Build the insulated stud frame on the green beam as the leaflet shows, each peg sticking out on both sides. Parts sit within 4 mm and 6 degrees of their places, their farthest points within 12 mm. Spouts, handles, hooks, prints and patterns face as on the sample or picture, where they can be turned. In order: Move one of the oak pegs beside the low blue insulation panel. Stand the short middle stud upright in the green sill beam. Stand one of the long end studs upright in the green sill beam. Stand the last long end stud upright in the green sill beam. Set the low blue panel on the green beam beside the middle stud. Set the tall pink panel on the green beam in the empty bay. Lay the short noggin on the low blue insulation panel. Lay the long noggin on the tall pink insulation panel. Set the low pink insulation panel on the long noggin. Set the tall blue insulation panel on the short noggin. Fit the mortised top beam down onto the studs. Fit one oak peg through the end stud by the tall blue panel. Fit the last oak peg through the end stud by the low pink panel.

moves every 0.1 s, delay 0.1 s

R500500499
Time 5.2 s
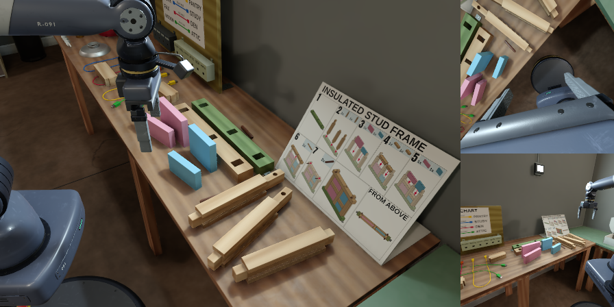C539 R459604397499600500502500400110e381526372

B501503504
B503510515
B506519529
B508529543
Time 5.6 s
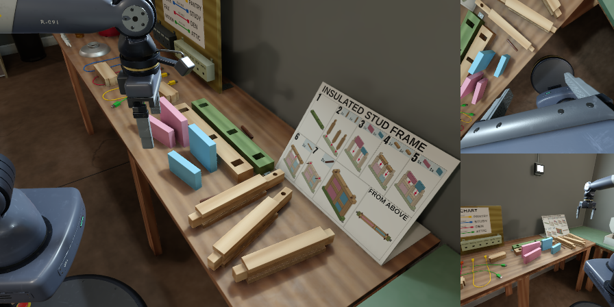C539 R459604405499600500506500400110e382526377

B509537555
B511543565
B512546569
B512549574
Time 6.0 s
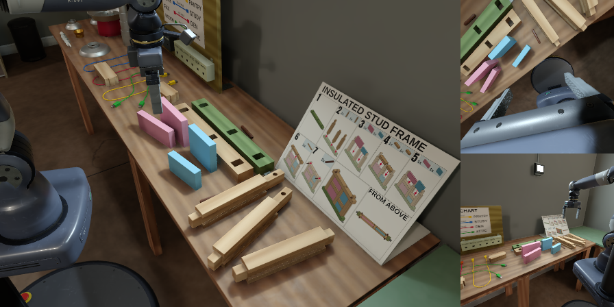C539 R455604439499600499525500403110e384526398

B511549574
B511547570
R499499499 B511541562
B509534551
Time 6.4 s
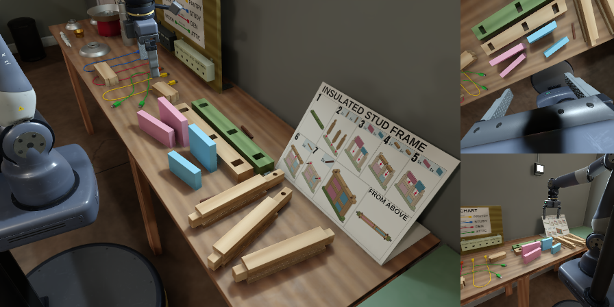C539 R442604478499600499544499410110e382526422

B507527542
B505519528
B503509513
hold
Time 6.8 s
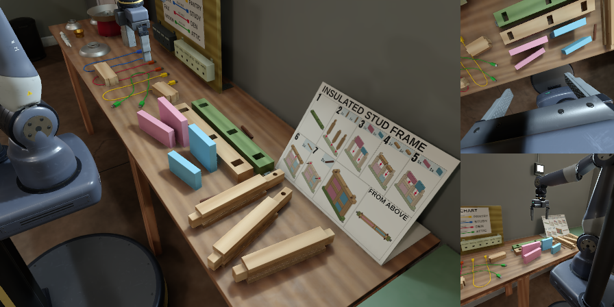C539 R434604493500600499552499415110e379526432

hold
hold
hold
hold
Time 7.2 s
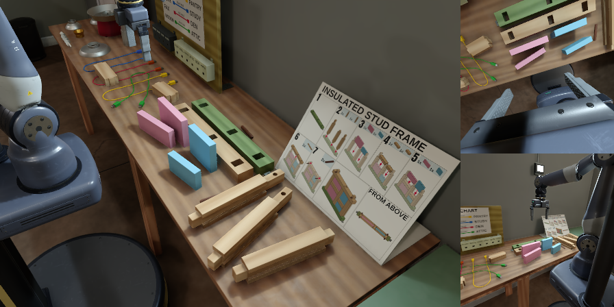C539 R434604492499600499552500415110e379526432

hold
R506504500500503500500
R513510500500507500495
R522517501500512500500
R528522502500516500486
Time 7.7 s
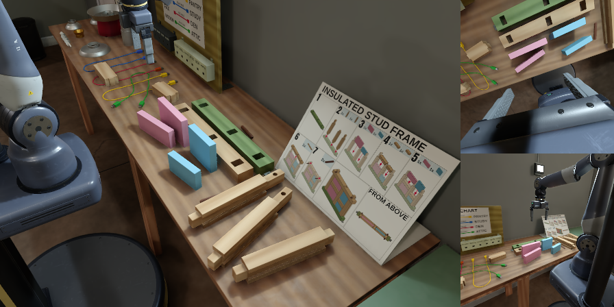C539 R440608493499600499543499410105e383526435

R532525502500518500500
R534527502500519500480
R534528502501519499500
R535528502501520499478
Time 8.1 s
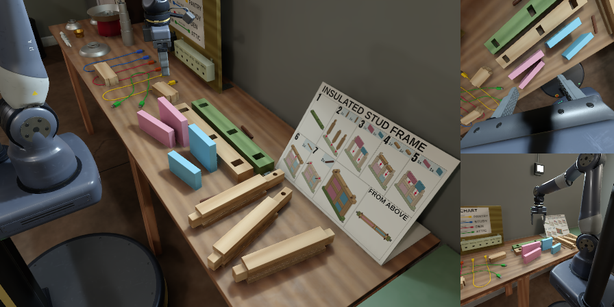C539 R454620494499600499516500401076e394529444

R534527502500520499500
R534526502500519499477
R534527502500519500500
R535527501500519500477
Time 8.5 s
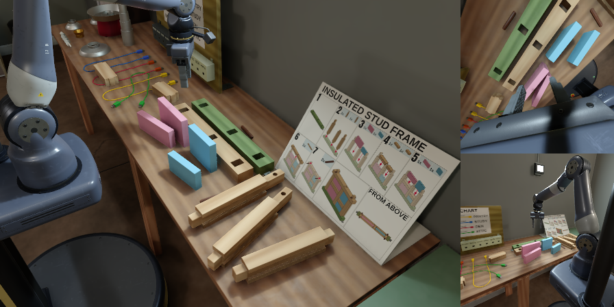C539 R469632496499600499487499401044e408534452

R534527502500519499500
R534528502501519499486
R534527502501519499500
R534526502500519499500
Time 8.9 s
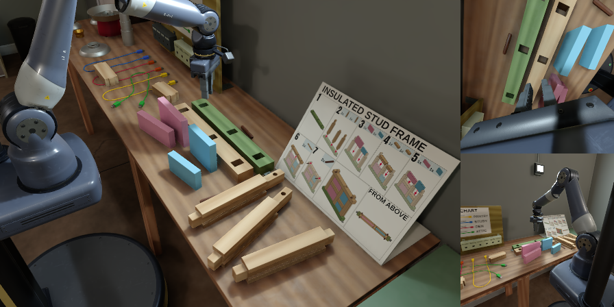C539 R482643497499600500462499407021e419540457

R534527502500520499500
R534527502501519500500
R533526502501519500500
R533527501500519499500
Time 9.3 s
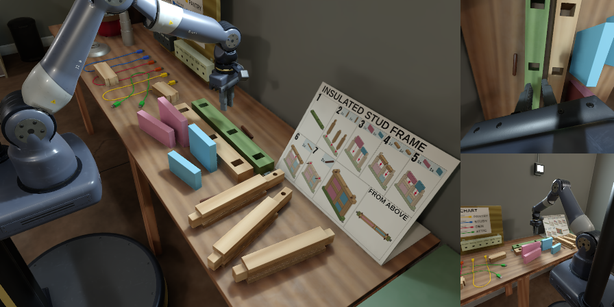C539 R499656498499600500434499424021e435554462

R534528502500520499500
R534527502500519499500
R531526502500518499500
R525525501501516499500
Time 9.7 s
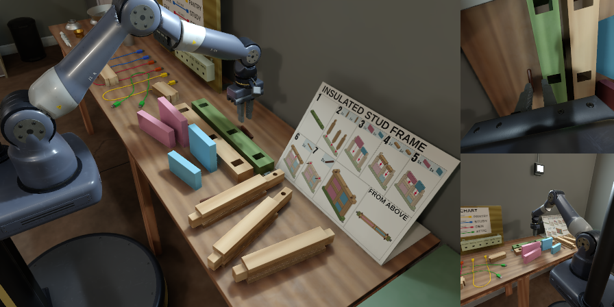C539 R513668499500600499416499446021e447569466

R514521500501510499500
R505518500
R501510500500501500500
hold
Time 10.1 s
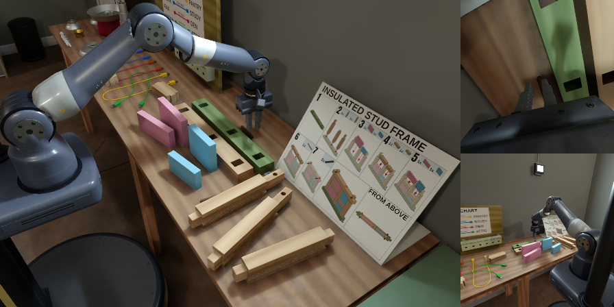C539 R517676500500600500411500454021e450576466

hold
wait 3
R499498499
hold
hold
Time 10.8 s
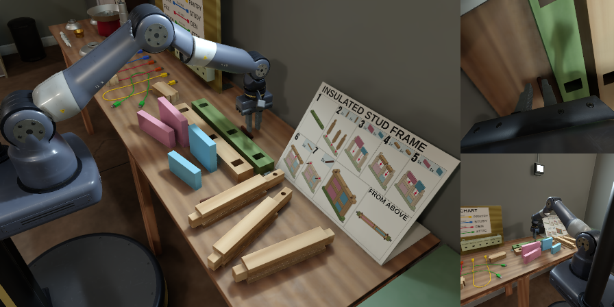C539 R517676500500600500411500455021e450576466

hold
R498505499
R497511498500501500500
R497516498
R498517499
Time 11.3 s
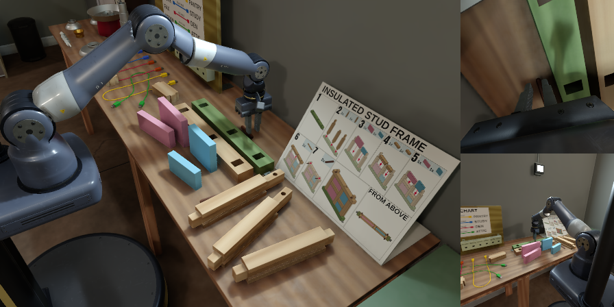C539 R516679499500600500411500455021e451578467

R499513500500500501500
R500508500
R500503499
R499501499
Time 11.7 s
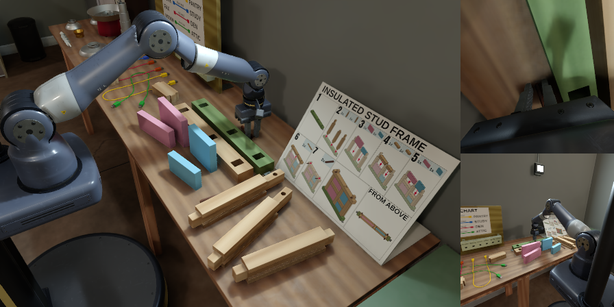C539 R516684499499600500411499455021e452581467

hold
R499499499500500500486
hold
hold
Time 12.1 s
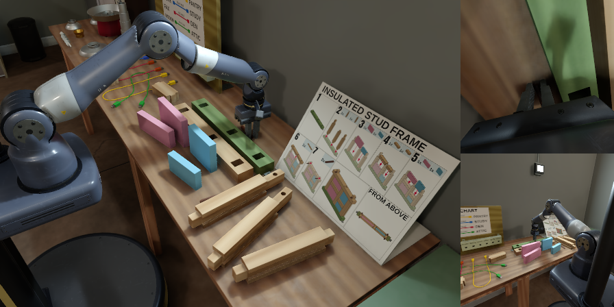C539 R516684499499600500411499455011e452581467

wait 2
R500500500500500499497
R500500500500500499497
R499499500500500500500
R499499499500500500497
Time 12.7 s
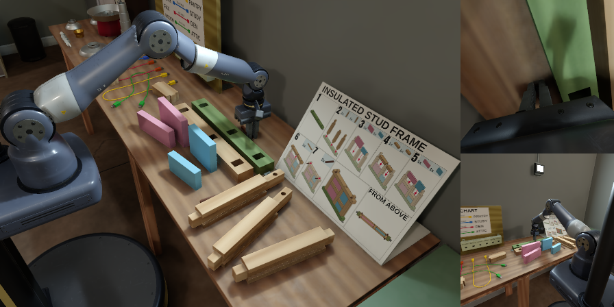C539 R516684499499600500411499455010e452580467

R499498499500500500497
R499491499500500500497
R499481499500500500497
R496468498500500500497
R491458496500500500497
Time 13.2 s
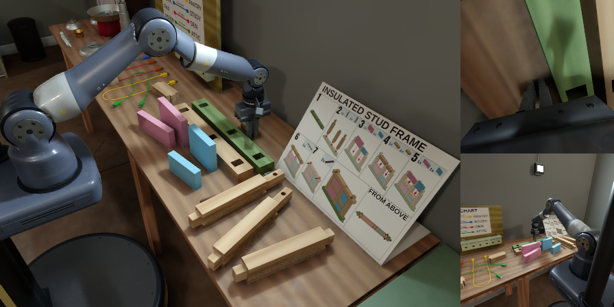C539 R516679499499600500411499455010e450575466

R483456491500500500497
R474458486500500500497
R465465482500500500497
R459471480500500500497
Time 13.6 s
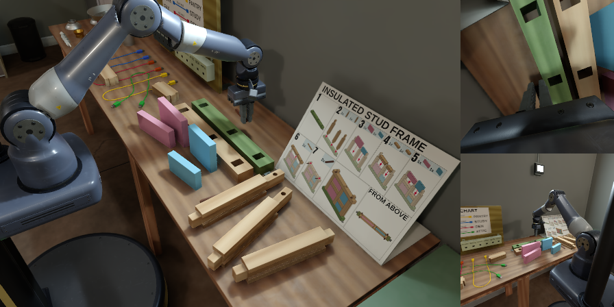C539 R507661495500600500411500455010e439558461

R456480479500500501497
R455486477500500501497
R453491476500500500497
R452494476500500500497
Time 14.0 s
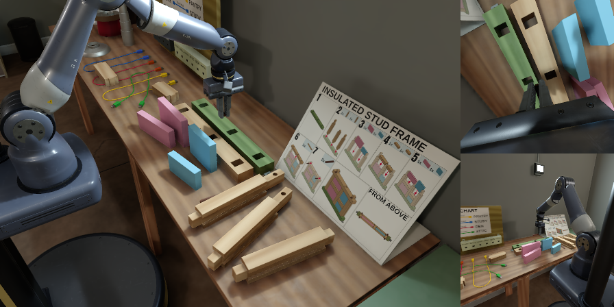C539 R488653485500600500411500455010e425543454

R452496477500500501497
R453499476499500501497
R453503476499500500497
R453507477500500500497
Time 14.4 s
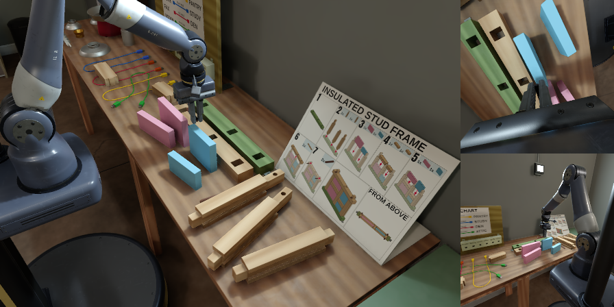C539 R470652476499600500411499455010e415536448

R455513478500500501497
R458521479500500501497
R462531481500500501497
R470538484500500500497
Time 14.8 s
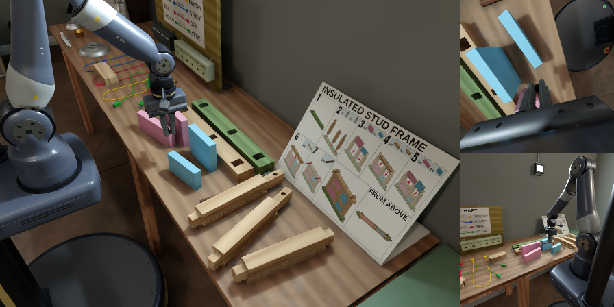C539 R449659465499600500411499455010e406532444

R480542490500500500497
R490539495500500500497
R496530498
R499521499
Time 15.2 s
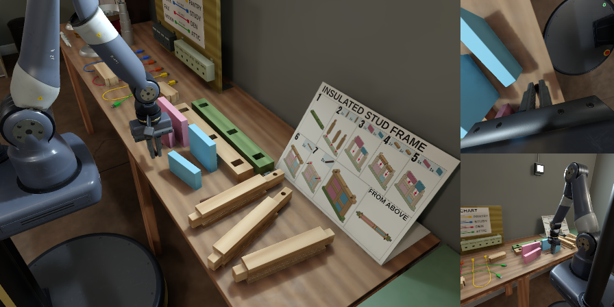C539 R441677461499600500411499455010e419538450

R499510499500500500497
R500503499500500500497
R500500499500500500497
hold
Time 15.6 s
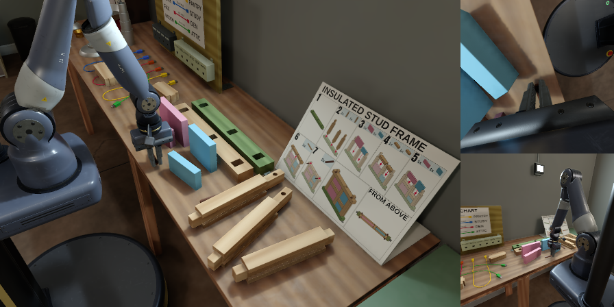C539 R441681461499600500411499455010e422540452

R500499500
R500499500500500500497
R500500500500500500497
R500503500500500500497
R500507500501499500497
R500508500501499500497
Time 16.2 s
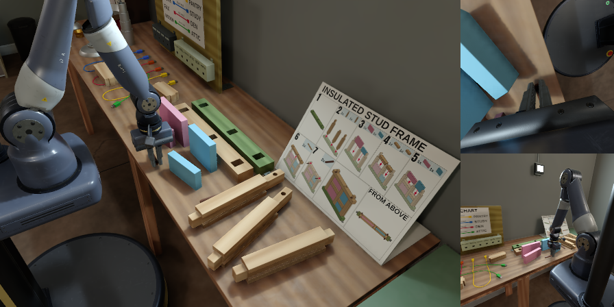C539 R441682461499600500411499455010e423541452

R500507500501500501497
R500504500500500500497
hold
hold
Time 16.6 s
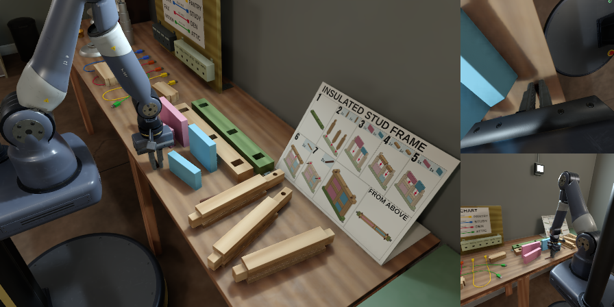C539 R441684462499600500411499454010e425543453

hold
hold
R500500499501500500497
R500501500501500500497
R500501500500500500497
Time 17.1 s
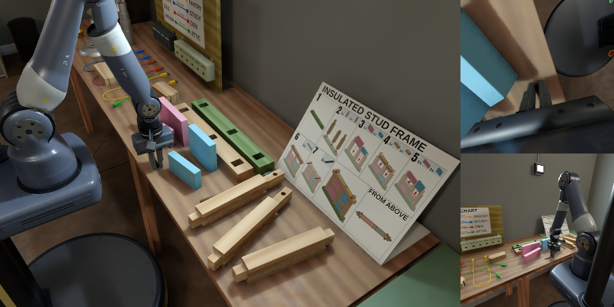C539 R441684462499600501411500455010e425543453

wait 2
R500500500
hold
R500500499500500500497
R500500499500500500497
R500500500500500500515
hold
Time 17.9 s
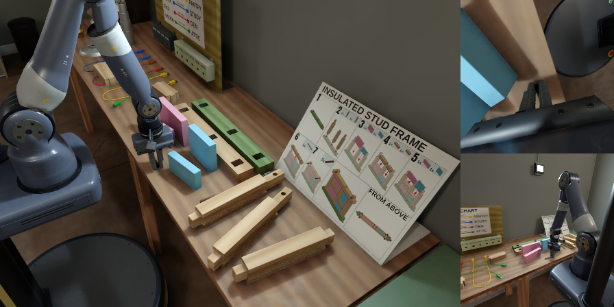C539 R441684462499600500411499454010e425543453

hold
hold
hold
hold
R499491499
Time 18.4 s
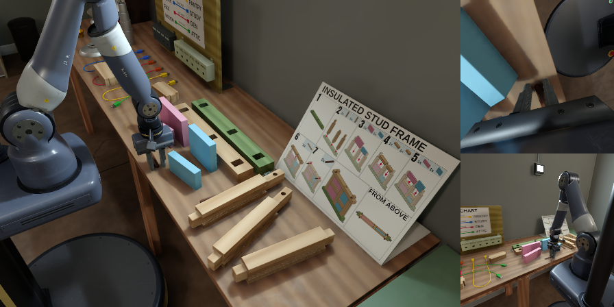C539 R441684462499600500411499454025e425543453

R500481499
R500468499
R500458499
R500451499
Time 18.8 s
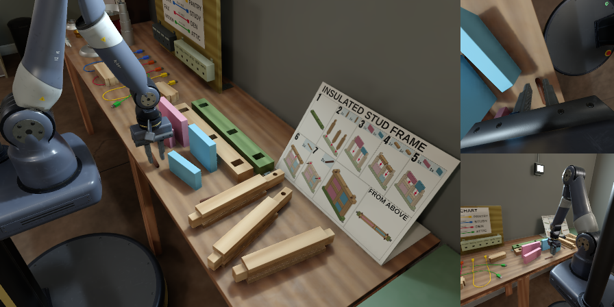C539 R441672461499600501411499454025e413535447

R503449496501502500506
R513457485502508500500
R523471475504513499509
R530485468505516498500
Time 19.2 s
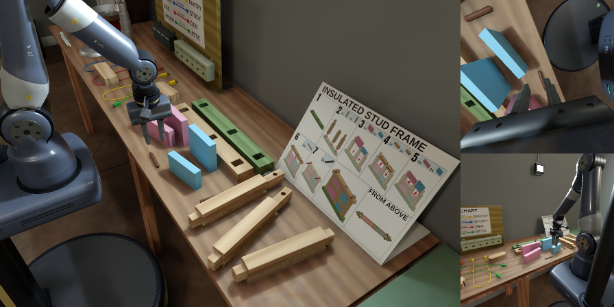C539 R445655457500600503408501461035e398529439

R532495466505517498505
R533501466505518498500
R533504466505518498505
R533505465505518498500
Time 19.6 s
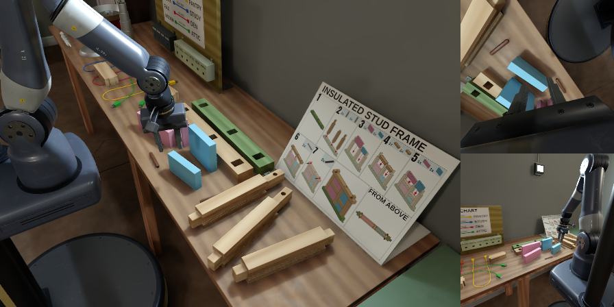C539 R459653444504599511401506487045e401529433

R533504464505518498505
R532504465505518498500
R532504466505518497505
R532504465505518497500
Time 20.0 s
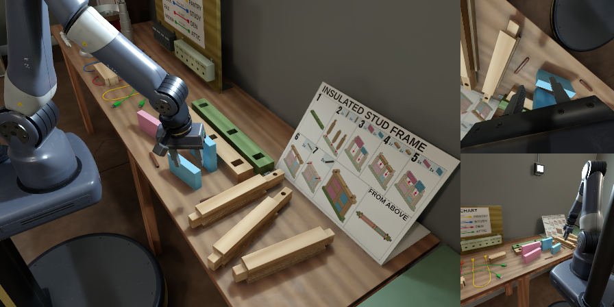C539 R473655429510598517401508514055e411532427

R532503465505517498500
R532503465506517498500
R532503466506518497500
R532503466505518497500
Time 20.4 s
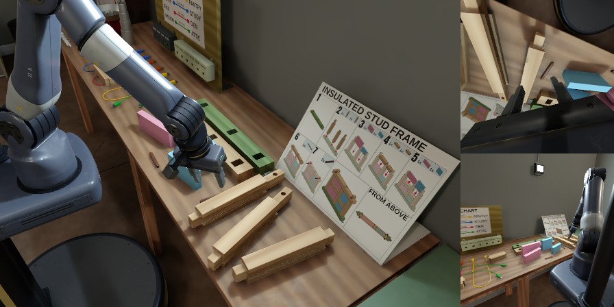C539 R487656414519596522409508540056e420537418

R532503466505517498503
R532503465505518498500
R532503465505518498500
R532503465505518497500
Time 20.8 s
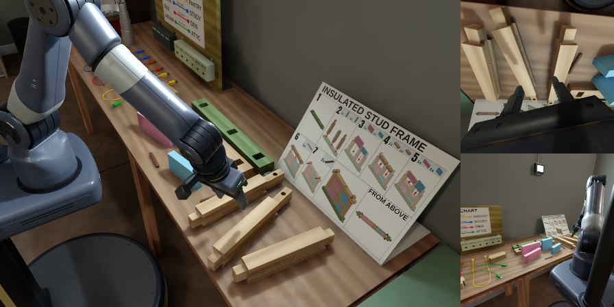C539 R502658399527593523423507564059e428544410

R532503466505518497500
R533503465505518498500
R532503466505517498500
R529505468505516497500
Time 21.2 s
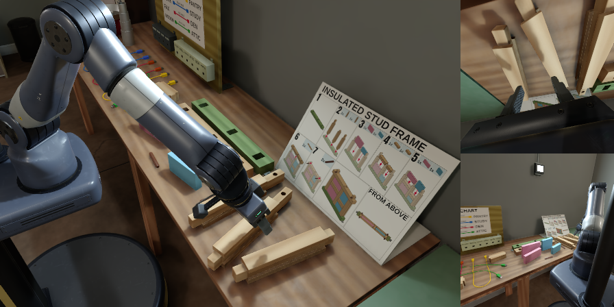C539 R518660382537590522446502584059e437555400

R525507472504514497500
R515511483502509498500
R505513494
R500509500500501500500
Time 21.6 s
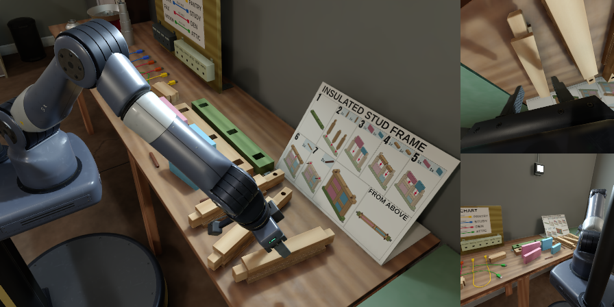C539 R525664374542589520458499591059e441562395

hold
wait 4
R499499501
hold
hold
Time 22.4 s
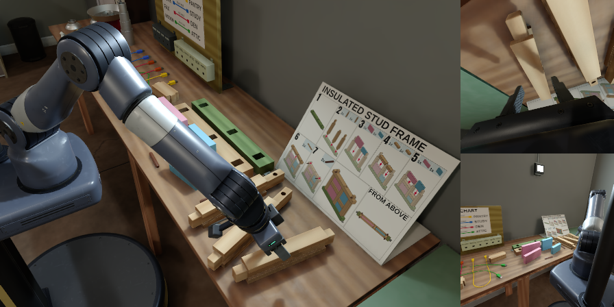C539 R525665374542589520458499591059e441562395

hold
R499505501
R499512501
R499518501
R499521501
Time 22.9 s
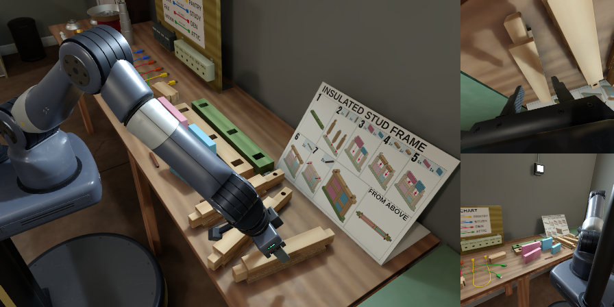C539 R525670375542589520458499591059e443564394

R499521501
R499519500
R499514500
R500508500
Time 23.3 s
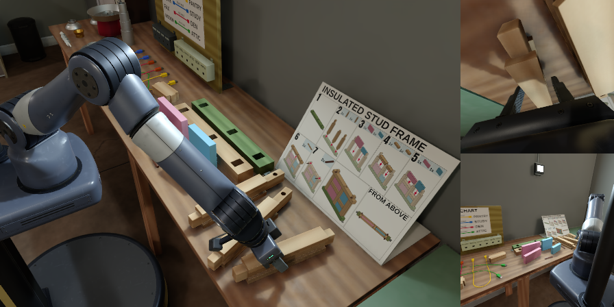C539 R525678375542589520458499591059e445569393

R500503501
hold
R499499500
R499499500500500500465
hold
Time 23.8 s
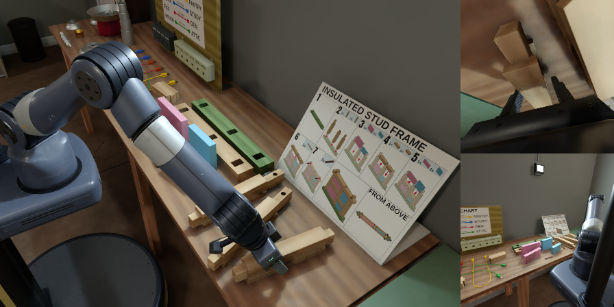C539 R525679375542589520458499591059e446569393

hold
hold
hold
hold
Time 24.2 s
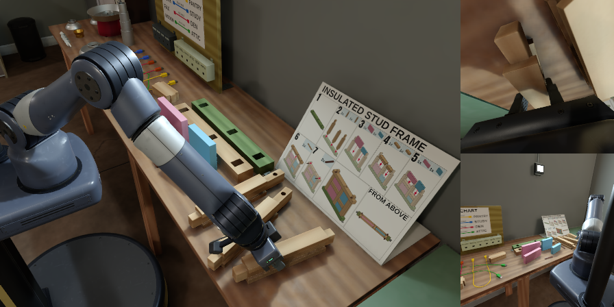C539 R525679375542589520458499591036e446569393

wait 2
R499491500499499499500
R499482501498498498500
R499473503494495497500
R498471506491491496500
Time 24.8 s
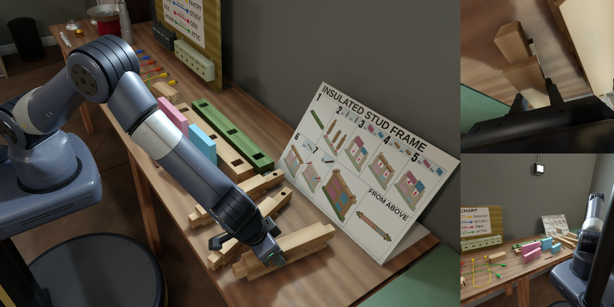C539 R525673375543589518455504589036e443565395

R498470511488489495500
R496473515487487496500
R496478519488486496500
R495481521488486497500
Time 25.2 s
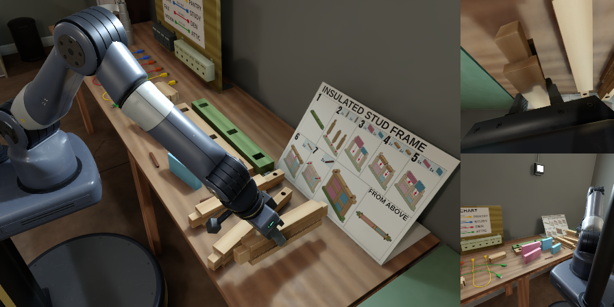C539 R524662381546588510440523576036e438555402

R495484523488486497500
R495485524489485497500
R494487525489485498500
R494489526489485498500
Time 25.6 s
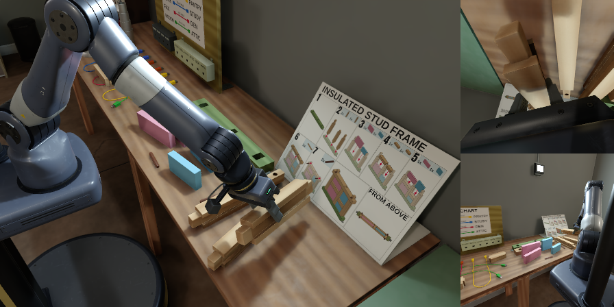C539 R521656391547588505426537556036e434548410

R494490527490485497500
R494490527490485497500
R494490527490485497500
R494491527490484497500
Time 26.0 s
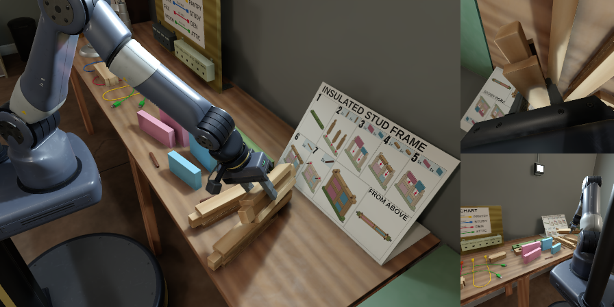C539 R519653402550586502418547532036e430544417

R495491526490484497500
R495491526490485497500
R495490526490485496500
R494491526490485496500
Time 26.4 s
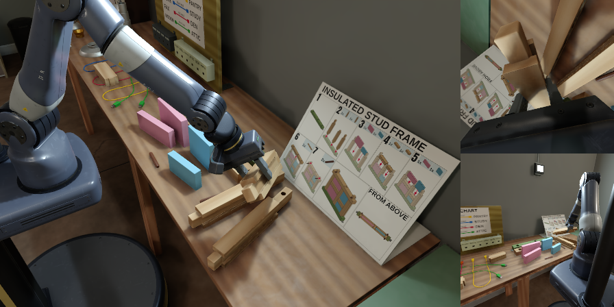C539 R517649414554584501416554504036e426540422

R495491526490485496500
R495490527490484496500
R495490526491484496500
R495491526491485496500
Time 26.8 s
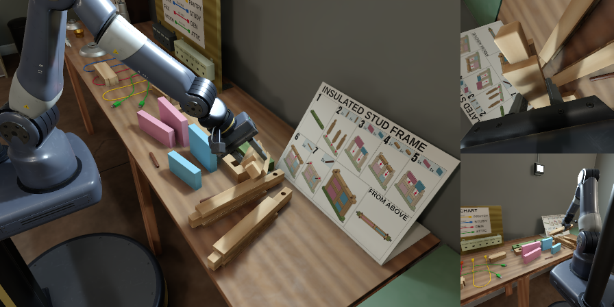C539 R515645425559581502422557476036e421537427

R495491526491485495500
R495491526491485495500
R495490526491485495500
R495491526491485495500
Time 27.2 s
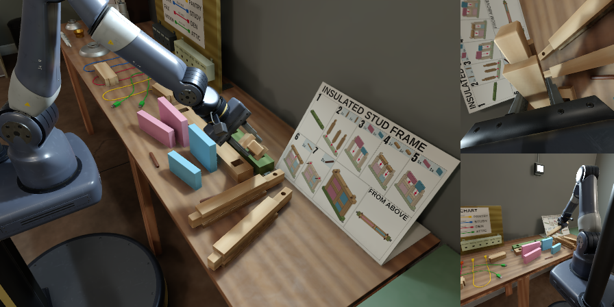C539 R513642436564577505434557451036e417535431

R495490527491484494500
R495490527491485494500
R495490527491485494500
R494490528491485493500
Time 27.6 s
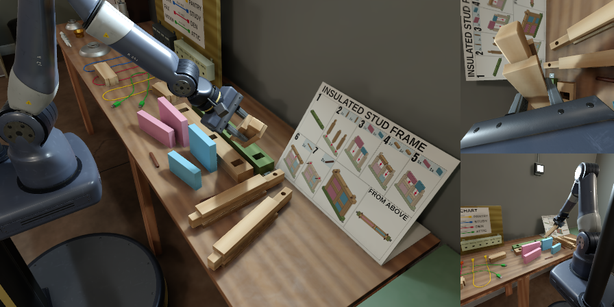C539 R511639446568573509451554432036e415534434

R495490528491485493500
R495491528492485493500
R495490528492485493500
R494490529492484492500
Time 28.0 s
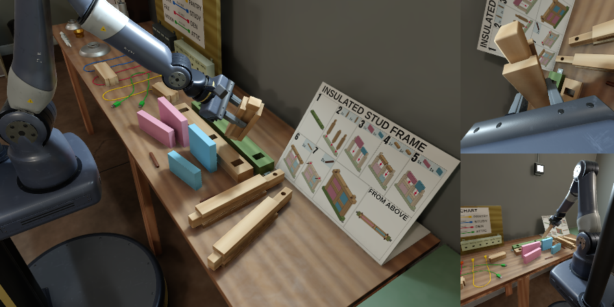C539 R509635458573567515473548416036e411533437

R494490528492485492500
R494490529492485492500
R494490529492485492500
R494491528492486492500
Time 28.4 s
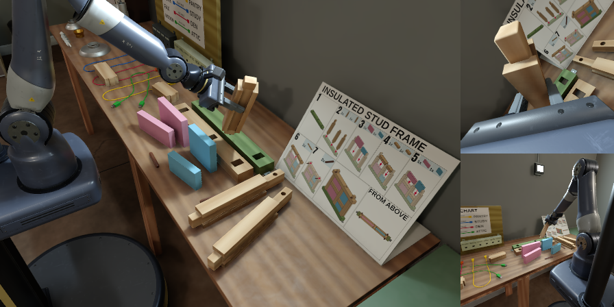C539 R506631472576560525502537407036e408532440

R494490528492486491500
R493490529492486490500
R493491529493486490500
R494491528493486491500
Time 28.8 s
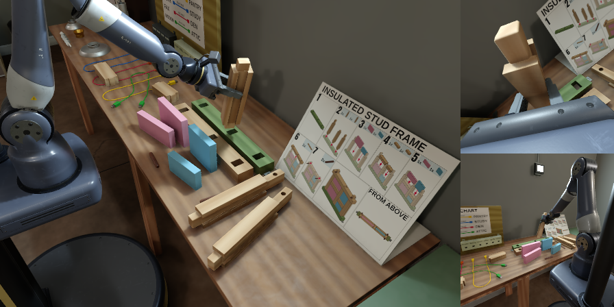C539 R504627484578552535526523406036e407532442

R494494527492486491500
R494498526491486490500
R494507521491487492500
R495513516492489494500
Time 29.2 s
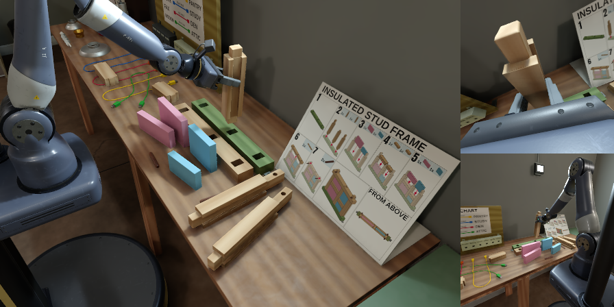C539 R502627495576548544547506412036e409533446

R498517508495493497500
R499517502498497499500
R499510499
R499502499
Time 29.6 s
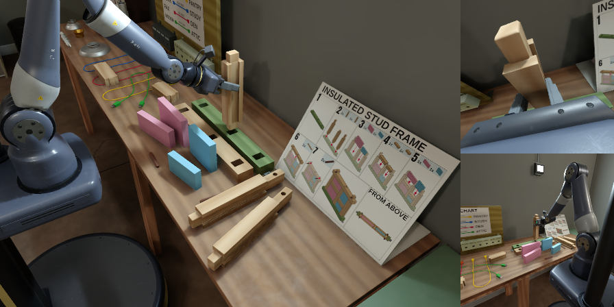C539 R501633497574548547553501415036e414535448

hold
R500499499499500500500
hold
hold
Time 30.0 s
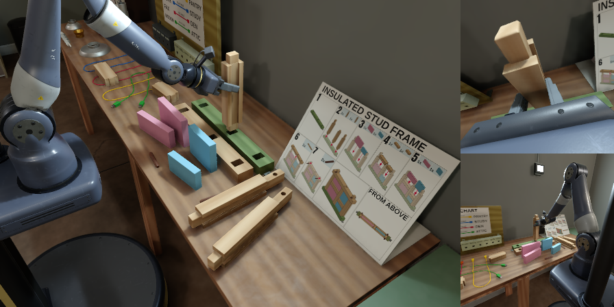C539 R501634497574548546553500415036e414536448

hold
hold
hold
R500499498
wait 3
R499501500501500499500
R498504500
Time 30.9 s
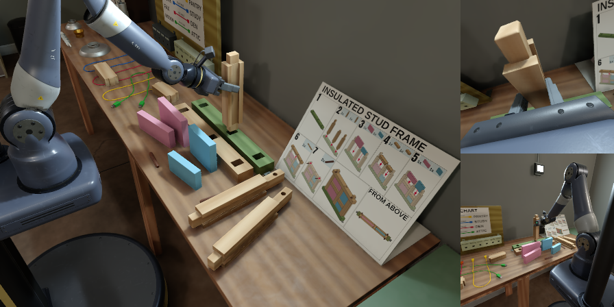C539 R501634497574548547553500415036e415536448

R499506500
R499506499
R500507499
R500509499
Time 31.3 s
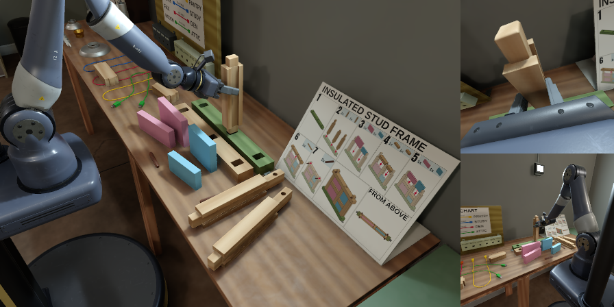C539 R501637497575547547553500415036e417537450

R500511499
R499513499
R500516499
R500517500
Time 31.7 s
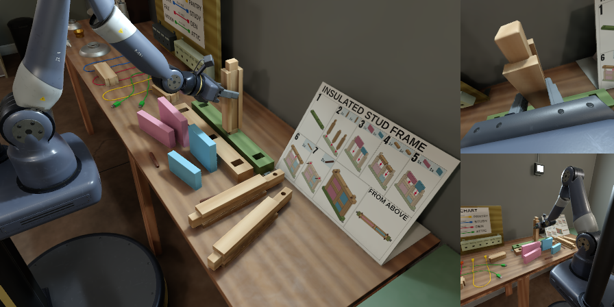C539 R501640497575547547553500415036e420539451

R500516499
R500515499
R500512499
R500511499
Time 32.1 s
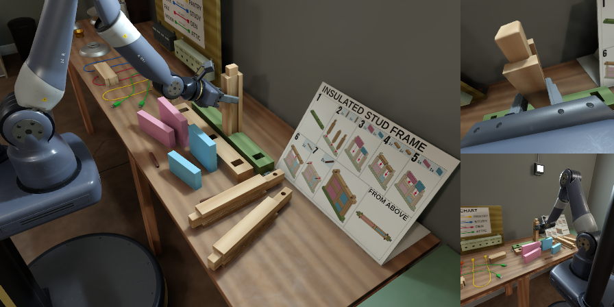C539 R501643497575546547553500415036e422541452

R500507499
R500502499
R500501499
hold
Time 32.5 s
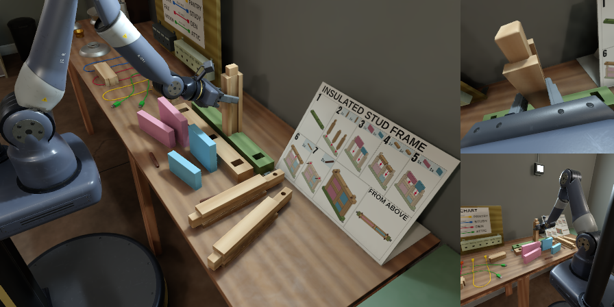C539 R501643497575547547553500415036e422541452

hold
R500499499500500500500
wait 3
R500500500500500500514
hold
hold
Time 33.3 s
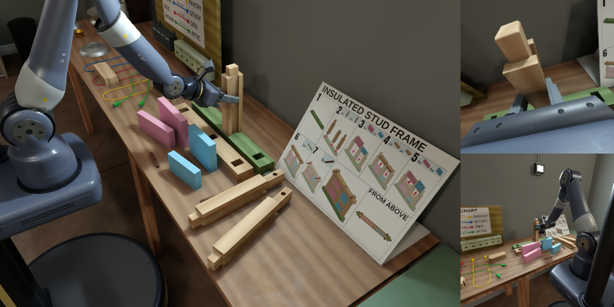C539 R501643497575547547553501415044e422541452

R499499499
hold
hold
hold
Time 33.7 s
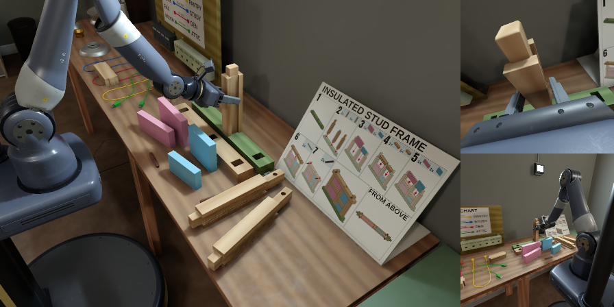C539 R501643497575547547553501415050e422541452

R493496495
R485492490
R477487485
R475483482498500501500
R484481477492500501500
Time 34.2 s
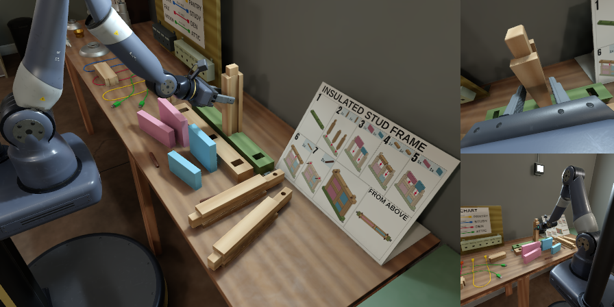C539 R494639493575547547553500415050e413535447

R497483473486500501500
R506494468483501504500
R509505464483502507503
R510512462483502509500
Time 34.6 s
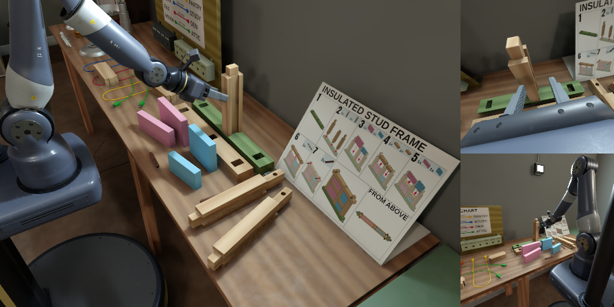C539 R493635480573559536553485416051e405531441

R509513461483502509500
R509512461483502510500
R508512460484502511500
R508512460485501512500
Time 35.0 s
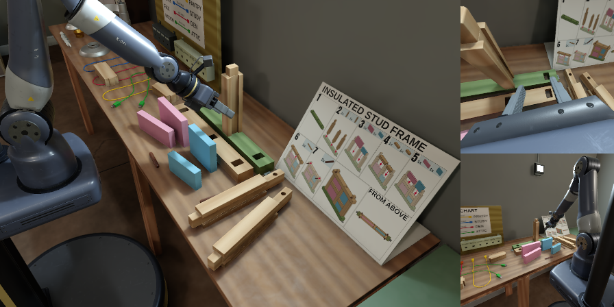C539 R497640464564575516554472421053e407531438

R508512461486501513504
R508511461486501513500
R507512460486501514500
R507512460487501515500
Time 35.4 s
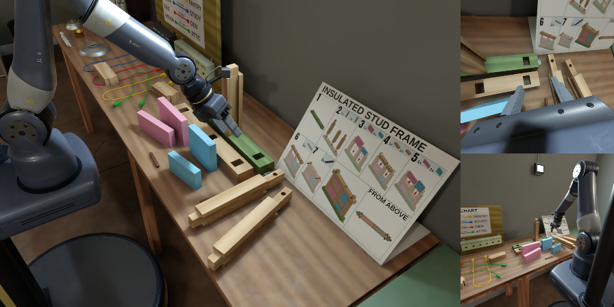C539 R500645447548588499559467427057e415534437

R506511461487501516500
R506511461488500516500
R506511462490500516500
R506511460491501517500
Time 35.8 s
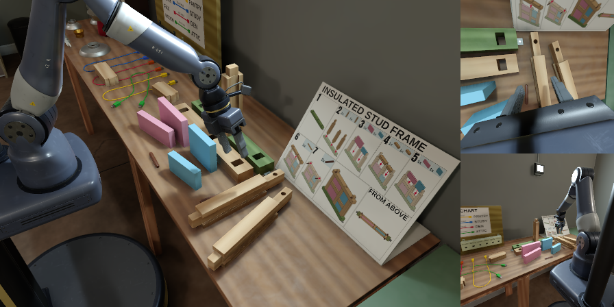C539 R503650433529594484566468432057e423538435

R506510461491501518500
R505510462492501518500
R505511460493501518500
R505510460495502518500
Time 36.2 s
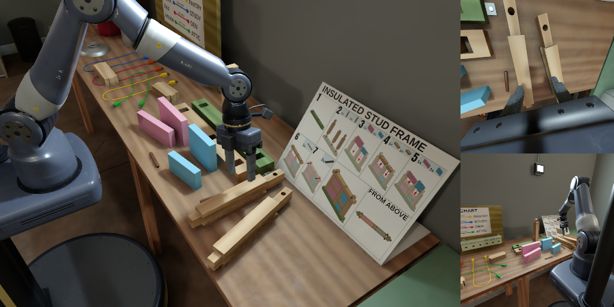C539 R506655416503596472573478435057e436547431

R506510461496502518500
R505512465496502517500
R504513469497502516500
R502514482499501510500
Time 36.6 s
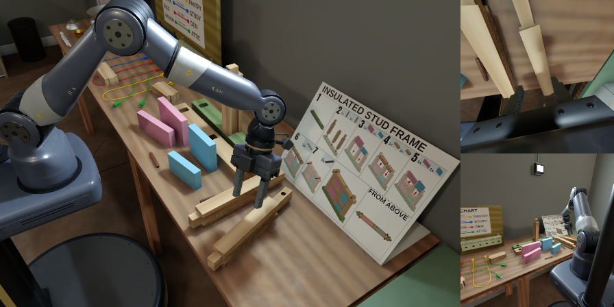C539 R509660398474590465574496433057e453566423

R500514493
R499509499499500501500
R499503500
hold
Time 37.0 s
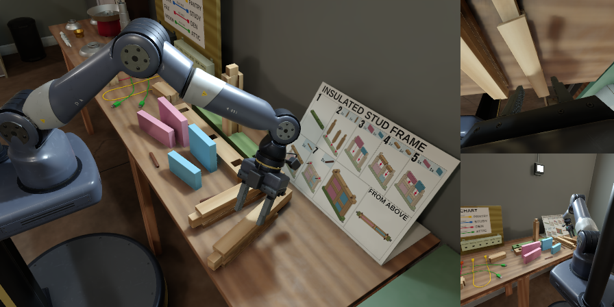C539 R509665394468588465574501433057e455570422

hold
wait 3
R499499501
hold
hold
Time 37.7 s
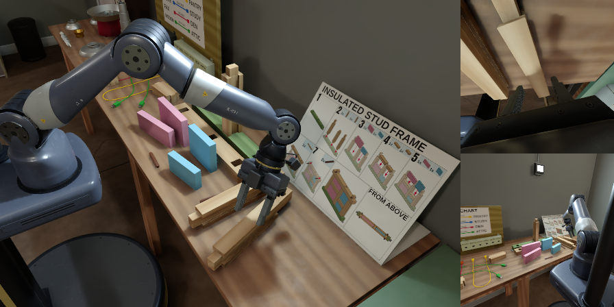C539 R509665395468588465574500433057e455570422

hold
R499505500
R499512500
R499519500
R499521499
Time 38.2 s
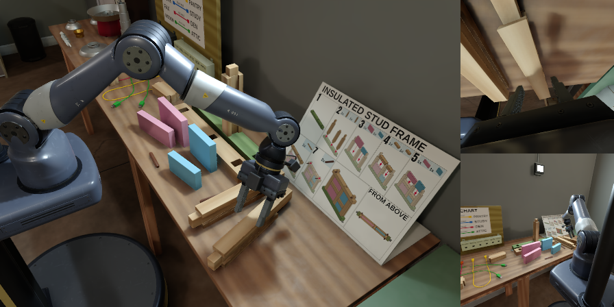C539 R509669395468588465574500433057e457573422

R499520499
R499518500
R500513500
R500508500
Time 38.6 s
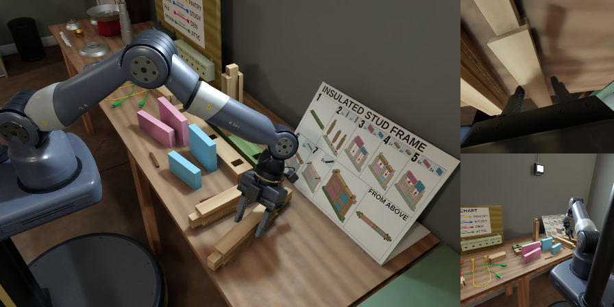C539 R509677395468588465574501433057e459577422

hold
R499501500
R499500500501500499467
hold
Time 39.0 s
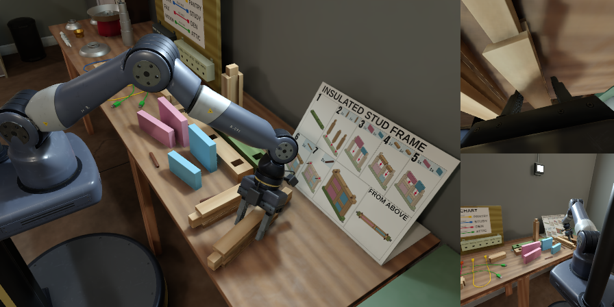C539 R509679394468588465574500433057e459578422

R499499500500500500500
hold
hold
hold
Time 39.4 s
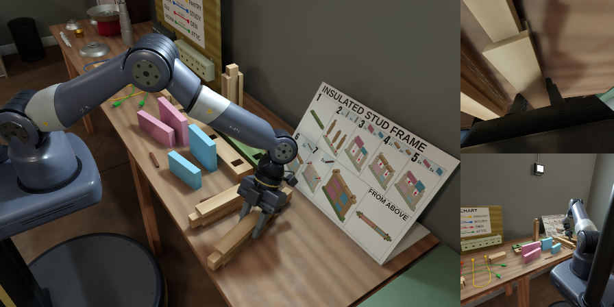C539 R509679394468588465574501433036e459577422

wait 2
R500491500499500499500
R500482501499500497500
R501475505498500492500
R503473510496500487500
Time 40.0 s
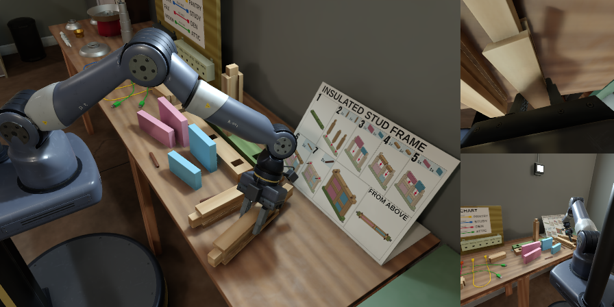C539 R509673395473589464574495433036e456572423

R505473516496499484500
R505475521497498482500
R505478524498497482500
R505479525499497482500
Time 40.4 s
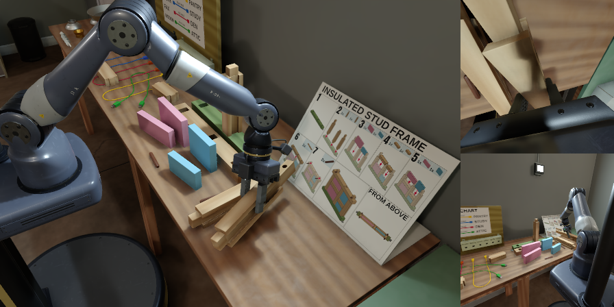C539 R512663404498591459572473436036e446557429

R505480526501497482500
R505479526503498481500
R505480526505498482500
R505480527506497483500
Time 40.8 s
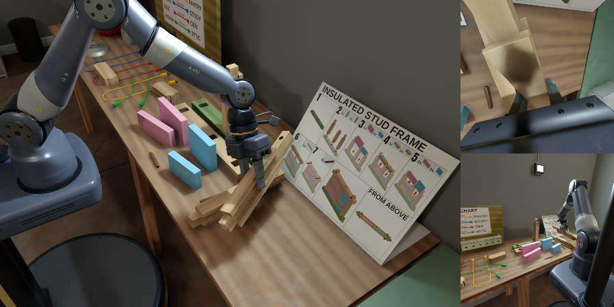C539 R514656413521590462565458437036e438549432

R505480527507497483500
R505479527508497483500
R505479527509498484500
R505479527510498484500
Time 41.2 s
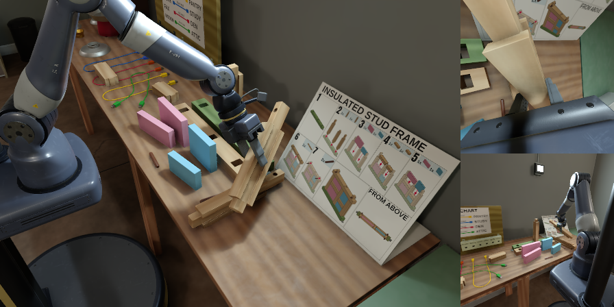C539 R516648425545585473556450434036e428542435

R504480527511497485500
R504480526512496486500
R504480526513496487500
R503480527514497488500
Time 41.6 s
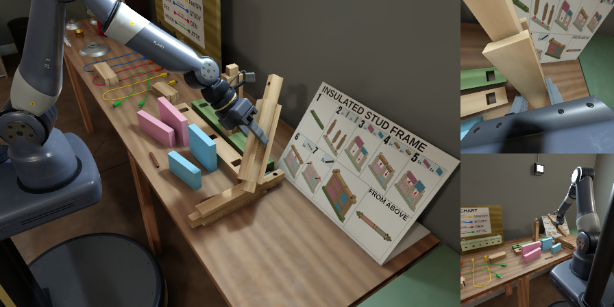C539 R519638439566575492547451427036e419536435

R503481527514497489500
R503482527515496489500
R502485525515495490500
R502487525516495492500
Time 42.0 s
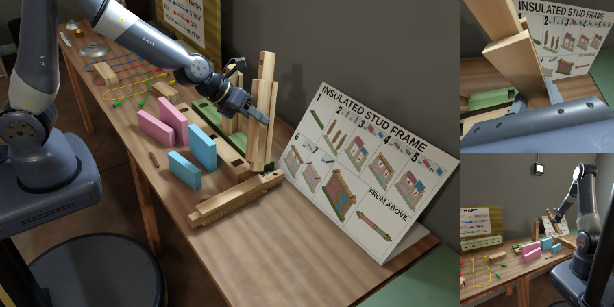C539 R520631450577563511544461419036e416534435

R501491525517495495500
R500495524518495496500
R500501520518495498500
R501506518518495499500
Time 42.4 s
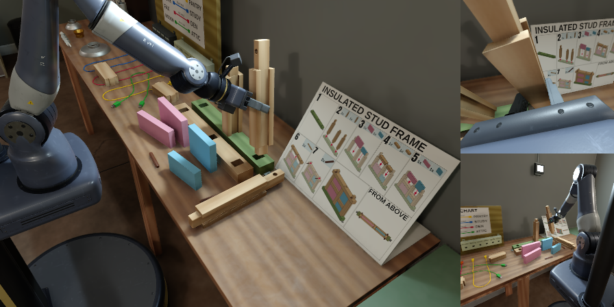C539 R521629461579553532548480415036e418536435

R500514513516496502500
R499520508514497504500
R499520504509498503500
R499517501504499501500
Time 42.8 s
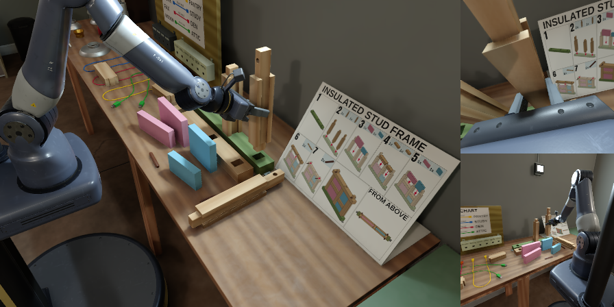C539 R521637465575548546553500415036e427541434

R499508500
hold
hold
R500499499
hold
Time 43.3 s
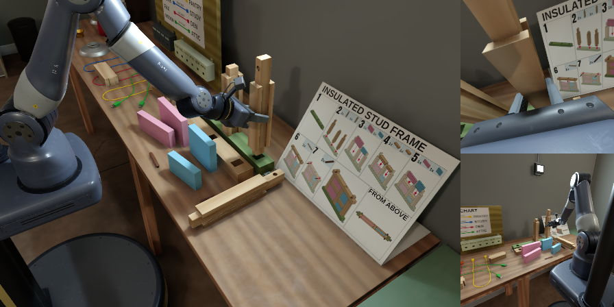C539 R521639465575548547553500415036e429542434

hold
R499502500
R499505500501500499500
R499506499
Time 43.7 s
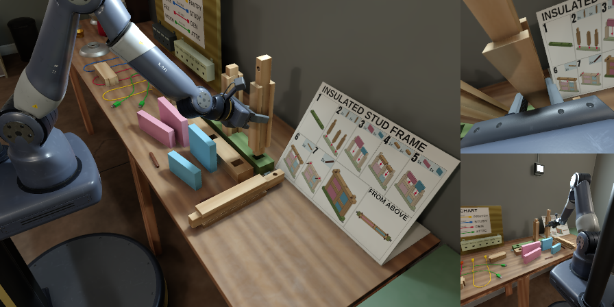C539 R521640465575548547553500415036e430543434

R499506499
R499508500
R499510500
R499511499
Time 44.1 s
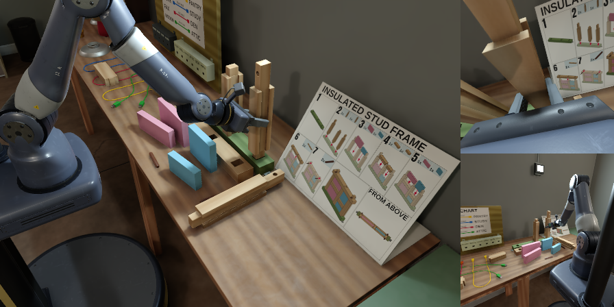C539 R521643465575547547553501415036e432544434

R500513499
R500515500
R500516500
R500516500
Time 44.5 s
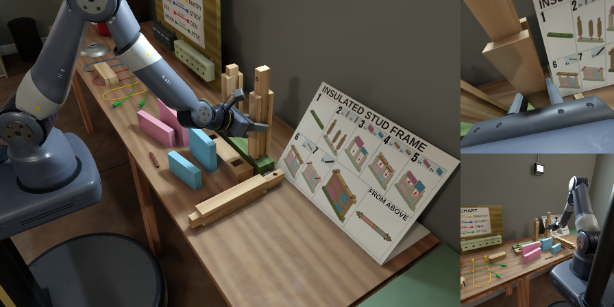C539 R521648465575546547553501415036e436547434

R500514500
R500512500
hold
R500507500
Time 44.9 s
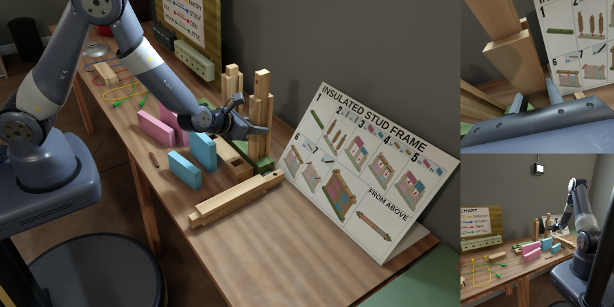C539 R521649465575546547553500415036e437548435

R500502500
R499501500
hold
hold
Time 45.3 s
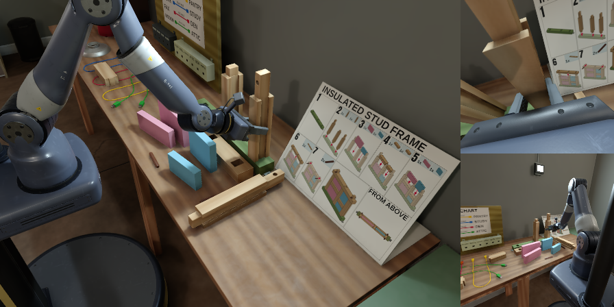C539 R521649465575546547553500415036e436548435

R499499500500500500500
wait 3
R500499500500500500514
hold
hold
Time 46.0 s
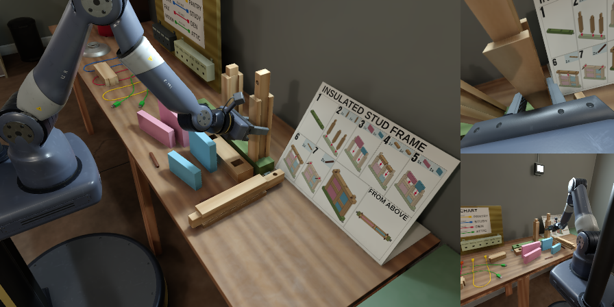C539 R521649465575546547553500415045e436548435

R499500499
hold
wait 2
R493497496500500501500
R485493491
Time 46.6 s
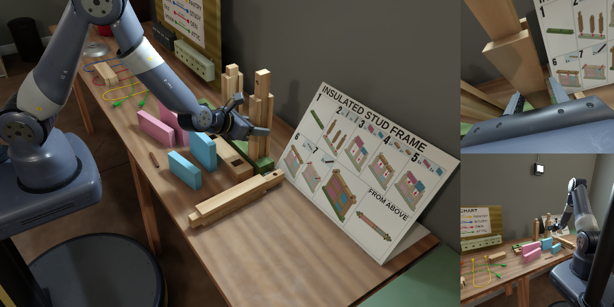C539 R520649465575547547553501415050e436547434

R478487486
R475483485499501500500
R480477486493502499500
R488473488488503498500
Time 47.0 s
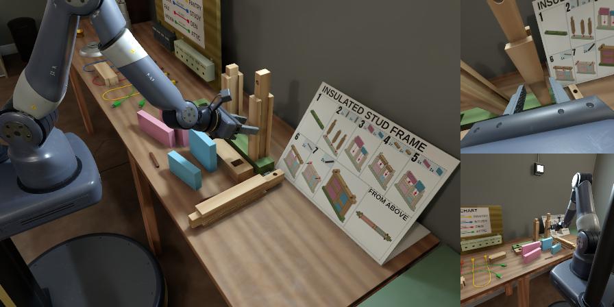C539 R512643459575548545552499415050e429542432

R492477487485505500500
R492483485483506502503
R490491482483507505500
R488497480484507507500
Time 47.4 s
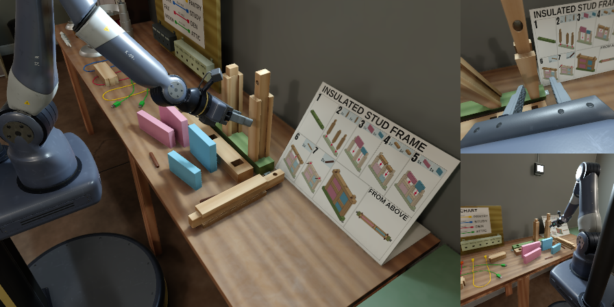C539 R507634452577559525545477414053e411532433

R486504478486506509500
R486508477487506510500
R486509478488506511500
R487510480489505512504
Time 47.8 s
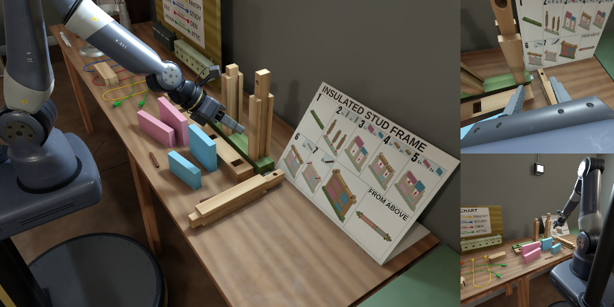C539 R501637443569572505542466416053e406530433

R488512480490505513500
R488513480491505514500
R490513481491505516500
R492513482492504517500
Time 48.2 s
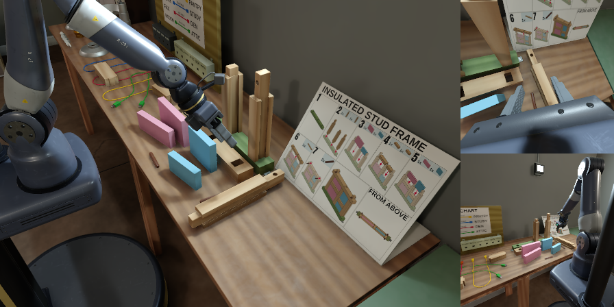C539 R496642434552585489543463418057e408531434

R496514485493504517500
R499514486494504517500
R503514489495503518500
R506514491496502518500
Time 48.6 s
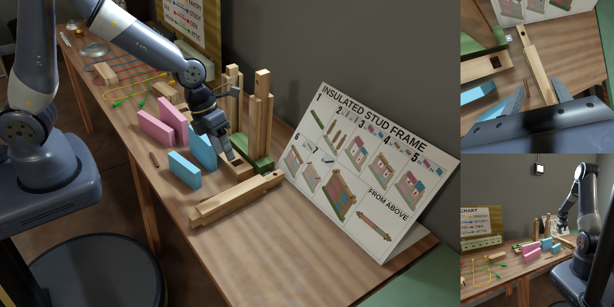C539 R496648428528594479548468419057e418535434

R511515494498501518500
R516515496500501518500
R520516498501501519500
R521516500503500518500
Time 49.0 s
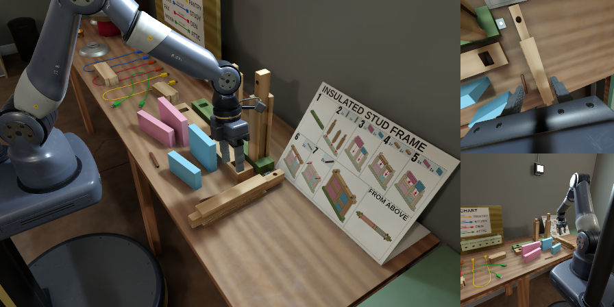C539 R502655427501598478555481418057e435546435

R519516501505500516500
R516515501505499515500
R510515500504499511500
R504515500
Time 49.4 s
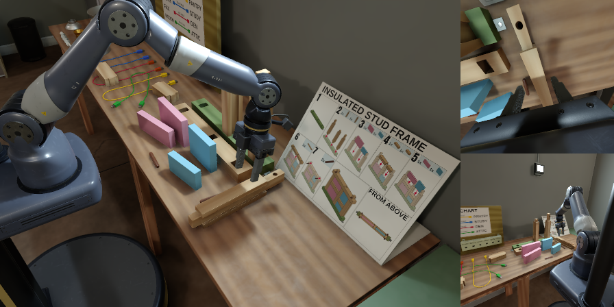C539 R509662427479597484558499418057e449561433

R500511500501500501500
R499504500
hold
hold
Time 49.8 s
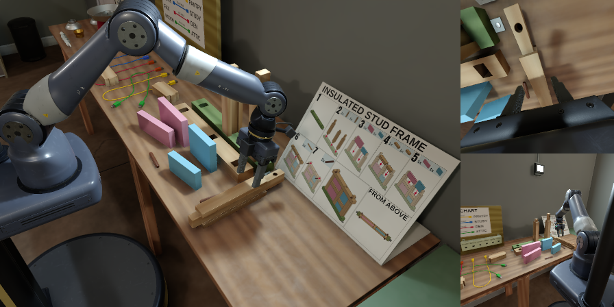C539 R510665428478596485558501418057e451563433

R499500500
R499506500
R499512500
R500518499
R500520499
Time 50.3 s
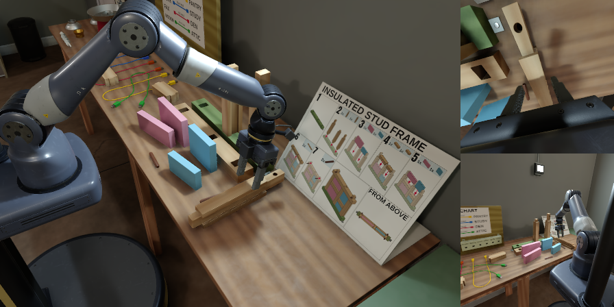C539 R509669428478596485558501418057e453565433

R499520500
R499518500
R499514500
R500508500
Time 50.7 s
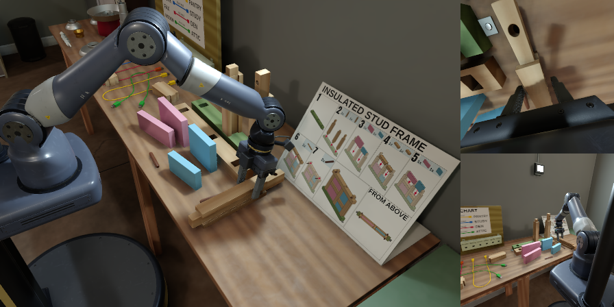C539 R510677427478596485558501418057e455569433

R500503500
hold
hold
R499499500500500500467
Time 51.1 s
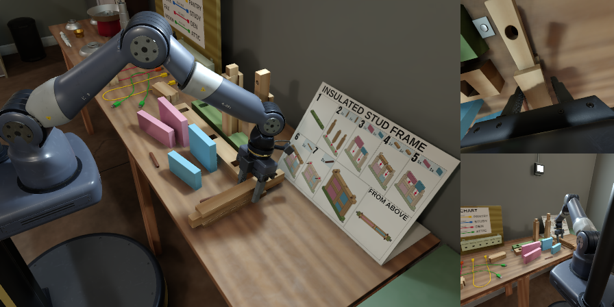C539 R510679427478596485558500418057e456570433

hold
hold
hold
hold
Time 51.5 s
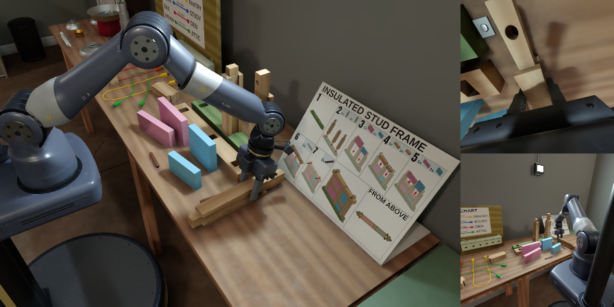C539 R510679428478596485558500418037e456570433

hold
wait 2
R499490499
R499480500
R499466500
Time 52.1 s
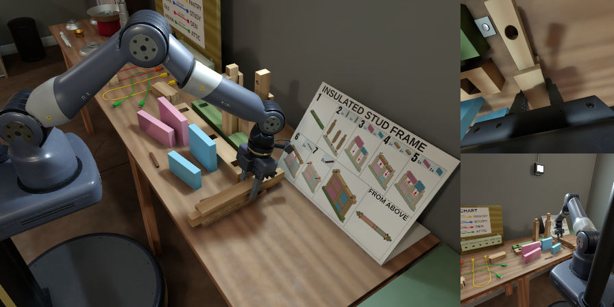C539 R510675427478597485557501418036e454568433

R498455500
R498448501
R498444502500500499500
R497445503
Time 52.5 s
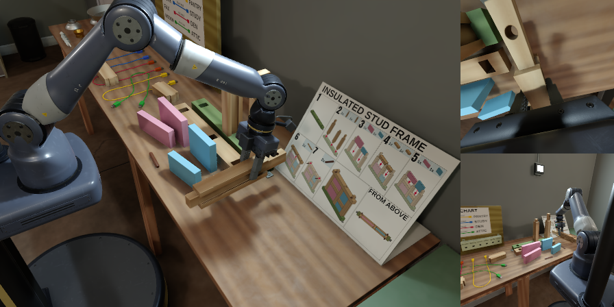C539 R509655428479597486557500418036e447558433

R495444503501500499500
R494445504501500498500
R493445506502500497500
R492445508502500497500
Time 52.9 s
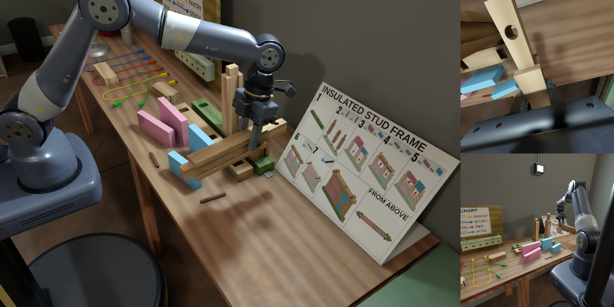C539 R507631430482598488558500418036e437548433

R491447510502500497500
R487449513503501495500
R483451518505501493500
R478457524507500490500
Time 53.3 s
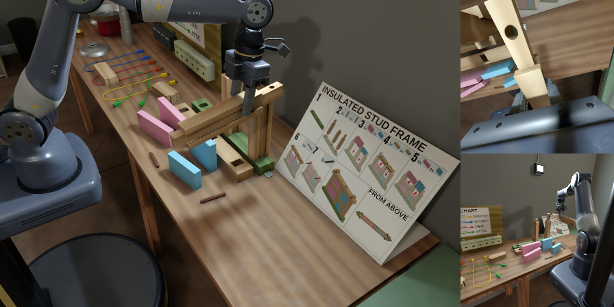C539 R502610436490599493557500418036e424539434

R473466530508500488500
R469482534509500487500
R467494537510500486500
R469501539510501485500
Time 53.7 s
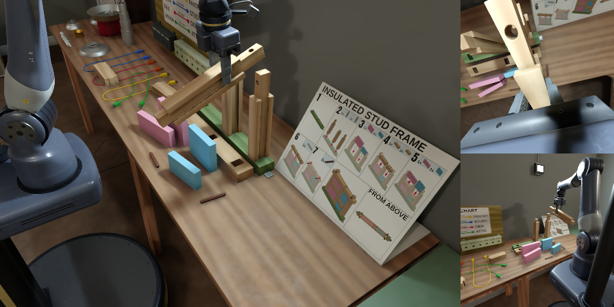C539 R491601448508600504557499418036e407531434

R472503540510501485500
R475504542510500485500
R478505545511500485500
R482504547511500485500
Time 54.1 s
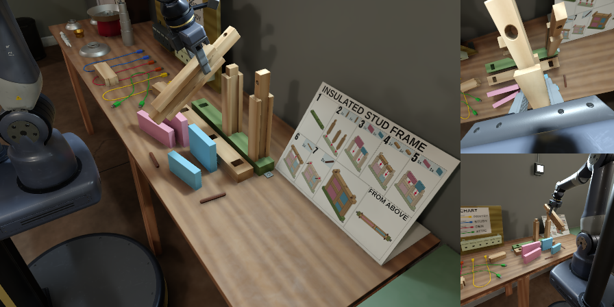C539 R479603469534592521555499417036e381526431

R486503546510500485500
R490503548510500485500
R493503549510501485500
R497502548510501485500
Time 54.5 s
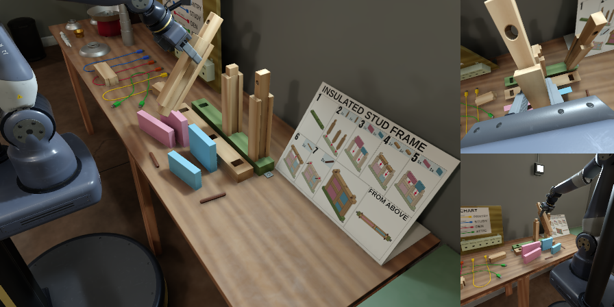C539 R474605489554577533554499416036e376526429

R498502548510500486500
R500502540508499489500
R500501530505499492500
R501501524504500493500
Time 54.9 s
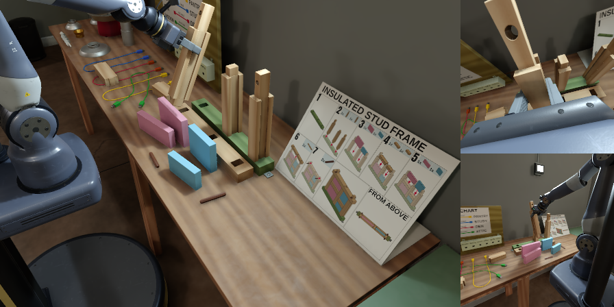C539 R473606506566563542554499416036e381526433

R501500522504500494500
R500501522505500494500
R500502522505500494500
R501503521504500494500
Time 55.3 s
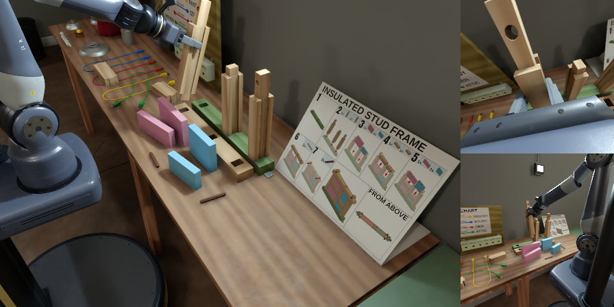C539 R473607516572553545554500416036e385527438

R501503521504501494500
R501503522505501493500
R501504524505500492500
R502512531506500491500
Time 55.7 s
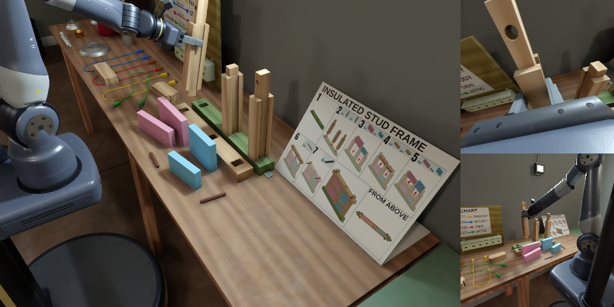C539 R474609526577542548553499415036e390528447

R501521538508500489500
R500530532507500491500
R499534519504500494500
R500529507502500497500
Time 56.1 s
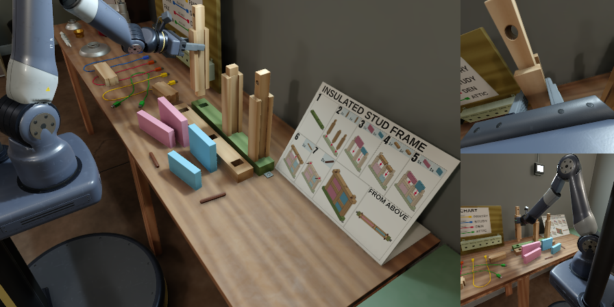C539 R474621539582528551553500415036e400537467

R500520501
R500509498
R500502498
hold
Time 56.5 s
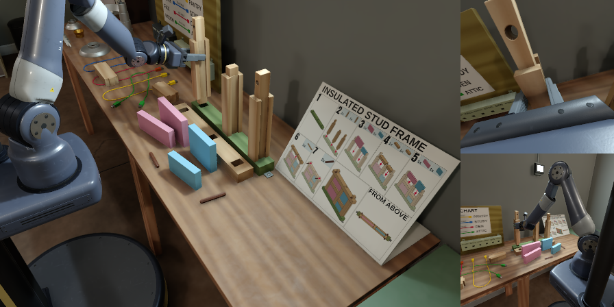C539 R474627540582527551553500415036e402540471

hold
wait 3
R501498498
hold
hold
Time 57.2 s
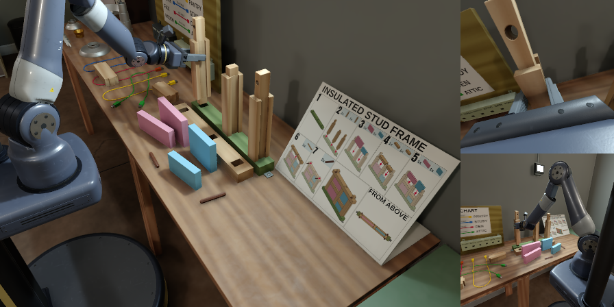C539 R474627540582527551553500415036e402539471

hold
R500501499501500499500
R500503498501500498500
R500505498
R500506499
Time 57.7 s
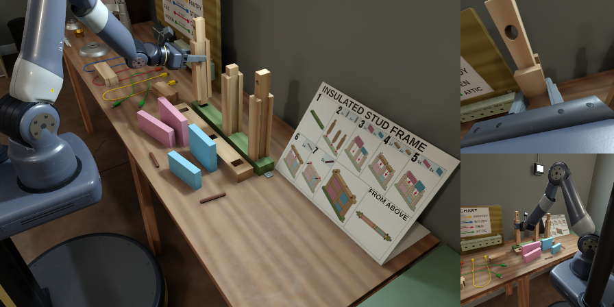C539 R474628540582525551553500415036e403541472

R500508499
R500510499
R499511499
R500514499
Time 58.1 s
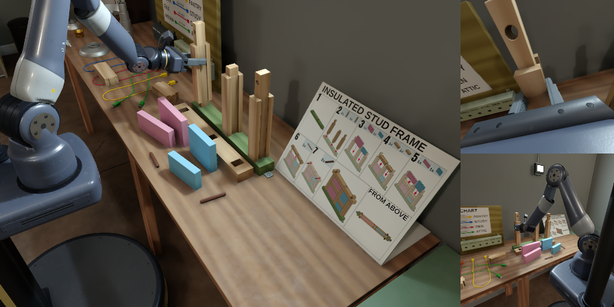C539 R474631540582525551553500415036e405543475

R500517499
R501518499
R501518499
R501517499
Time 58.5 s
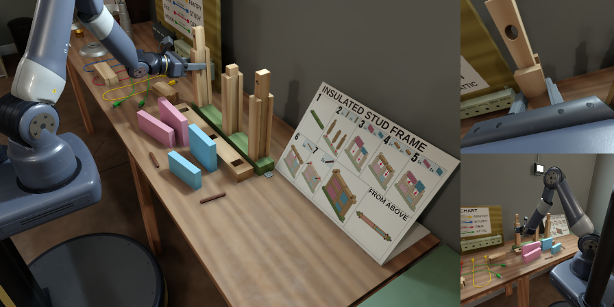C539 R474635540582524551553500415036e406545477

R501513499
R500512499
R500507499
R500502499
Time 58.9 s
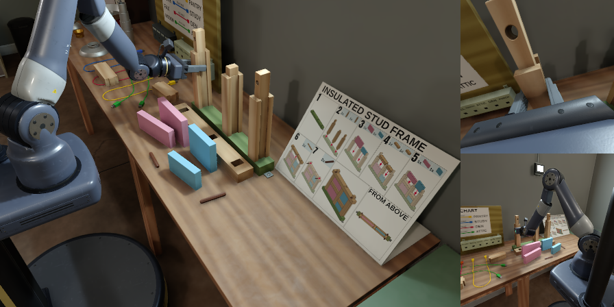C539 R474636540582524551553500415036e407546478

R501501499
R500500499
hold
hold
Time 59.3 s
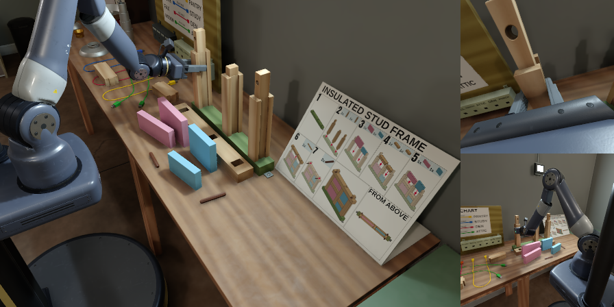C539 R475636540582524551553500415036e407545478

R500501499499500501514
hold
hold
hold
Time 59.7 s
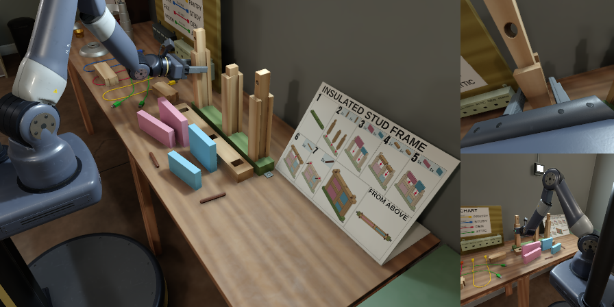C539 R475637540582525551553500415050e407545478

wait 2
R492497494
R484494489
R477490484499500499500
R475488483497500498500
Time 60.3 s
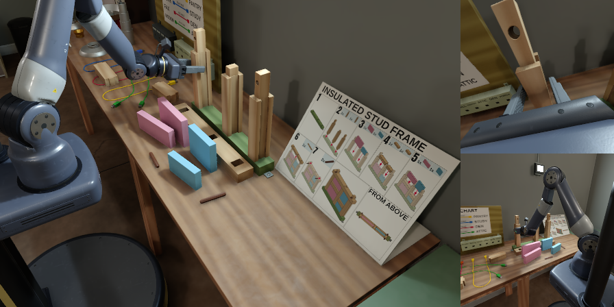C539 R470635537582526551553500415050e403542475

R482487485491501495500
R492488487485502494500
R499492488482502494500
R500496486482502495500
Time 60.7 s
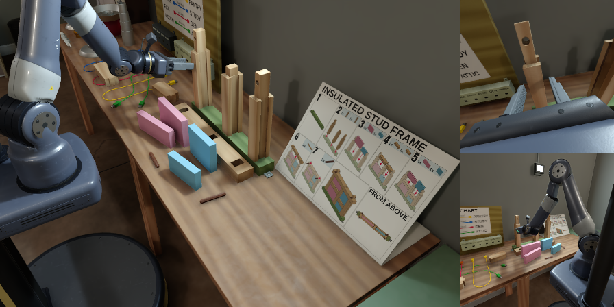C539 R464630531585527546551482416050e397538470

R500500484481502496500
R500503483481502498500
R501504483481502499500
R501504482481501500500
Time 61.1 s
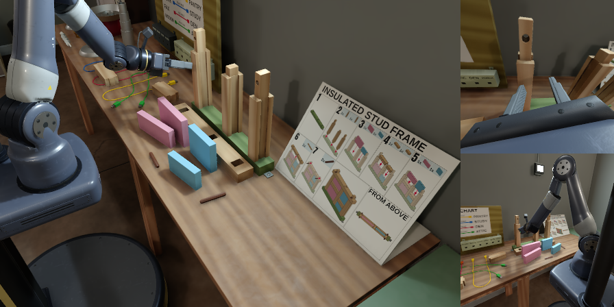C539 R464630524587534534547456423050e395536467

R501505482481501501500
R501506481481501502497
R501506481481500503500
R500507480481499504500
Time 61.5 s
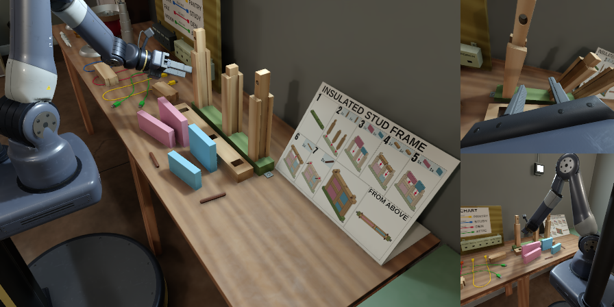C539 R464633517587544522547437438047e394534464

R500507480481498504500
R500506480481498505500
R500506480482498506500
R500507480482497507500
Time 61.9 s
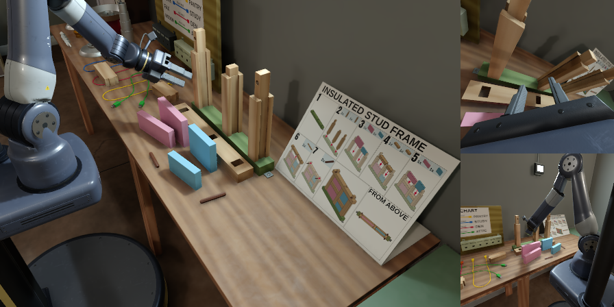C539 R464636508583555510554426460047e394533461

R500507479483497508500
R499507478484496510500
R499508479485495511500
R499508478485494511497
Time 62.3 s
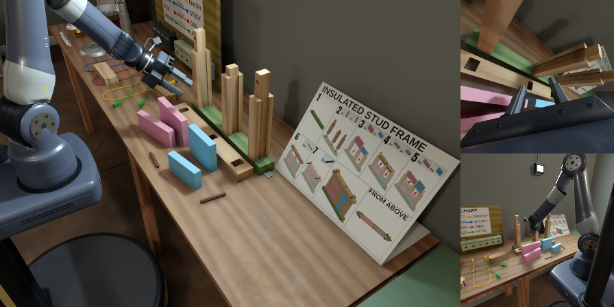C539 R464639500576565501563426478047e394532458

R499507478486493511500
R499508477487492513500
R499508477489492513500
R498508477490491513500
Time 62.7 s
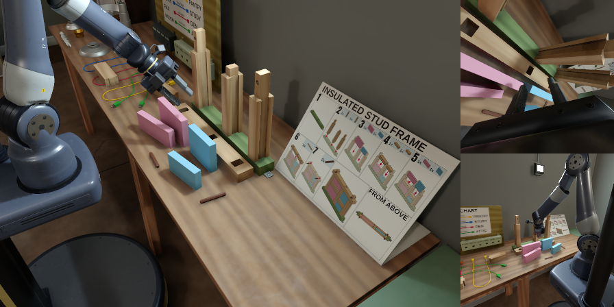C539 R464643490562578492578438503044e395530452

R498508476491490514500
R498509475493489515500
R498508475495488514500
R498509474496487514500
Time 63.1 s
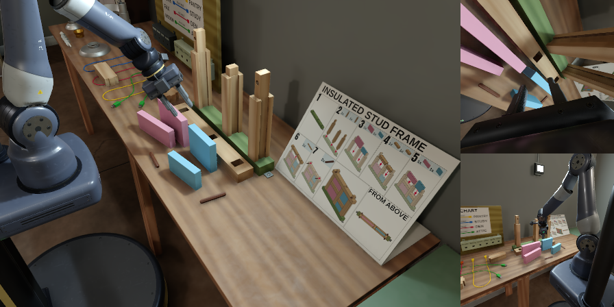C539 R463647480546589491588457522044e397530447

R499509473499486513500
R499510472501485513500
R499510470502485511500
R499511468504484509500
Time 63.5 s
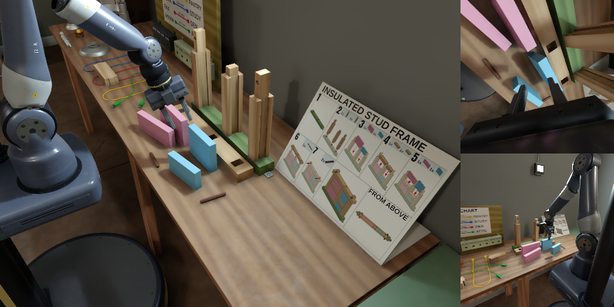C539 R462650470531595497588473538044e398529443

R499510467506483506500
R500511466507483503500
R501512468507484499500
R501514472506485497500
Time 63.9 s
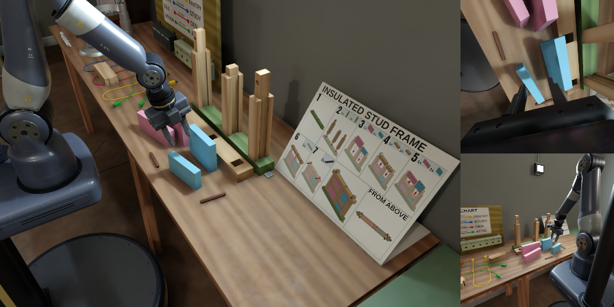C539 R462656454520597513578476558044e404530435

R501515481503489497500
R500516492501494499500
R500510499
hold
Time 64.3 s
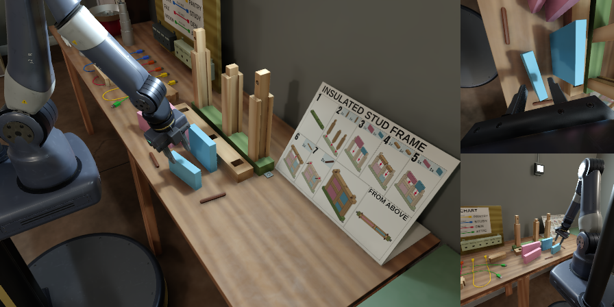C539 R463662448520596521569471566044e410532432

hold
hold
hold
R500500501
hold
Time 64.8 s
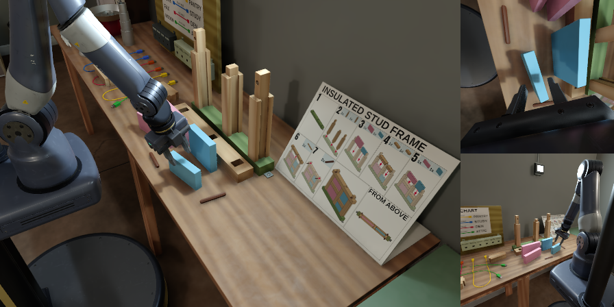C539 R463662448520596521569471566044e410532432

R499500501
hold
R500500500
hold
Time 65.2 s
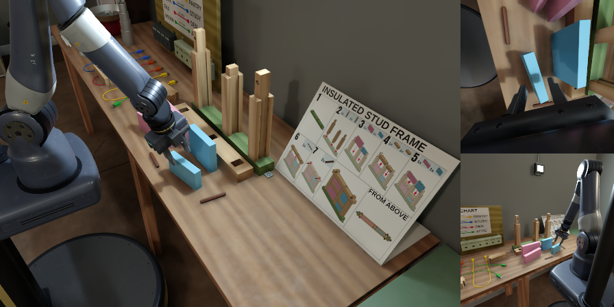C539 R463662448520596521569471566044e410532433

R501504500
R502512502
R504517503
R504516503
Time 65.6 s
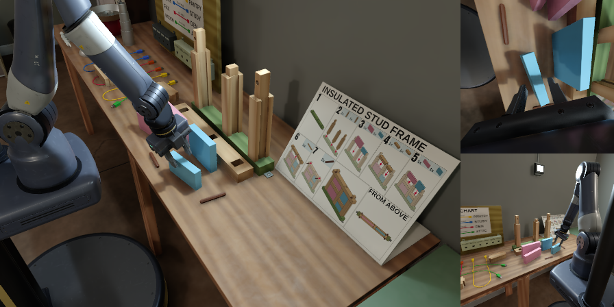C539 R464667449520596521569471566044e416534433

R502511502
hold
hold
hold
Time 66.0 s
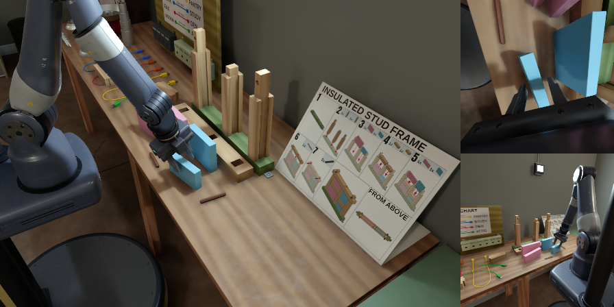C539 R464670450520596521569471566044e419536434

R500500500500500500475
hold
hold
hold
hold
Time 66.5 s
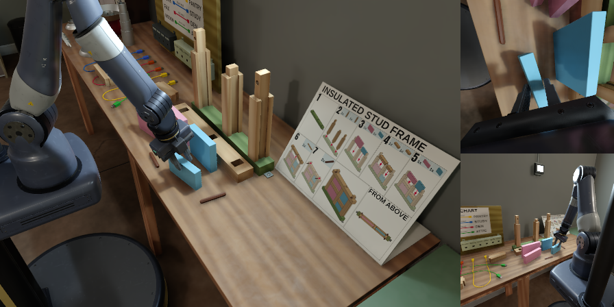C539 R464670450520596521569471566026e419536434

hold
hold
R500499499500500500492
hold
hold
R499500500
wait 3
R499490499
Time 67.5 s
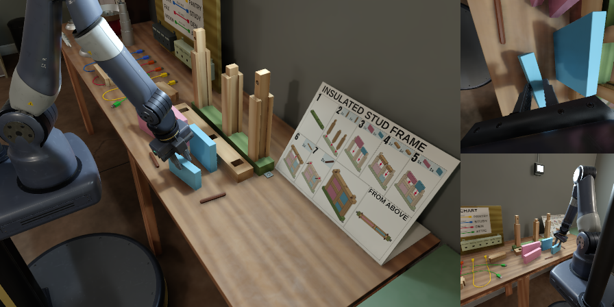C539 R464670450520596521569471566025e419536434

R498479498
R498467499
R499456500
R501449500
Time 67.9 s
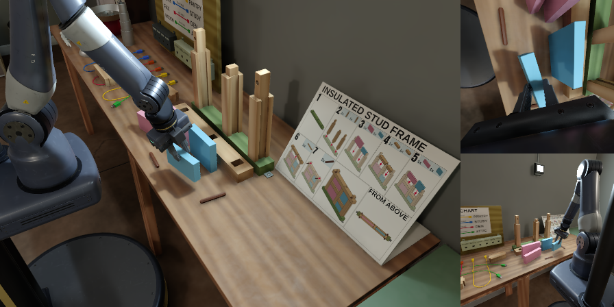C539 R464656449520596521569471566025e405530433

R502446501
R503444502
R504445503500501500500
R505444504
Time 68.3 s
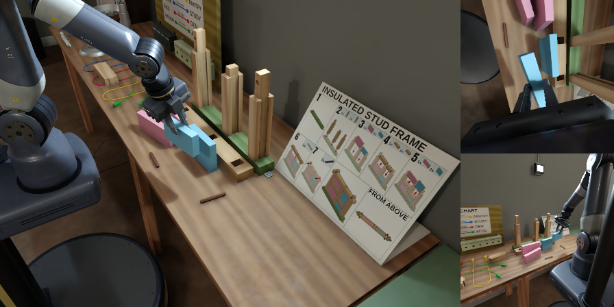C539 R465633450520596520570471566025e386526431

R507444506
R509445507500501501500
R511448508
R514448510500502500500
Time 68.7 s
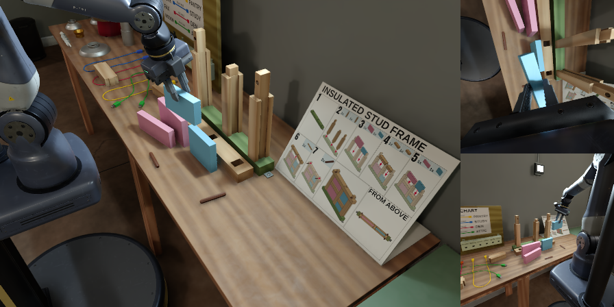C539 R469609453520596520571472565025e377526430

R517451512500502500500
R523453516500503501500
R528459520500503501500
R535469525500504500500
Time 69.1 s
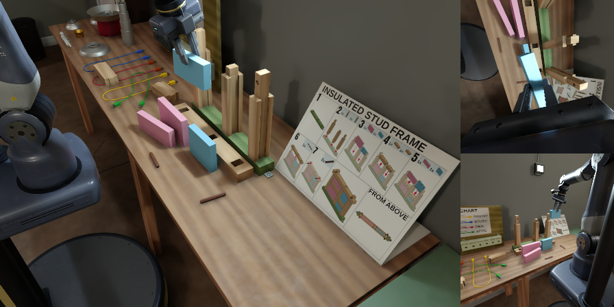C539 R478588460520596518574473562025e384526431

R540479529500505500500
R544488531500505501500
R545495531500506501500
R544504531499506501500
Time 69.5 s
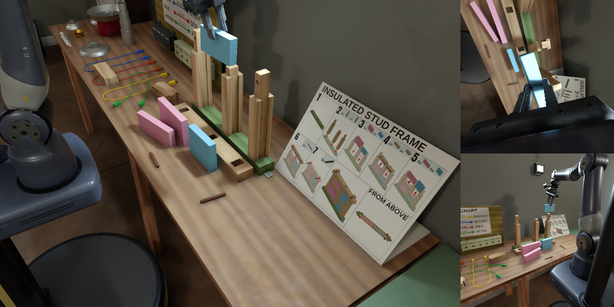C539 R496582473520597515579475556025e404530438

R540513529499505500500
R530527520500504500500
R516535509501503500500
R505530502
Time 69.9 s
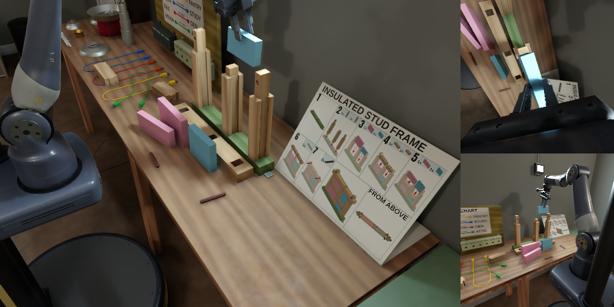C539 R509592482520597513583476551025e418537445

R500521500
R499511499
hold
hold
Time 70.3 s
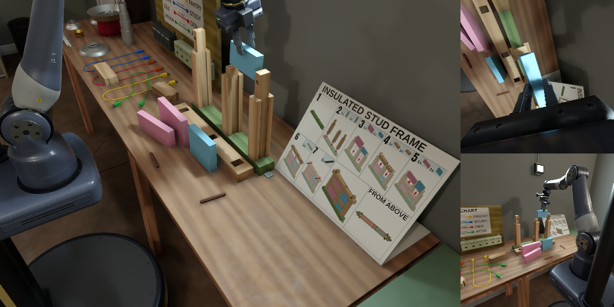C539 R509598482520597514583476551025e418537445

hold
R499500499
R500501498501500498500
R501504495503500495500
R501506494503500495500
R500506496
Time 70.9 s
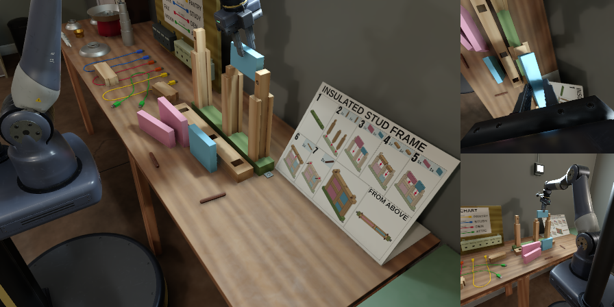C539 R510600481524596516581471550025e416535443

R500508499
R499511500
R499513500500500499500
R499514499
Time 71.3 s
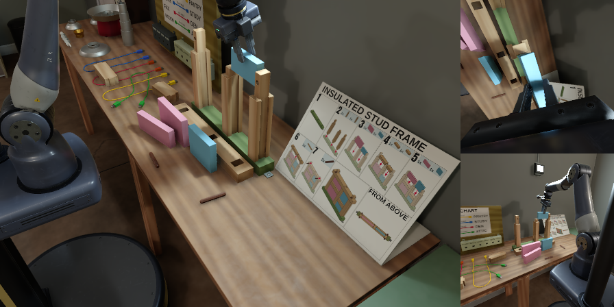C539 R510604481525595517581470550025e416535443

R500516499
R500519499
R500524500
R499530500
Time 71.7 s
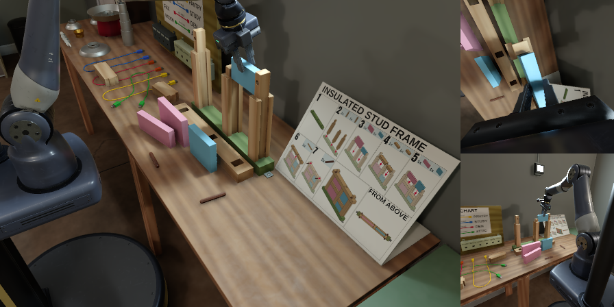C539 R510612481526595517581469550025e417536444

R499534500
R499535499
R499535499
R500535499
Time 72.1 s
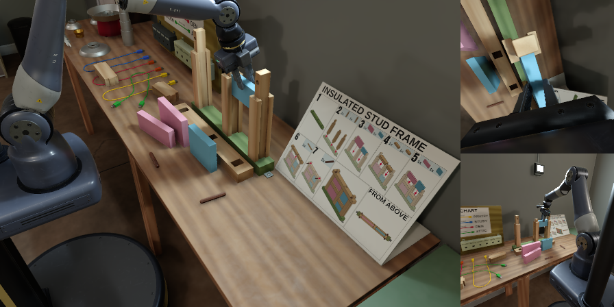C539 R510627481526595516581469550025e421539445

R499536500
R499534500
R499535500
R499536499
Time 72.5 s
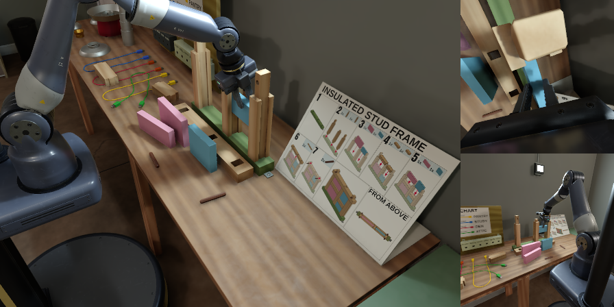C539 R510642481526595516581469550025e427543447

R500534499
R499533499
R499526500
R499518500
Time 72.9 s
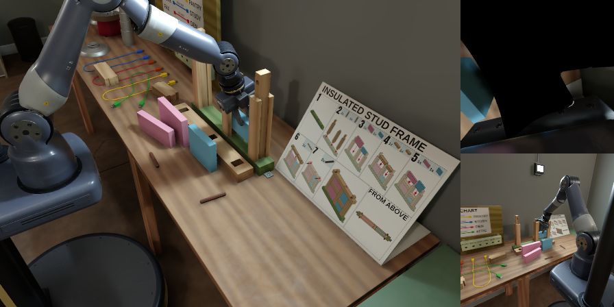C539 R510657481526595516581469550025e433548450

R499510499
R499504499
hold
hold
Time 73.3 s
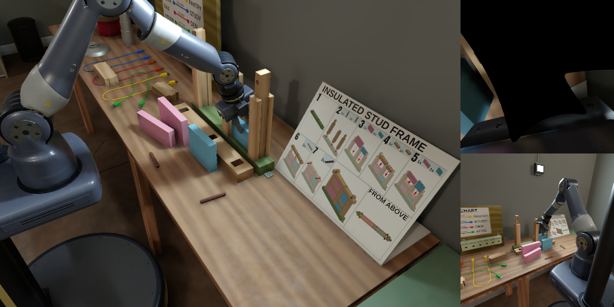C539 R510661481526595517581469550025e435549450

R499501499500500501512
hold
R500500500500500500500
R500498500
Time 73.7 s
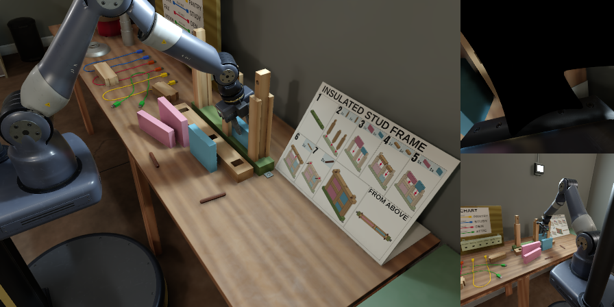C539 R509662481525595517581470550037e435549450

hold
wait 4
R499499499
hold
hold
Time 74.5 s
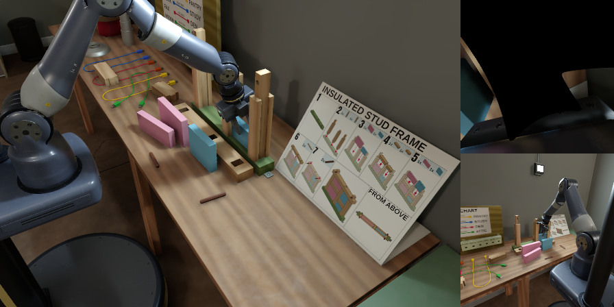C539 R509661481526595517581470550037e435549450

hold
R497491498
R495480496
R498466497
R503458499
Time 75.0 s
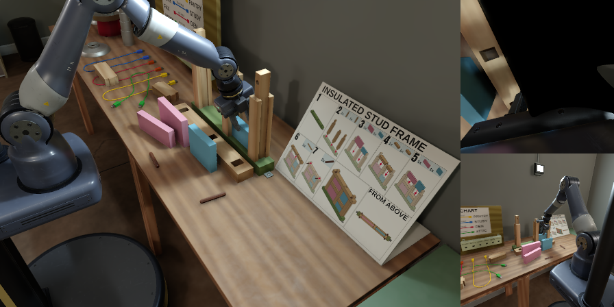C539 R509654480526595517581470550037e430545448

R506450500
R506446501500500501503
R503446503
R499446506499500501503
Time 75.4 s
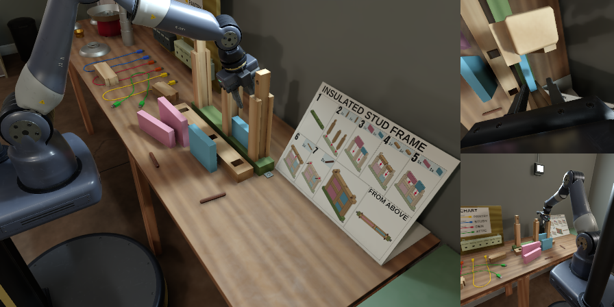C539 R511631480525595516581470550040e423540446

R491448509498499502500
R482452513498499503500
R469466517497500505500
R458483521496500506503
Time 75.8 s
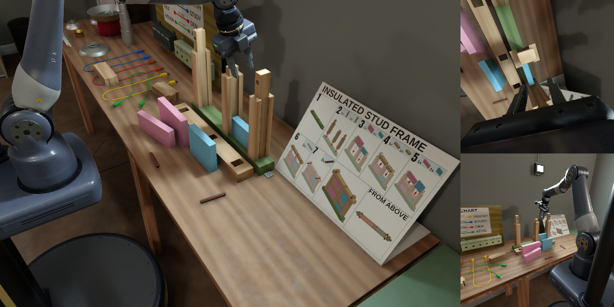C539 R503612486520597513582476551042e415536446

R453499522496499506500
R451511521497499506500
R452520519497499505500
R453522519497499505500
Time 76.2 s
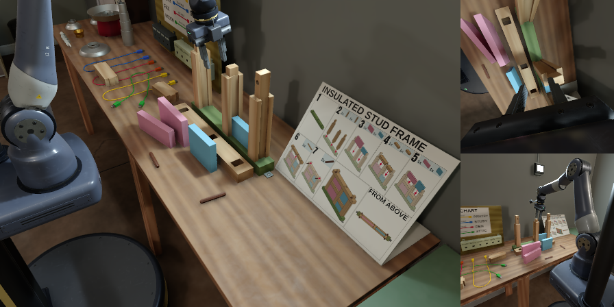C539 R486614494513599508583484553045e408533447

R452523519497499505500
R453524519497499505500
R454527518497500505500
R457529517498500505500
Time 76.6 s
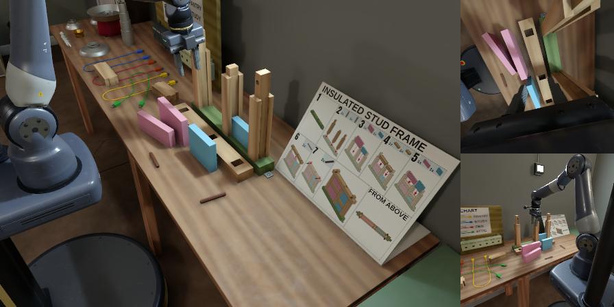C539 R463626503506600503583494555045e401532451

R461534515498499505500
R467538513498499504500
R477541510499500503500
R485541506499500502500
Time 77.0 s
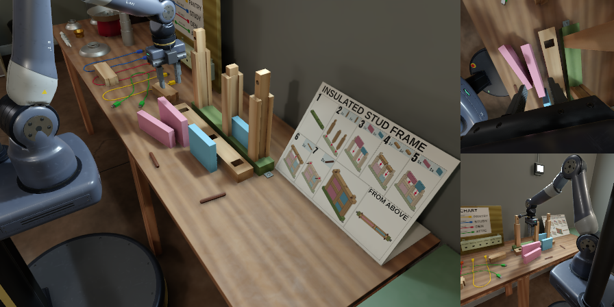C539 R448642509500600499583500555045e402534458

R493532502
R498520500
R500510499
hold
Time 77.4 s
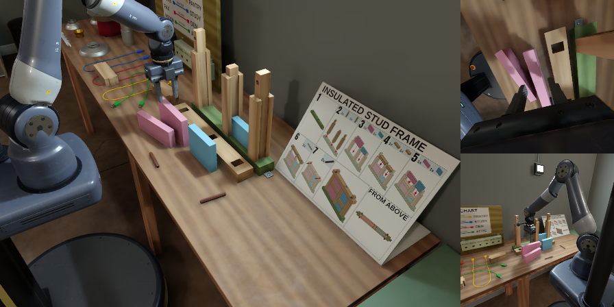C539 R447653510499600499583501556045e406537463

hold
hold
R500508499
R500516499
R500522499
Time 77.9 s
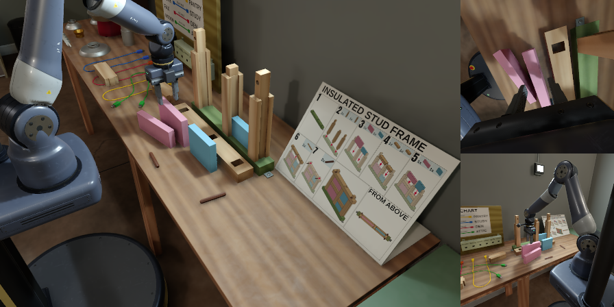C539 R447656510499600499583501556045e407538465

R500523499
R500519499
R500513499
R500505499
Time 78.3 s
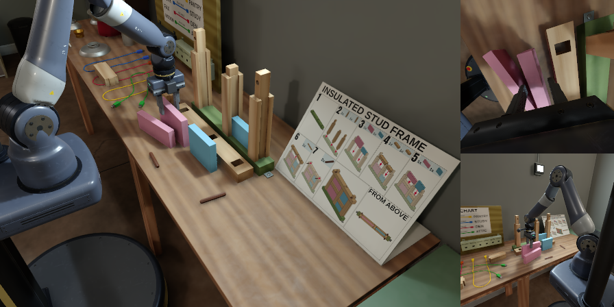C539 R447664510499600499583501556045e411541468

R499502499
hold
R500499499501500500474
R500499499
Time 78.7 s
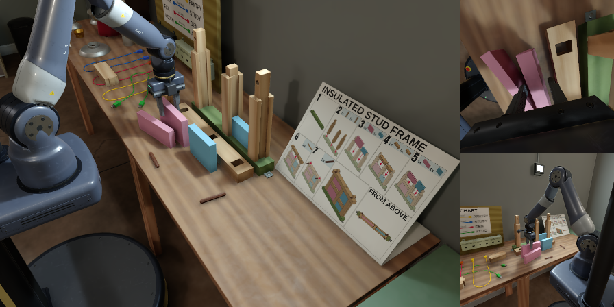C539 R447665510499600499583501556045e411542469

hold
hold
hold
hold
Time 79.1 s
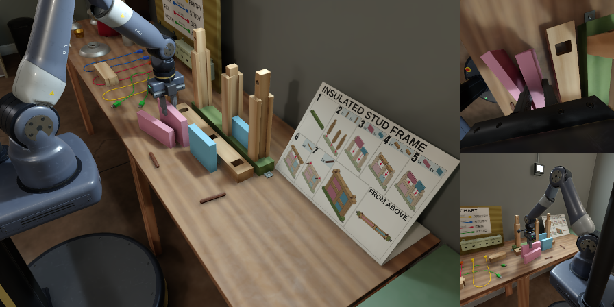C539 R447665510499600500583501556023e411541468

hold
R500499500500500500495
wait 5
R500491499
R500481499
R499469498
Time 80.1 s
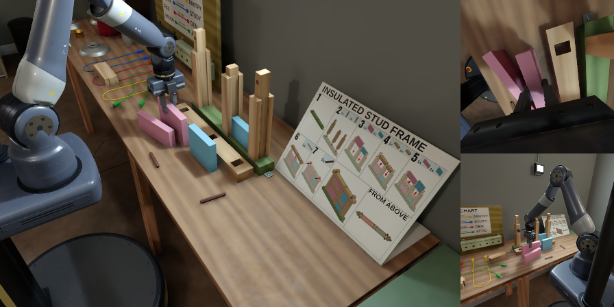C539 R447661510499600499583501556023e409540467

R499460498
R500451498
R500449497
R499449495
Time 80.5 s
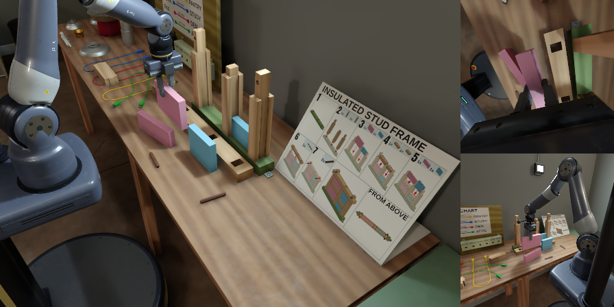C539 R447642509500600500583501556023e401534457

R499448493
R500449491
R501448490
R506449492500501500500
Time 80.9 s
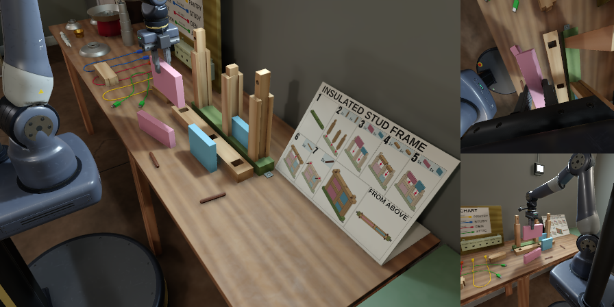C539 R447620506500600500583501556023e394529448

R513451496
R522456502
R529459507499501500500
R534463511
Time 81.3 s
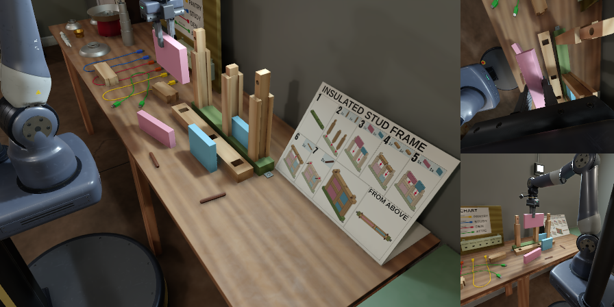C539 R453601506499600500584501555023e394529446

R537467514500501500500
R539470516
R540473517
R542479519
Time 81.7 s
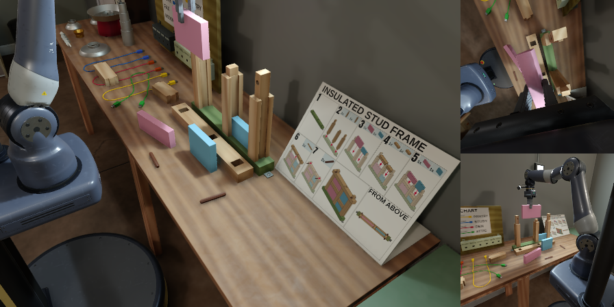C539 R471586513499600499584501554023e409536458

R542488520500501500500
R530509516
R515526510
R504527505
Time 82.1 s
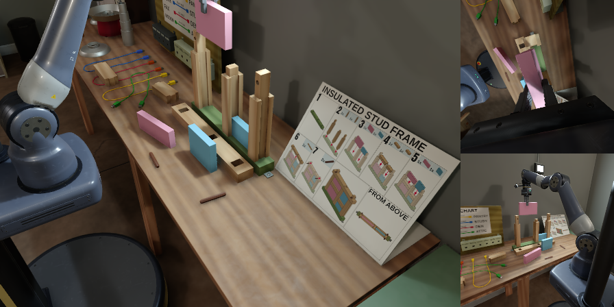C539 R484588520499600499585502553023e421547467

R500520501
R500510500
hold
hold
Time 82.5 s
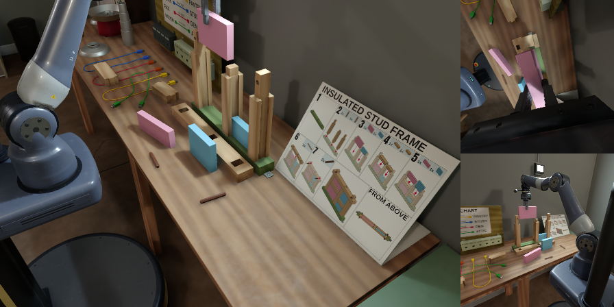C539 R484593521499600499585501553023e421546467

hold
R498502500
R497505502500500499500
R498506502
R499507500
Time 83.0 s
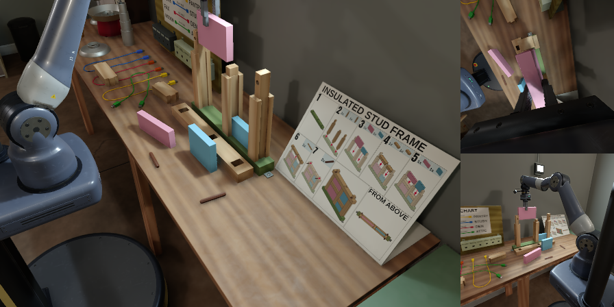C539 R484595522500600499585501553023e420546467

R500510498
R500512498
R499513498
R499514499
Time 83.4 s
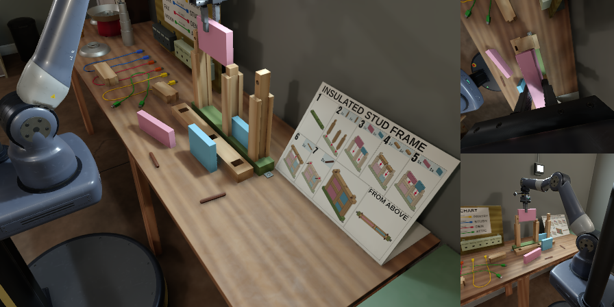C539 R484600522500600499585501553023e420545467

R500517499
R500521499
R499527498
R499532499
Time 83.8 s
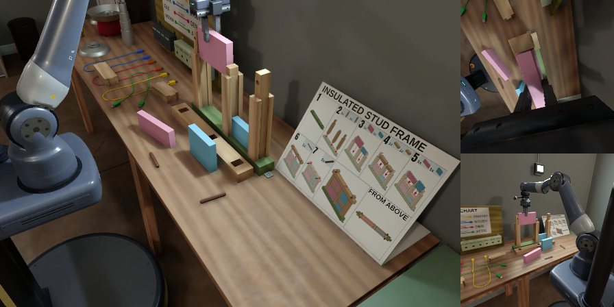C539 R484608522500600499585501553023e420545467

R499534499
R499535499
R500535499
R500535499
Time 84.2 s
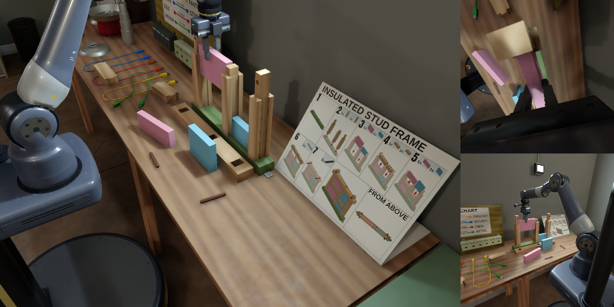C539 R484624522500600499585501553023e421546468

R499535499
R499535499
R499535499
R500535499
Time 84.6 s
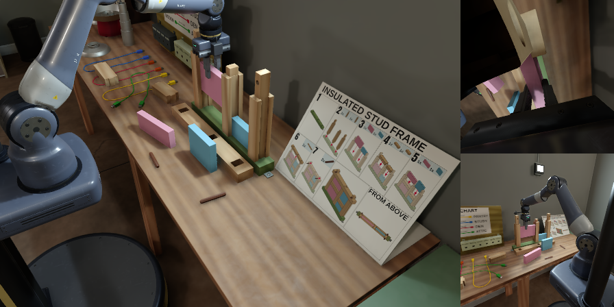C539 R483642522500600499585501553023e424550471

R500532499
R499530498
R499522499
R499514499
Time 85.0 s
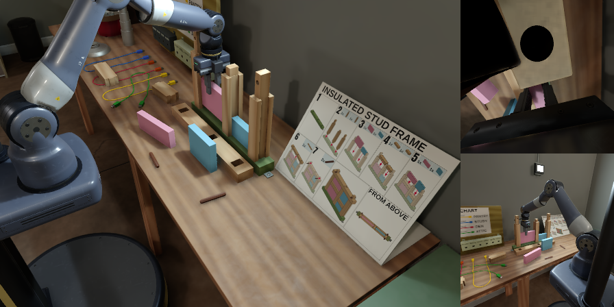C539 R483654522500600499585501553023e427554473

R499507499
hold
hold
R500500499500501500514
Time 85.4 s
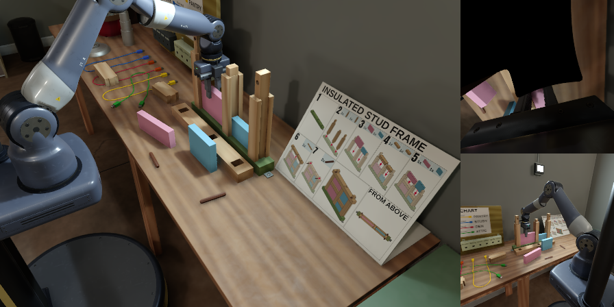C539 R483656522500600499585501553023e428555474

hold
hold
hold
hold
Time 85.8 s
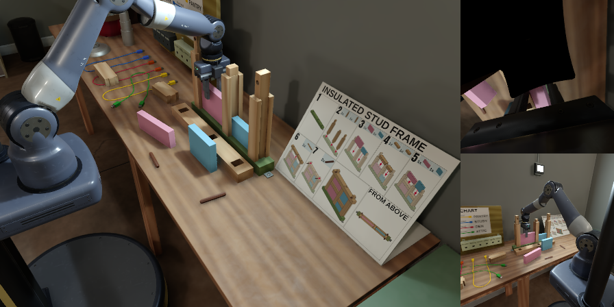C539 R483656522499600499585501552037e428555474

hold
R499490499
R499479499
R499465499
R499456499
R498448500
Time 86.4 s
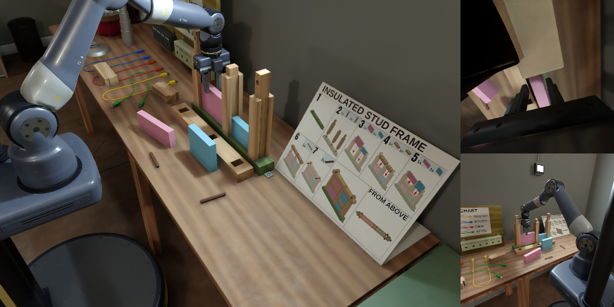C539 R483646522500600499585501552037e425551471

R497446501500499499507
R495444503501499499500
R492445506501499499511
R488448510501499499500
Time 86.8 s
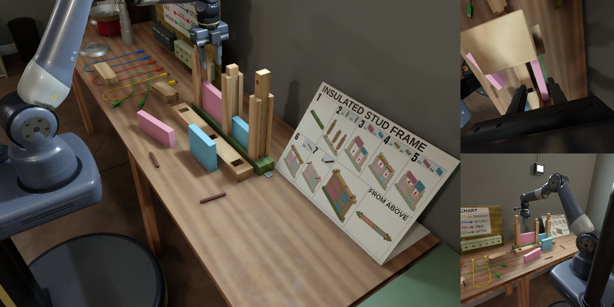C539 R482622523501600500585499553049e419545467

R483452513501499498507
R476459520502499497500
R469469527503498496507
R465488531504498496500
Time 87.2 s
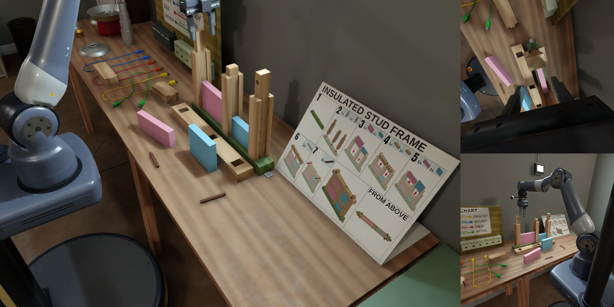C539 R473603531505600503584495554062e411541468

R462503533504497495507
R462515533504497495500
R463522533504498496505
R465528531503498496500
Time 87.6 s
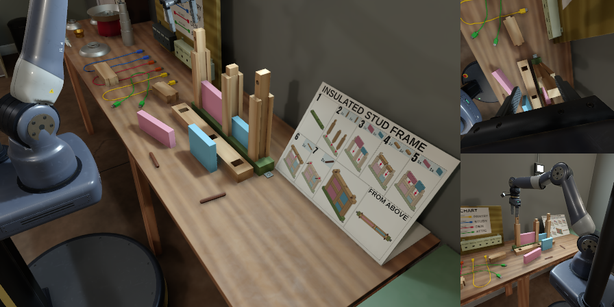C539 R459604543511599508581487557072e405539469

R467531528503497496500
R470534526503498496500
R472538525503498496500
R475542522503498497500
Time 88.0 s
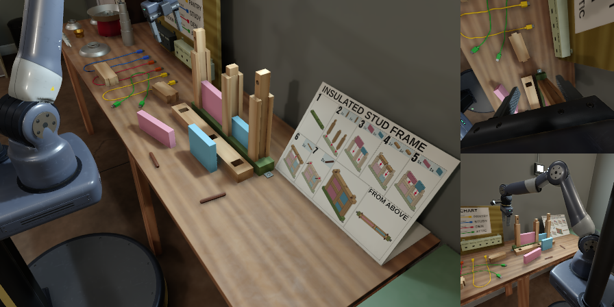C539 R443620558518598512578478559077e398542477

R478545519503498498500
R482546515502499498500
R484550513502499498500
R488552510502499498500
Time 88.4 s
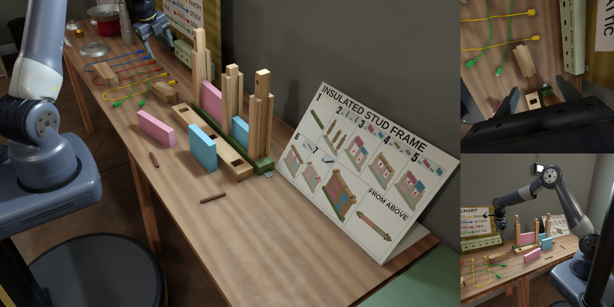C539 R434641566521596516576474560077e396547486

R492551506
R495548503
R497543502
R499532501
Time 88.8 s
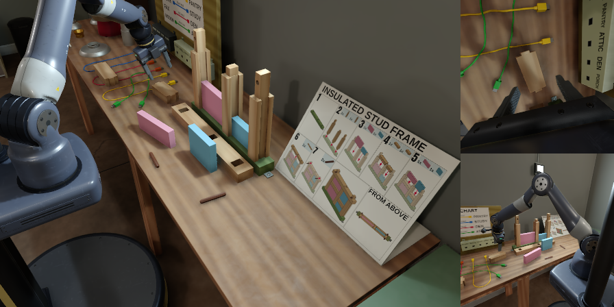C539 R431662569522596517575472560077e398556495

R499522499
R500509499
R500502499
hold
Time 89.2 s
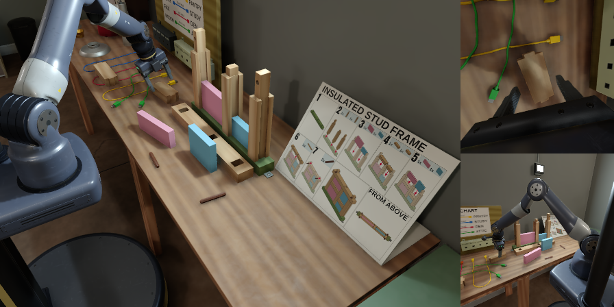C539 R431671569522596517575472560077e398559497

hold
hold
R501505500
R502511501
R504516502
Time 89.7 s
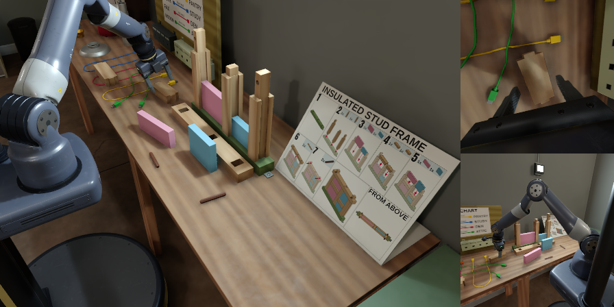C539 R431673569522596517575472560077e399560498

R504515502501499499500
R503513502
R502508501500500500500
hold
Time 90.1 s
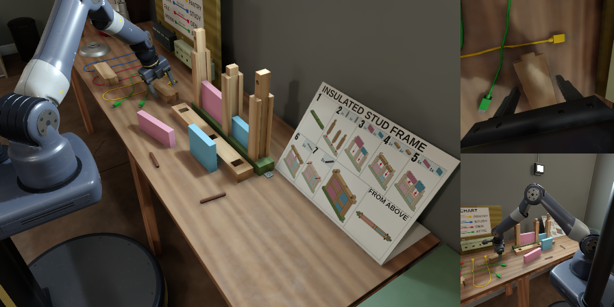C539 R433679571523596518574471560077e400565501

R500500499
R500499499500500500466
R500499499
hold
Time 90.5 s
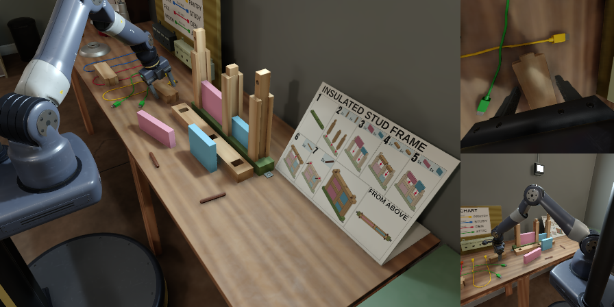C539 R433679571523596517574471560065e400565501

hold
hold
hold
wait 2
R499490498
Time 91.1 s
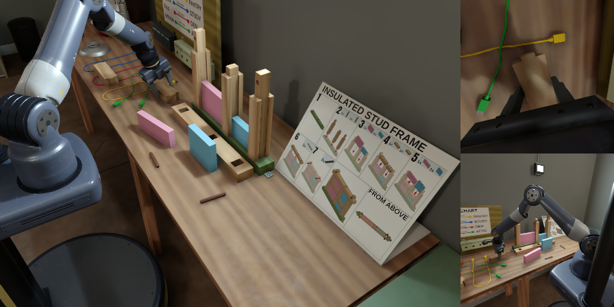C539 R433679571523596517574471560058e400565501

R498479496
R500466491
R503457484
R508453475500501500500
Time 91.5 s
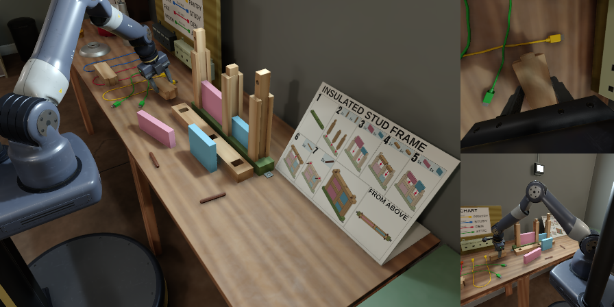C539 R433669568523596518574471560057e399556494

R511456467
R512460460500501501500
R513465457500502501500
R515467454
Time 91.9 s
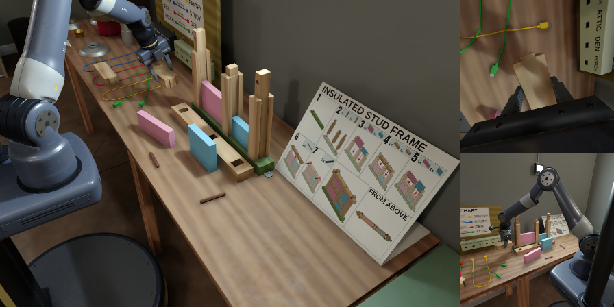C539 R438651554522596518575472559057e398543478

R516468453499502500500
R517469453
R519469455500502500500
R522469457
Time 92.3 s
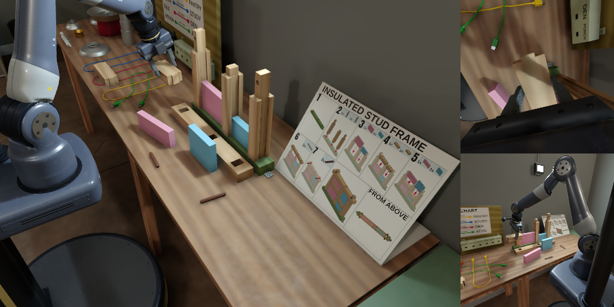C539 R445638534522596517577472558057e396533461

R526469459499501500500
R529470461499502501500
R532469463
R534469465499502500500
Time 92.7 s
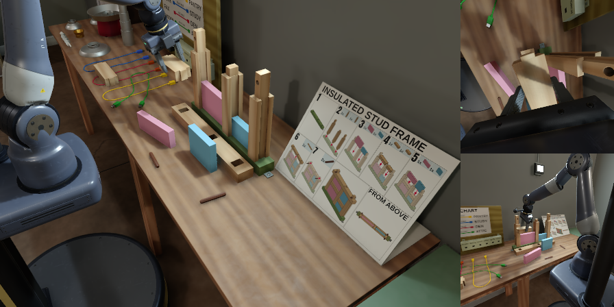C539 R456625517521596516579473556057e395530449

R536470468
R540471470499502500500
R541472473
R543472474500502500500
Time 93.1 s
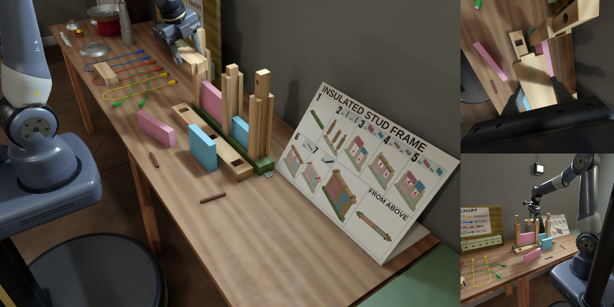C539 R473612504521597515580474554057e398529445

R543472476
R544473477500501500500
R545475476499501500500
R547479474499502500500
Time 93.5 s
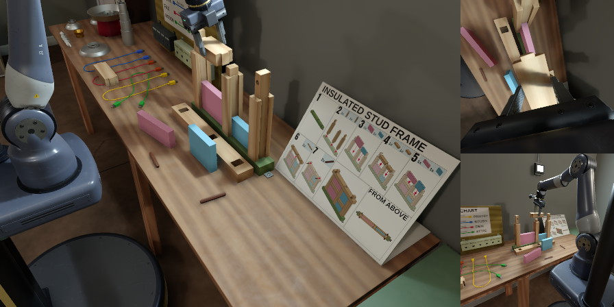C539 R492600494521597514581475553057e407532446

R544488474500502500500
R532508476
R520525480500501499500
R508527488
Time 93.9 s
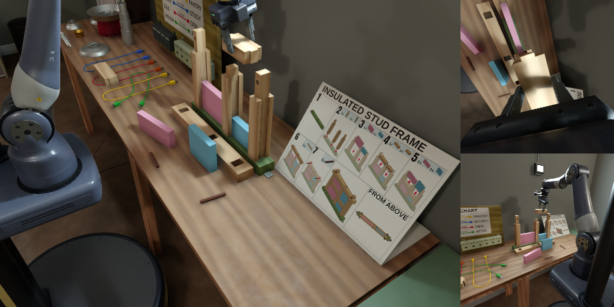C539 R507598485520597514582476551057e417536445

R501520495
R498511499
hold
hold
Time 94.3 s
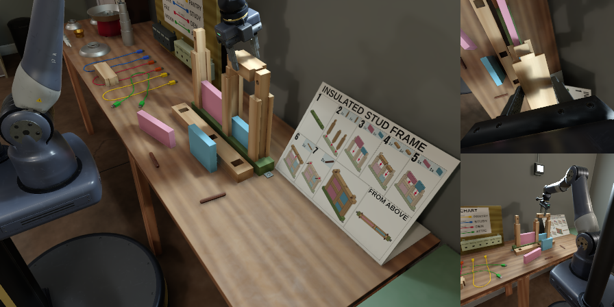C539 R509608482521597513582475551057e418537445

hold
R500500497499500501500
R501502495
R501505496499500501500
R500507498
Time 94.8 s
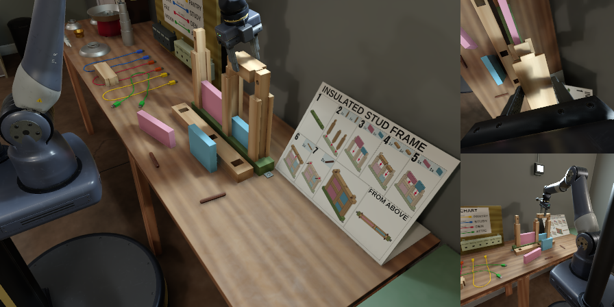C539 R510608481520597512583477551057e420538445

R499510499
R499512499
R499514499
R499516499
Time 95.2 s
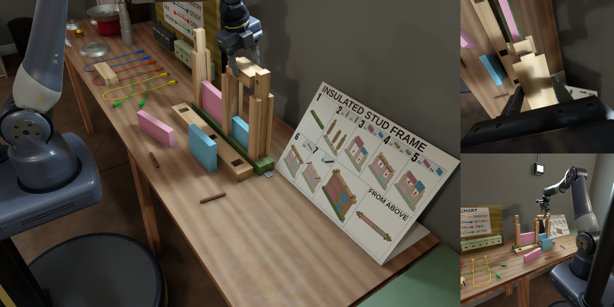C539 R510613481520597512583477551057e420538445

R500521500
R500526500
R499532499
R499537499
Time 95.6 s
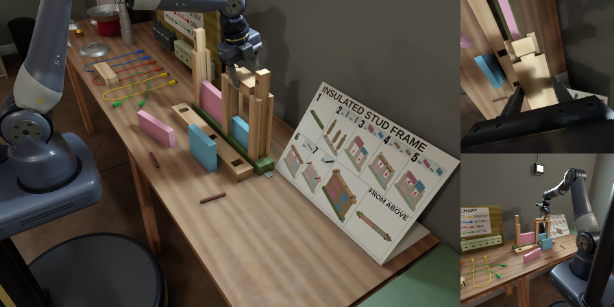C539 R510621481520597512583477551057e422539446

R499539499
R499540500
R499538500
R499537500
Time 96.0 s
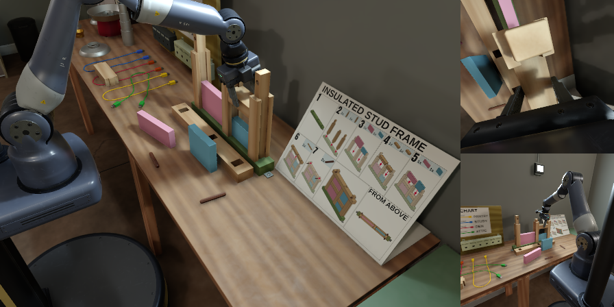C539 R510640481520597512583477551057e428544448

R499531499
R500523499
R500517499
R500513499
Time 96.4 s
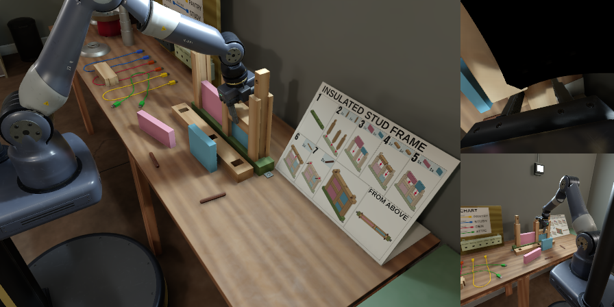C539 R509651481520597512583477551057e432547450

hold
hold
R499503500
R499500500
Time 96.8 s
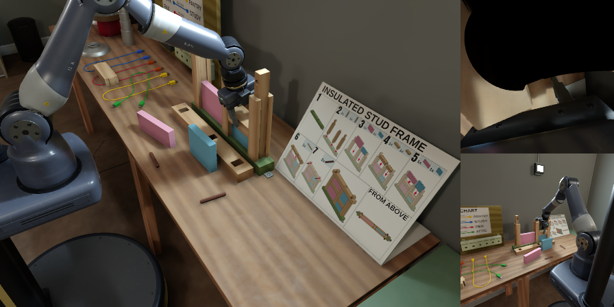C539 R509653481520597512583477551057e433547450

R499499500
hold
hold
R500499499500499500512
hold
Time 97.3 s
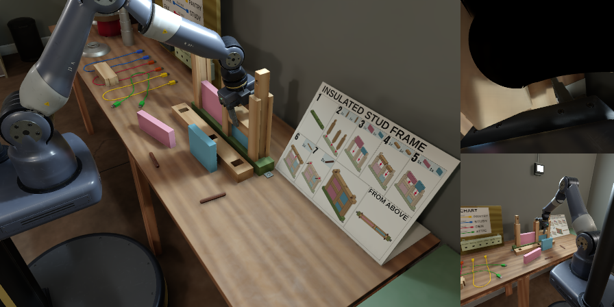C539 R509653481520597512583477551058e433547450

R500499500500500500500
R499499500
hold
hold
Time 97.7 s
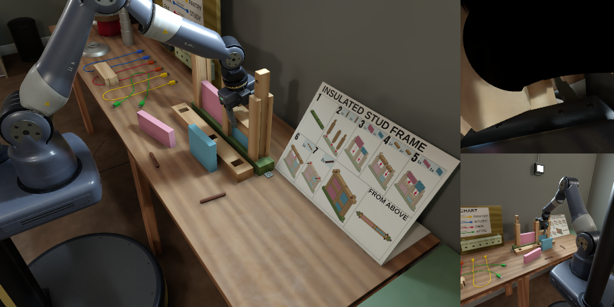C539 R509653481519597512582477552069e433547450

hold
R498490498
R497479497500501500500
R499466498500505501500
R501456500501510502500
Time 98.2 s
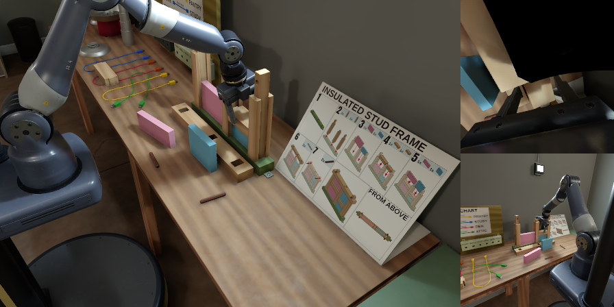C539 R509645480519597511584478549069e429544449

R500452503501515503500
R497452506501518503500
R491458509501519503500
R485466511500519503500
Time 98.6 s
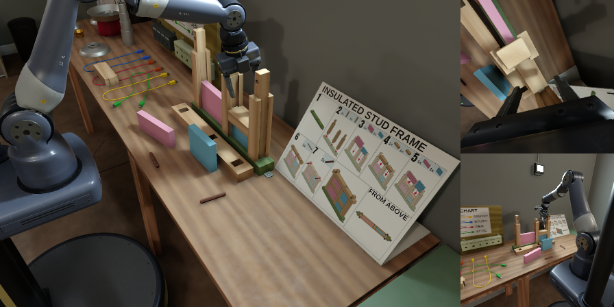C539 R509627482518598509593480530069e424541448

R479472513500519503500
R475479515501519503500
R471485516501519503500
R468489518501519504503
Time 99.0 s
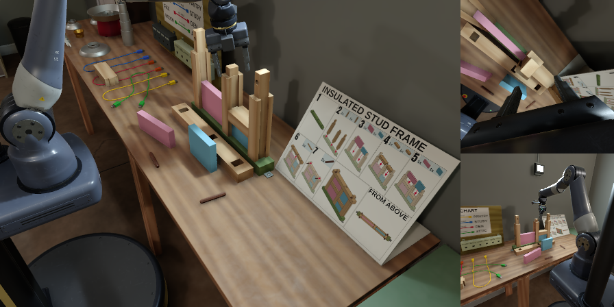C539 R499616488516599504599484502069e417537449

R464494519501519504500
R462498520501520503500
R459501521501520503500
R457504522502519504500
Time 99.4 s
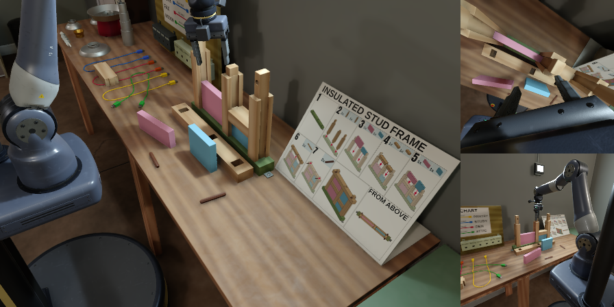C539 R481614498511599500594489469072e407533451

R456507523502519504500
R454509524501520504500
R453510525501519504500
R454511525501519504503
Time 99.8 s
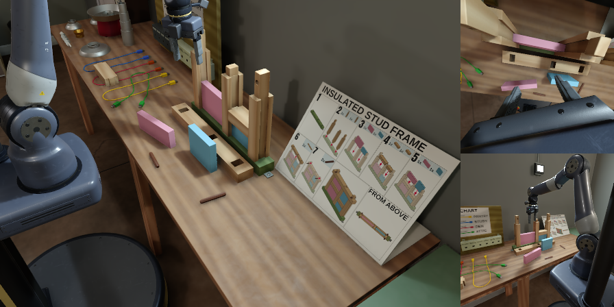C539 R462618508506600499582494443072e401532453

R454511526501519504500
R455511527501519503500
R456511528501520503500
R457511529502520504500
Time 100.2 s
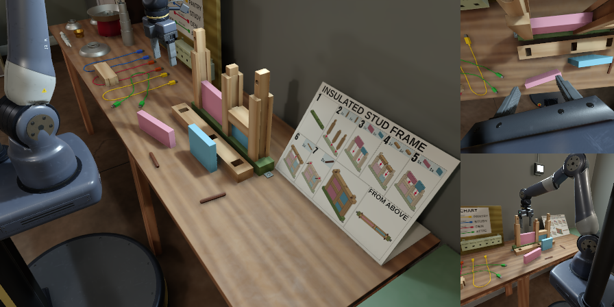C539 R442623520502600498563497422075e396532457

R458511530502519504500
R459511531501519504500
R459511533501520504503
R462511532501519504500
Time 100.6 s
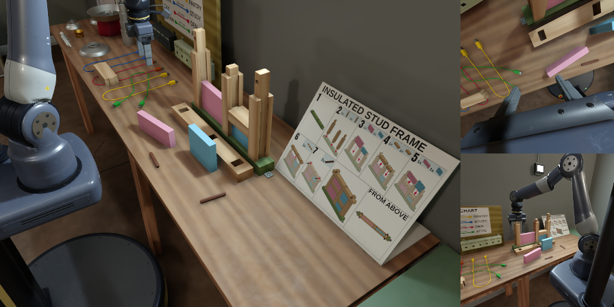C539 R424628534497600500538501407075e393534464

R463511533502519504500
R463511535502519504500
R464511536501519503500
R465511537501520503500
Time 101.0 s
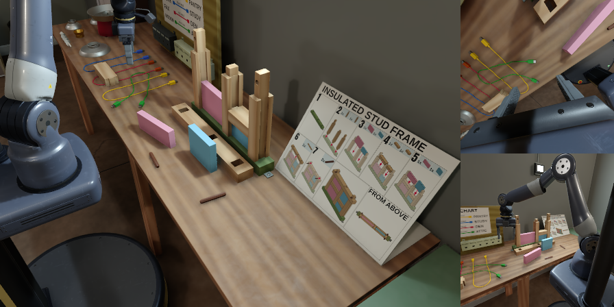C539 R408633549493600502510503401078e390538474

R467511537501519504500
R467511539502519504500
R468512541502520504500
R468512542501520504500
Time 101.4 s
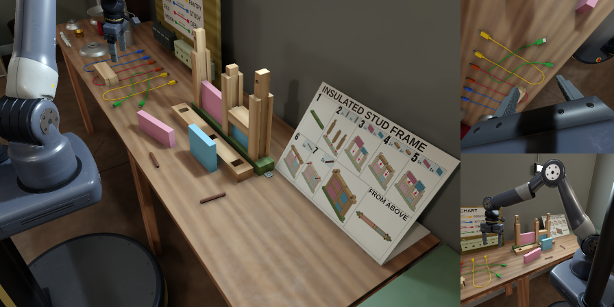C539 R393638566489599506481504402078e387545486

R469512543501519504500
R471511542501519503500
R471511543501520503500
R471512542502519503500
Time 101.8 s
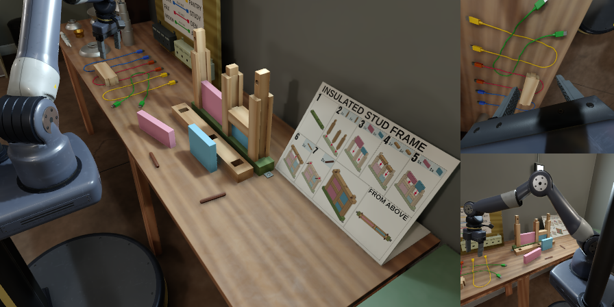C539 R380644585487599510453503412078e382558499

R471515540502519503500
R473517538502519503500
R477523535501519504500
R480529531501519504500
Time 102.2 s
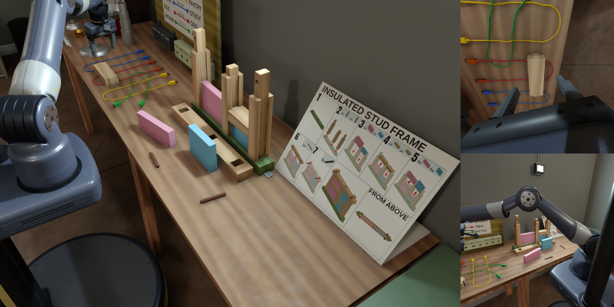C539 R369650600487598515432502426078e378569508

R485535523501518503500
R490537515502515502500
R496532507501509502500
R499521502501504501500
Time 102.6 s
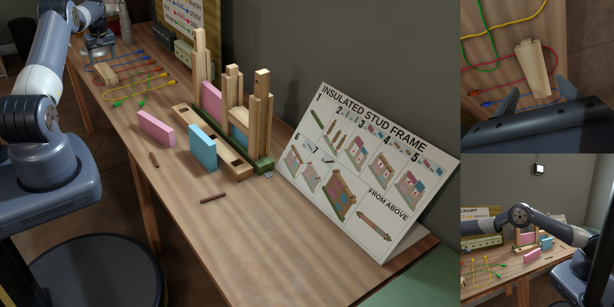C539 R363667609487597519416499445078e374588516

R500510499
R500502498
R500499499
hold
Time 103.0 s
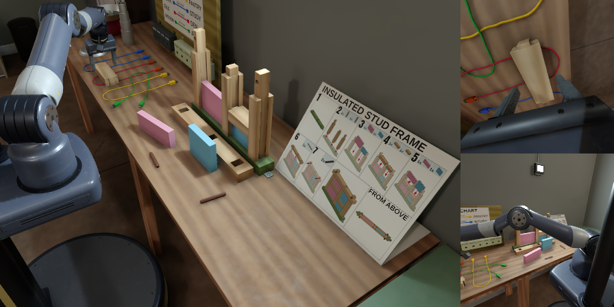C539 R363670609487597519416499446078e374588516

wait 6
R501507498
R501516498
R501523499
R500523500
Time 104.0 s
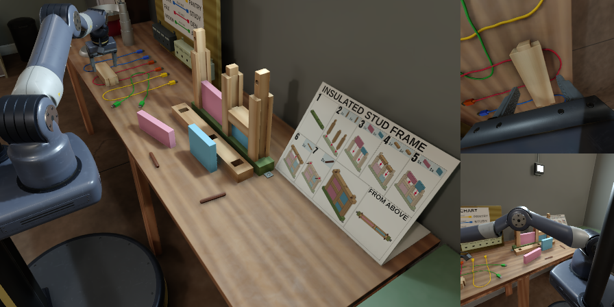C539 R363675609487597519416499446078e374591517

R500519499
R500512499
R500505499
hold
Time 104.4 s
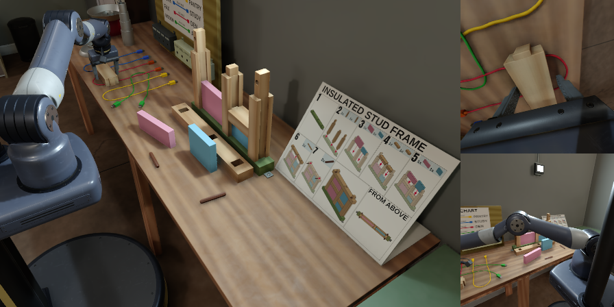C539 R364683609487597519416499446078e374595518

hold
R500499499500500500465
hold
hold
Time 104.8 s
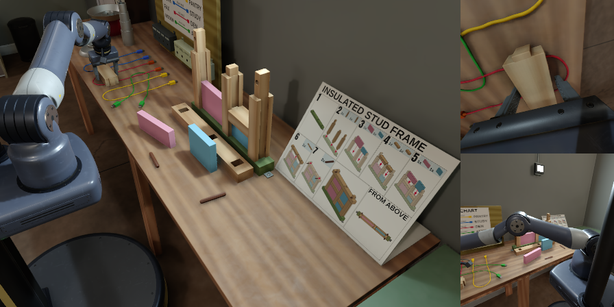C539 R363683609487597519416499446063e374595518

hold
hold
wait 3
R500490499
R501479498
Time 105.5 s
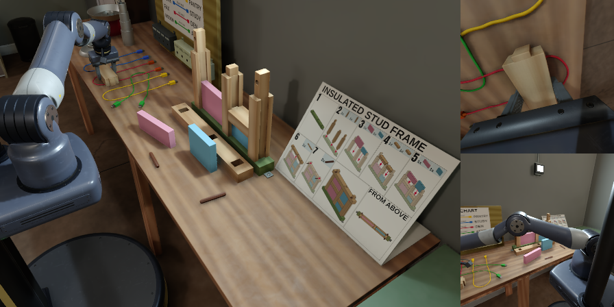C539 R364683609487597519416499446055e374594518

R505466495
R510458491
R518455486
R526456481
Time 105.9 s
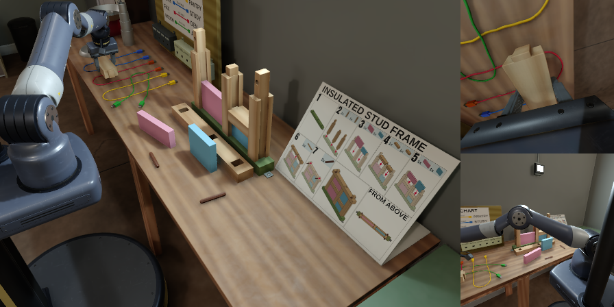C539 R366668607487597519416499446055e376581514

R532461477
R534464474
R535469473
R537471473
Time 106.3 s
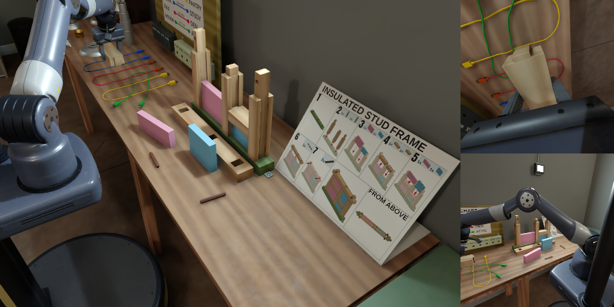C539 R380652597487597520416499446055e384565504

R538471473
R537471472
R538471472
R537471472
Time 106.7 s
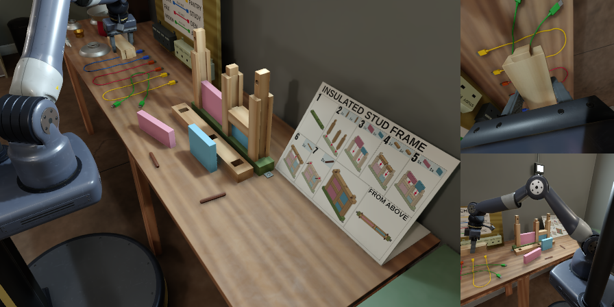C539 R395641587486597520416499446055e389556497

R537471472
R538471472
R538471472
R537471472
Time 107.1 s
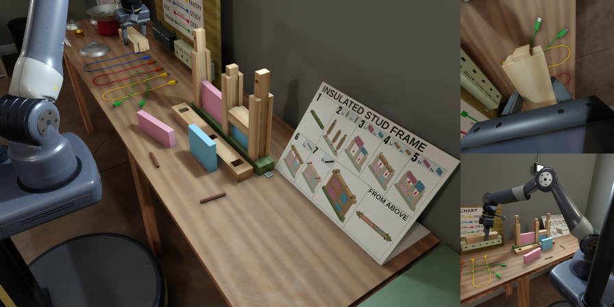C539 R413628574486597519416499446055e396546484

R537471472
R537471472
R537471472
R537471473
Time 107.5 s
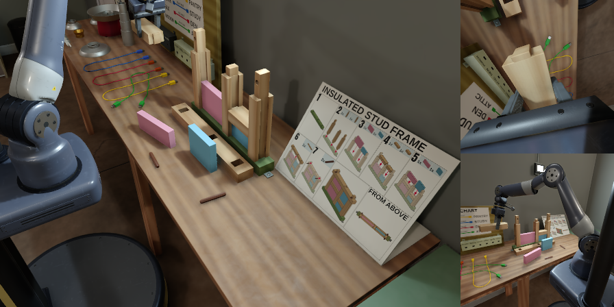C539 R430616563486597520416499446055e401542475

R537471473
R537472473
R537471472
R537471471
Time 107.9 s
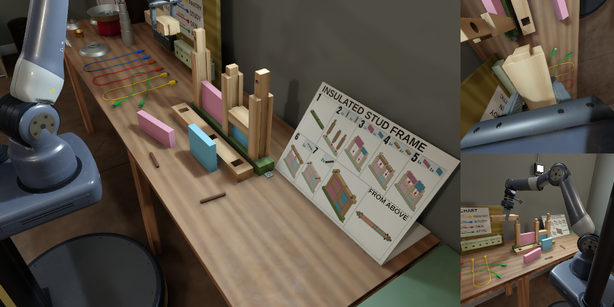C539 R446604551486597519416499446055e406540470

R537472471
R538474471
R538475470
R539476469
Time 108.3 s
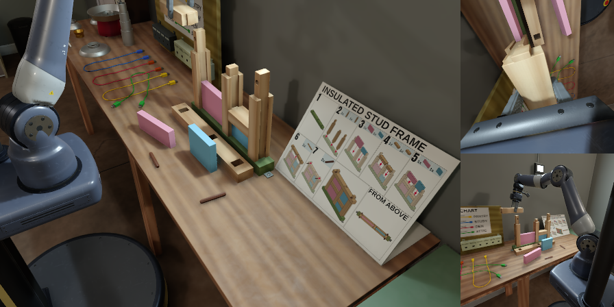C539 R463592539486597520416499446055e414542466

R539481469
R540486467
R539496465
R536508466
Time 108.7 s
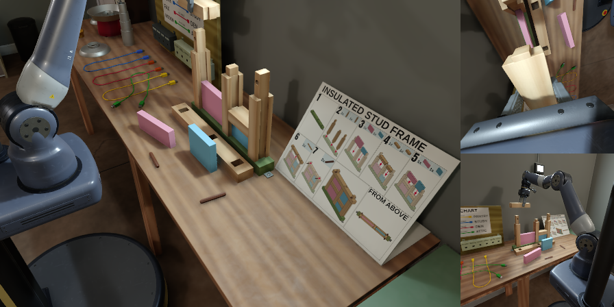C539 R480585526486597520416499446055e424546464

R525525472
R515540479
R503543488
R496540493
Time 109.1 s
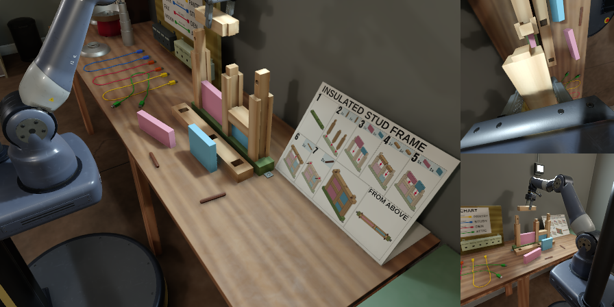C539 R490598515486597520416498446055e426546459

R495531497
R497520499
R499509499
R499501499
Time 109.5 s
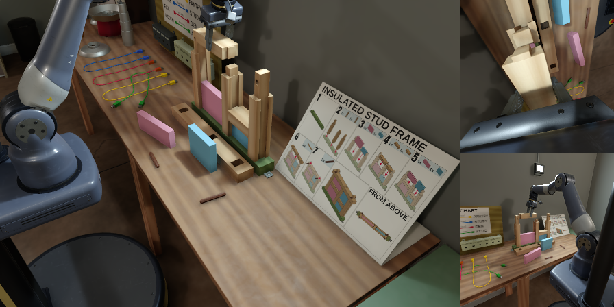C539 R489611514486597520416498446055e425545459

hold
hold
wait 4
R497501501500501500500
R495504503
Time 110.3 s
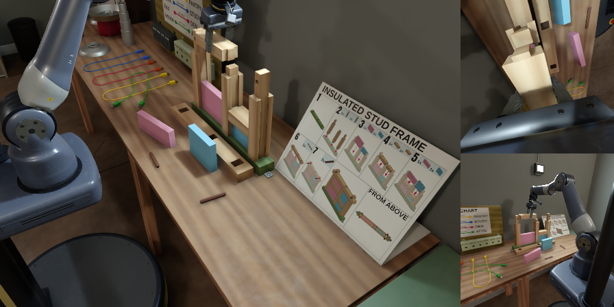C539 R488611515486597520415499447055e425545459

R496506502
R499507500
R500509499
R499512499
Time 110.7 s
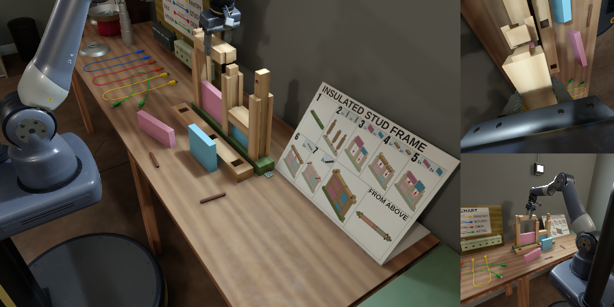C539 R488615516486597520415498447055e425545460

R499514499
R499516499
R499519499
R499524499
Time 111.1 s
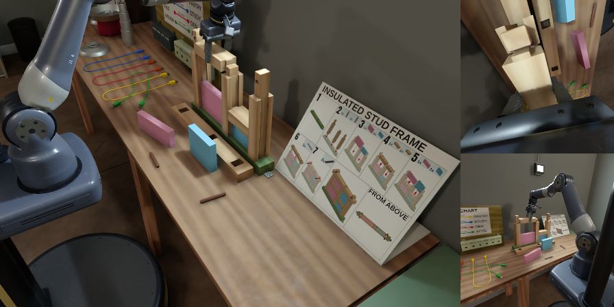C539 R487622516486597520415498447055e426546460

R500530499
R499535499500500499500
R499538499
R499537500
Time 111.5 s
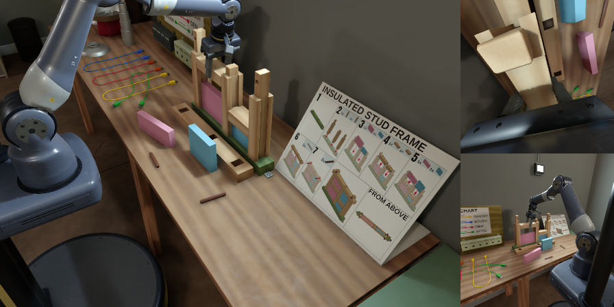C539 R487636515487597520415499447055e428548462

R499530500
R499524499
R499517499
R499512499
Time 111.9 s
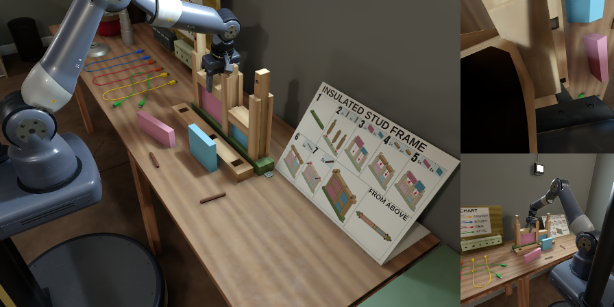C539 R487646515486597520415499447055e431551463

R499506499
hold
R499503499
R499500499
R499499500
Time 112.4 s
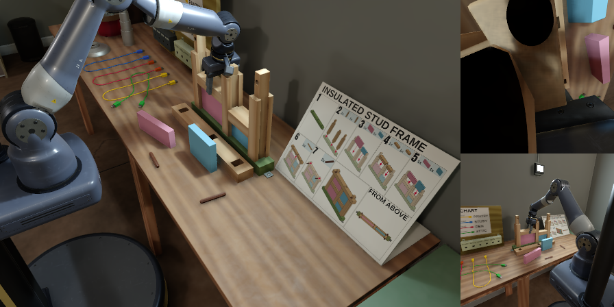C539 R487647515486597520415499447055e431552464

hold
hold
R500499499500500500500
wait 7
R499499499500500500514
hold
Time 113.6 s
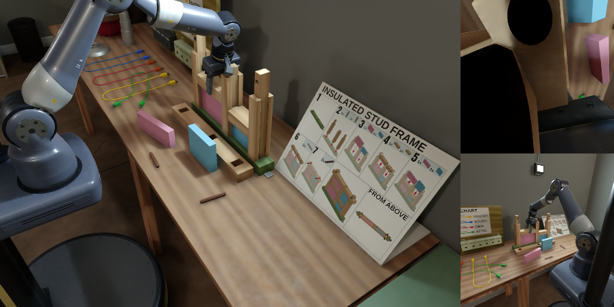C539 R487647516486597520415499447056e431552464

hold
hold
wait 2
R500491499
R499480499500501499500
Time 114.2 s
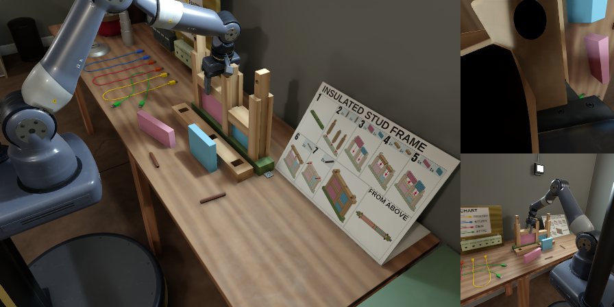C539 R487647515486597520415499447069e431551463

R499469499
R495464499500500500496
R480472495498497499500
R463485490496495497489
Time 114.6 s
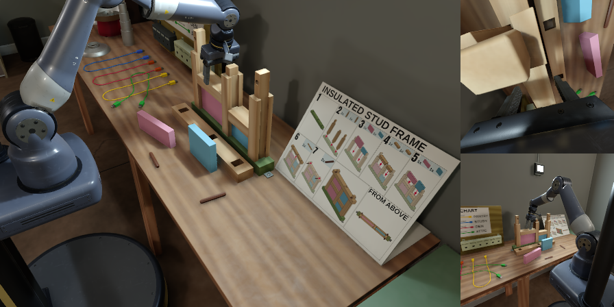C539 R486634515487597519415499447065e425545461

R453499487495494496500
R449508487495493496492
R450513487495493496500
R451514487495493496497
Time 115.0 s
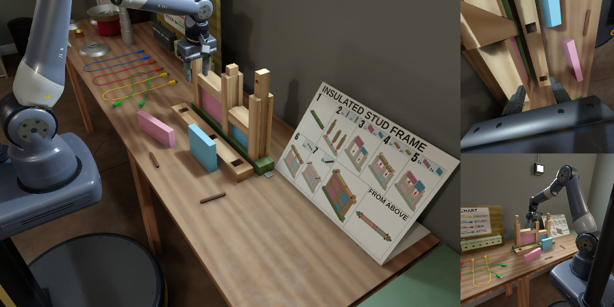C539 R466634510492599511421500439049e410536456

R450516487495493497500
R452519487495493497500
R456526488495494497500
R462532490496495497500
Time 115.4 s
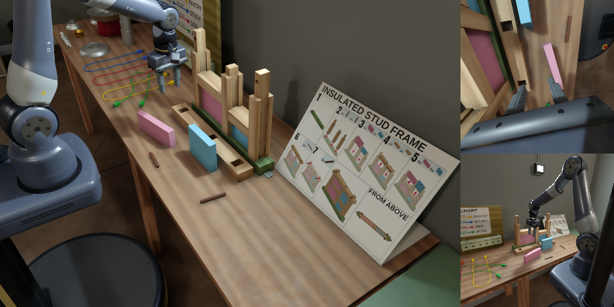C539 R445643504497600503427500431046e400532454

R473537493497496498500
R484537495
R493530497
R498520499500500500500
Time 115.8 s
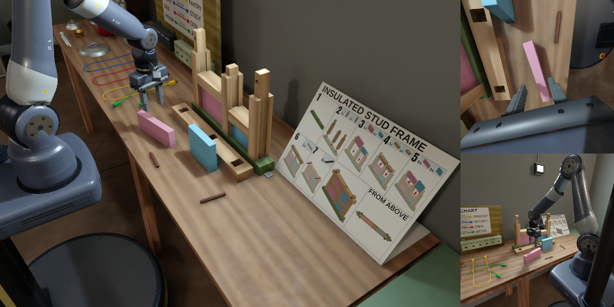C539 R435658502499600499431499428046e402535460

R500510500
hold
R500499499
hold
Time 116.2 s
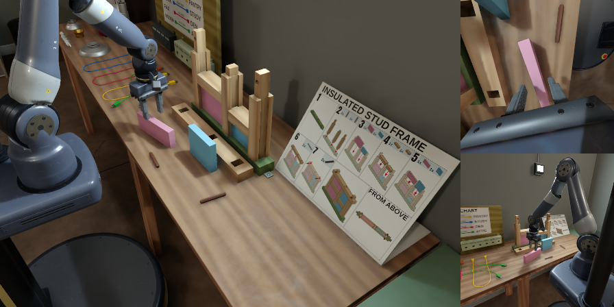C539 R434662502499600499431499428046e403536462

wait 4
R501500500
hold
R500500499
hold
hold
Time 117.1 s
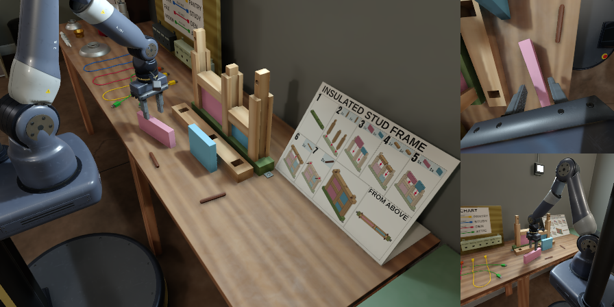C539 R435662502499600499431499428046e403536462

R500508499
R500517499
R500523499
R500524499
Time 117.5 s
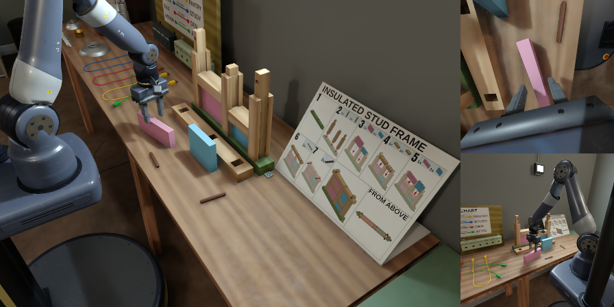C539 R435667502499600499431499428046e405537464

R500519500
R500512500
hold
R500501499
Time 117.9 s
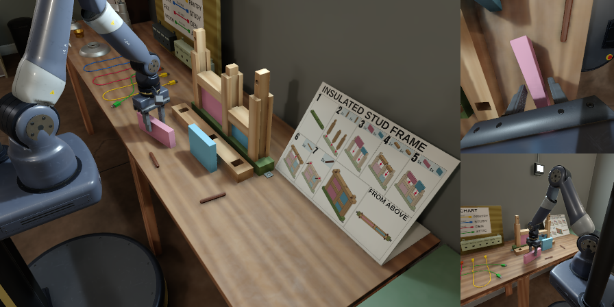C539 R435675502499600499431499428046e409542470

hold
R500500499500500500473
hold
hold
hold
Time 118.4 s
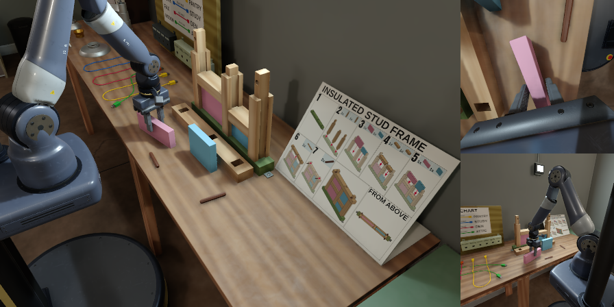C539 R435675502499600499431499428028e410542470

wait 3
R499499499500500500495
hold
R500499499
hold
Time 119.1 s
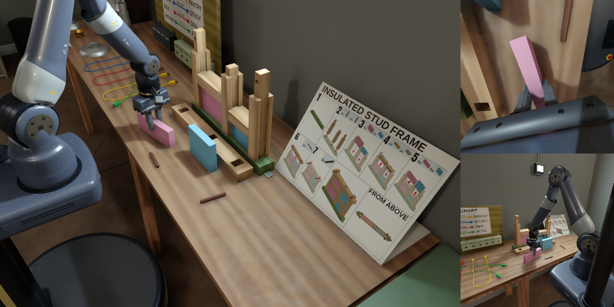C539 R435675502499600499431499428023e409542470

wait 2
R500490499
R500479499
R500466500
R501456500
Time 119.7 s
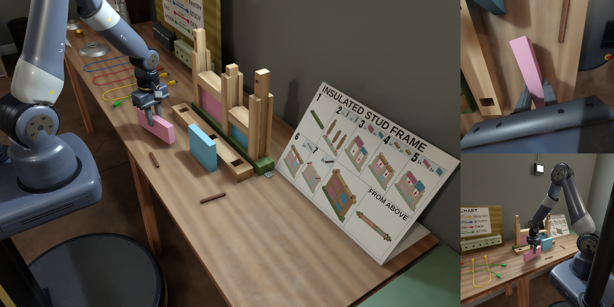C539 R435669502499600499431499428023e407539467

R503449500
R504447500
R506445501500501500500
R508446501
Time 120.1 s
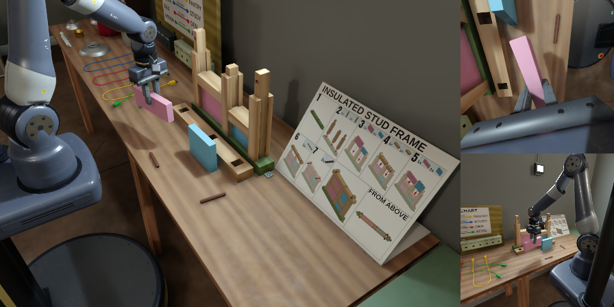C539 R436644502500600500430499428023e396531452

R512446502500501500500
R514448502500502500500
R518448503500503500500
R522451505500503500500
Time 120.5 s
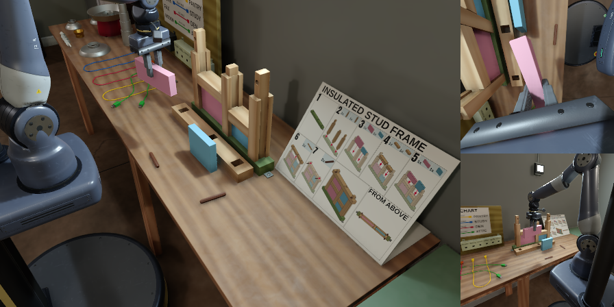C539 R442621504500600500428500430023e391528445

R528453507500503500500
R533457507499504500500
R537464509499505500500
R543468511500505500500
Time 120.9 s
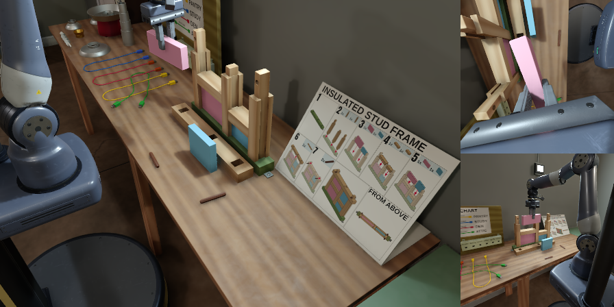C539 R456602507500600499424499435023e397530449

R547474511500506500500
R550477511500506500500
R551484512500507500500
R549493513500507500500
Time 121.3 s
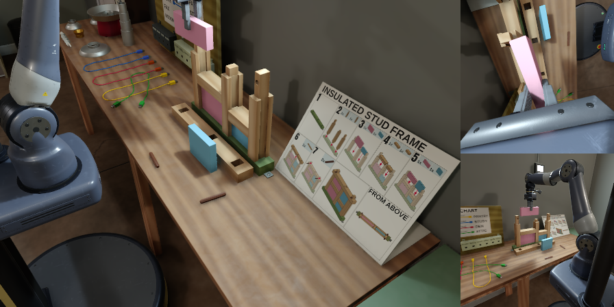C539 R477592513499600499419499442023e412538459

R536512511500505499500
R521528507501503499500
R508529503501502499500
R502522500
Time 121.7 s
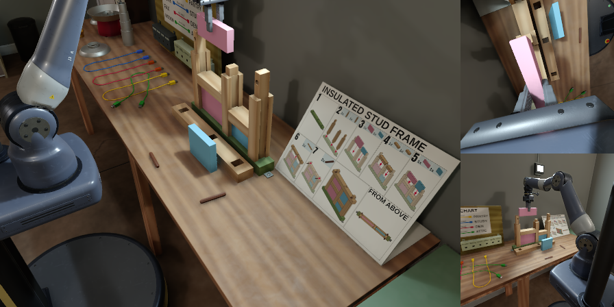C539 R488600516499600500415499447023e421545464

R499511500
R499504499500500500500
R499500499
hold
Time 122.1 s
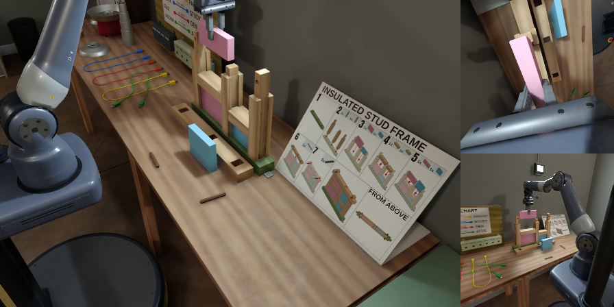C539 R487603516499600500415499447023e421545464

hold
R497502502
R496505505
R497507504
R499508500
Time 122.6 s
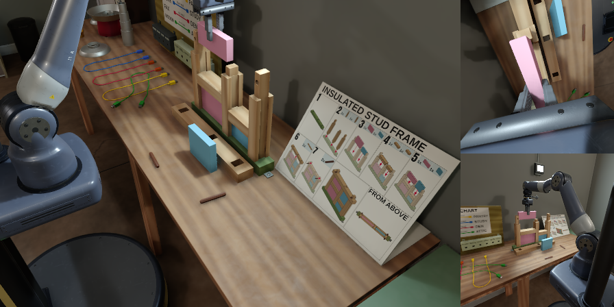C539 R486605518499600499415499447023e421545465

R499510498
R499513498
R500514499
R500516499
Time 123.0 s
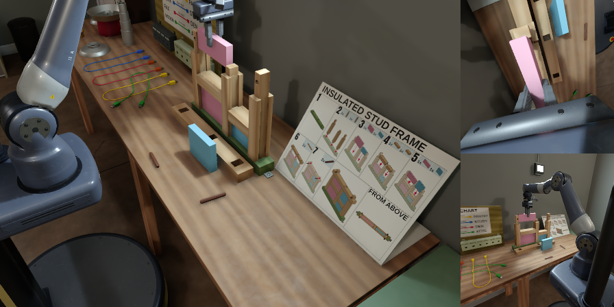C539 R486610518499600500415499447023e421545465

R500521499
R499526498
R499531498
R499532498500501500500
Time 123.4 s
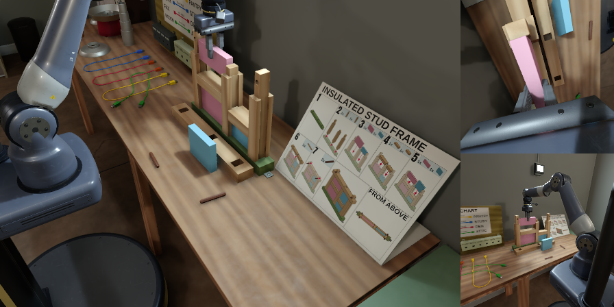C539 R486622518499600499415499447023e422546466

R500525499
R500517499500500500500
R499508499
hold
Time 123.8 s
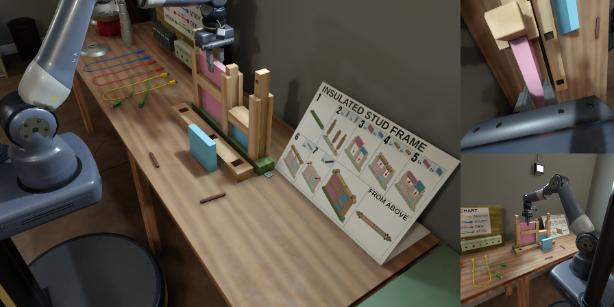C539 R486630518499600499415499448023e423547467

hold
R500500499500500500514
hold
hold
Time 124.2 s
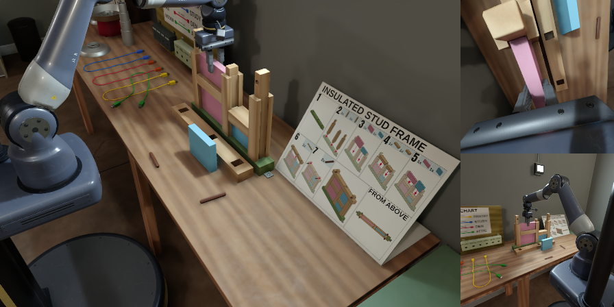C539 R486631518499600499415499447034e423548467

hold
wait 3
R499490499
R499480498
R499468496
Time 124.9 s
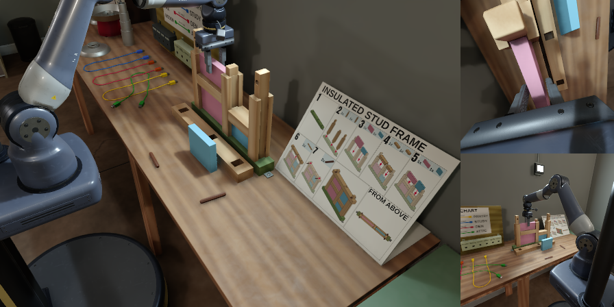C539 R486628517499600499415499447037e423547466

R498464490499500499503
R494474473496499498500
R490489456494499496500
R488501448493498495500
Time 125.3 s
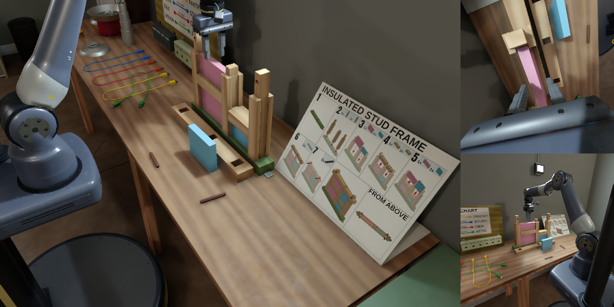C539 R485617510502600495415499447040e417540460

R488507447492498495505
R489511448492499496500
R490515449493499496500
R490523455494499496500
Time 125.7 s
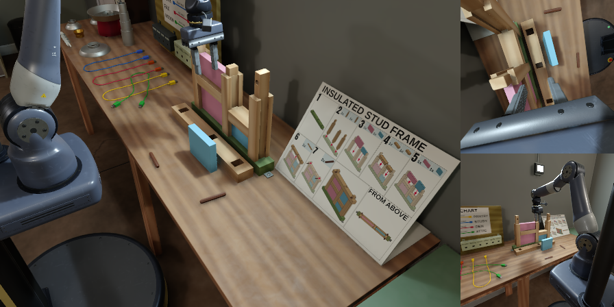C539 R480620487509598485416499445045e408534450

R491532460494499496500
R494540470495499497500
R496545478
R497545487498500499500
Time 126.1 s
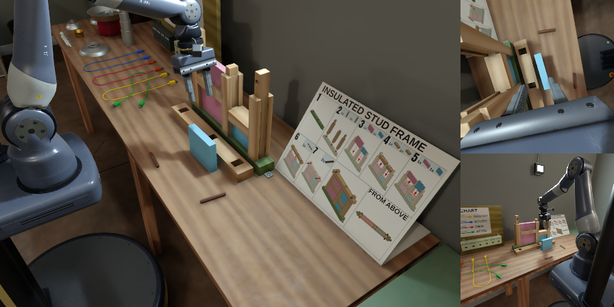C539 R477635472514597478417499444045e408533448

R498541493
R499530498
R499520499
R500510499
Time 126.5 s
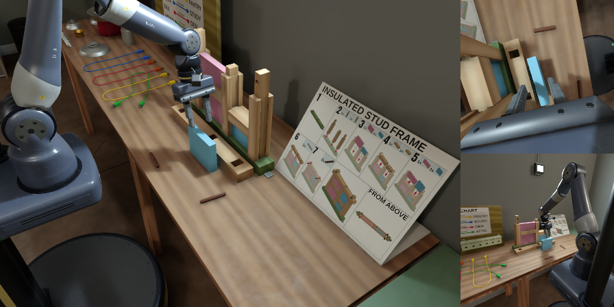C539 R477651469515596476417499444045e415537452

hold
hold
hold
R499507500500499500500
R499516500
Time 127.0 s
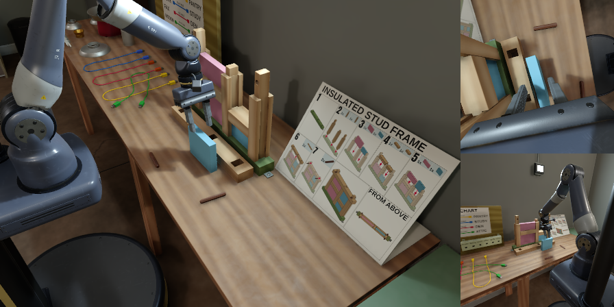C539 R477653469515596477417499444045e416538453

R499522500
R499523499
R500519500
R500513500
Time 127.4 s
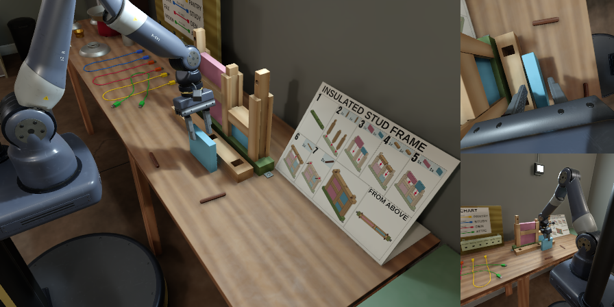C539 R476662469515596477418499443045e421541456

R500506500
R499502499
hold
R500499499500500500474
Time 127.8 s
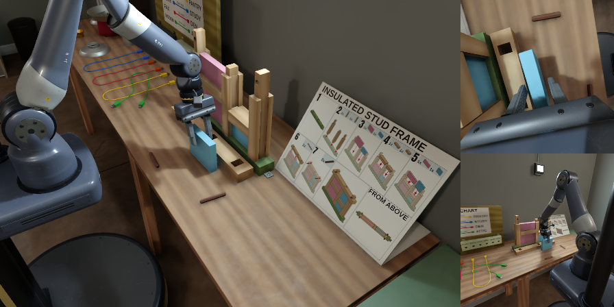C539 R476665469515596477418499443045e422542456

hold
hold
hold
hold
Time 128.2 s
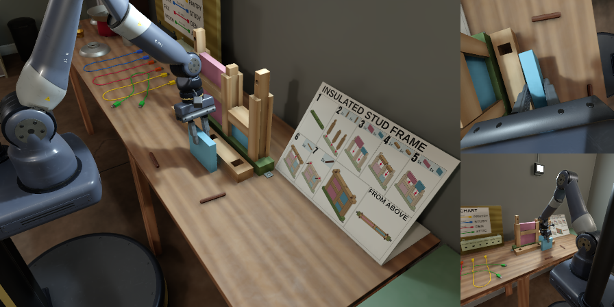C539 R476665469515596477418499443024e422542456

hold
R499500500501500500495
hold
R499500499500500500500
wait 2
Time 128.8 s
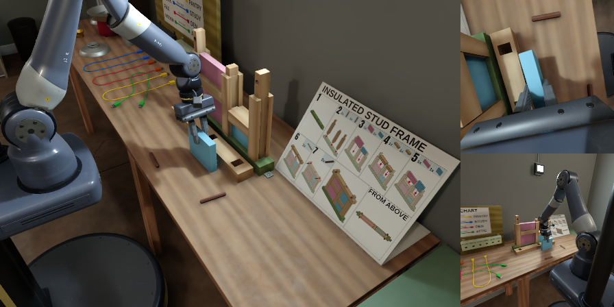C539 R476665469515596477418499443023e422542456

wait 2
R500491499
R500480499
R500468500
R501458500
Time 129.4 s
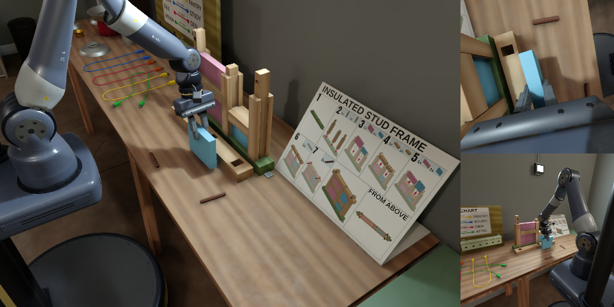C539 R476659469515596477418499443023e420540455

R501451500
R502447500
R503446501
R504448501
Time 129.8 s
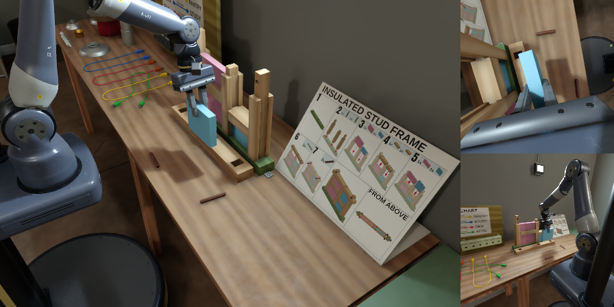C539 R477635470515596477418499443023e407533447

R506447501
R509447502500501500500
R512449504
R516450506
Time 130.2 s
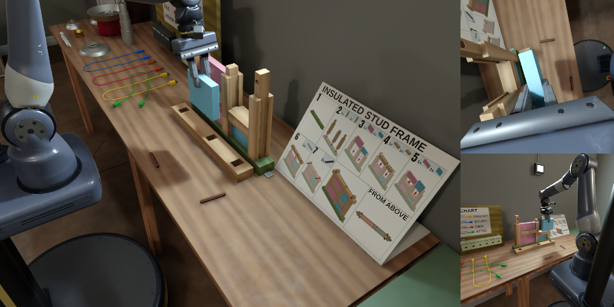C539 R481613471515596477417499444023e402531444

R522454508500501500500
R529460510500502500500
R537469514
R542477516500502500500
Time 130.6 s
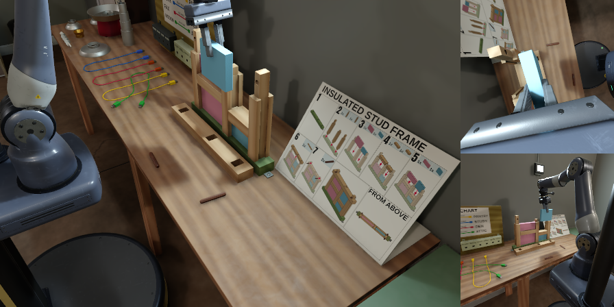C539 R493595476514596477416499445023e411534448

R543485516
R538491514499502499500
R523502508
R509511502
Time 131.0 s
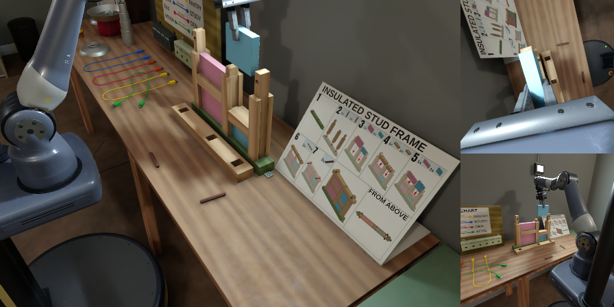C539 R508591482513596476415499448023e426545456

R502509499
hold
hold
hold
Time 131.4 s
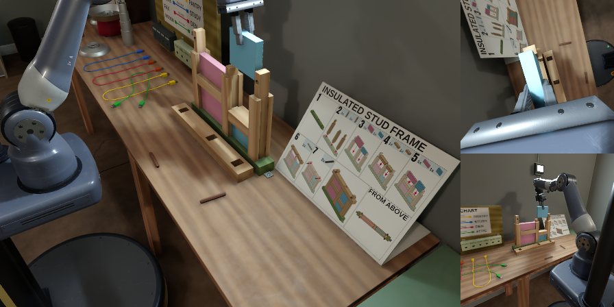C539 R509593482514596476415499447023e426545456

R501502496
R503505494
R502507495
R500508498
R499509499
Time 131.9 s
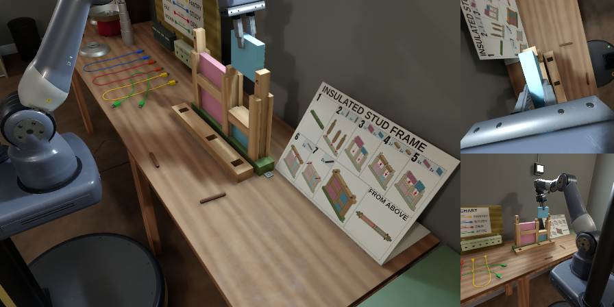C539 R510596481514596476415499447023e427545456

R499511499
R499513499
R499514500
R499515500
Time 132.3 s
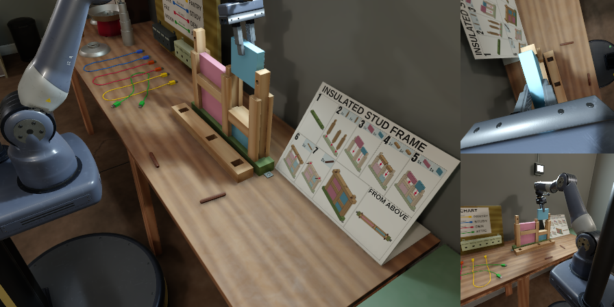C539 R510601481514596476415499447023e426544456

R499518499
R499524499
R499530499
R499534499
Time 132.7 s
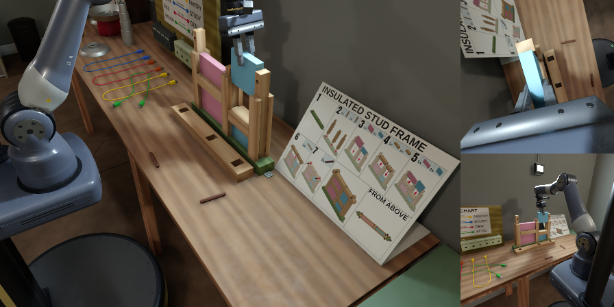C539 R510611481514596476415499447023e427545456

R499534499
R499530499
R499527499
R499521499
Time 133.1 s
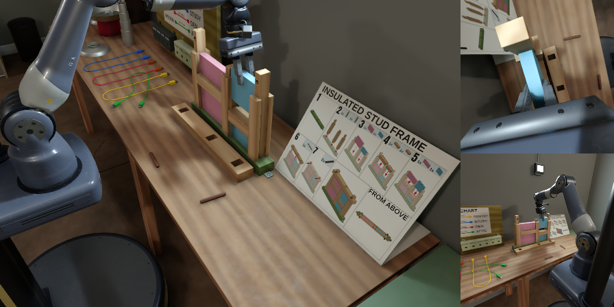C539 R509625480514596476415499447023e429547457

R500514499
R500506499
hold
hold
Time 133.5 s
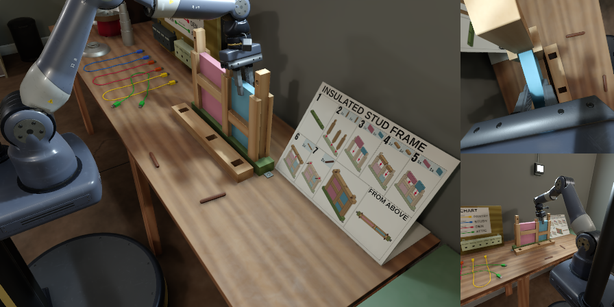C539 R510630480514596476415499447023e430548457

R499500499500500500514
hold
hold
hold
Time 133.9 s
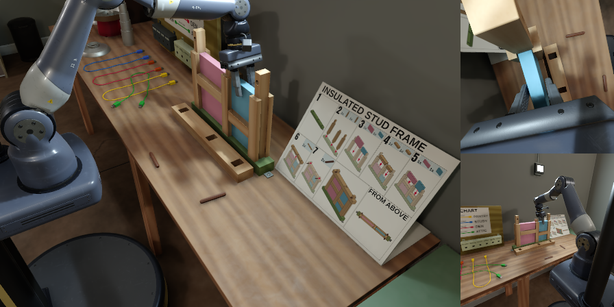C539 R509630480514596476415499447037e430548457

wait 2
R499490500
R499480500
R497469500
R492462501501499501508
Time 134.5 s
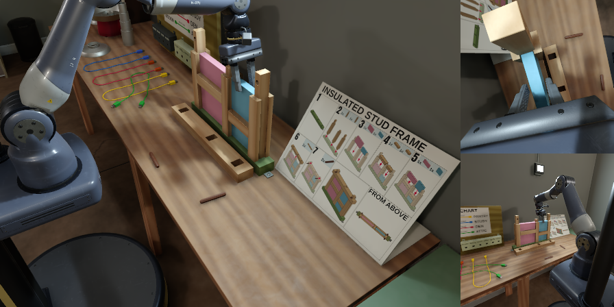C539 R509623481514596476415499447037e428546456

R476466505505499501500
R459477508508499501517
R450486510509499502500
R447491511509499503517
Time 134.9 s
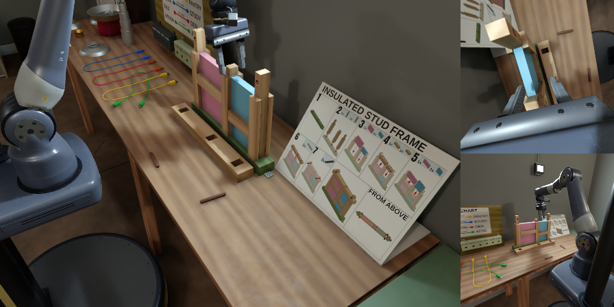C539 R497613483513598484416502446058e419539453

R448500512510499503500
R452510511510500502517
R463526510508500502500
R476540508506499502508
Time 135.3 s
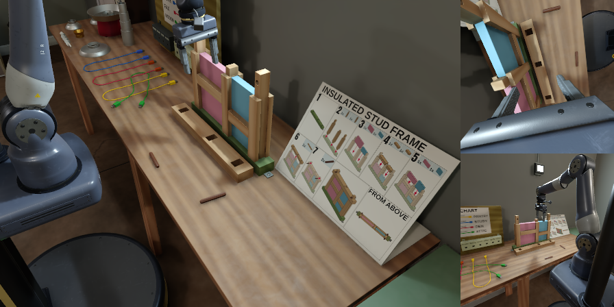C539 R476614488510599498416507446084e403531446

R487550506505499501500
R495552504504500501500
R501552502
R504552501501500500500
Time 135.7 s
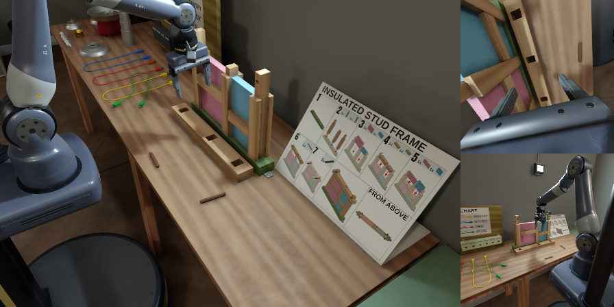C539 R471639491508600504416509446088e408533450

R506552501501500500500
R508550501
R508548500501500500500
R507539499
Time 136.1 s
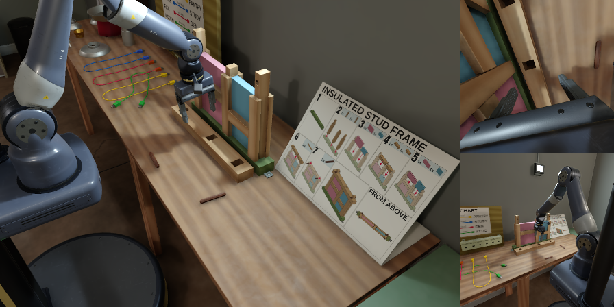C539 R474661491508600505416509446088e420541457

R505530499
R502520500
R500509499
R500502499
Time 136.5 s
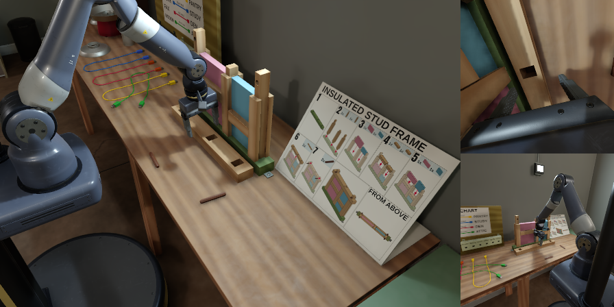C539 R476671491508600505416509446088e426546460

hold
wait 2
R501505500
R502512501
R502516501
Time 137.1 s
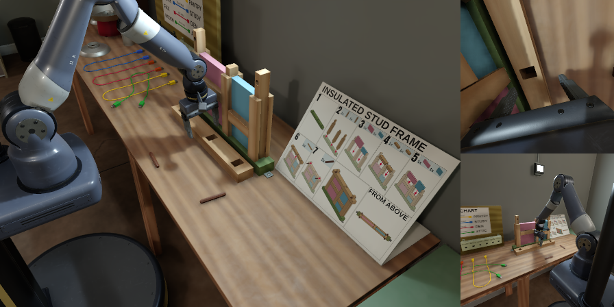C539 R476672492508600505416510446088e428548461

R501515500
R500516500
R499515499500499500500
R497512498498499502500
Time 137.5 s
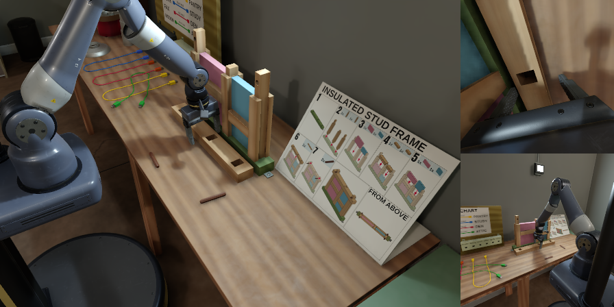C539 R477679492508600505416509446088e431552464

R495507496497500505500
R494503496497500506500
R493502495497500506500
hold
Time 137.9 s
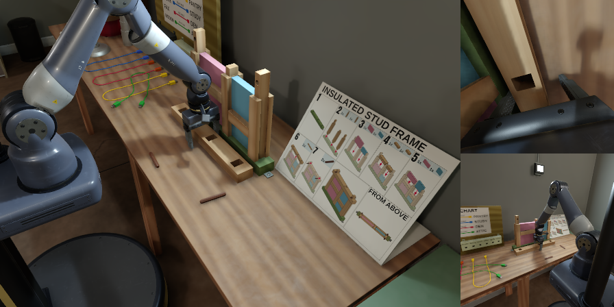C539 R475682491501600502416502445089e433554465

hold
R498500499499500500500
R499500499499500500460
R499500499500500500460
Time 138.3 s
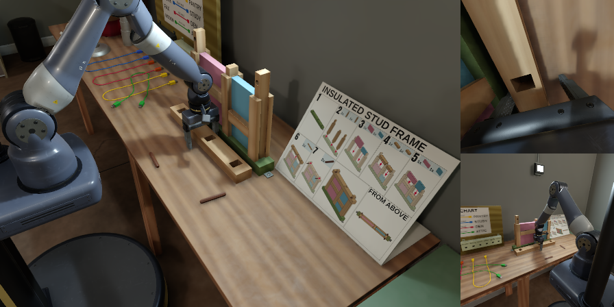C539 R474682490500600500416500445088e433554465

R499500499500500501460
R498500498500500501466
R498500498500500500500
hold
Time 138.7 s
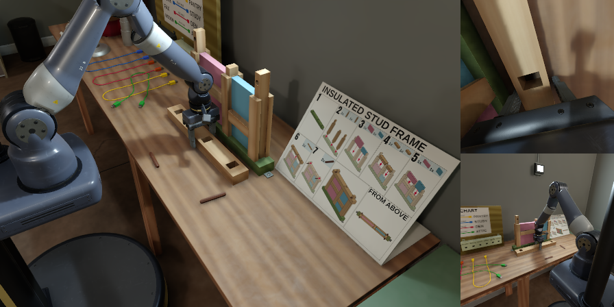C539 R474683490499600500416499445056e434554465

hold
R500499500
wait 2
R499490500
R499479501
R496466503
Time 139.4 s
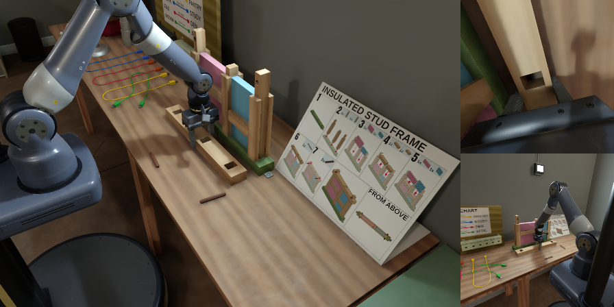C539 R474680490499600500416499445056e432552464

R494455505
R493447507
R493445508
R493445508
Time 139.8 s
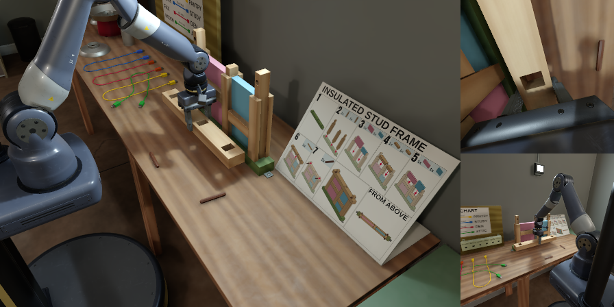C539 R472661493499600500416499445056e420542459

R493444507
R495445507
R496444508
R498446507
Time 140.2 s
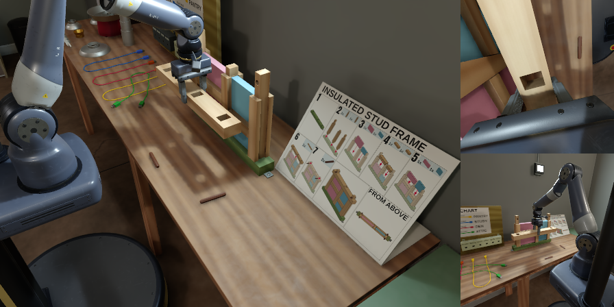C539 R469638497499600500416499445056e410535454

R499444508
R501445507
R505444507
R512446506
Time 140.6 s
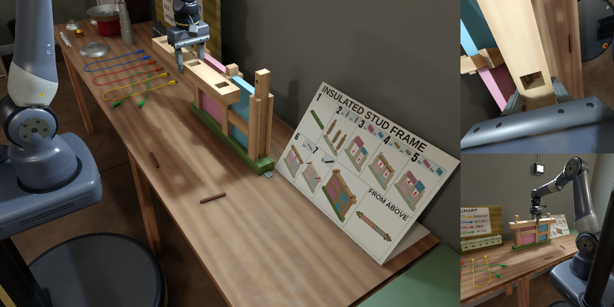C539 R469614500499600499416499445056e405533451

R521451505500501500500
R534466502
R546480500
R549491498
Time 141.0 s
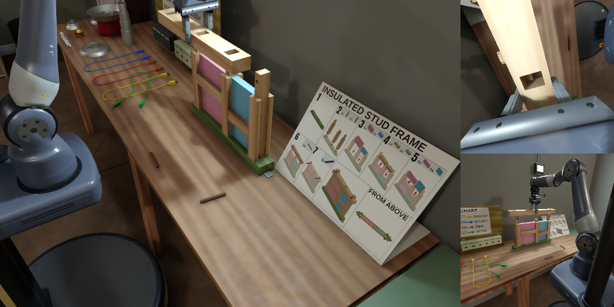C539 R481597502499600499416499446056e414537455

R543497498501501500500
R527504498
R511510498
R501507499
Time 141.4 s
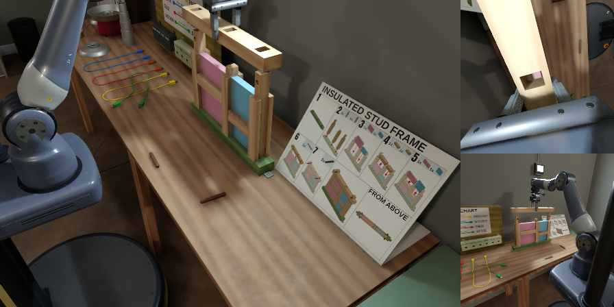C539 R496598502498600500415498447056e424544458

hold
hold
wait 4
R498497499
hold
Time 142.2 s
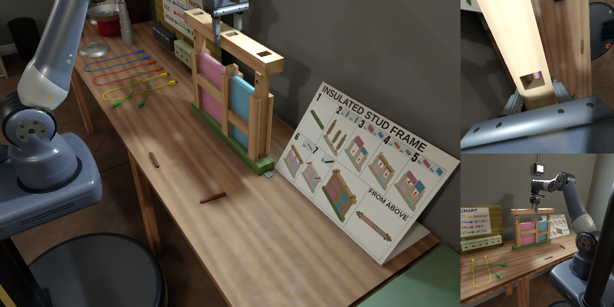C539 R496600502499600500415499447056e424544458

hold
hold
R500501499
R500504499499500500500
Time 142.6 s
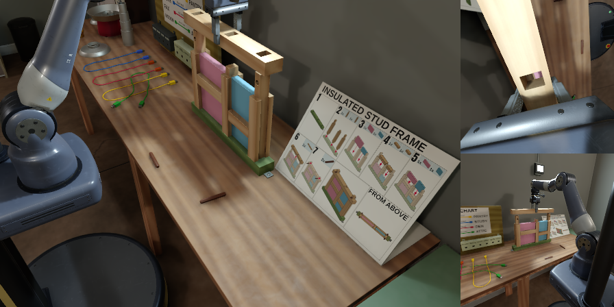C539 R496600502499600500415499447056e424544458

R500506499
R499505499
R499506499
R499508499
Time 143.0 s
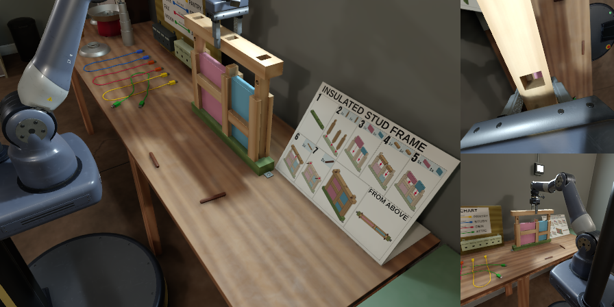C539 R496603502499600499415498447056e424544458

R499509499
R499511499
R500516500
R500519499
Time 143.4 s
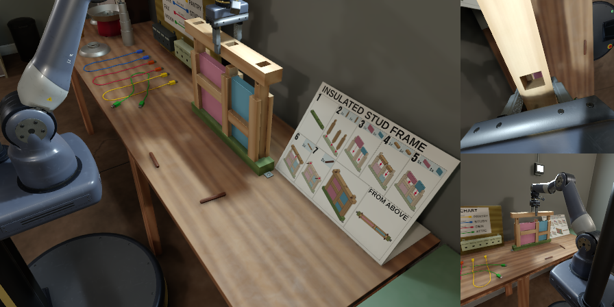C539 R496609502498600500415498447056e425544459

R500515498
R500510498
R500507499
R500508499
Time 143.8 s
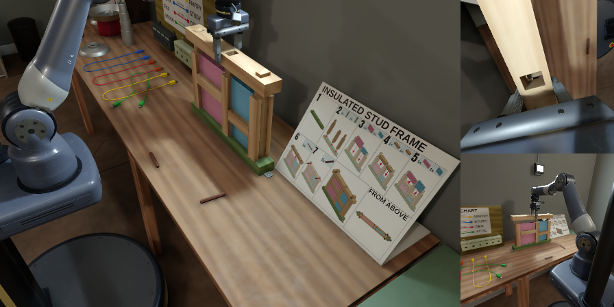C539 R496614502497600501416498447056e425545458

R500509498
R499509499
R499508499
R499509499
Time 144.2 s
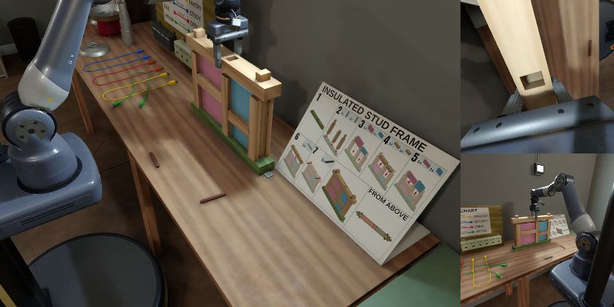C539 R496619502499600499415498447056e426545459

R499509499
R499507499
R498505499
R499504499
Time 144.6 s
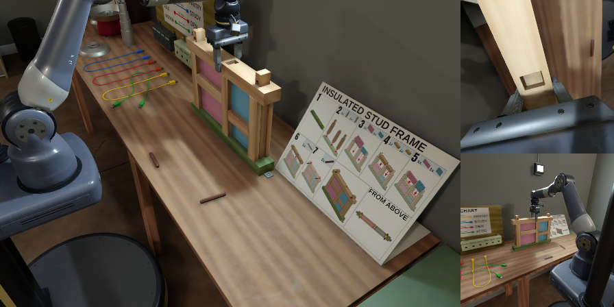C539 R496621502499600499415499447056e426545459

R499502499
R499499499
R499498499
hold
hold
R499500499500500500514
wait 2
R499499499
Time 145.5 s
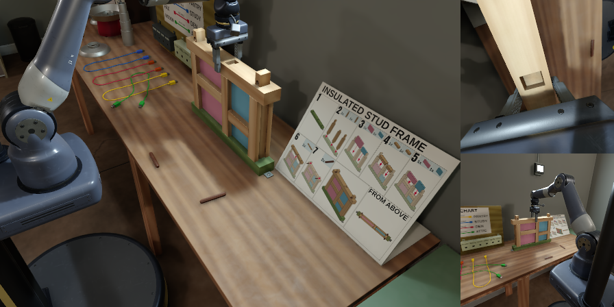C539 R496621502499600499415499447069e426545459

hold
hold
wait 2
R499490499
R499479499
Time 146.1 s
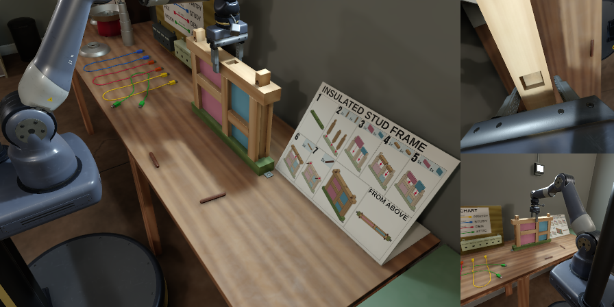C539 R496619502499600499415499447070e425545459

R499467498500503500500
R499461495500506500500
R497466487500512500500
R494476478500517500495
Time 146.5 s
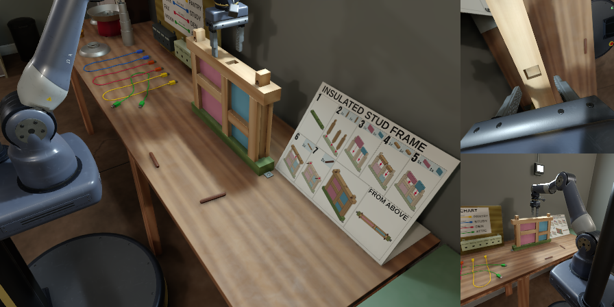C539 R496605499499600499411499455070e423543457

R492488470500519500500
R491498465500519500492
R490508462500518500500
R490513459500518500494
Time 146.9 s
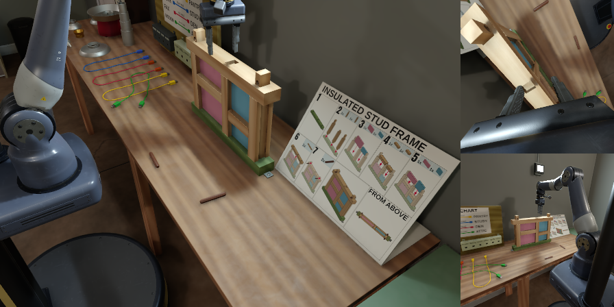C539 R492604485499600500402499482059e417537449

R489516458500519500500
R489518457500519500494
R489518457500519500500
R489519457499519500494
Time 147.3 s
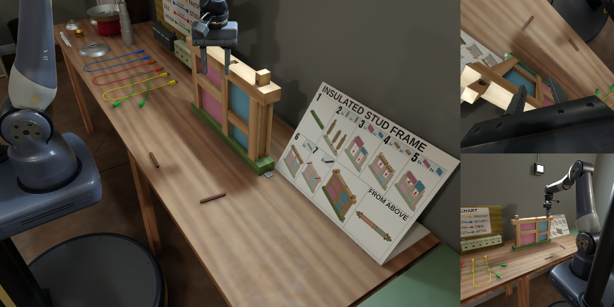C539 R488612467499600500401499511047e410533441

R490520459499518500500
R490521460500518500494
R490523461500519500500
R491526462500519500500
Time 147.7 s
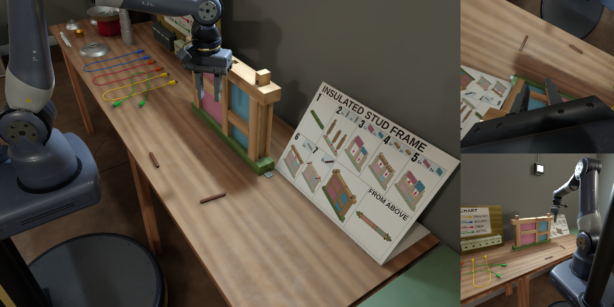C539 R484620452499600500406499534035e407531437

R492529465499518500500
R492532467499518500500
R492536470500519500500
R493539473500519500500
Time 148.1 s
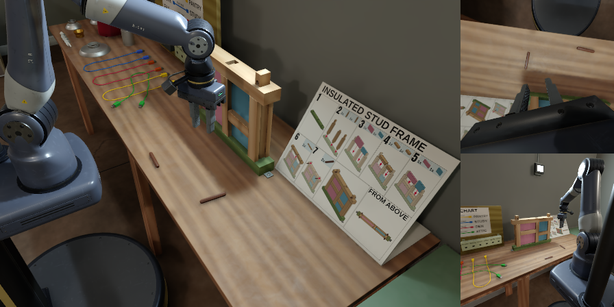C539 R481633437499600500419499559035e408531432

R494543476499519500500
R495547479499518500500
R496550484500518500500
R497551488500517499500
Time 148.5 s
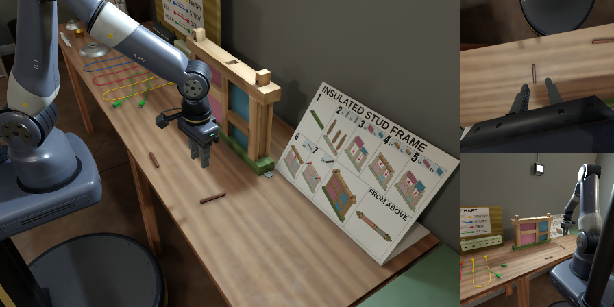C539 R478655426498600500442499581035e420536428

R498547493500514499500
R499543496500511500500
R499533498500507500500
R500521499499503500500
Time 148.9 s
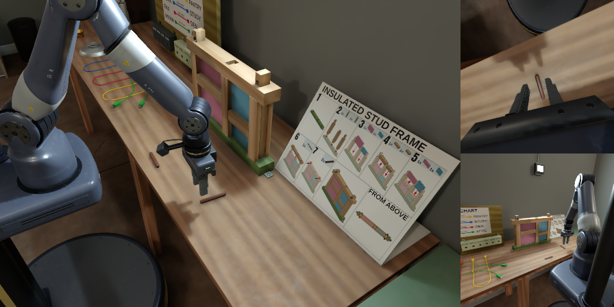C539 R478674424498600501457499590035e432544427

R500509500
hold
hold
hold
R499505500
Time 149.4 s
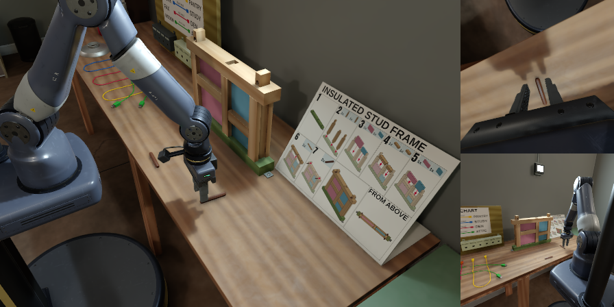C539 R478676424499600500457500590035e434546427

R500510500501501499500
R500514500
R500515500500500500500
R500512500
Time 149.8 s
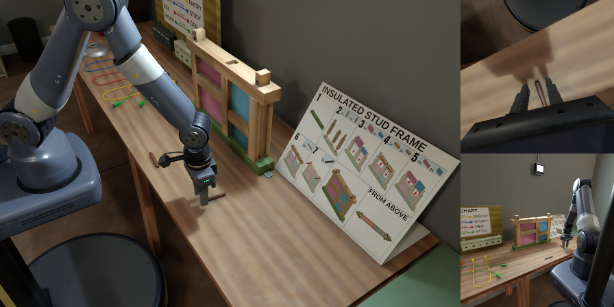C539 R478682424499600500458499591035e438549426

R500508500
hold
hold
R499500500500500500473
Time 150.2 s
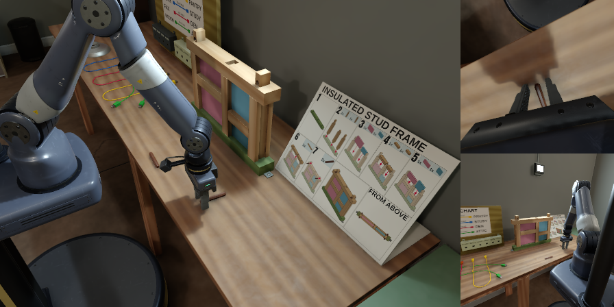C539 R478684424499600500457499591035e439550426

hold
hold
hold
hold
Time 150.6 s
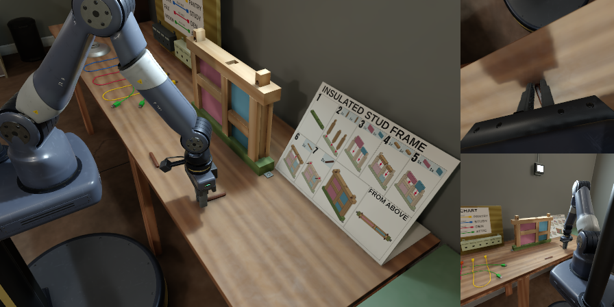C539 R478684424499600500457499591011e440550426

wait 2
R499499500500500500497
R500499500500500500497
R500499500500500499497
R500500500500500499497
R499500500500500500497
R499499500500500500497
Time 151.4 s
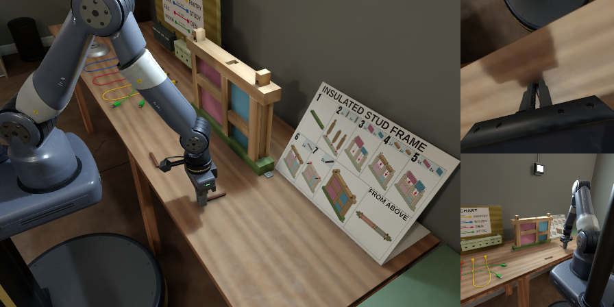C539 R478684424500600500457500591010e439550427

R499499500500500500497
R500499499500500500497
R500500499500500500497
R500500500500500500497
R499500500500500500497
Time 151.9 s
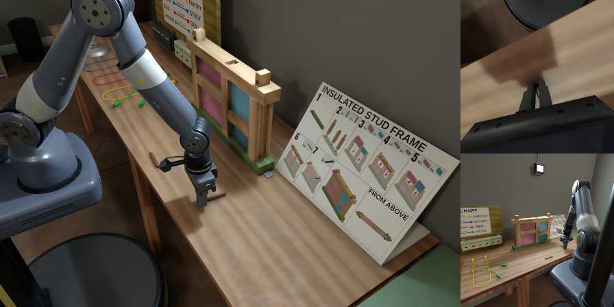C539 R478684424499600500458500591010e439550426

R499500500500500500497
R499500500500500500497
R500500501500500500497
R500500501500500500497
R500500500500500500497
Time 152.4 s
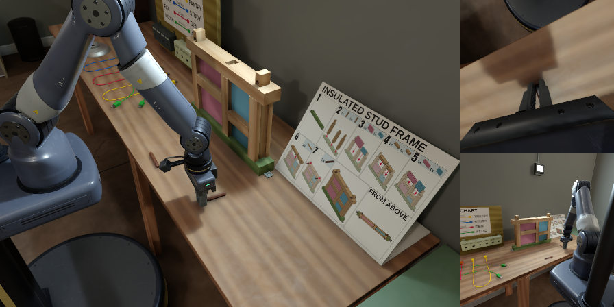C539 R478684424499600500457500591010e439550427

R499500500500500500497
R499495500500500500497
R499486500500500500497
R501474501500500500497
R503462503500500500497
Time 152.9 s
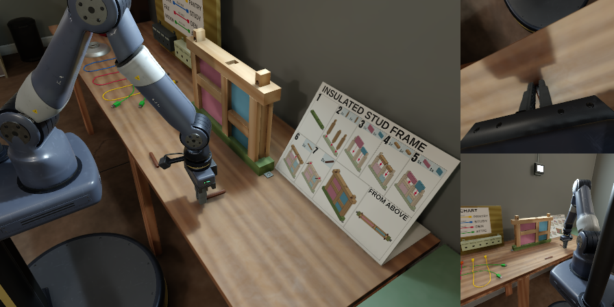C539 R478679425499600500458500591010e436547427

R505454507500499500497
R507449511500498500497
R510449515500498500497
R513450517501498500497
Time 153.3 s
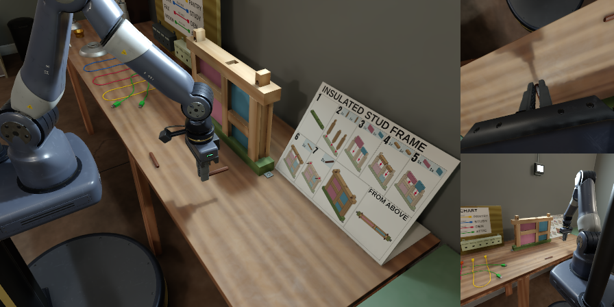C539 R481658429499600500456500590010e423538430

R514450519501498500497
R515451521500497500497
R515453521500497500497
R515454521500498500497
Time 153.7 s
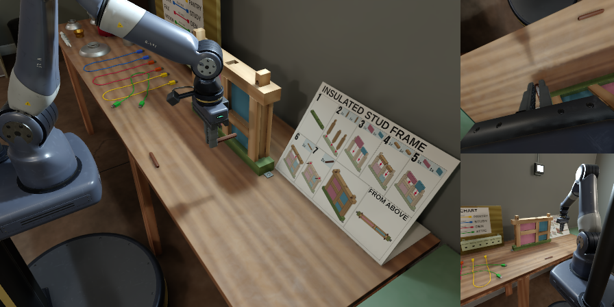C539 R488636438500600500452500588010e415534433

R515454521500498500497
R516452522500497500497
R516455520500497500497
R515460518500498500497
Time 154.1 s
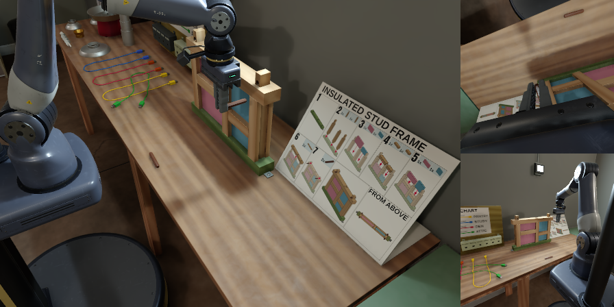C539 R495617447500600500449500586010e414534435

R512473514501498500497
R506496507501499501497
R503507502500500500497
R501506500500500500497
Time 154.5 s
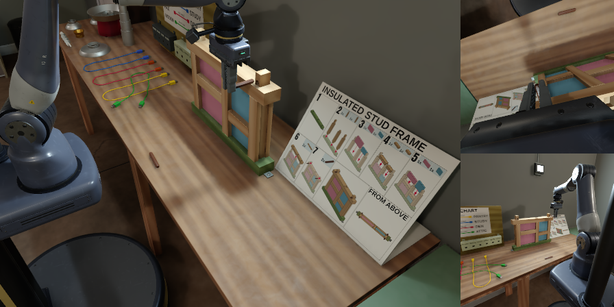C539 R498612451499600500447500585010e417535437

R499501500500500500497
R499500499500500500497
R499499499500500500497
R500499499500500500497
R500500500500500500497
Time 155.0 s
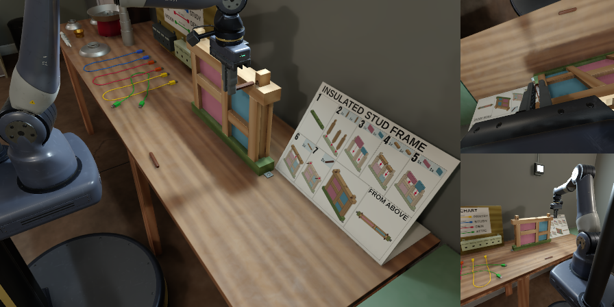C539 R498612451499600500447500585010e417535437

R500501500501500499497
R501502500501500499497
R502501501500500499497
R504501502500500499497
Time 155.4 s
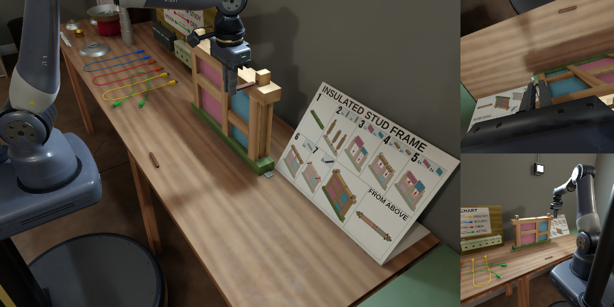C539 R499613451500600500447500585010e417535437

R504500503500500499497
R504500503500500500497
R505500503500500500497
R508500504500500500497
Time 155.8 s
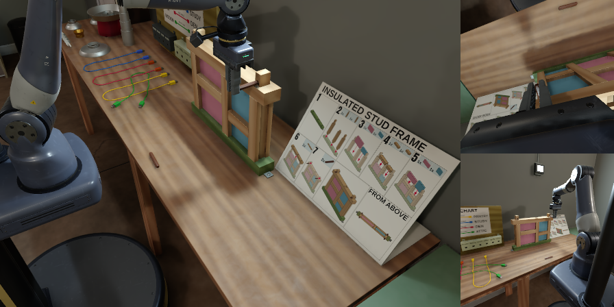C539 R501613453500600500447500585010e419536438

R510499506500500500497
R510500507500500500497
R510500507
R510499506501500500497
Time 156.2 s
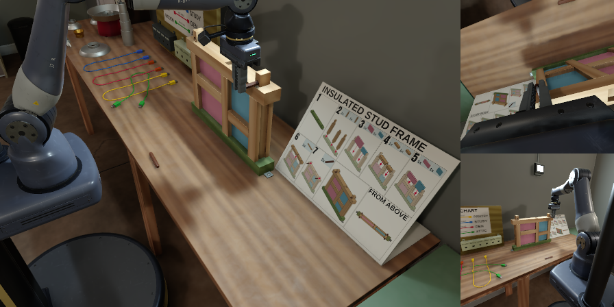C539 R506613456500600500447500585010e424539439

R511499506501500500497
R511499506500500500497
R510500507
R509500506
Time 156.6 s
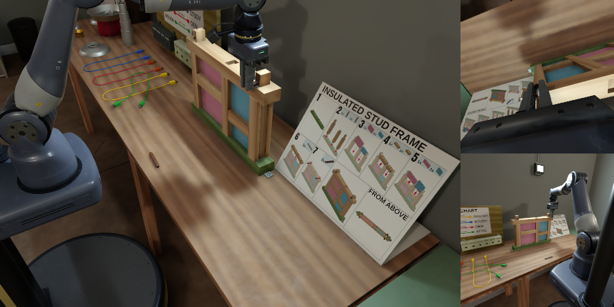C539 R510613459500600501447499585010e428542441

R507499504500500499497
R503499502500500499497
R500499500500500500497
R500500499500500500497
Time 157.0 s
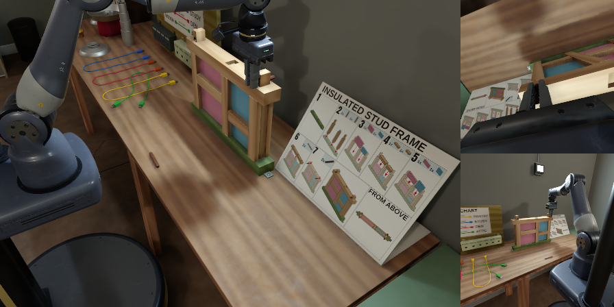C539 R512613460500600500447500585010e430543442

R500500499501500500497
R499499500501500500497
R499499500500500500497
R499499499499500500515
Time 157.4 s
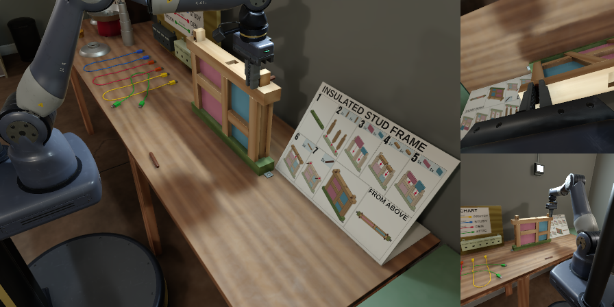C539 R513613460500600501447499585010e430544442

hold
hold
hold
hold
hold
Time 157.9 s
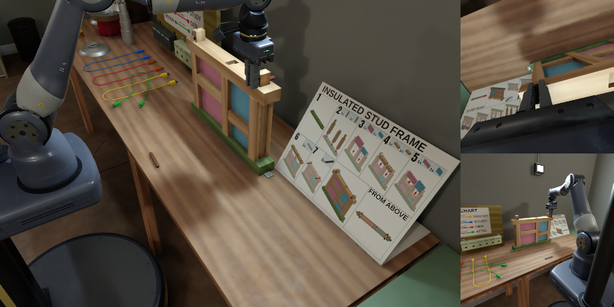C539 R513613460500600500447500585011e430544442

hold
hold
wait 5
R499498499
hold
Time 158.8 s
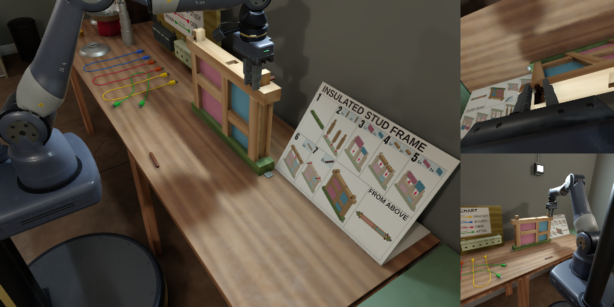C539 R512613460500600500447500585025e430544442

hold
hold
R499490500
R499480500
R499473500501496500500
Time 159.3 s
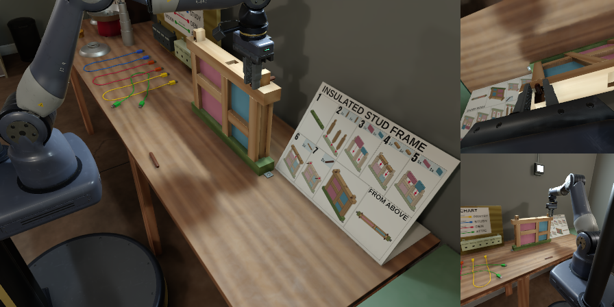C539 R512610460500600500447500585025e430543442

R498472500500492500500
R496479500500487500500
R493489501500483500500
R491497501500481500500
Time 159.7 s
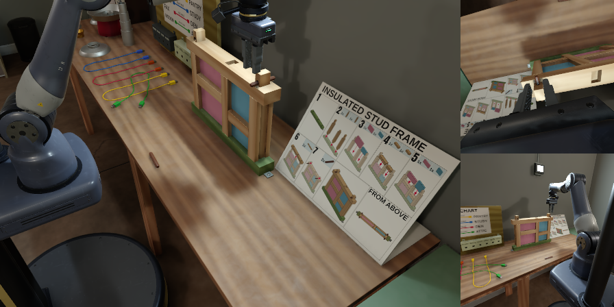C539 R512600460500600501435499576025e428542441

R490501501500480500500
R489505502500480500500
R489508502500480499500
R488509502500481499500
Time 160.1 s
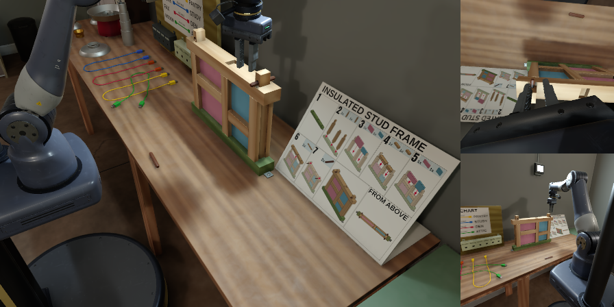C539 R507602461500600501416499554025e424540441

R487510502500481500500
R487511503500481500500
R487511502500480500500
R487510502500480500500
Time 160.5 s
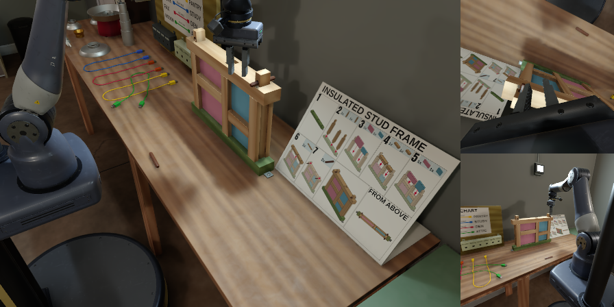C539 R502607462500600501404500527025e420537441

R487511502500481500500
R487511502500481500500
R488510502500481500503
R487511503500480500500
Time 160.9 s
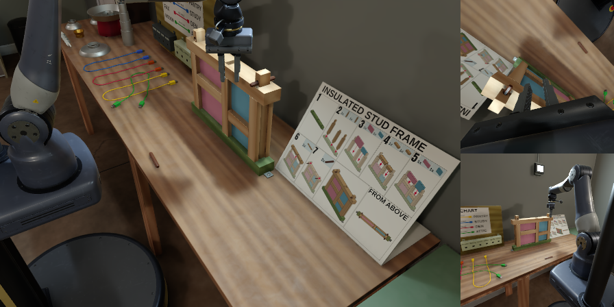C539 R497611463500600501400500498025e416535441

R487512503500480500500
R487511502501481500500
R487511502500481500500
R488510502500481500500
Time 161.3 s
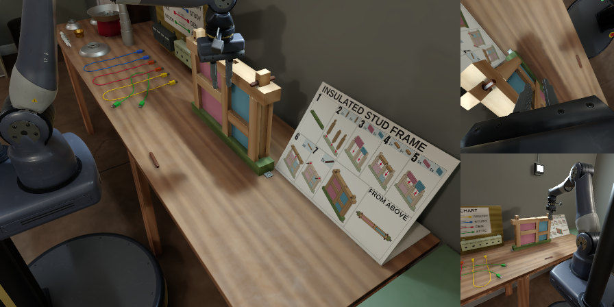C539 R491617465499600502405500469028e413534441

R488510502500481500500
R488511502500481500500
R487511502500481500500
R487511502500481500503
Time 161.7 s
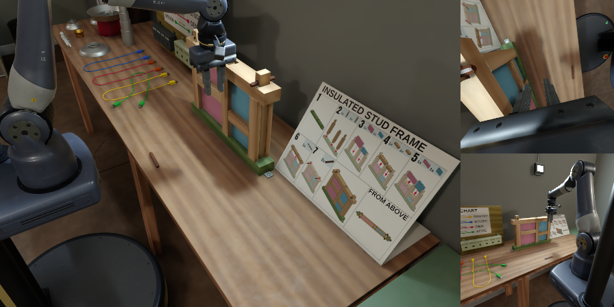C539 R486621466499600501418500443028e411533441

R487511502500480500500
R487511502500480500500
R488511502500481500500
R488511502500481500500
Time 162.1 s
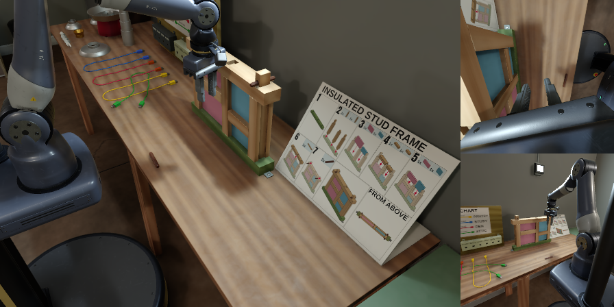C539 R481626467499600501436500424031e409532441

R488511502500481500500
R487511503500480500500
R487511503500481500500
R488510502500481500500
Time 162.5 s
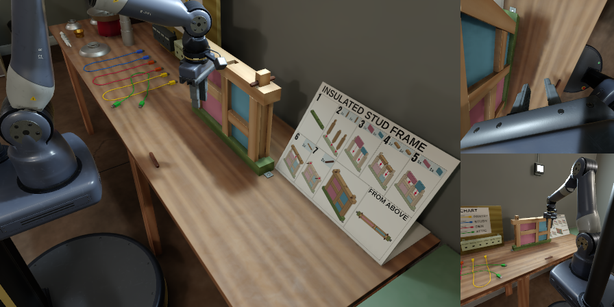C539 R475631468498600501464500407031e407532441

R488510501500481500500
R488511502500480500500
R487512503500480500500
R487511503500481500500
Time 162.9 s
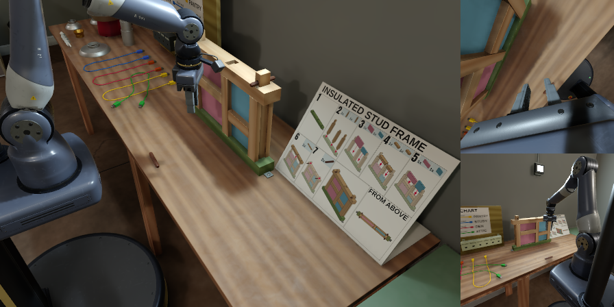C539 R470636469498600500493500400031e406531442

R487511502500481500503
R488511502501481500500
R488511502501480500500
R488511502500481500500
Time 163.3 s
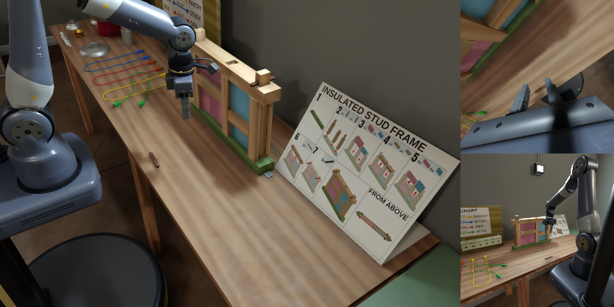C539 R465641470498600501522501402034e405531442

R488511502500481500500
R488511502500481500500
R487511502500480500500
R488511502500481500500
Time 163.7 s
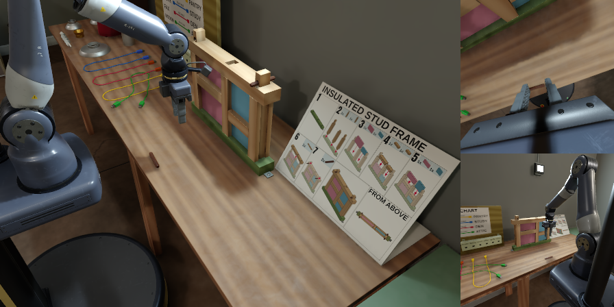C539 R460646471498600500549501413034e404531443

R488511502500481500500
R488511502500481500500
R487511502500480500500
R488511502500481500500
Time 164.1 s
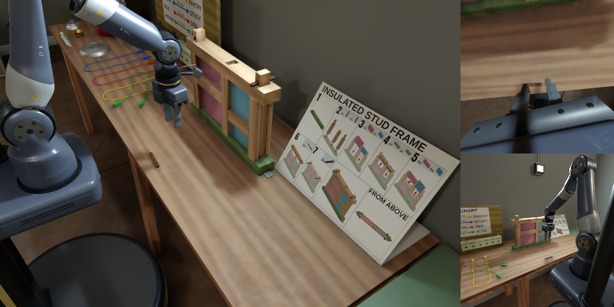C539 R455651472498600499570501428034e404531444

R488511503500481500500
R488511503500481500500
R487511502501480500500
R487511502501481500500
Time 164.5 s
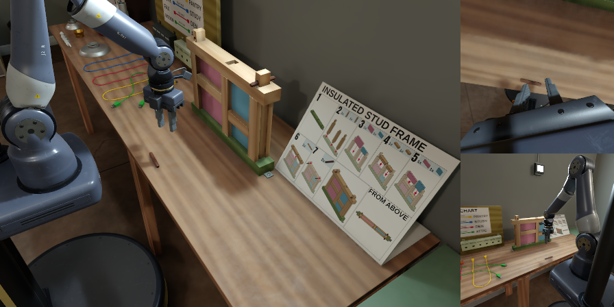C539 R449656473498600499589501455034e405532447

R488511502500481500500
R488511502500481500500
R488511503500481499500
R488511502500480500500
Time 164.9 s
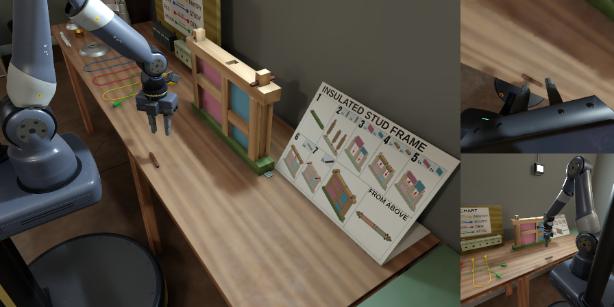C539 R444661475498600499598501482034e405532449

R488511502500480500500
R488511502500481500500
R488511502500481500500
R488512502501480500500
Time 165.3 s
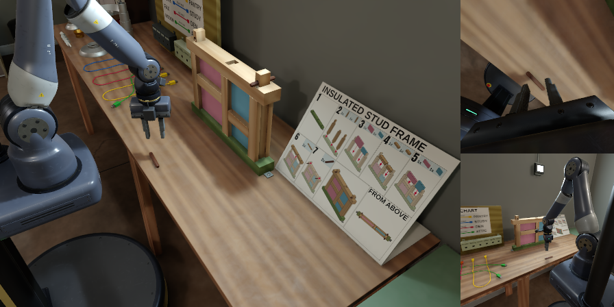C539 R439666476499600499599501512034e407534452

R489512502501481500500
R490512502500483500500
R492512502500485500500
R496513501500490500500
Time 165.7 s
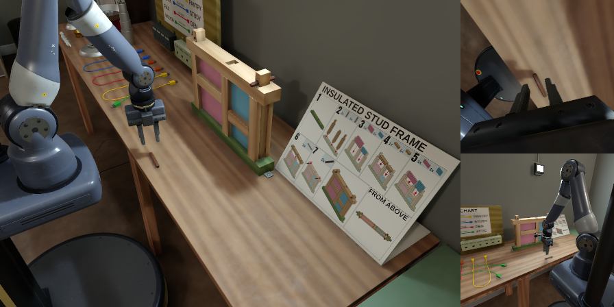C539 R434672477499600499592501539034e409536456

R498514499500495500500
R499509499
hold
hold
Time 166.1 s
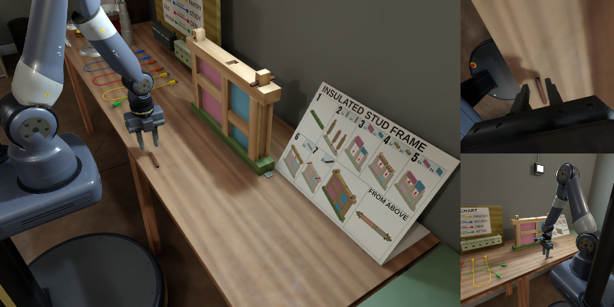C539 R433676477499600499589501545034e412538459

R500505499
R500511499
R500514500
R500514500
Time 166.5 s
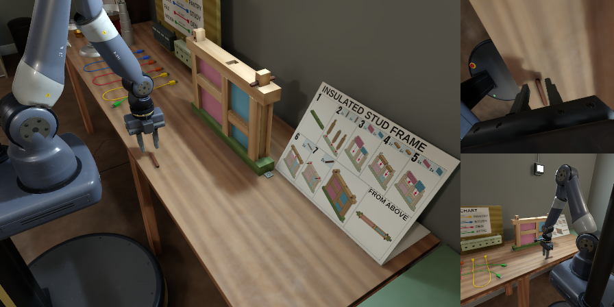C539 R433680477499600499589501545034e415540462

R500512499
R500508499
hold
hold
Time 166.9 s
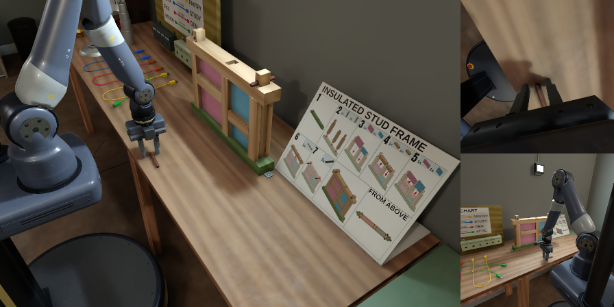C539 R433684477499600499589501545034e418543464

R500500500501500500473
hold
R500500499500500500500
hold
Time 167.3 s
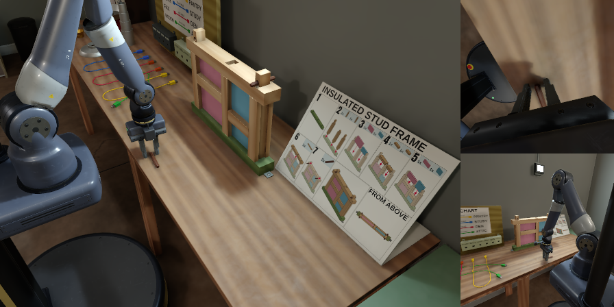C539 R433684477499600500589501545020e418543464

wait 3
R500499499500500500497
R500499499500500500497
R500500500500500500497
hold
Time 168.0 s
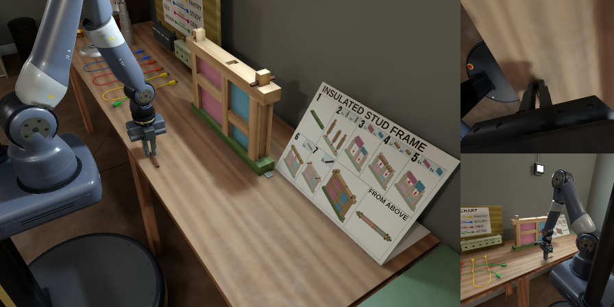C539 R433684477499600499589501545010e418543464

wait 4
R500490499500499500497
R500481500500497500497
R501471504500492500497
R503466509500487500497
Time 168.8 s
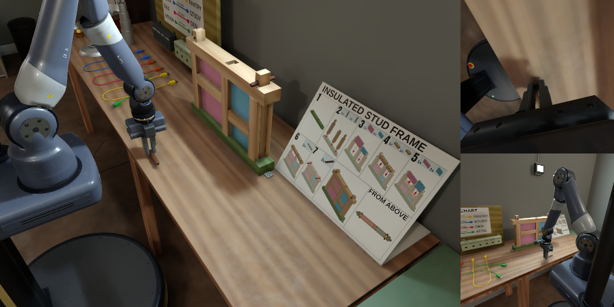C539 R433679477499600499588501548010e412538460

R505466514500484500500
R506467518500482500500
R507467521500481500500
R507468521501482500497
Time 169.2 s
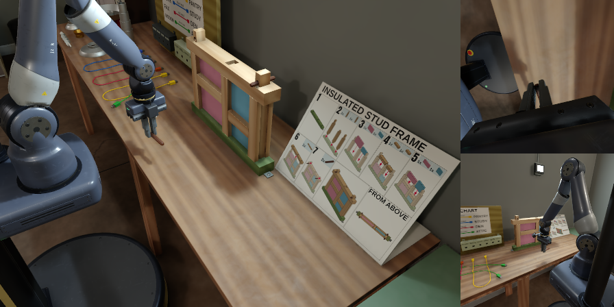C539 R435666483500600499575501566010e405534455

R507469520501482500497
R507468520500481500497
R507469521500481500497
R507469521500481500497
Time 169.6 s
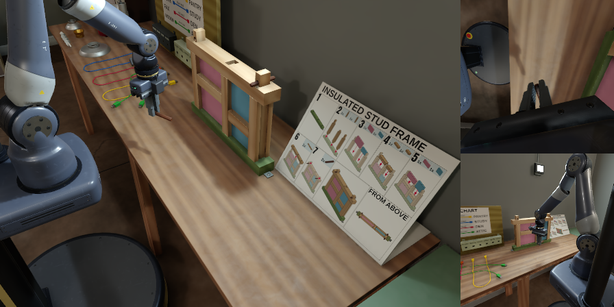C539 R439650493500600499551501586010e398531451

R507469520500482500497
R508468520500482500497
R507469520500482500497
R507469520500482501497
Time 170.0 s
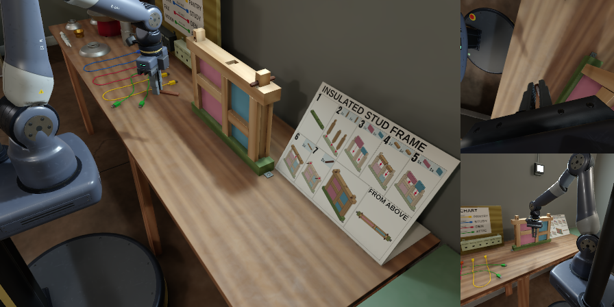C539 R442637502500600499525501597010e396530451

R507469521500482501497
R507470520500482500497
R507468521501481500497
R507468520501482500497
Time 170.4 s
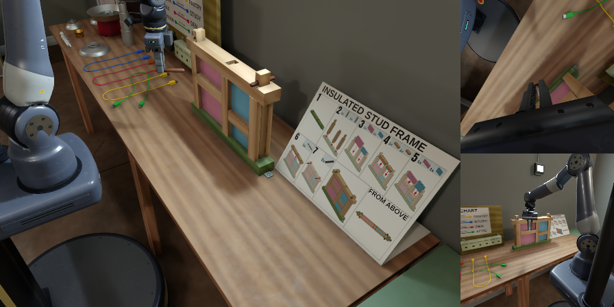C539 R445623512499600499498501600010e396531453

R508468520500482500497
R507469520500481500497
R507474519500481500497
R507480516500482500497
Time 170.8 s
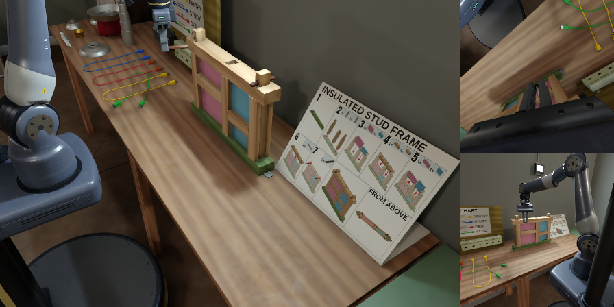C539 R448610521499600499470501595010e398532457

R508493511500483500497
R507504507501485500497
R504512502501491500497
R501514499501497500497
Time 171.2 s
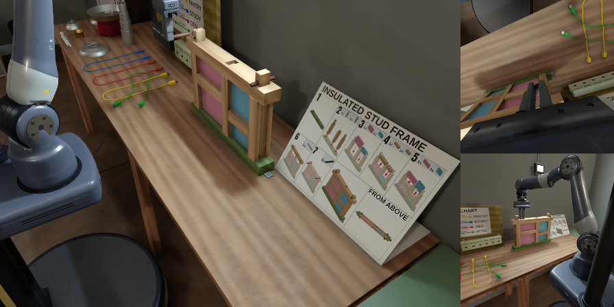C539 R451608525499600499450500587010e400534460

R500510498500499500497
R500503499500500500497
R500500499500500500497
R500499499500500500497
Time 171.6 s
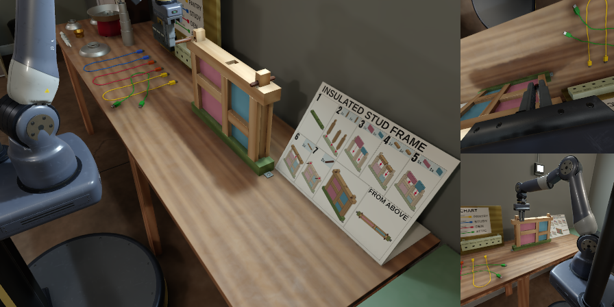C539 R451612525499600499447500585010e401534460

R500499499500500500497
R500499499500500500497
R500500499500500500497
R501501499501501499497
R503502500501501499497
R504501501500500499497
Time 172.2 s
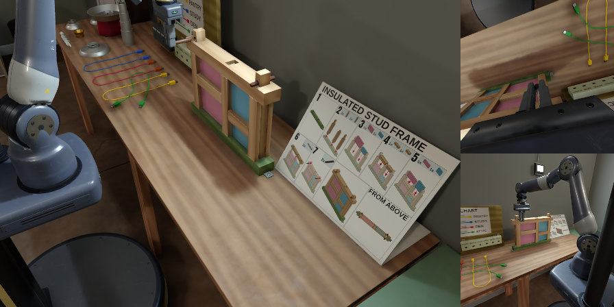C539 R452613526500600500448500585010e401534460

R505501502500500500497
R505500502500500500497
R505499502500500500497
R507499503500500500497
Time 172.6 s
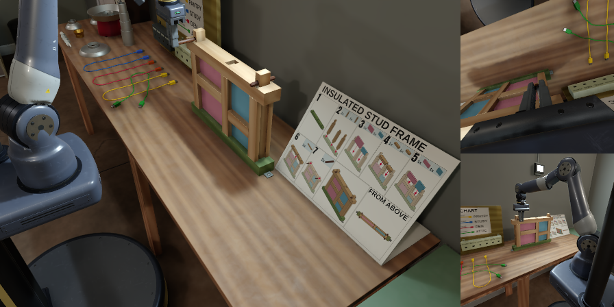C539 R454613527500600499448500585010e403536462

R509499505500500500497
R510500506500500500497
R511499506501500500497
R511499505501500500497
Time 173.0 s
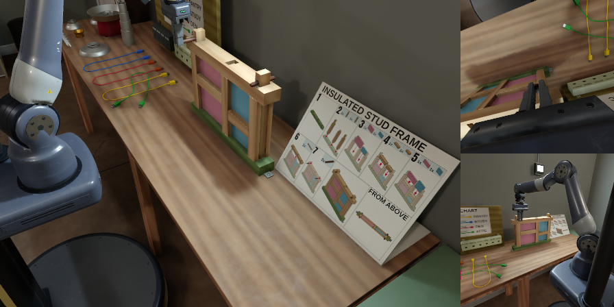C539 R458613530500600500448500585010e406538465

R511499505500500500497
R511500506500500500497
R511499506
R510499505500500500497
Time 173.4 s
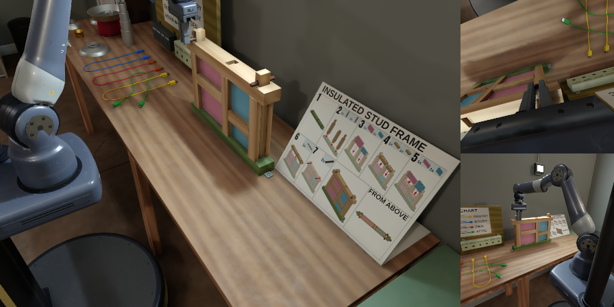C539 R463613533500600500448500585010e410541469

R509499505500500499497
R505500503500500499497
R501499500500500500497
R500499498500500500497
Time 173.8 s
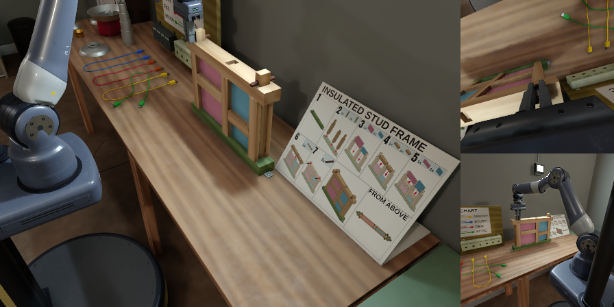C539 R466613535500600499448501585010e411543470

R500499498500500500497
R500499499501500500497
R500499499501500500497
R500499499500500500497
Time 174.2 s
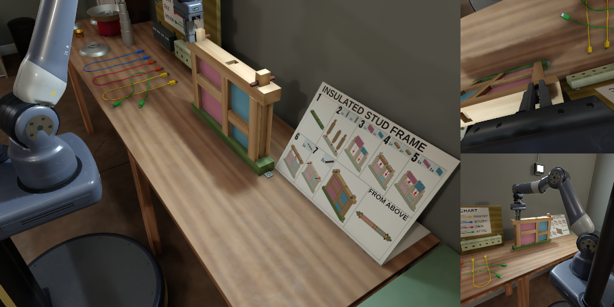C539 R466613535500600500448500585010e412543470

R499499499500500500497
R499499499500500500515
hold
hold
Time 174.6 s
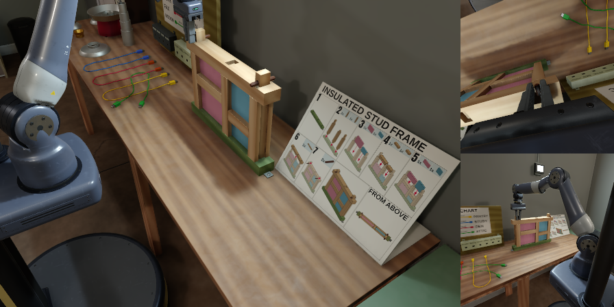C539 R466613534500600500448500585019e411543470

hold
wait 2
R500491499
R500482499
R499471499
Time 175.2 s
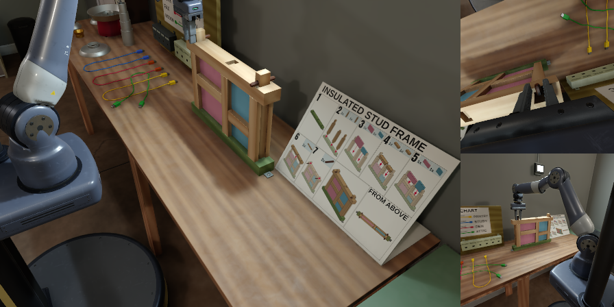C539 R466612535500600500448500585025e411543470

R498464498500500500509
R492462494
R485464490500500500529
R475468484
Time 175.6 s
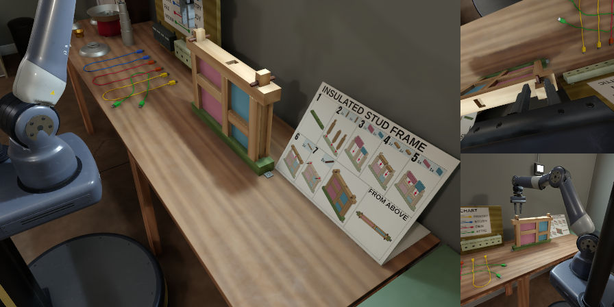C539 R464596533500600500448500585039e408540468

R467476479500500500529
R464481477
R468486479500500500519
R476491484
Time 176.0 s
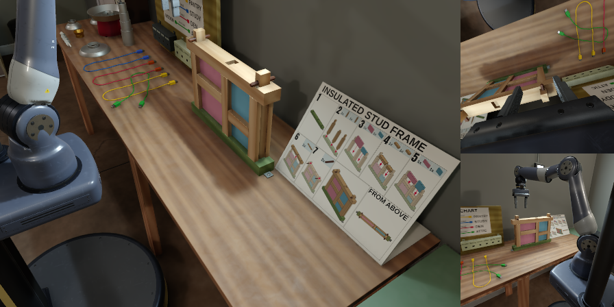C539 R450586525501600500448500585075e398532457

R483494489
R492497494
hold
hold
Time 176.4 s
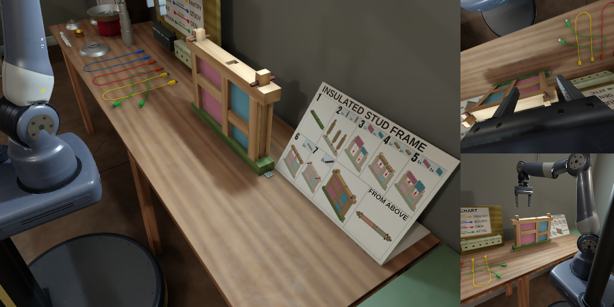C539 R444584521501600500448500585080e394530453

hold
hold
hold
R501500498
hold
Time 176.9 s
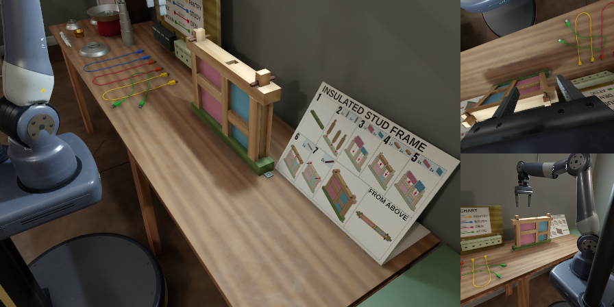C539 R445584521500600500448500585080e394531453

hold
hold
hold
hold
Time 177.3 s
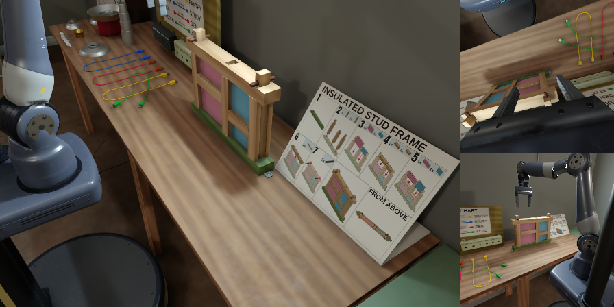C539 R445584521500600500448500585080e394531453

hold
hold
hold
hold
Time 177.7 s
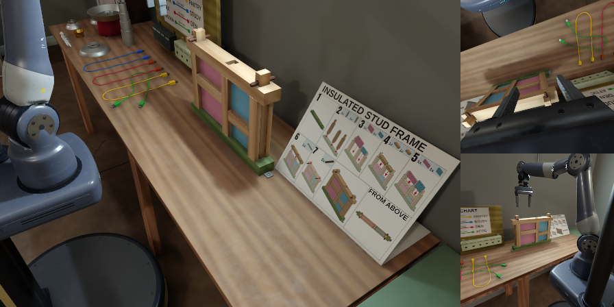C539 R445584521500600500448500585080e394531453

done
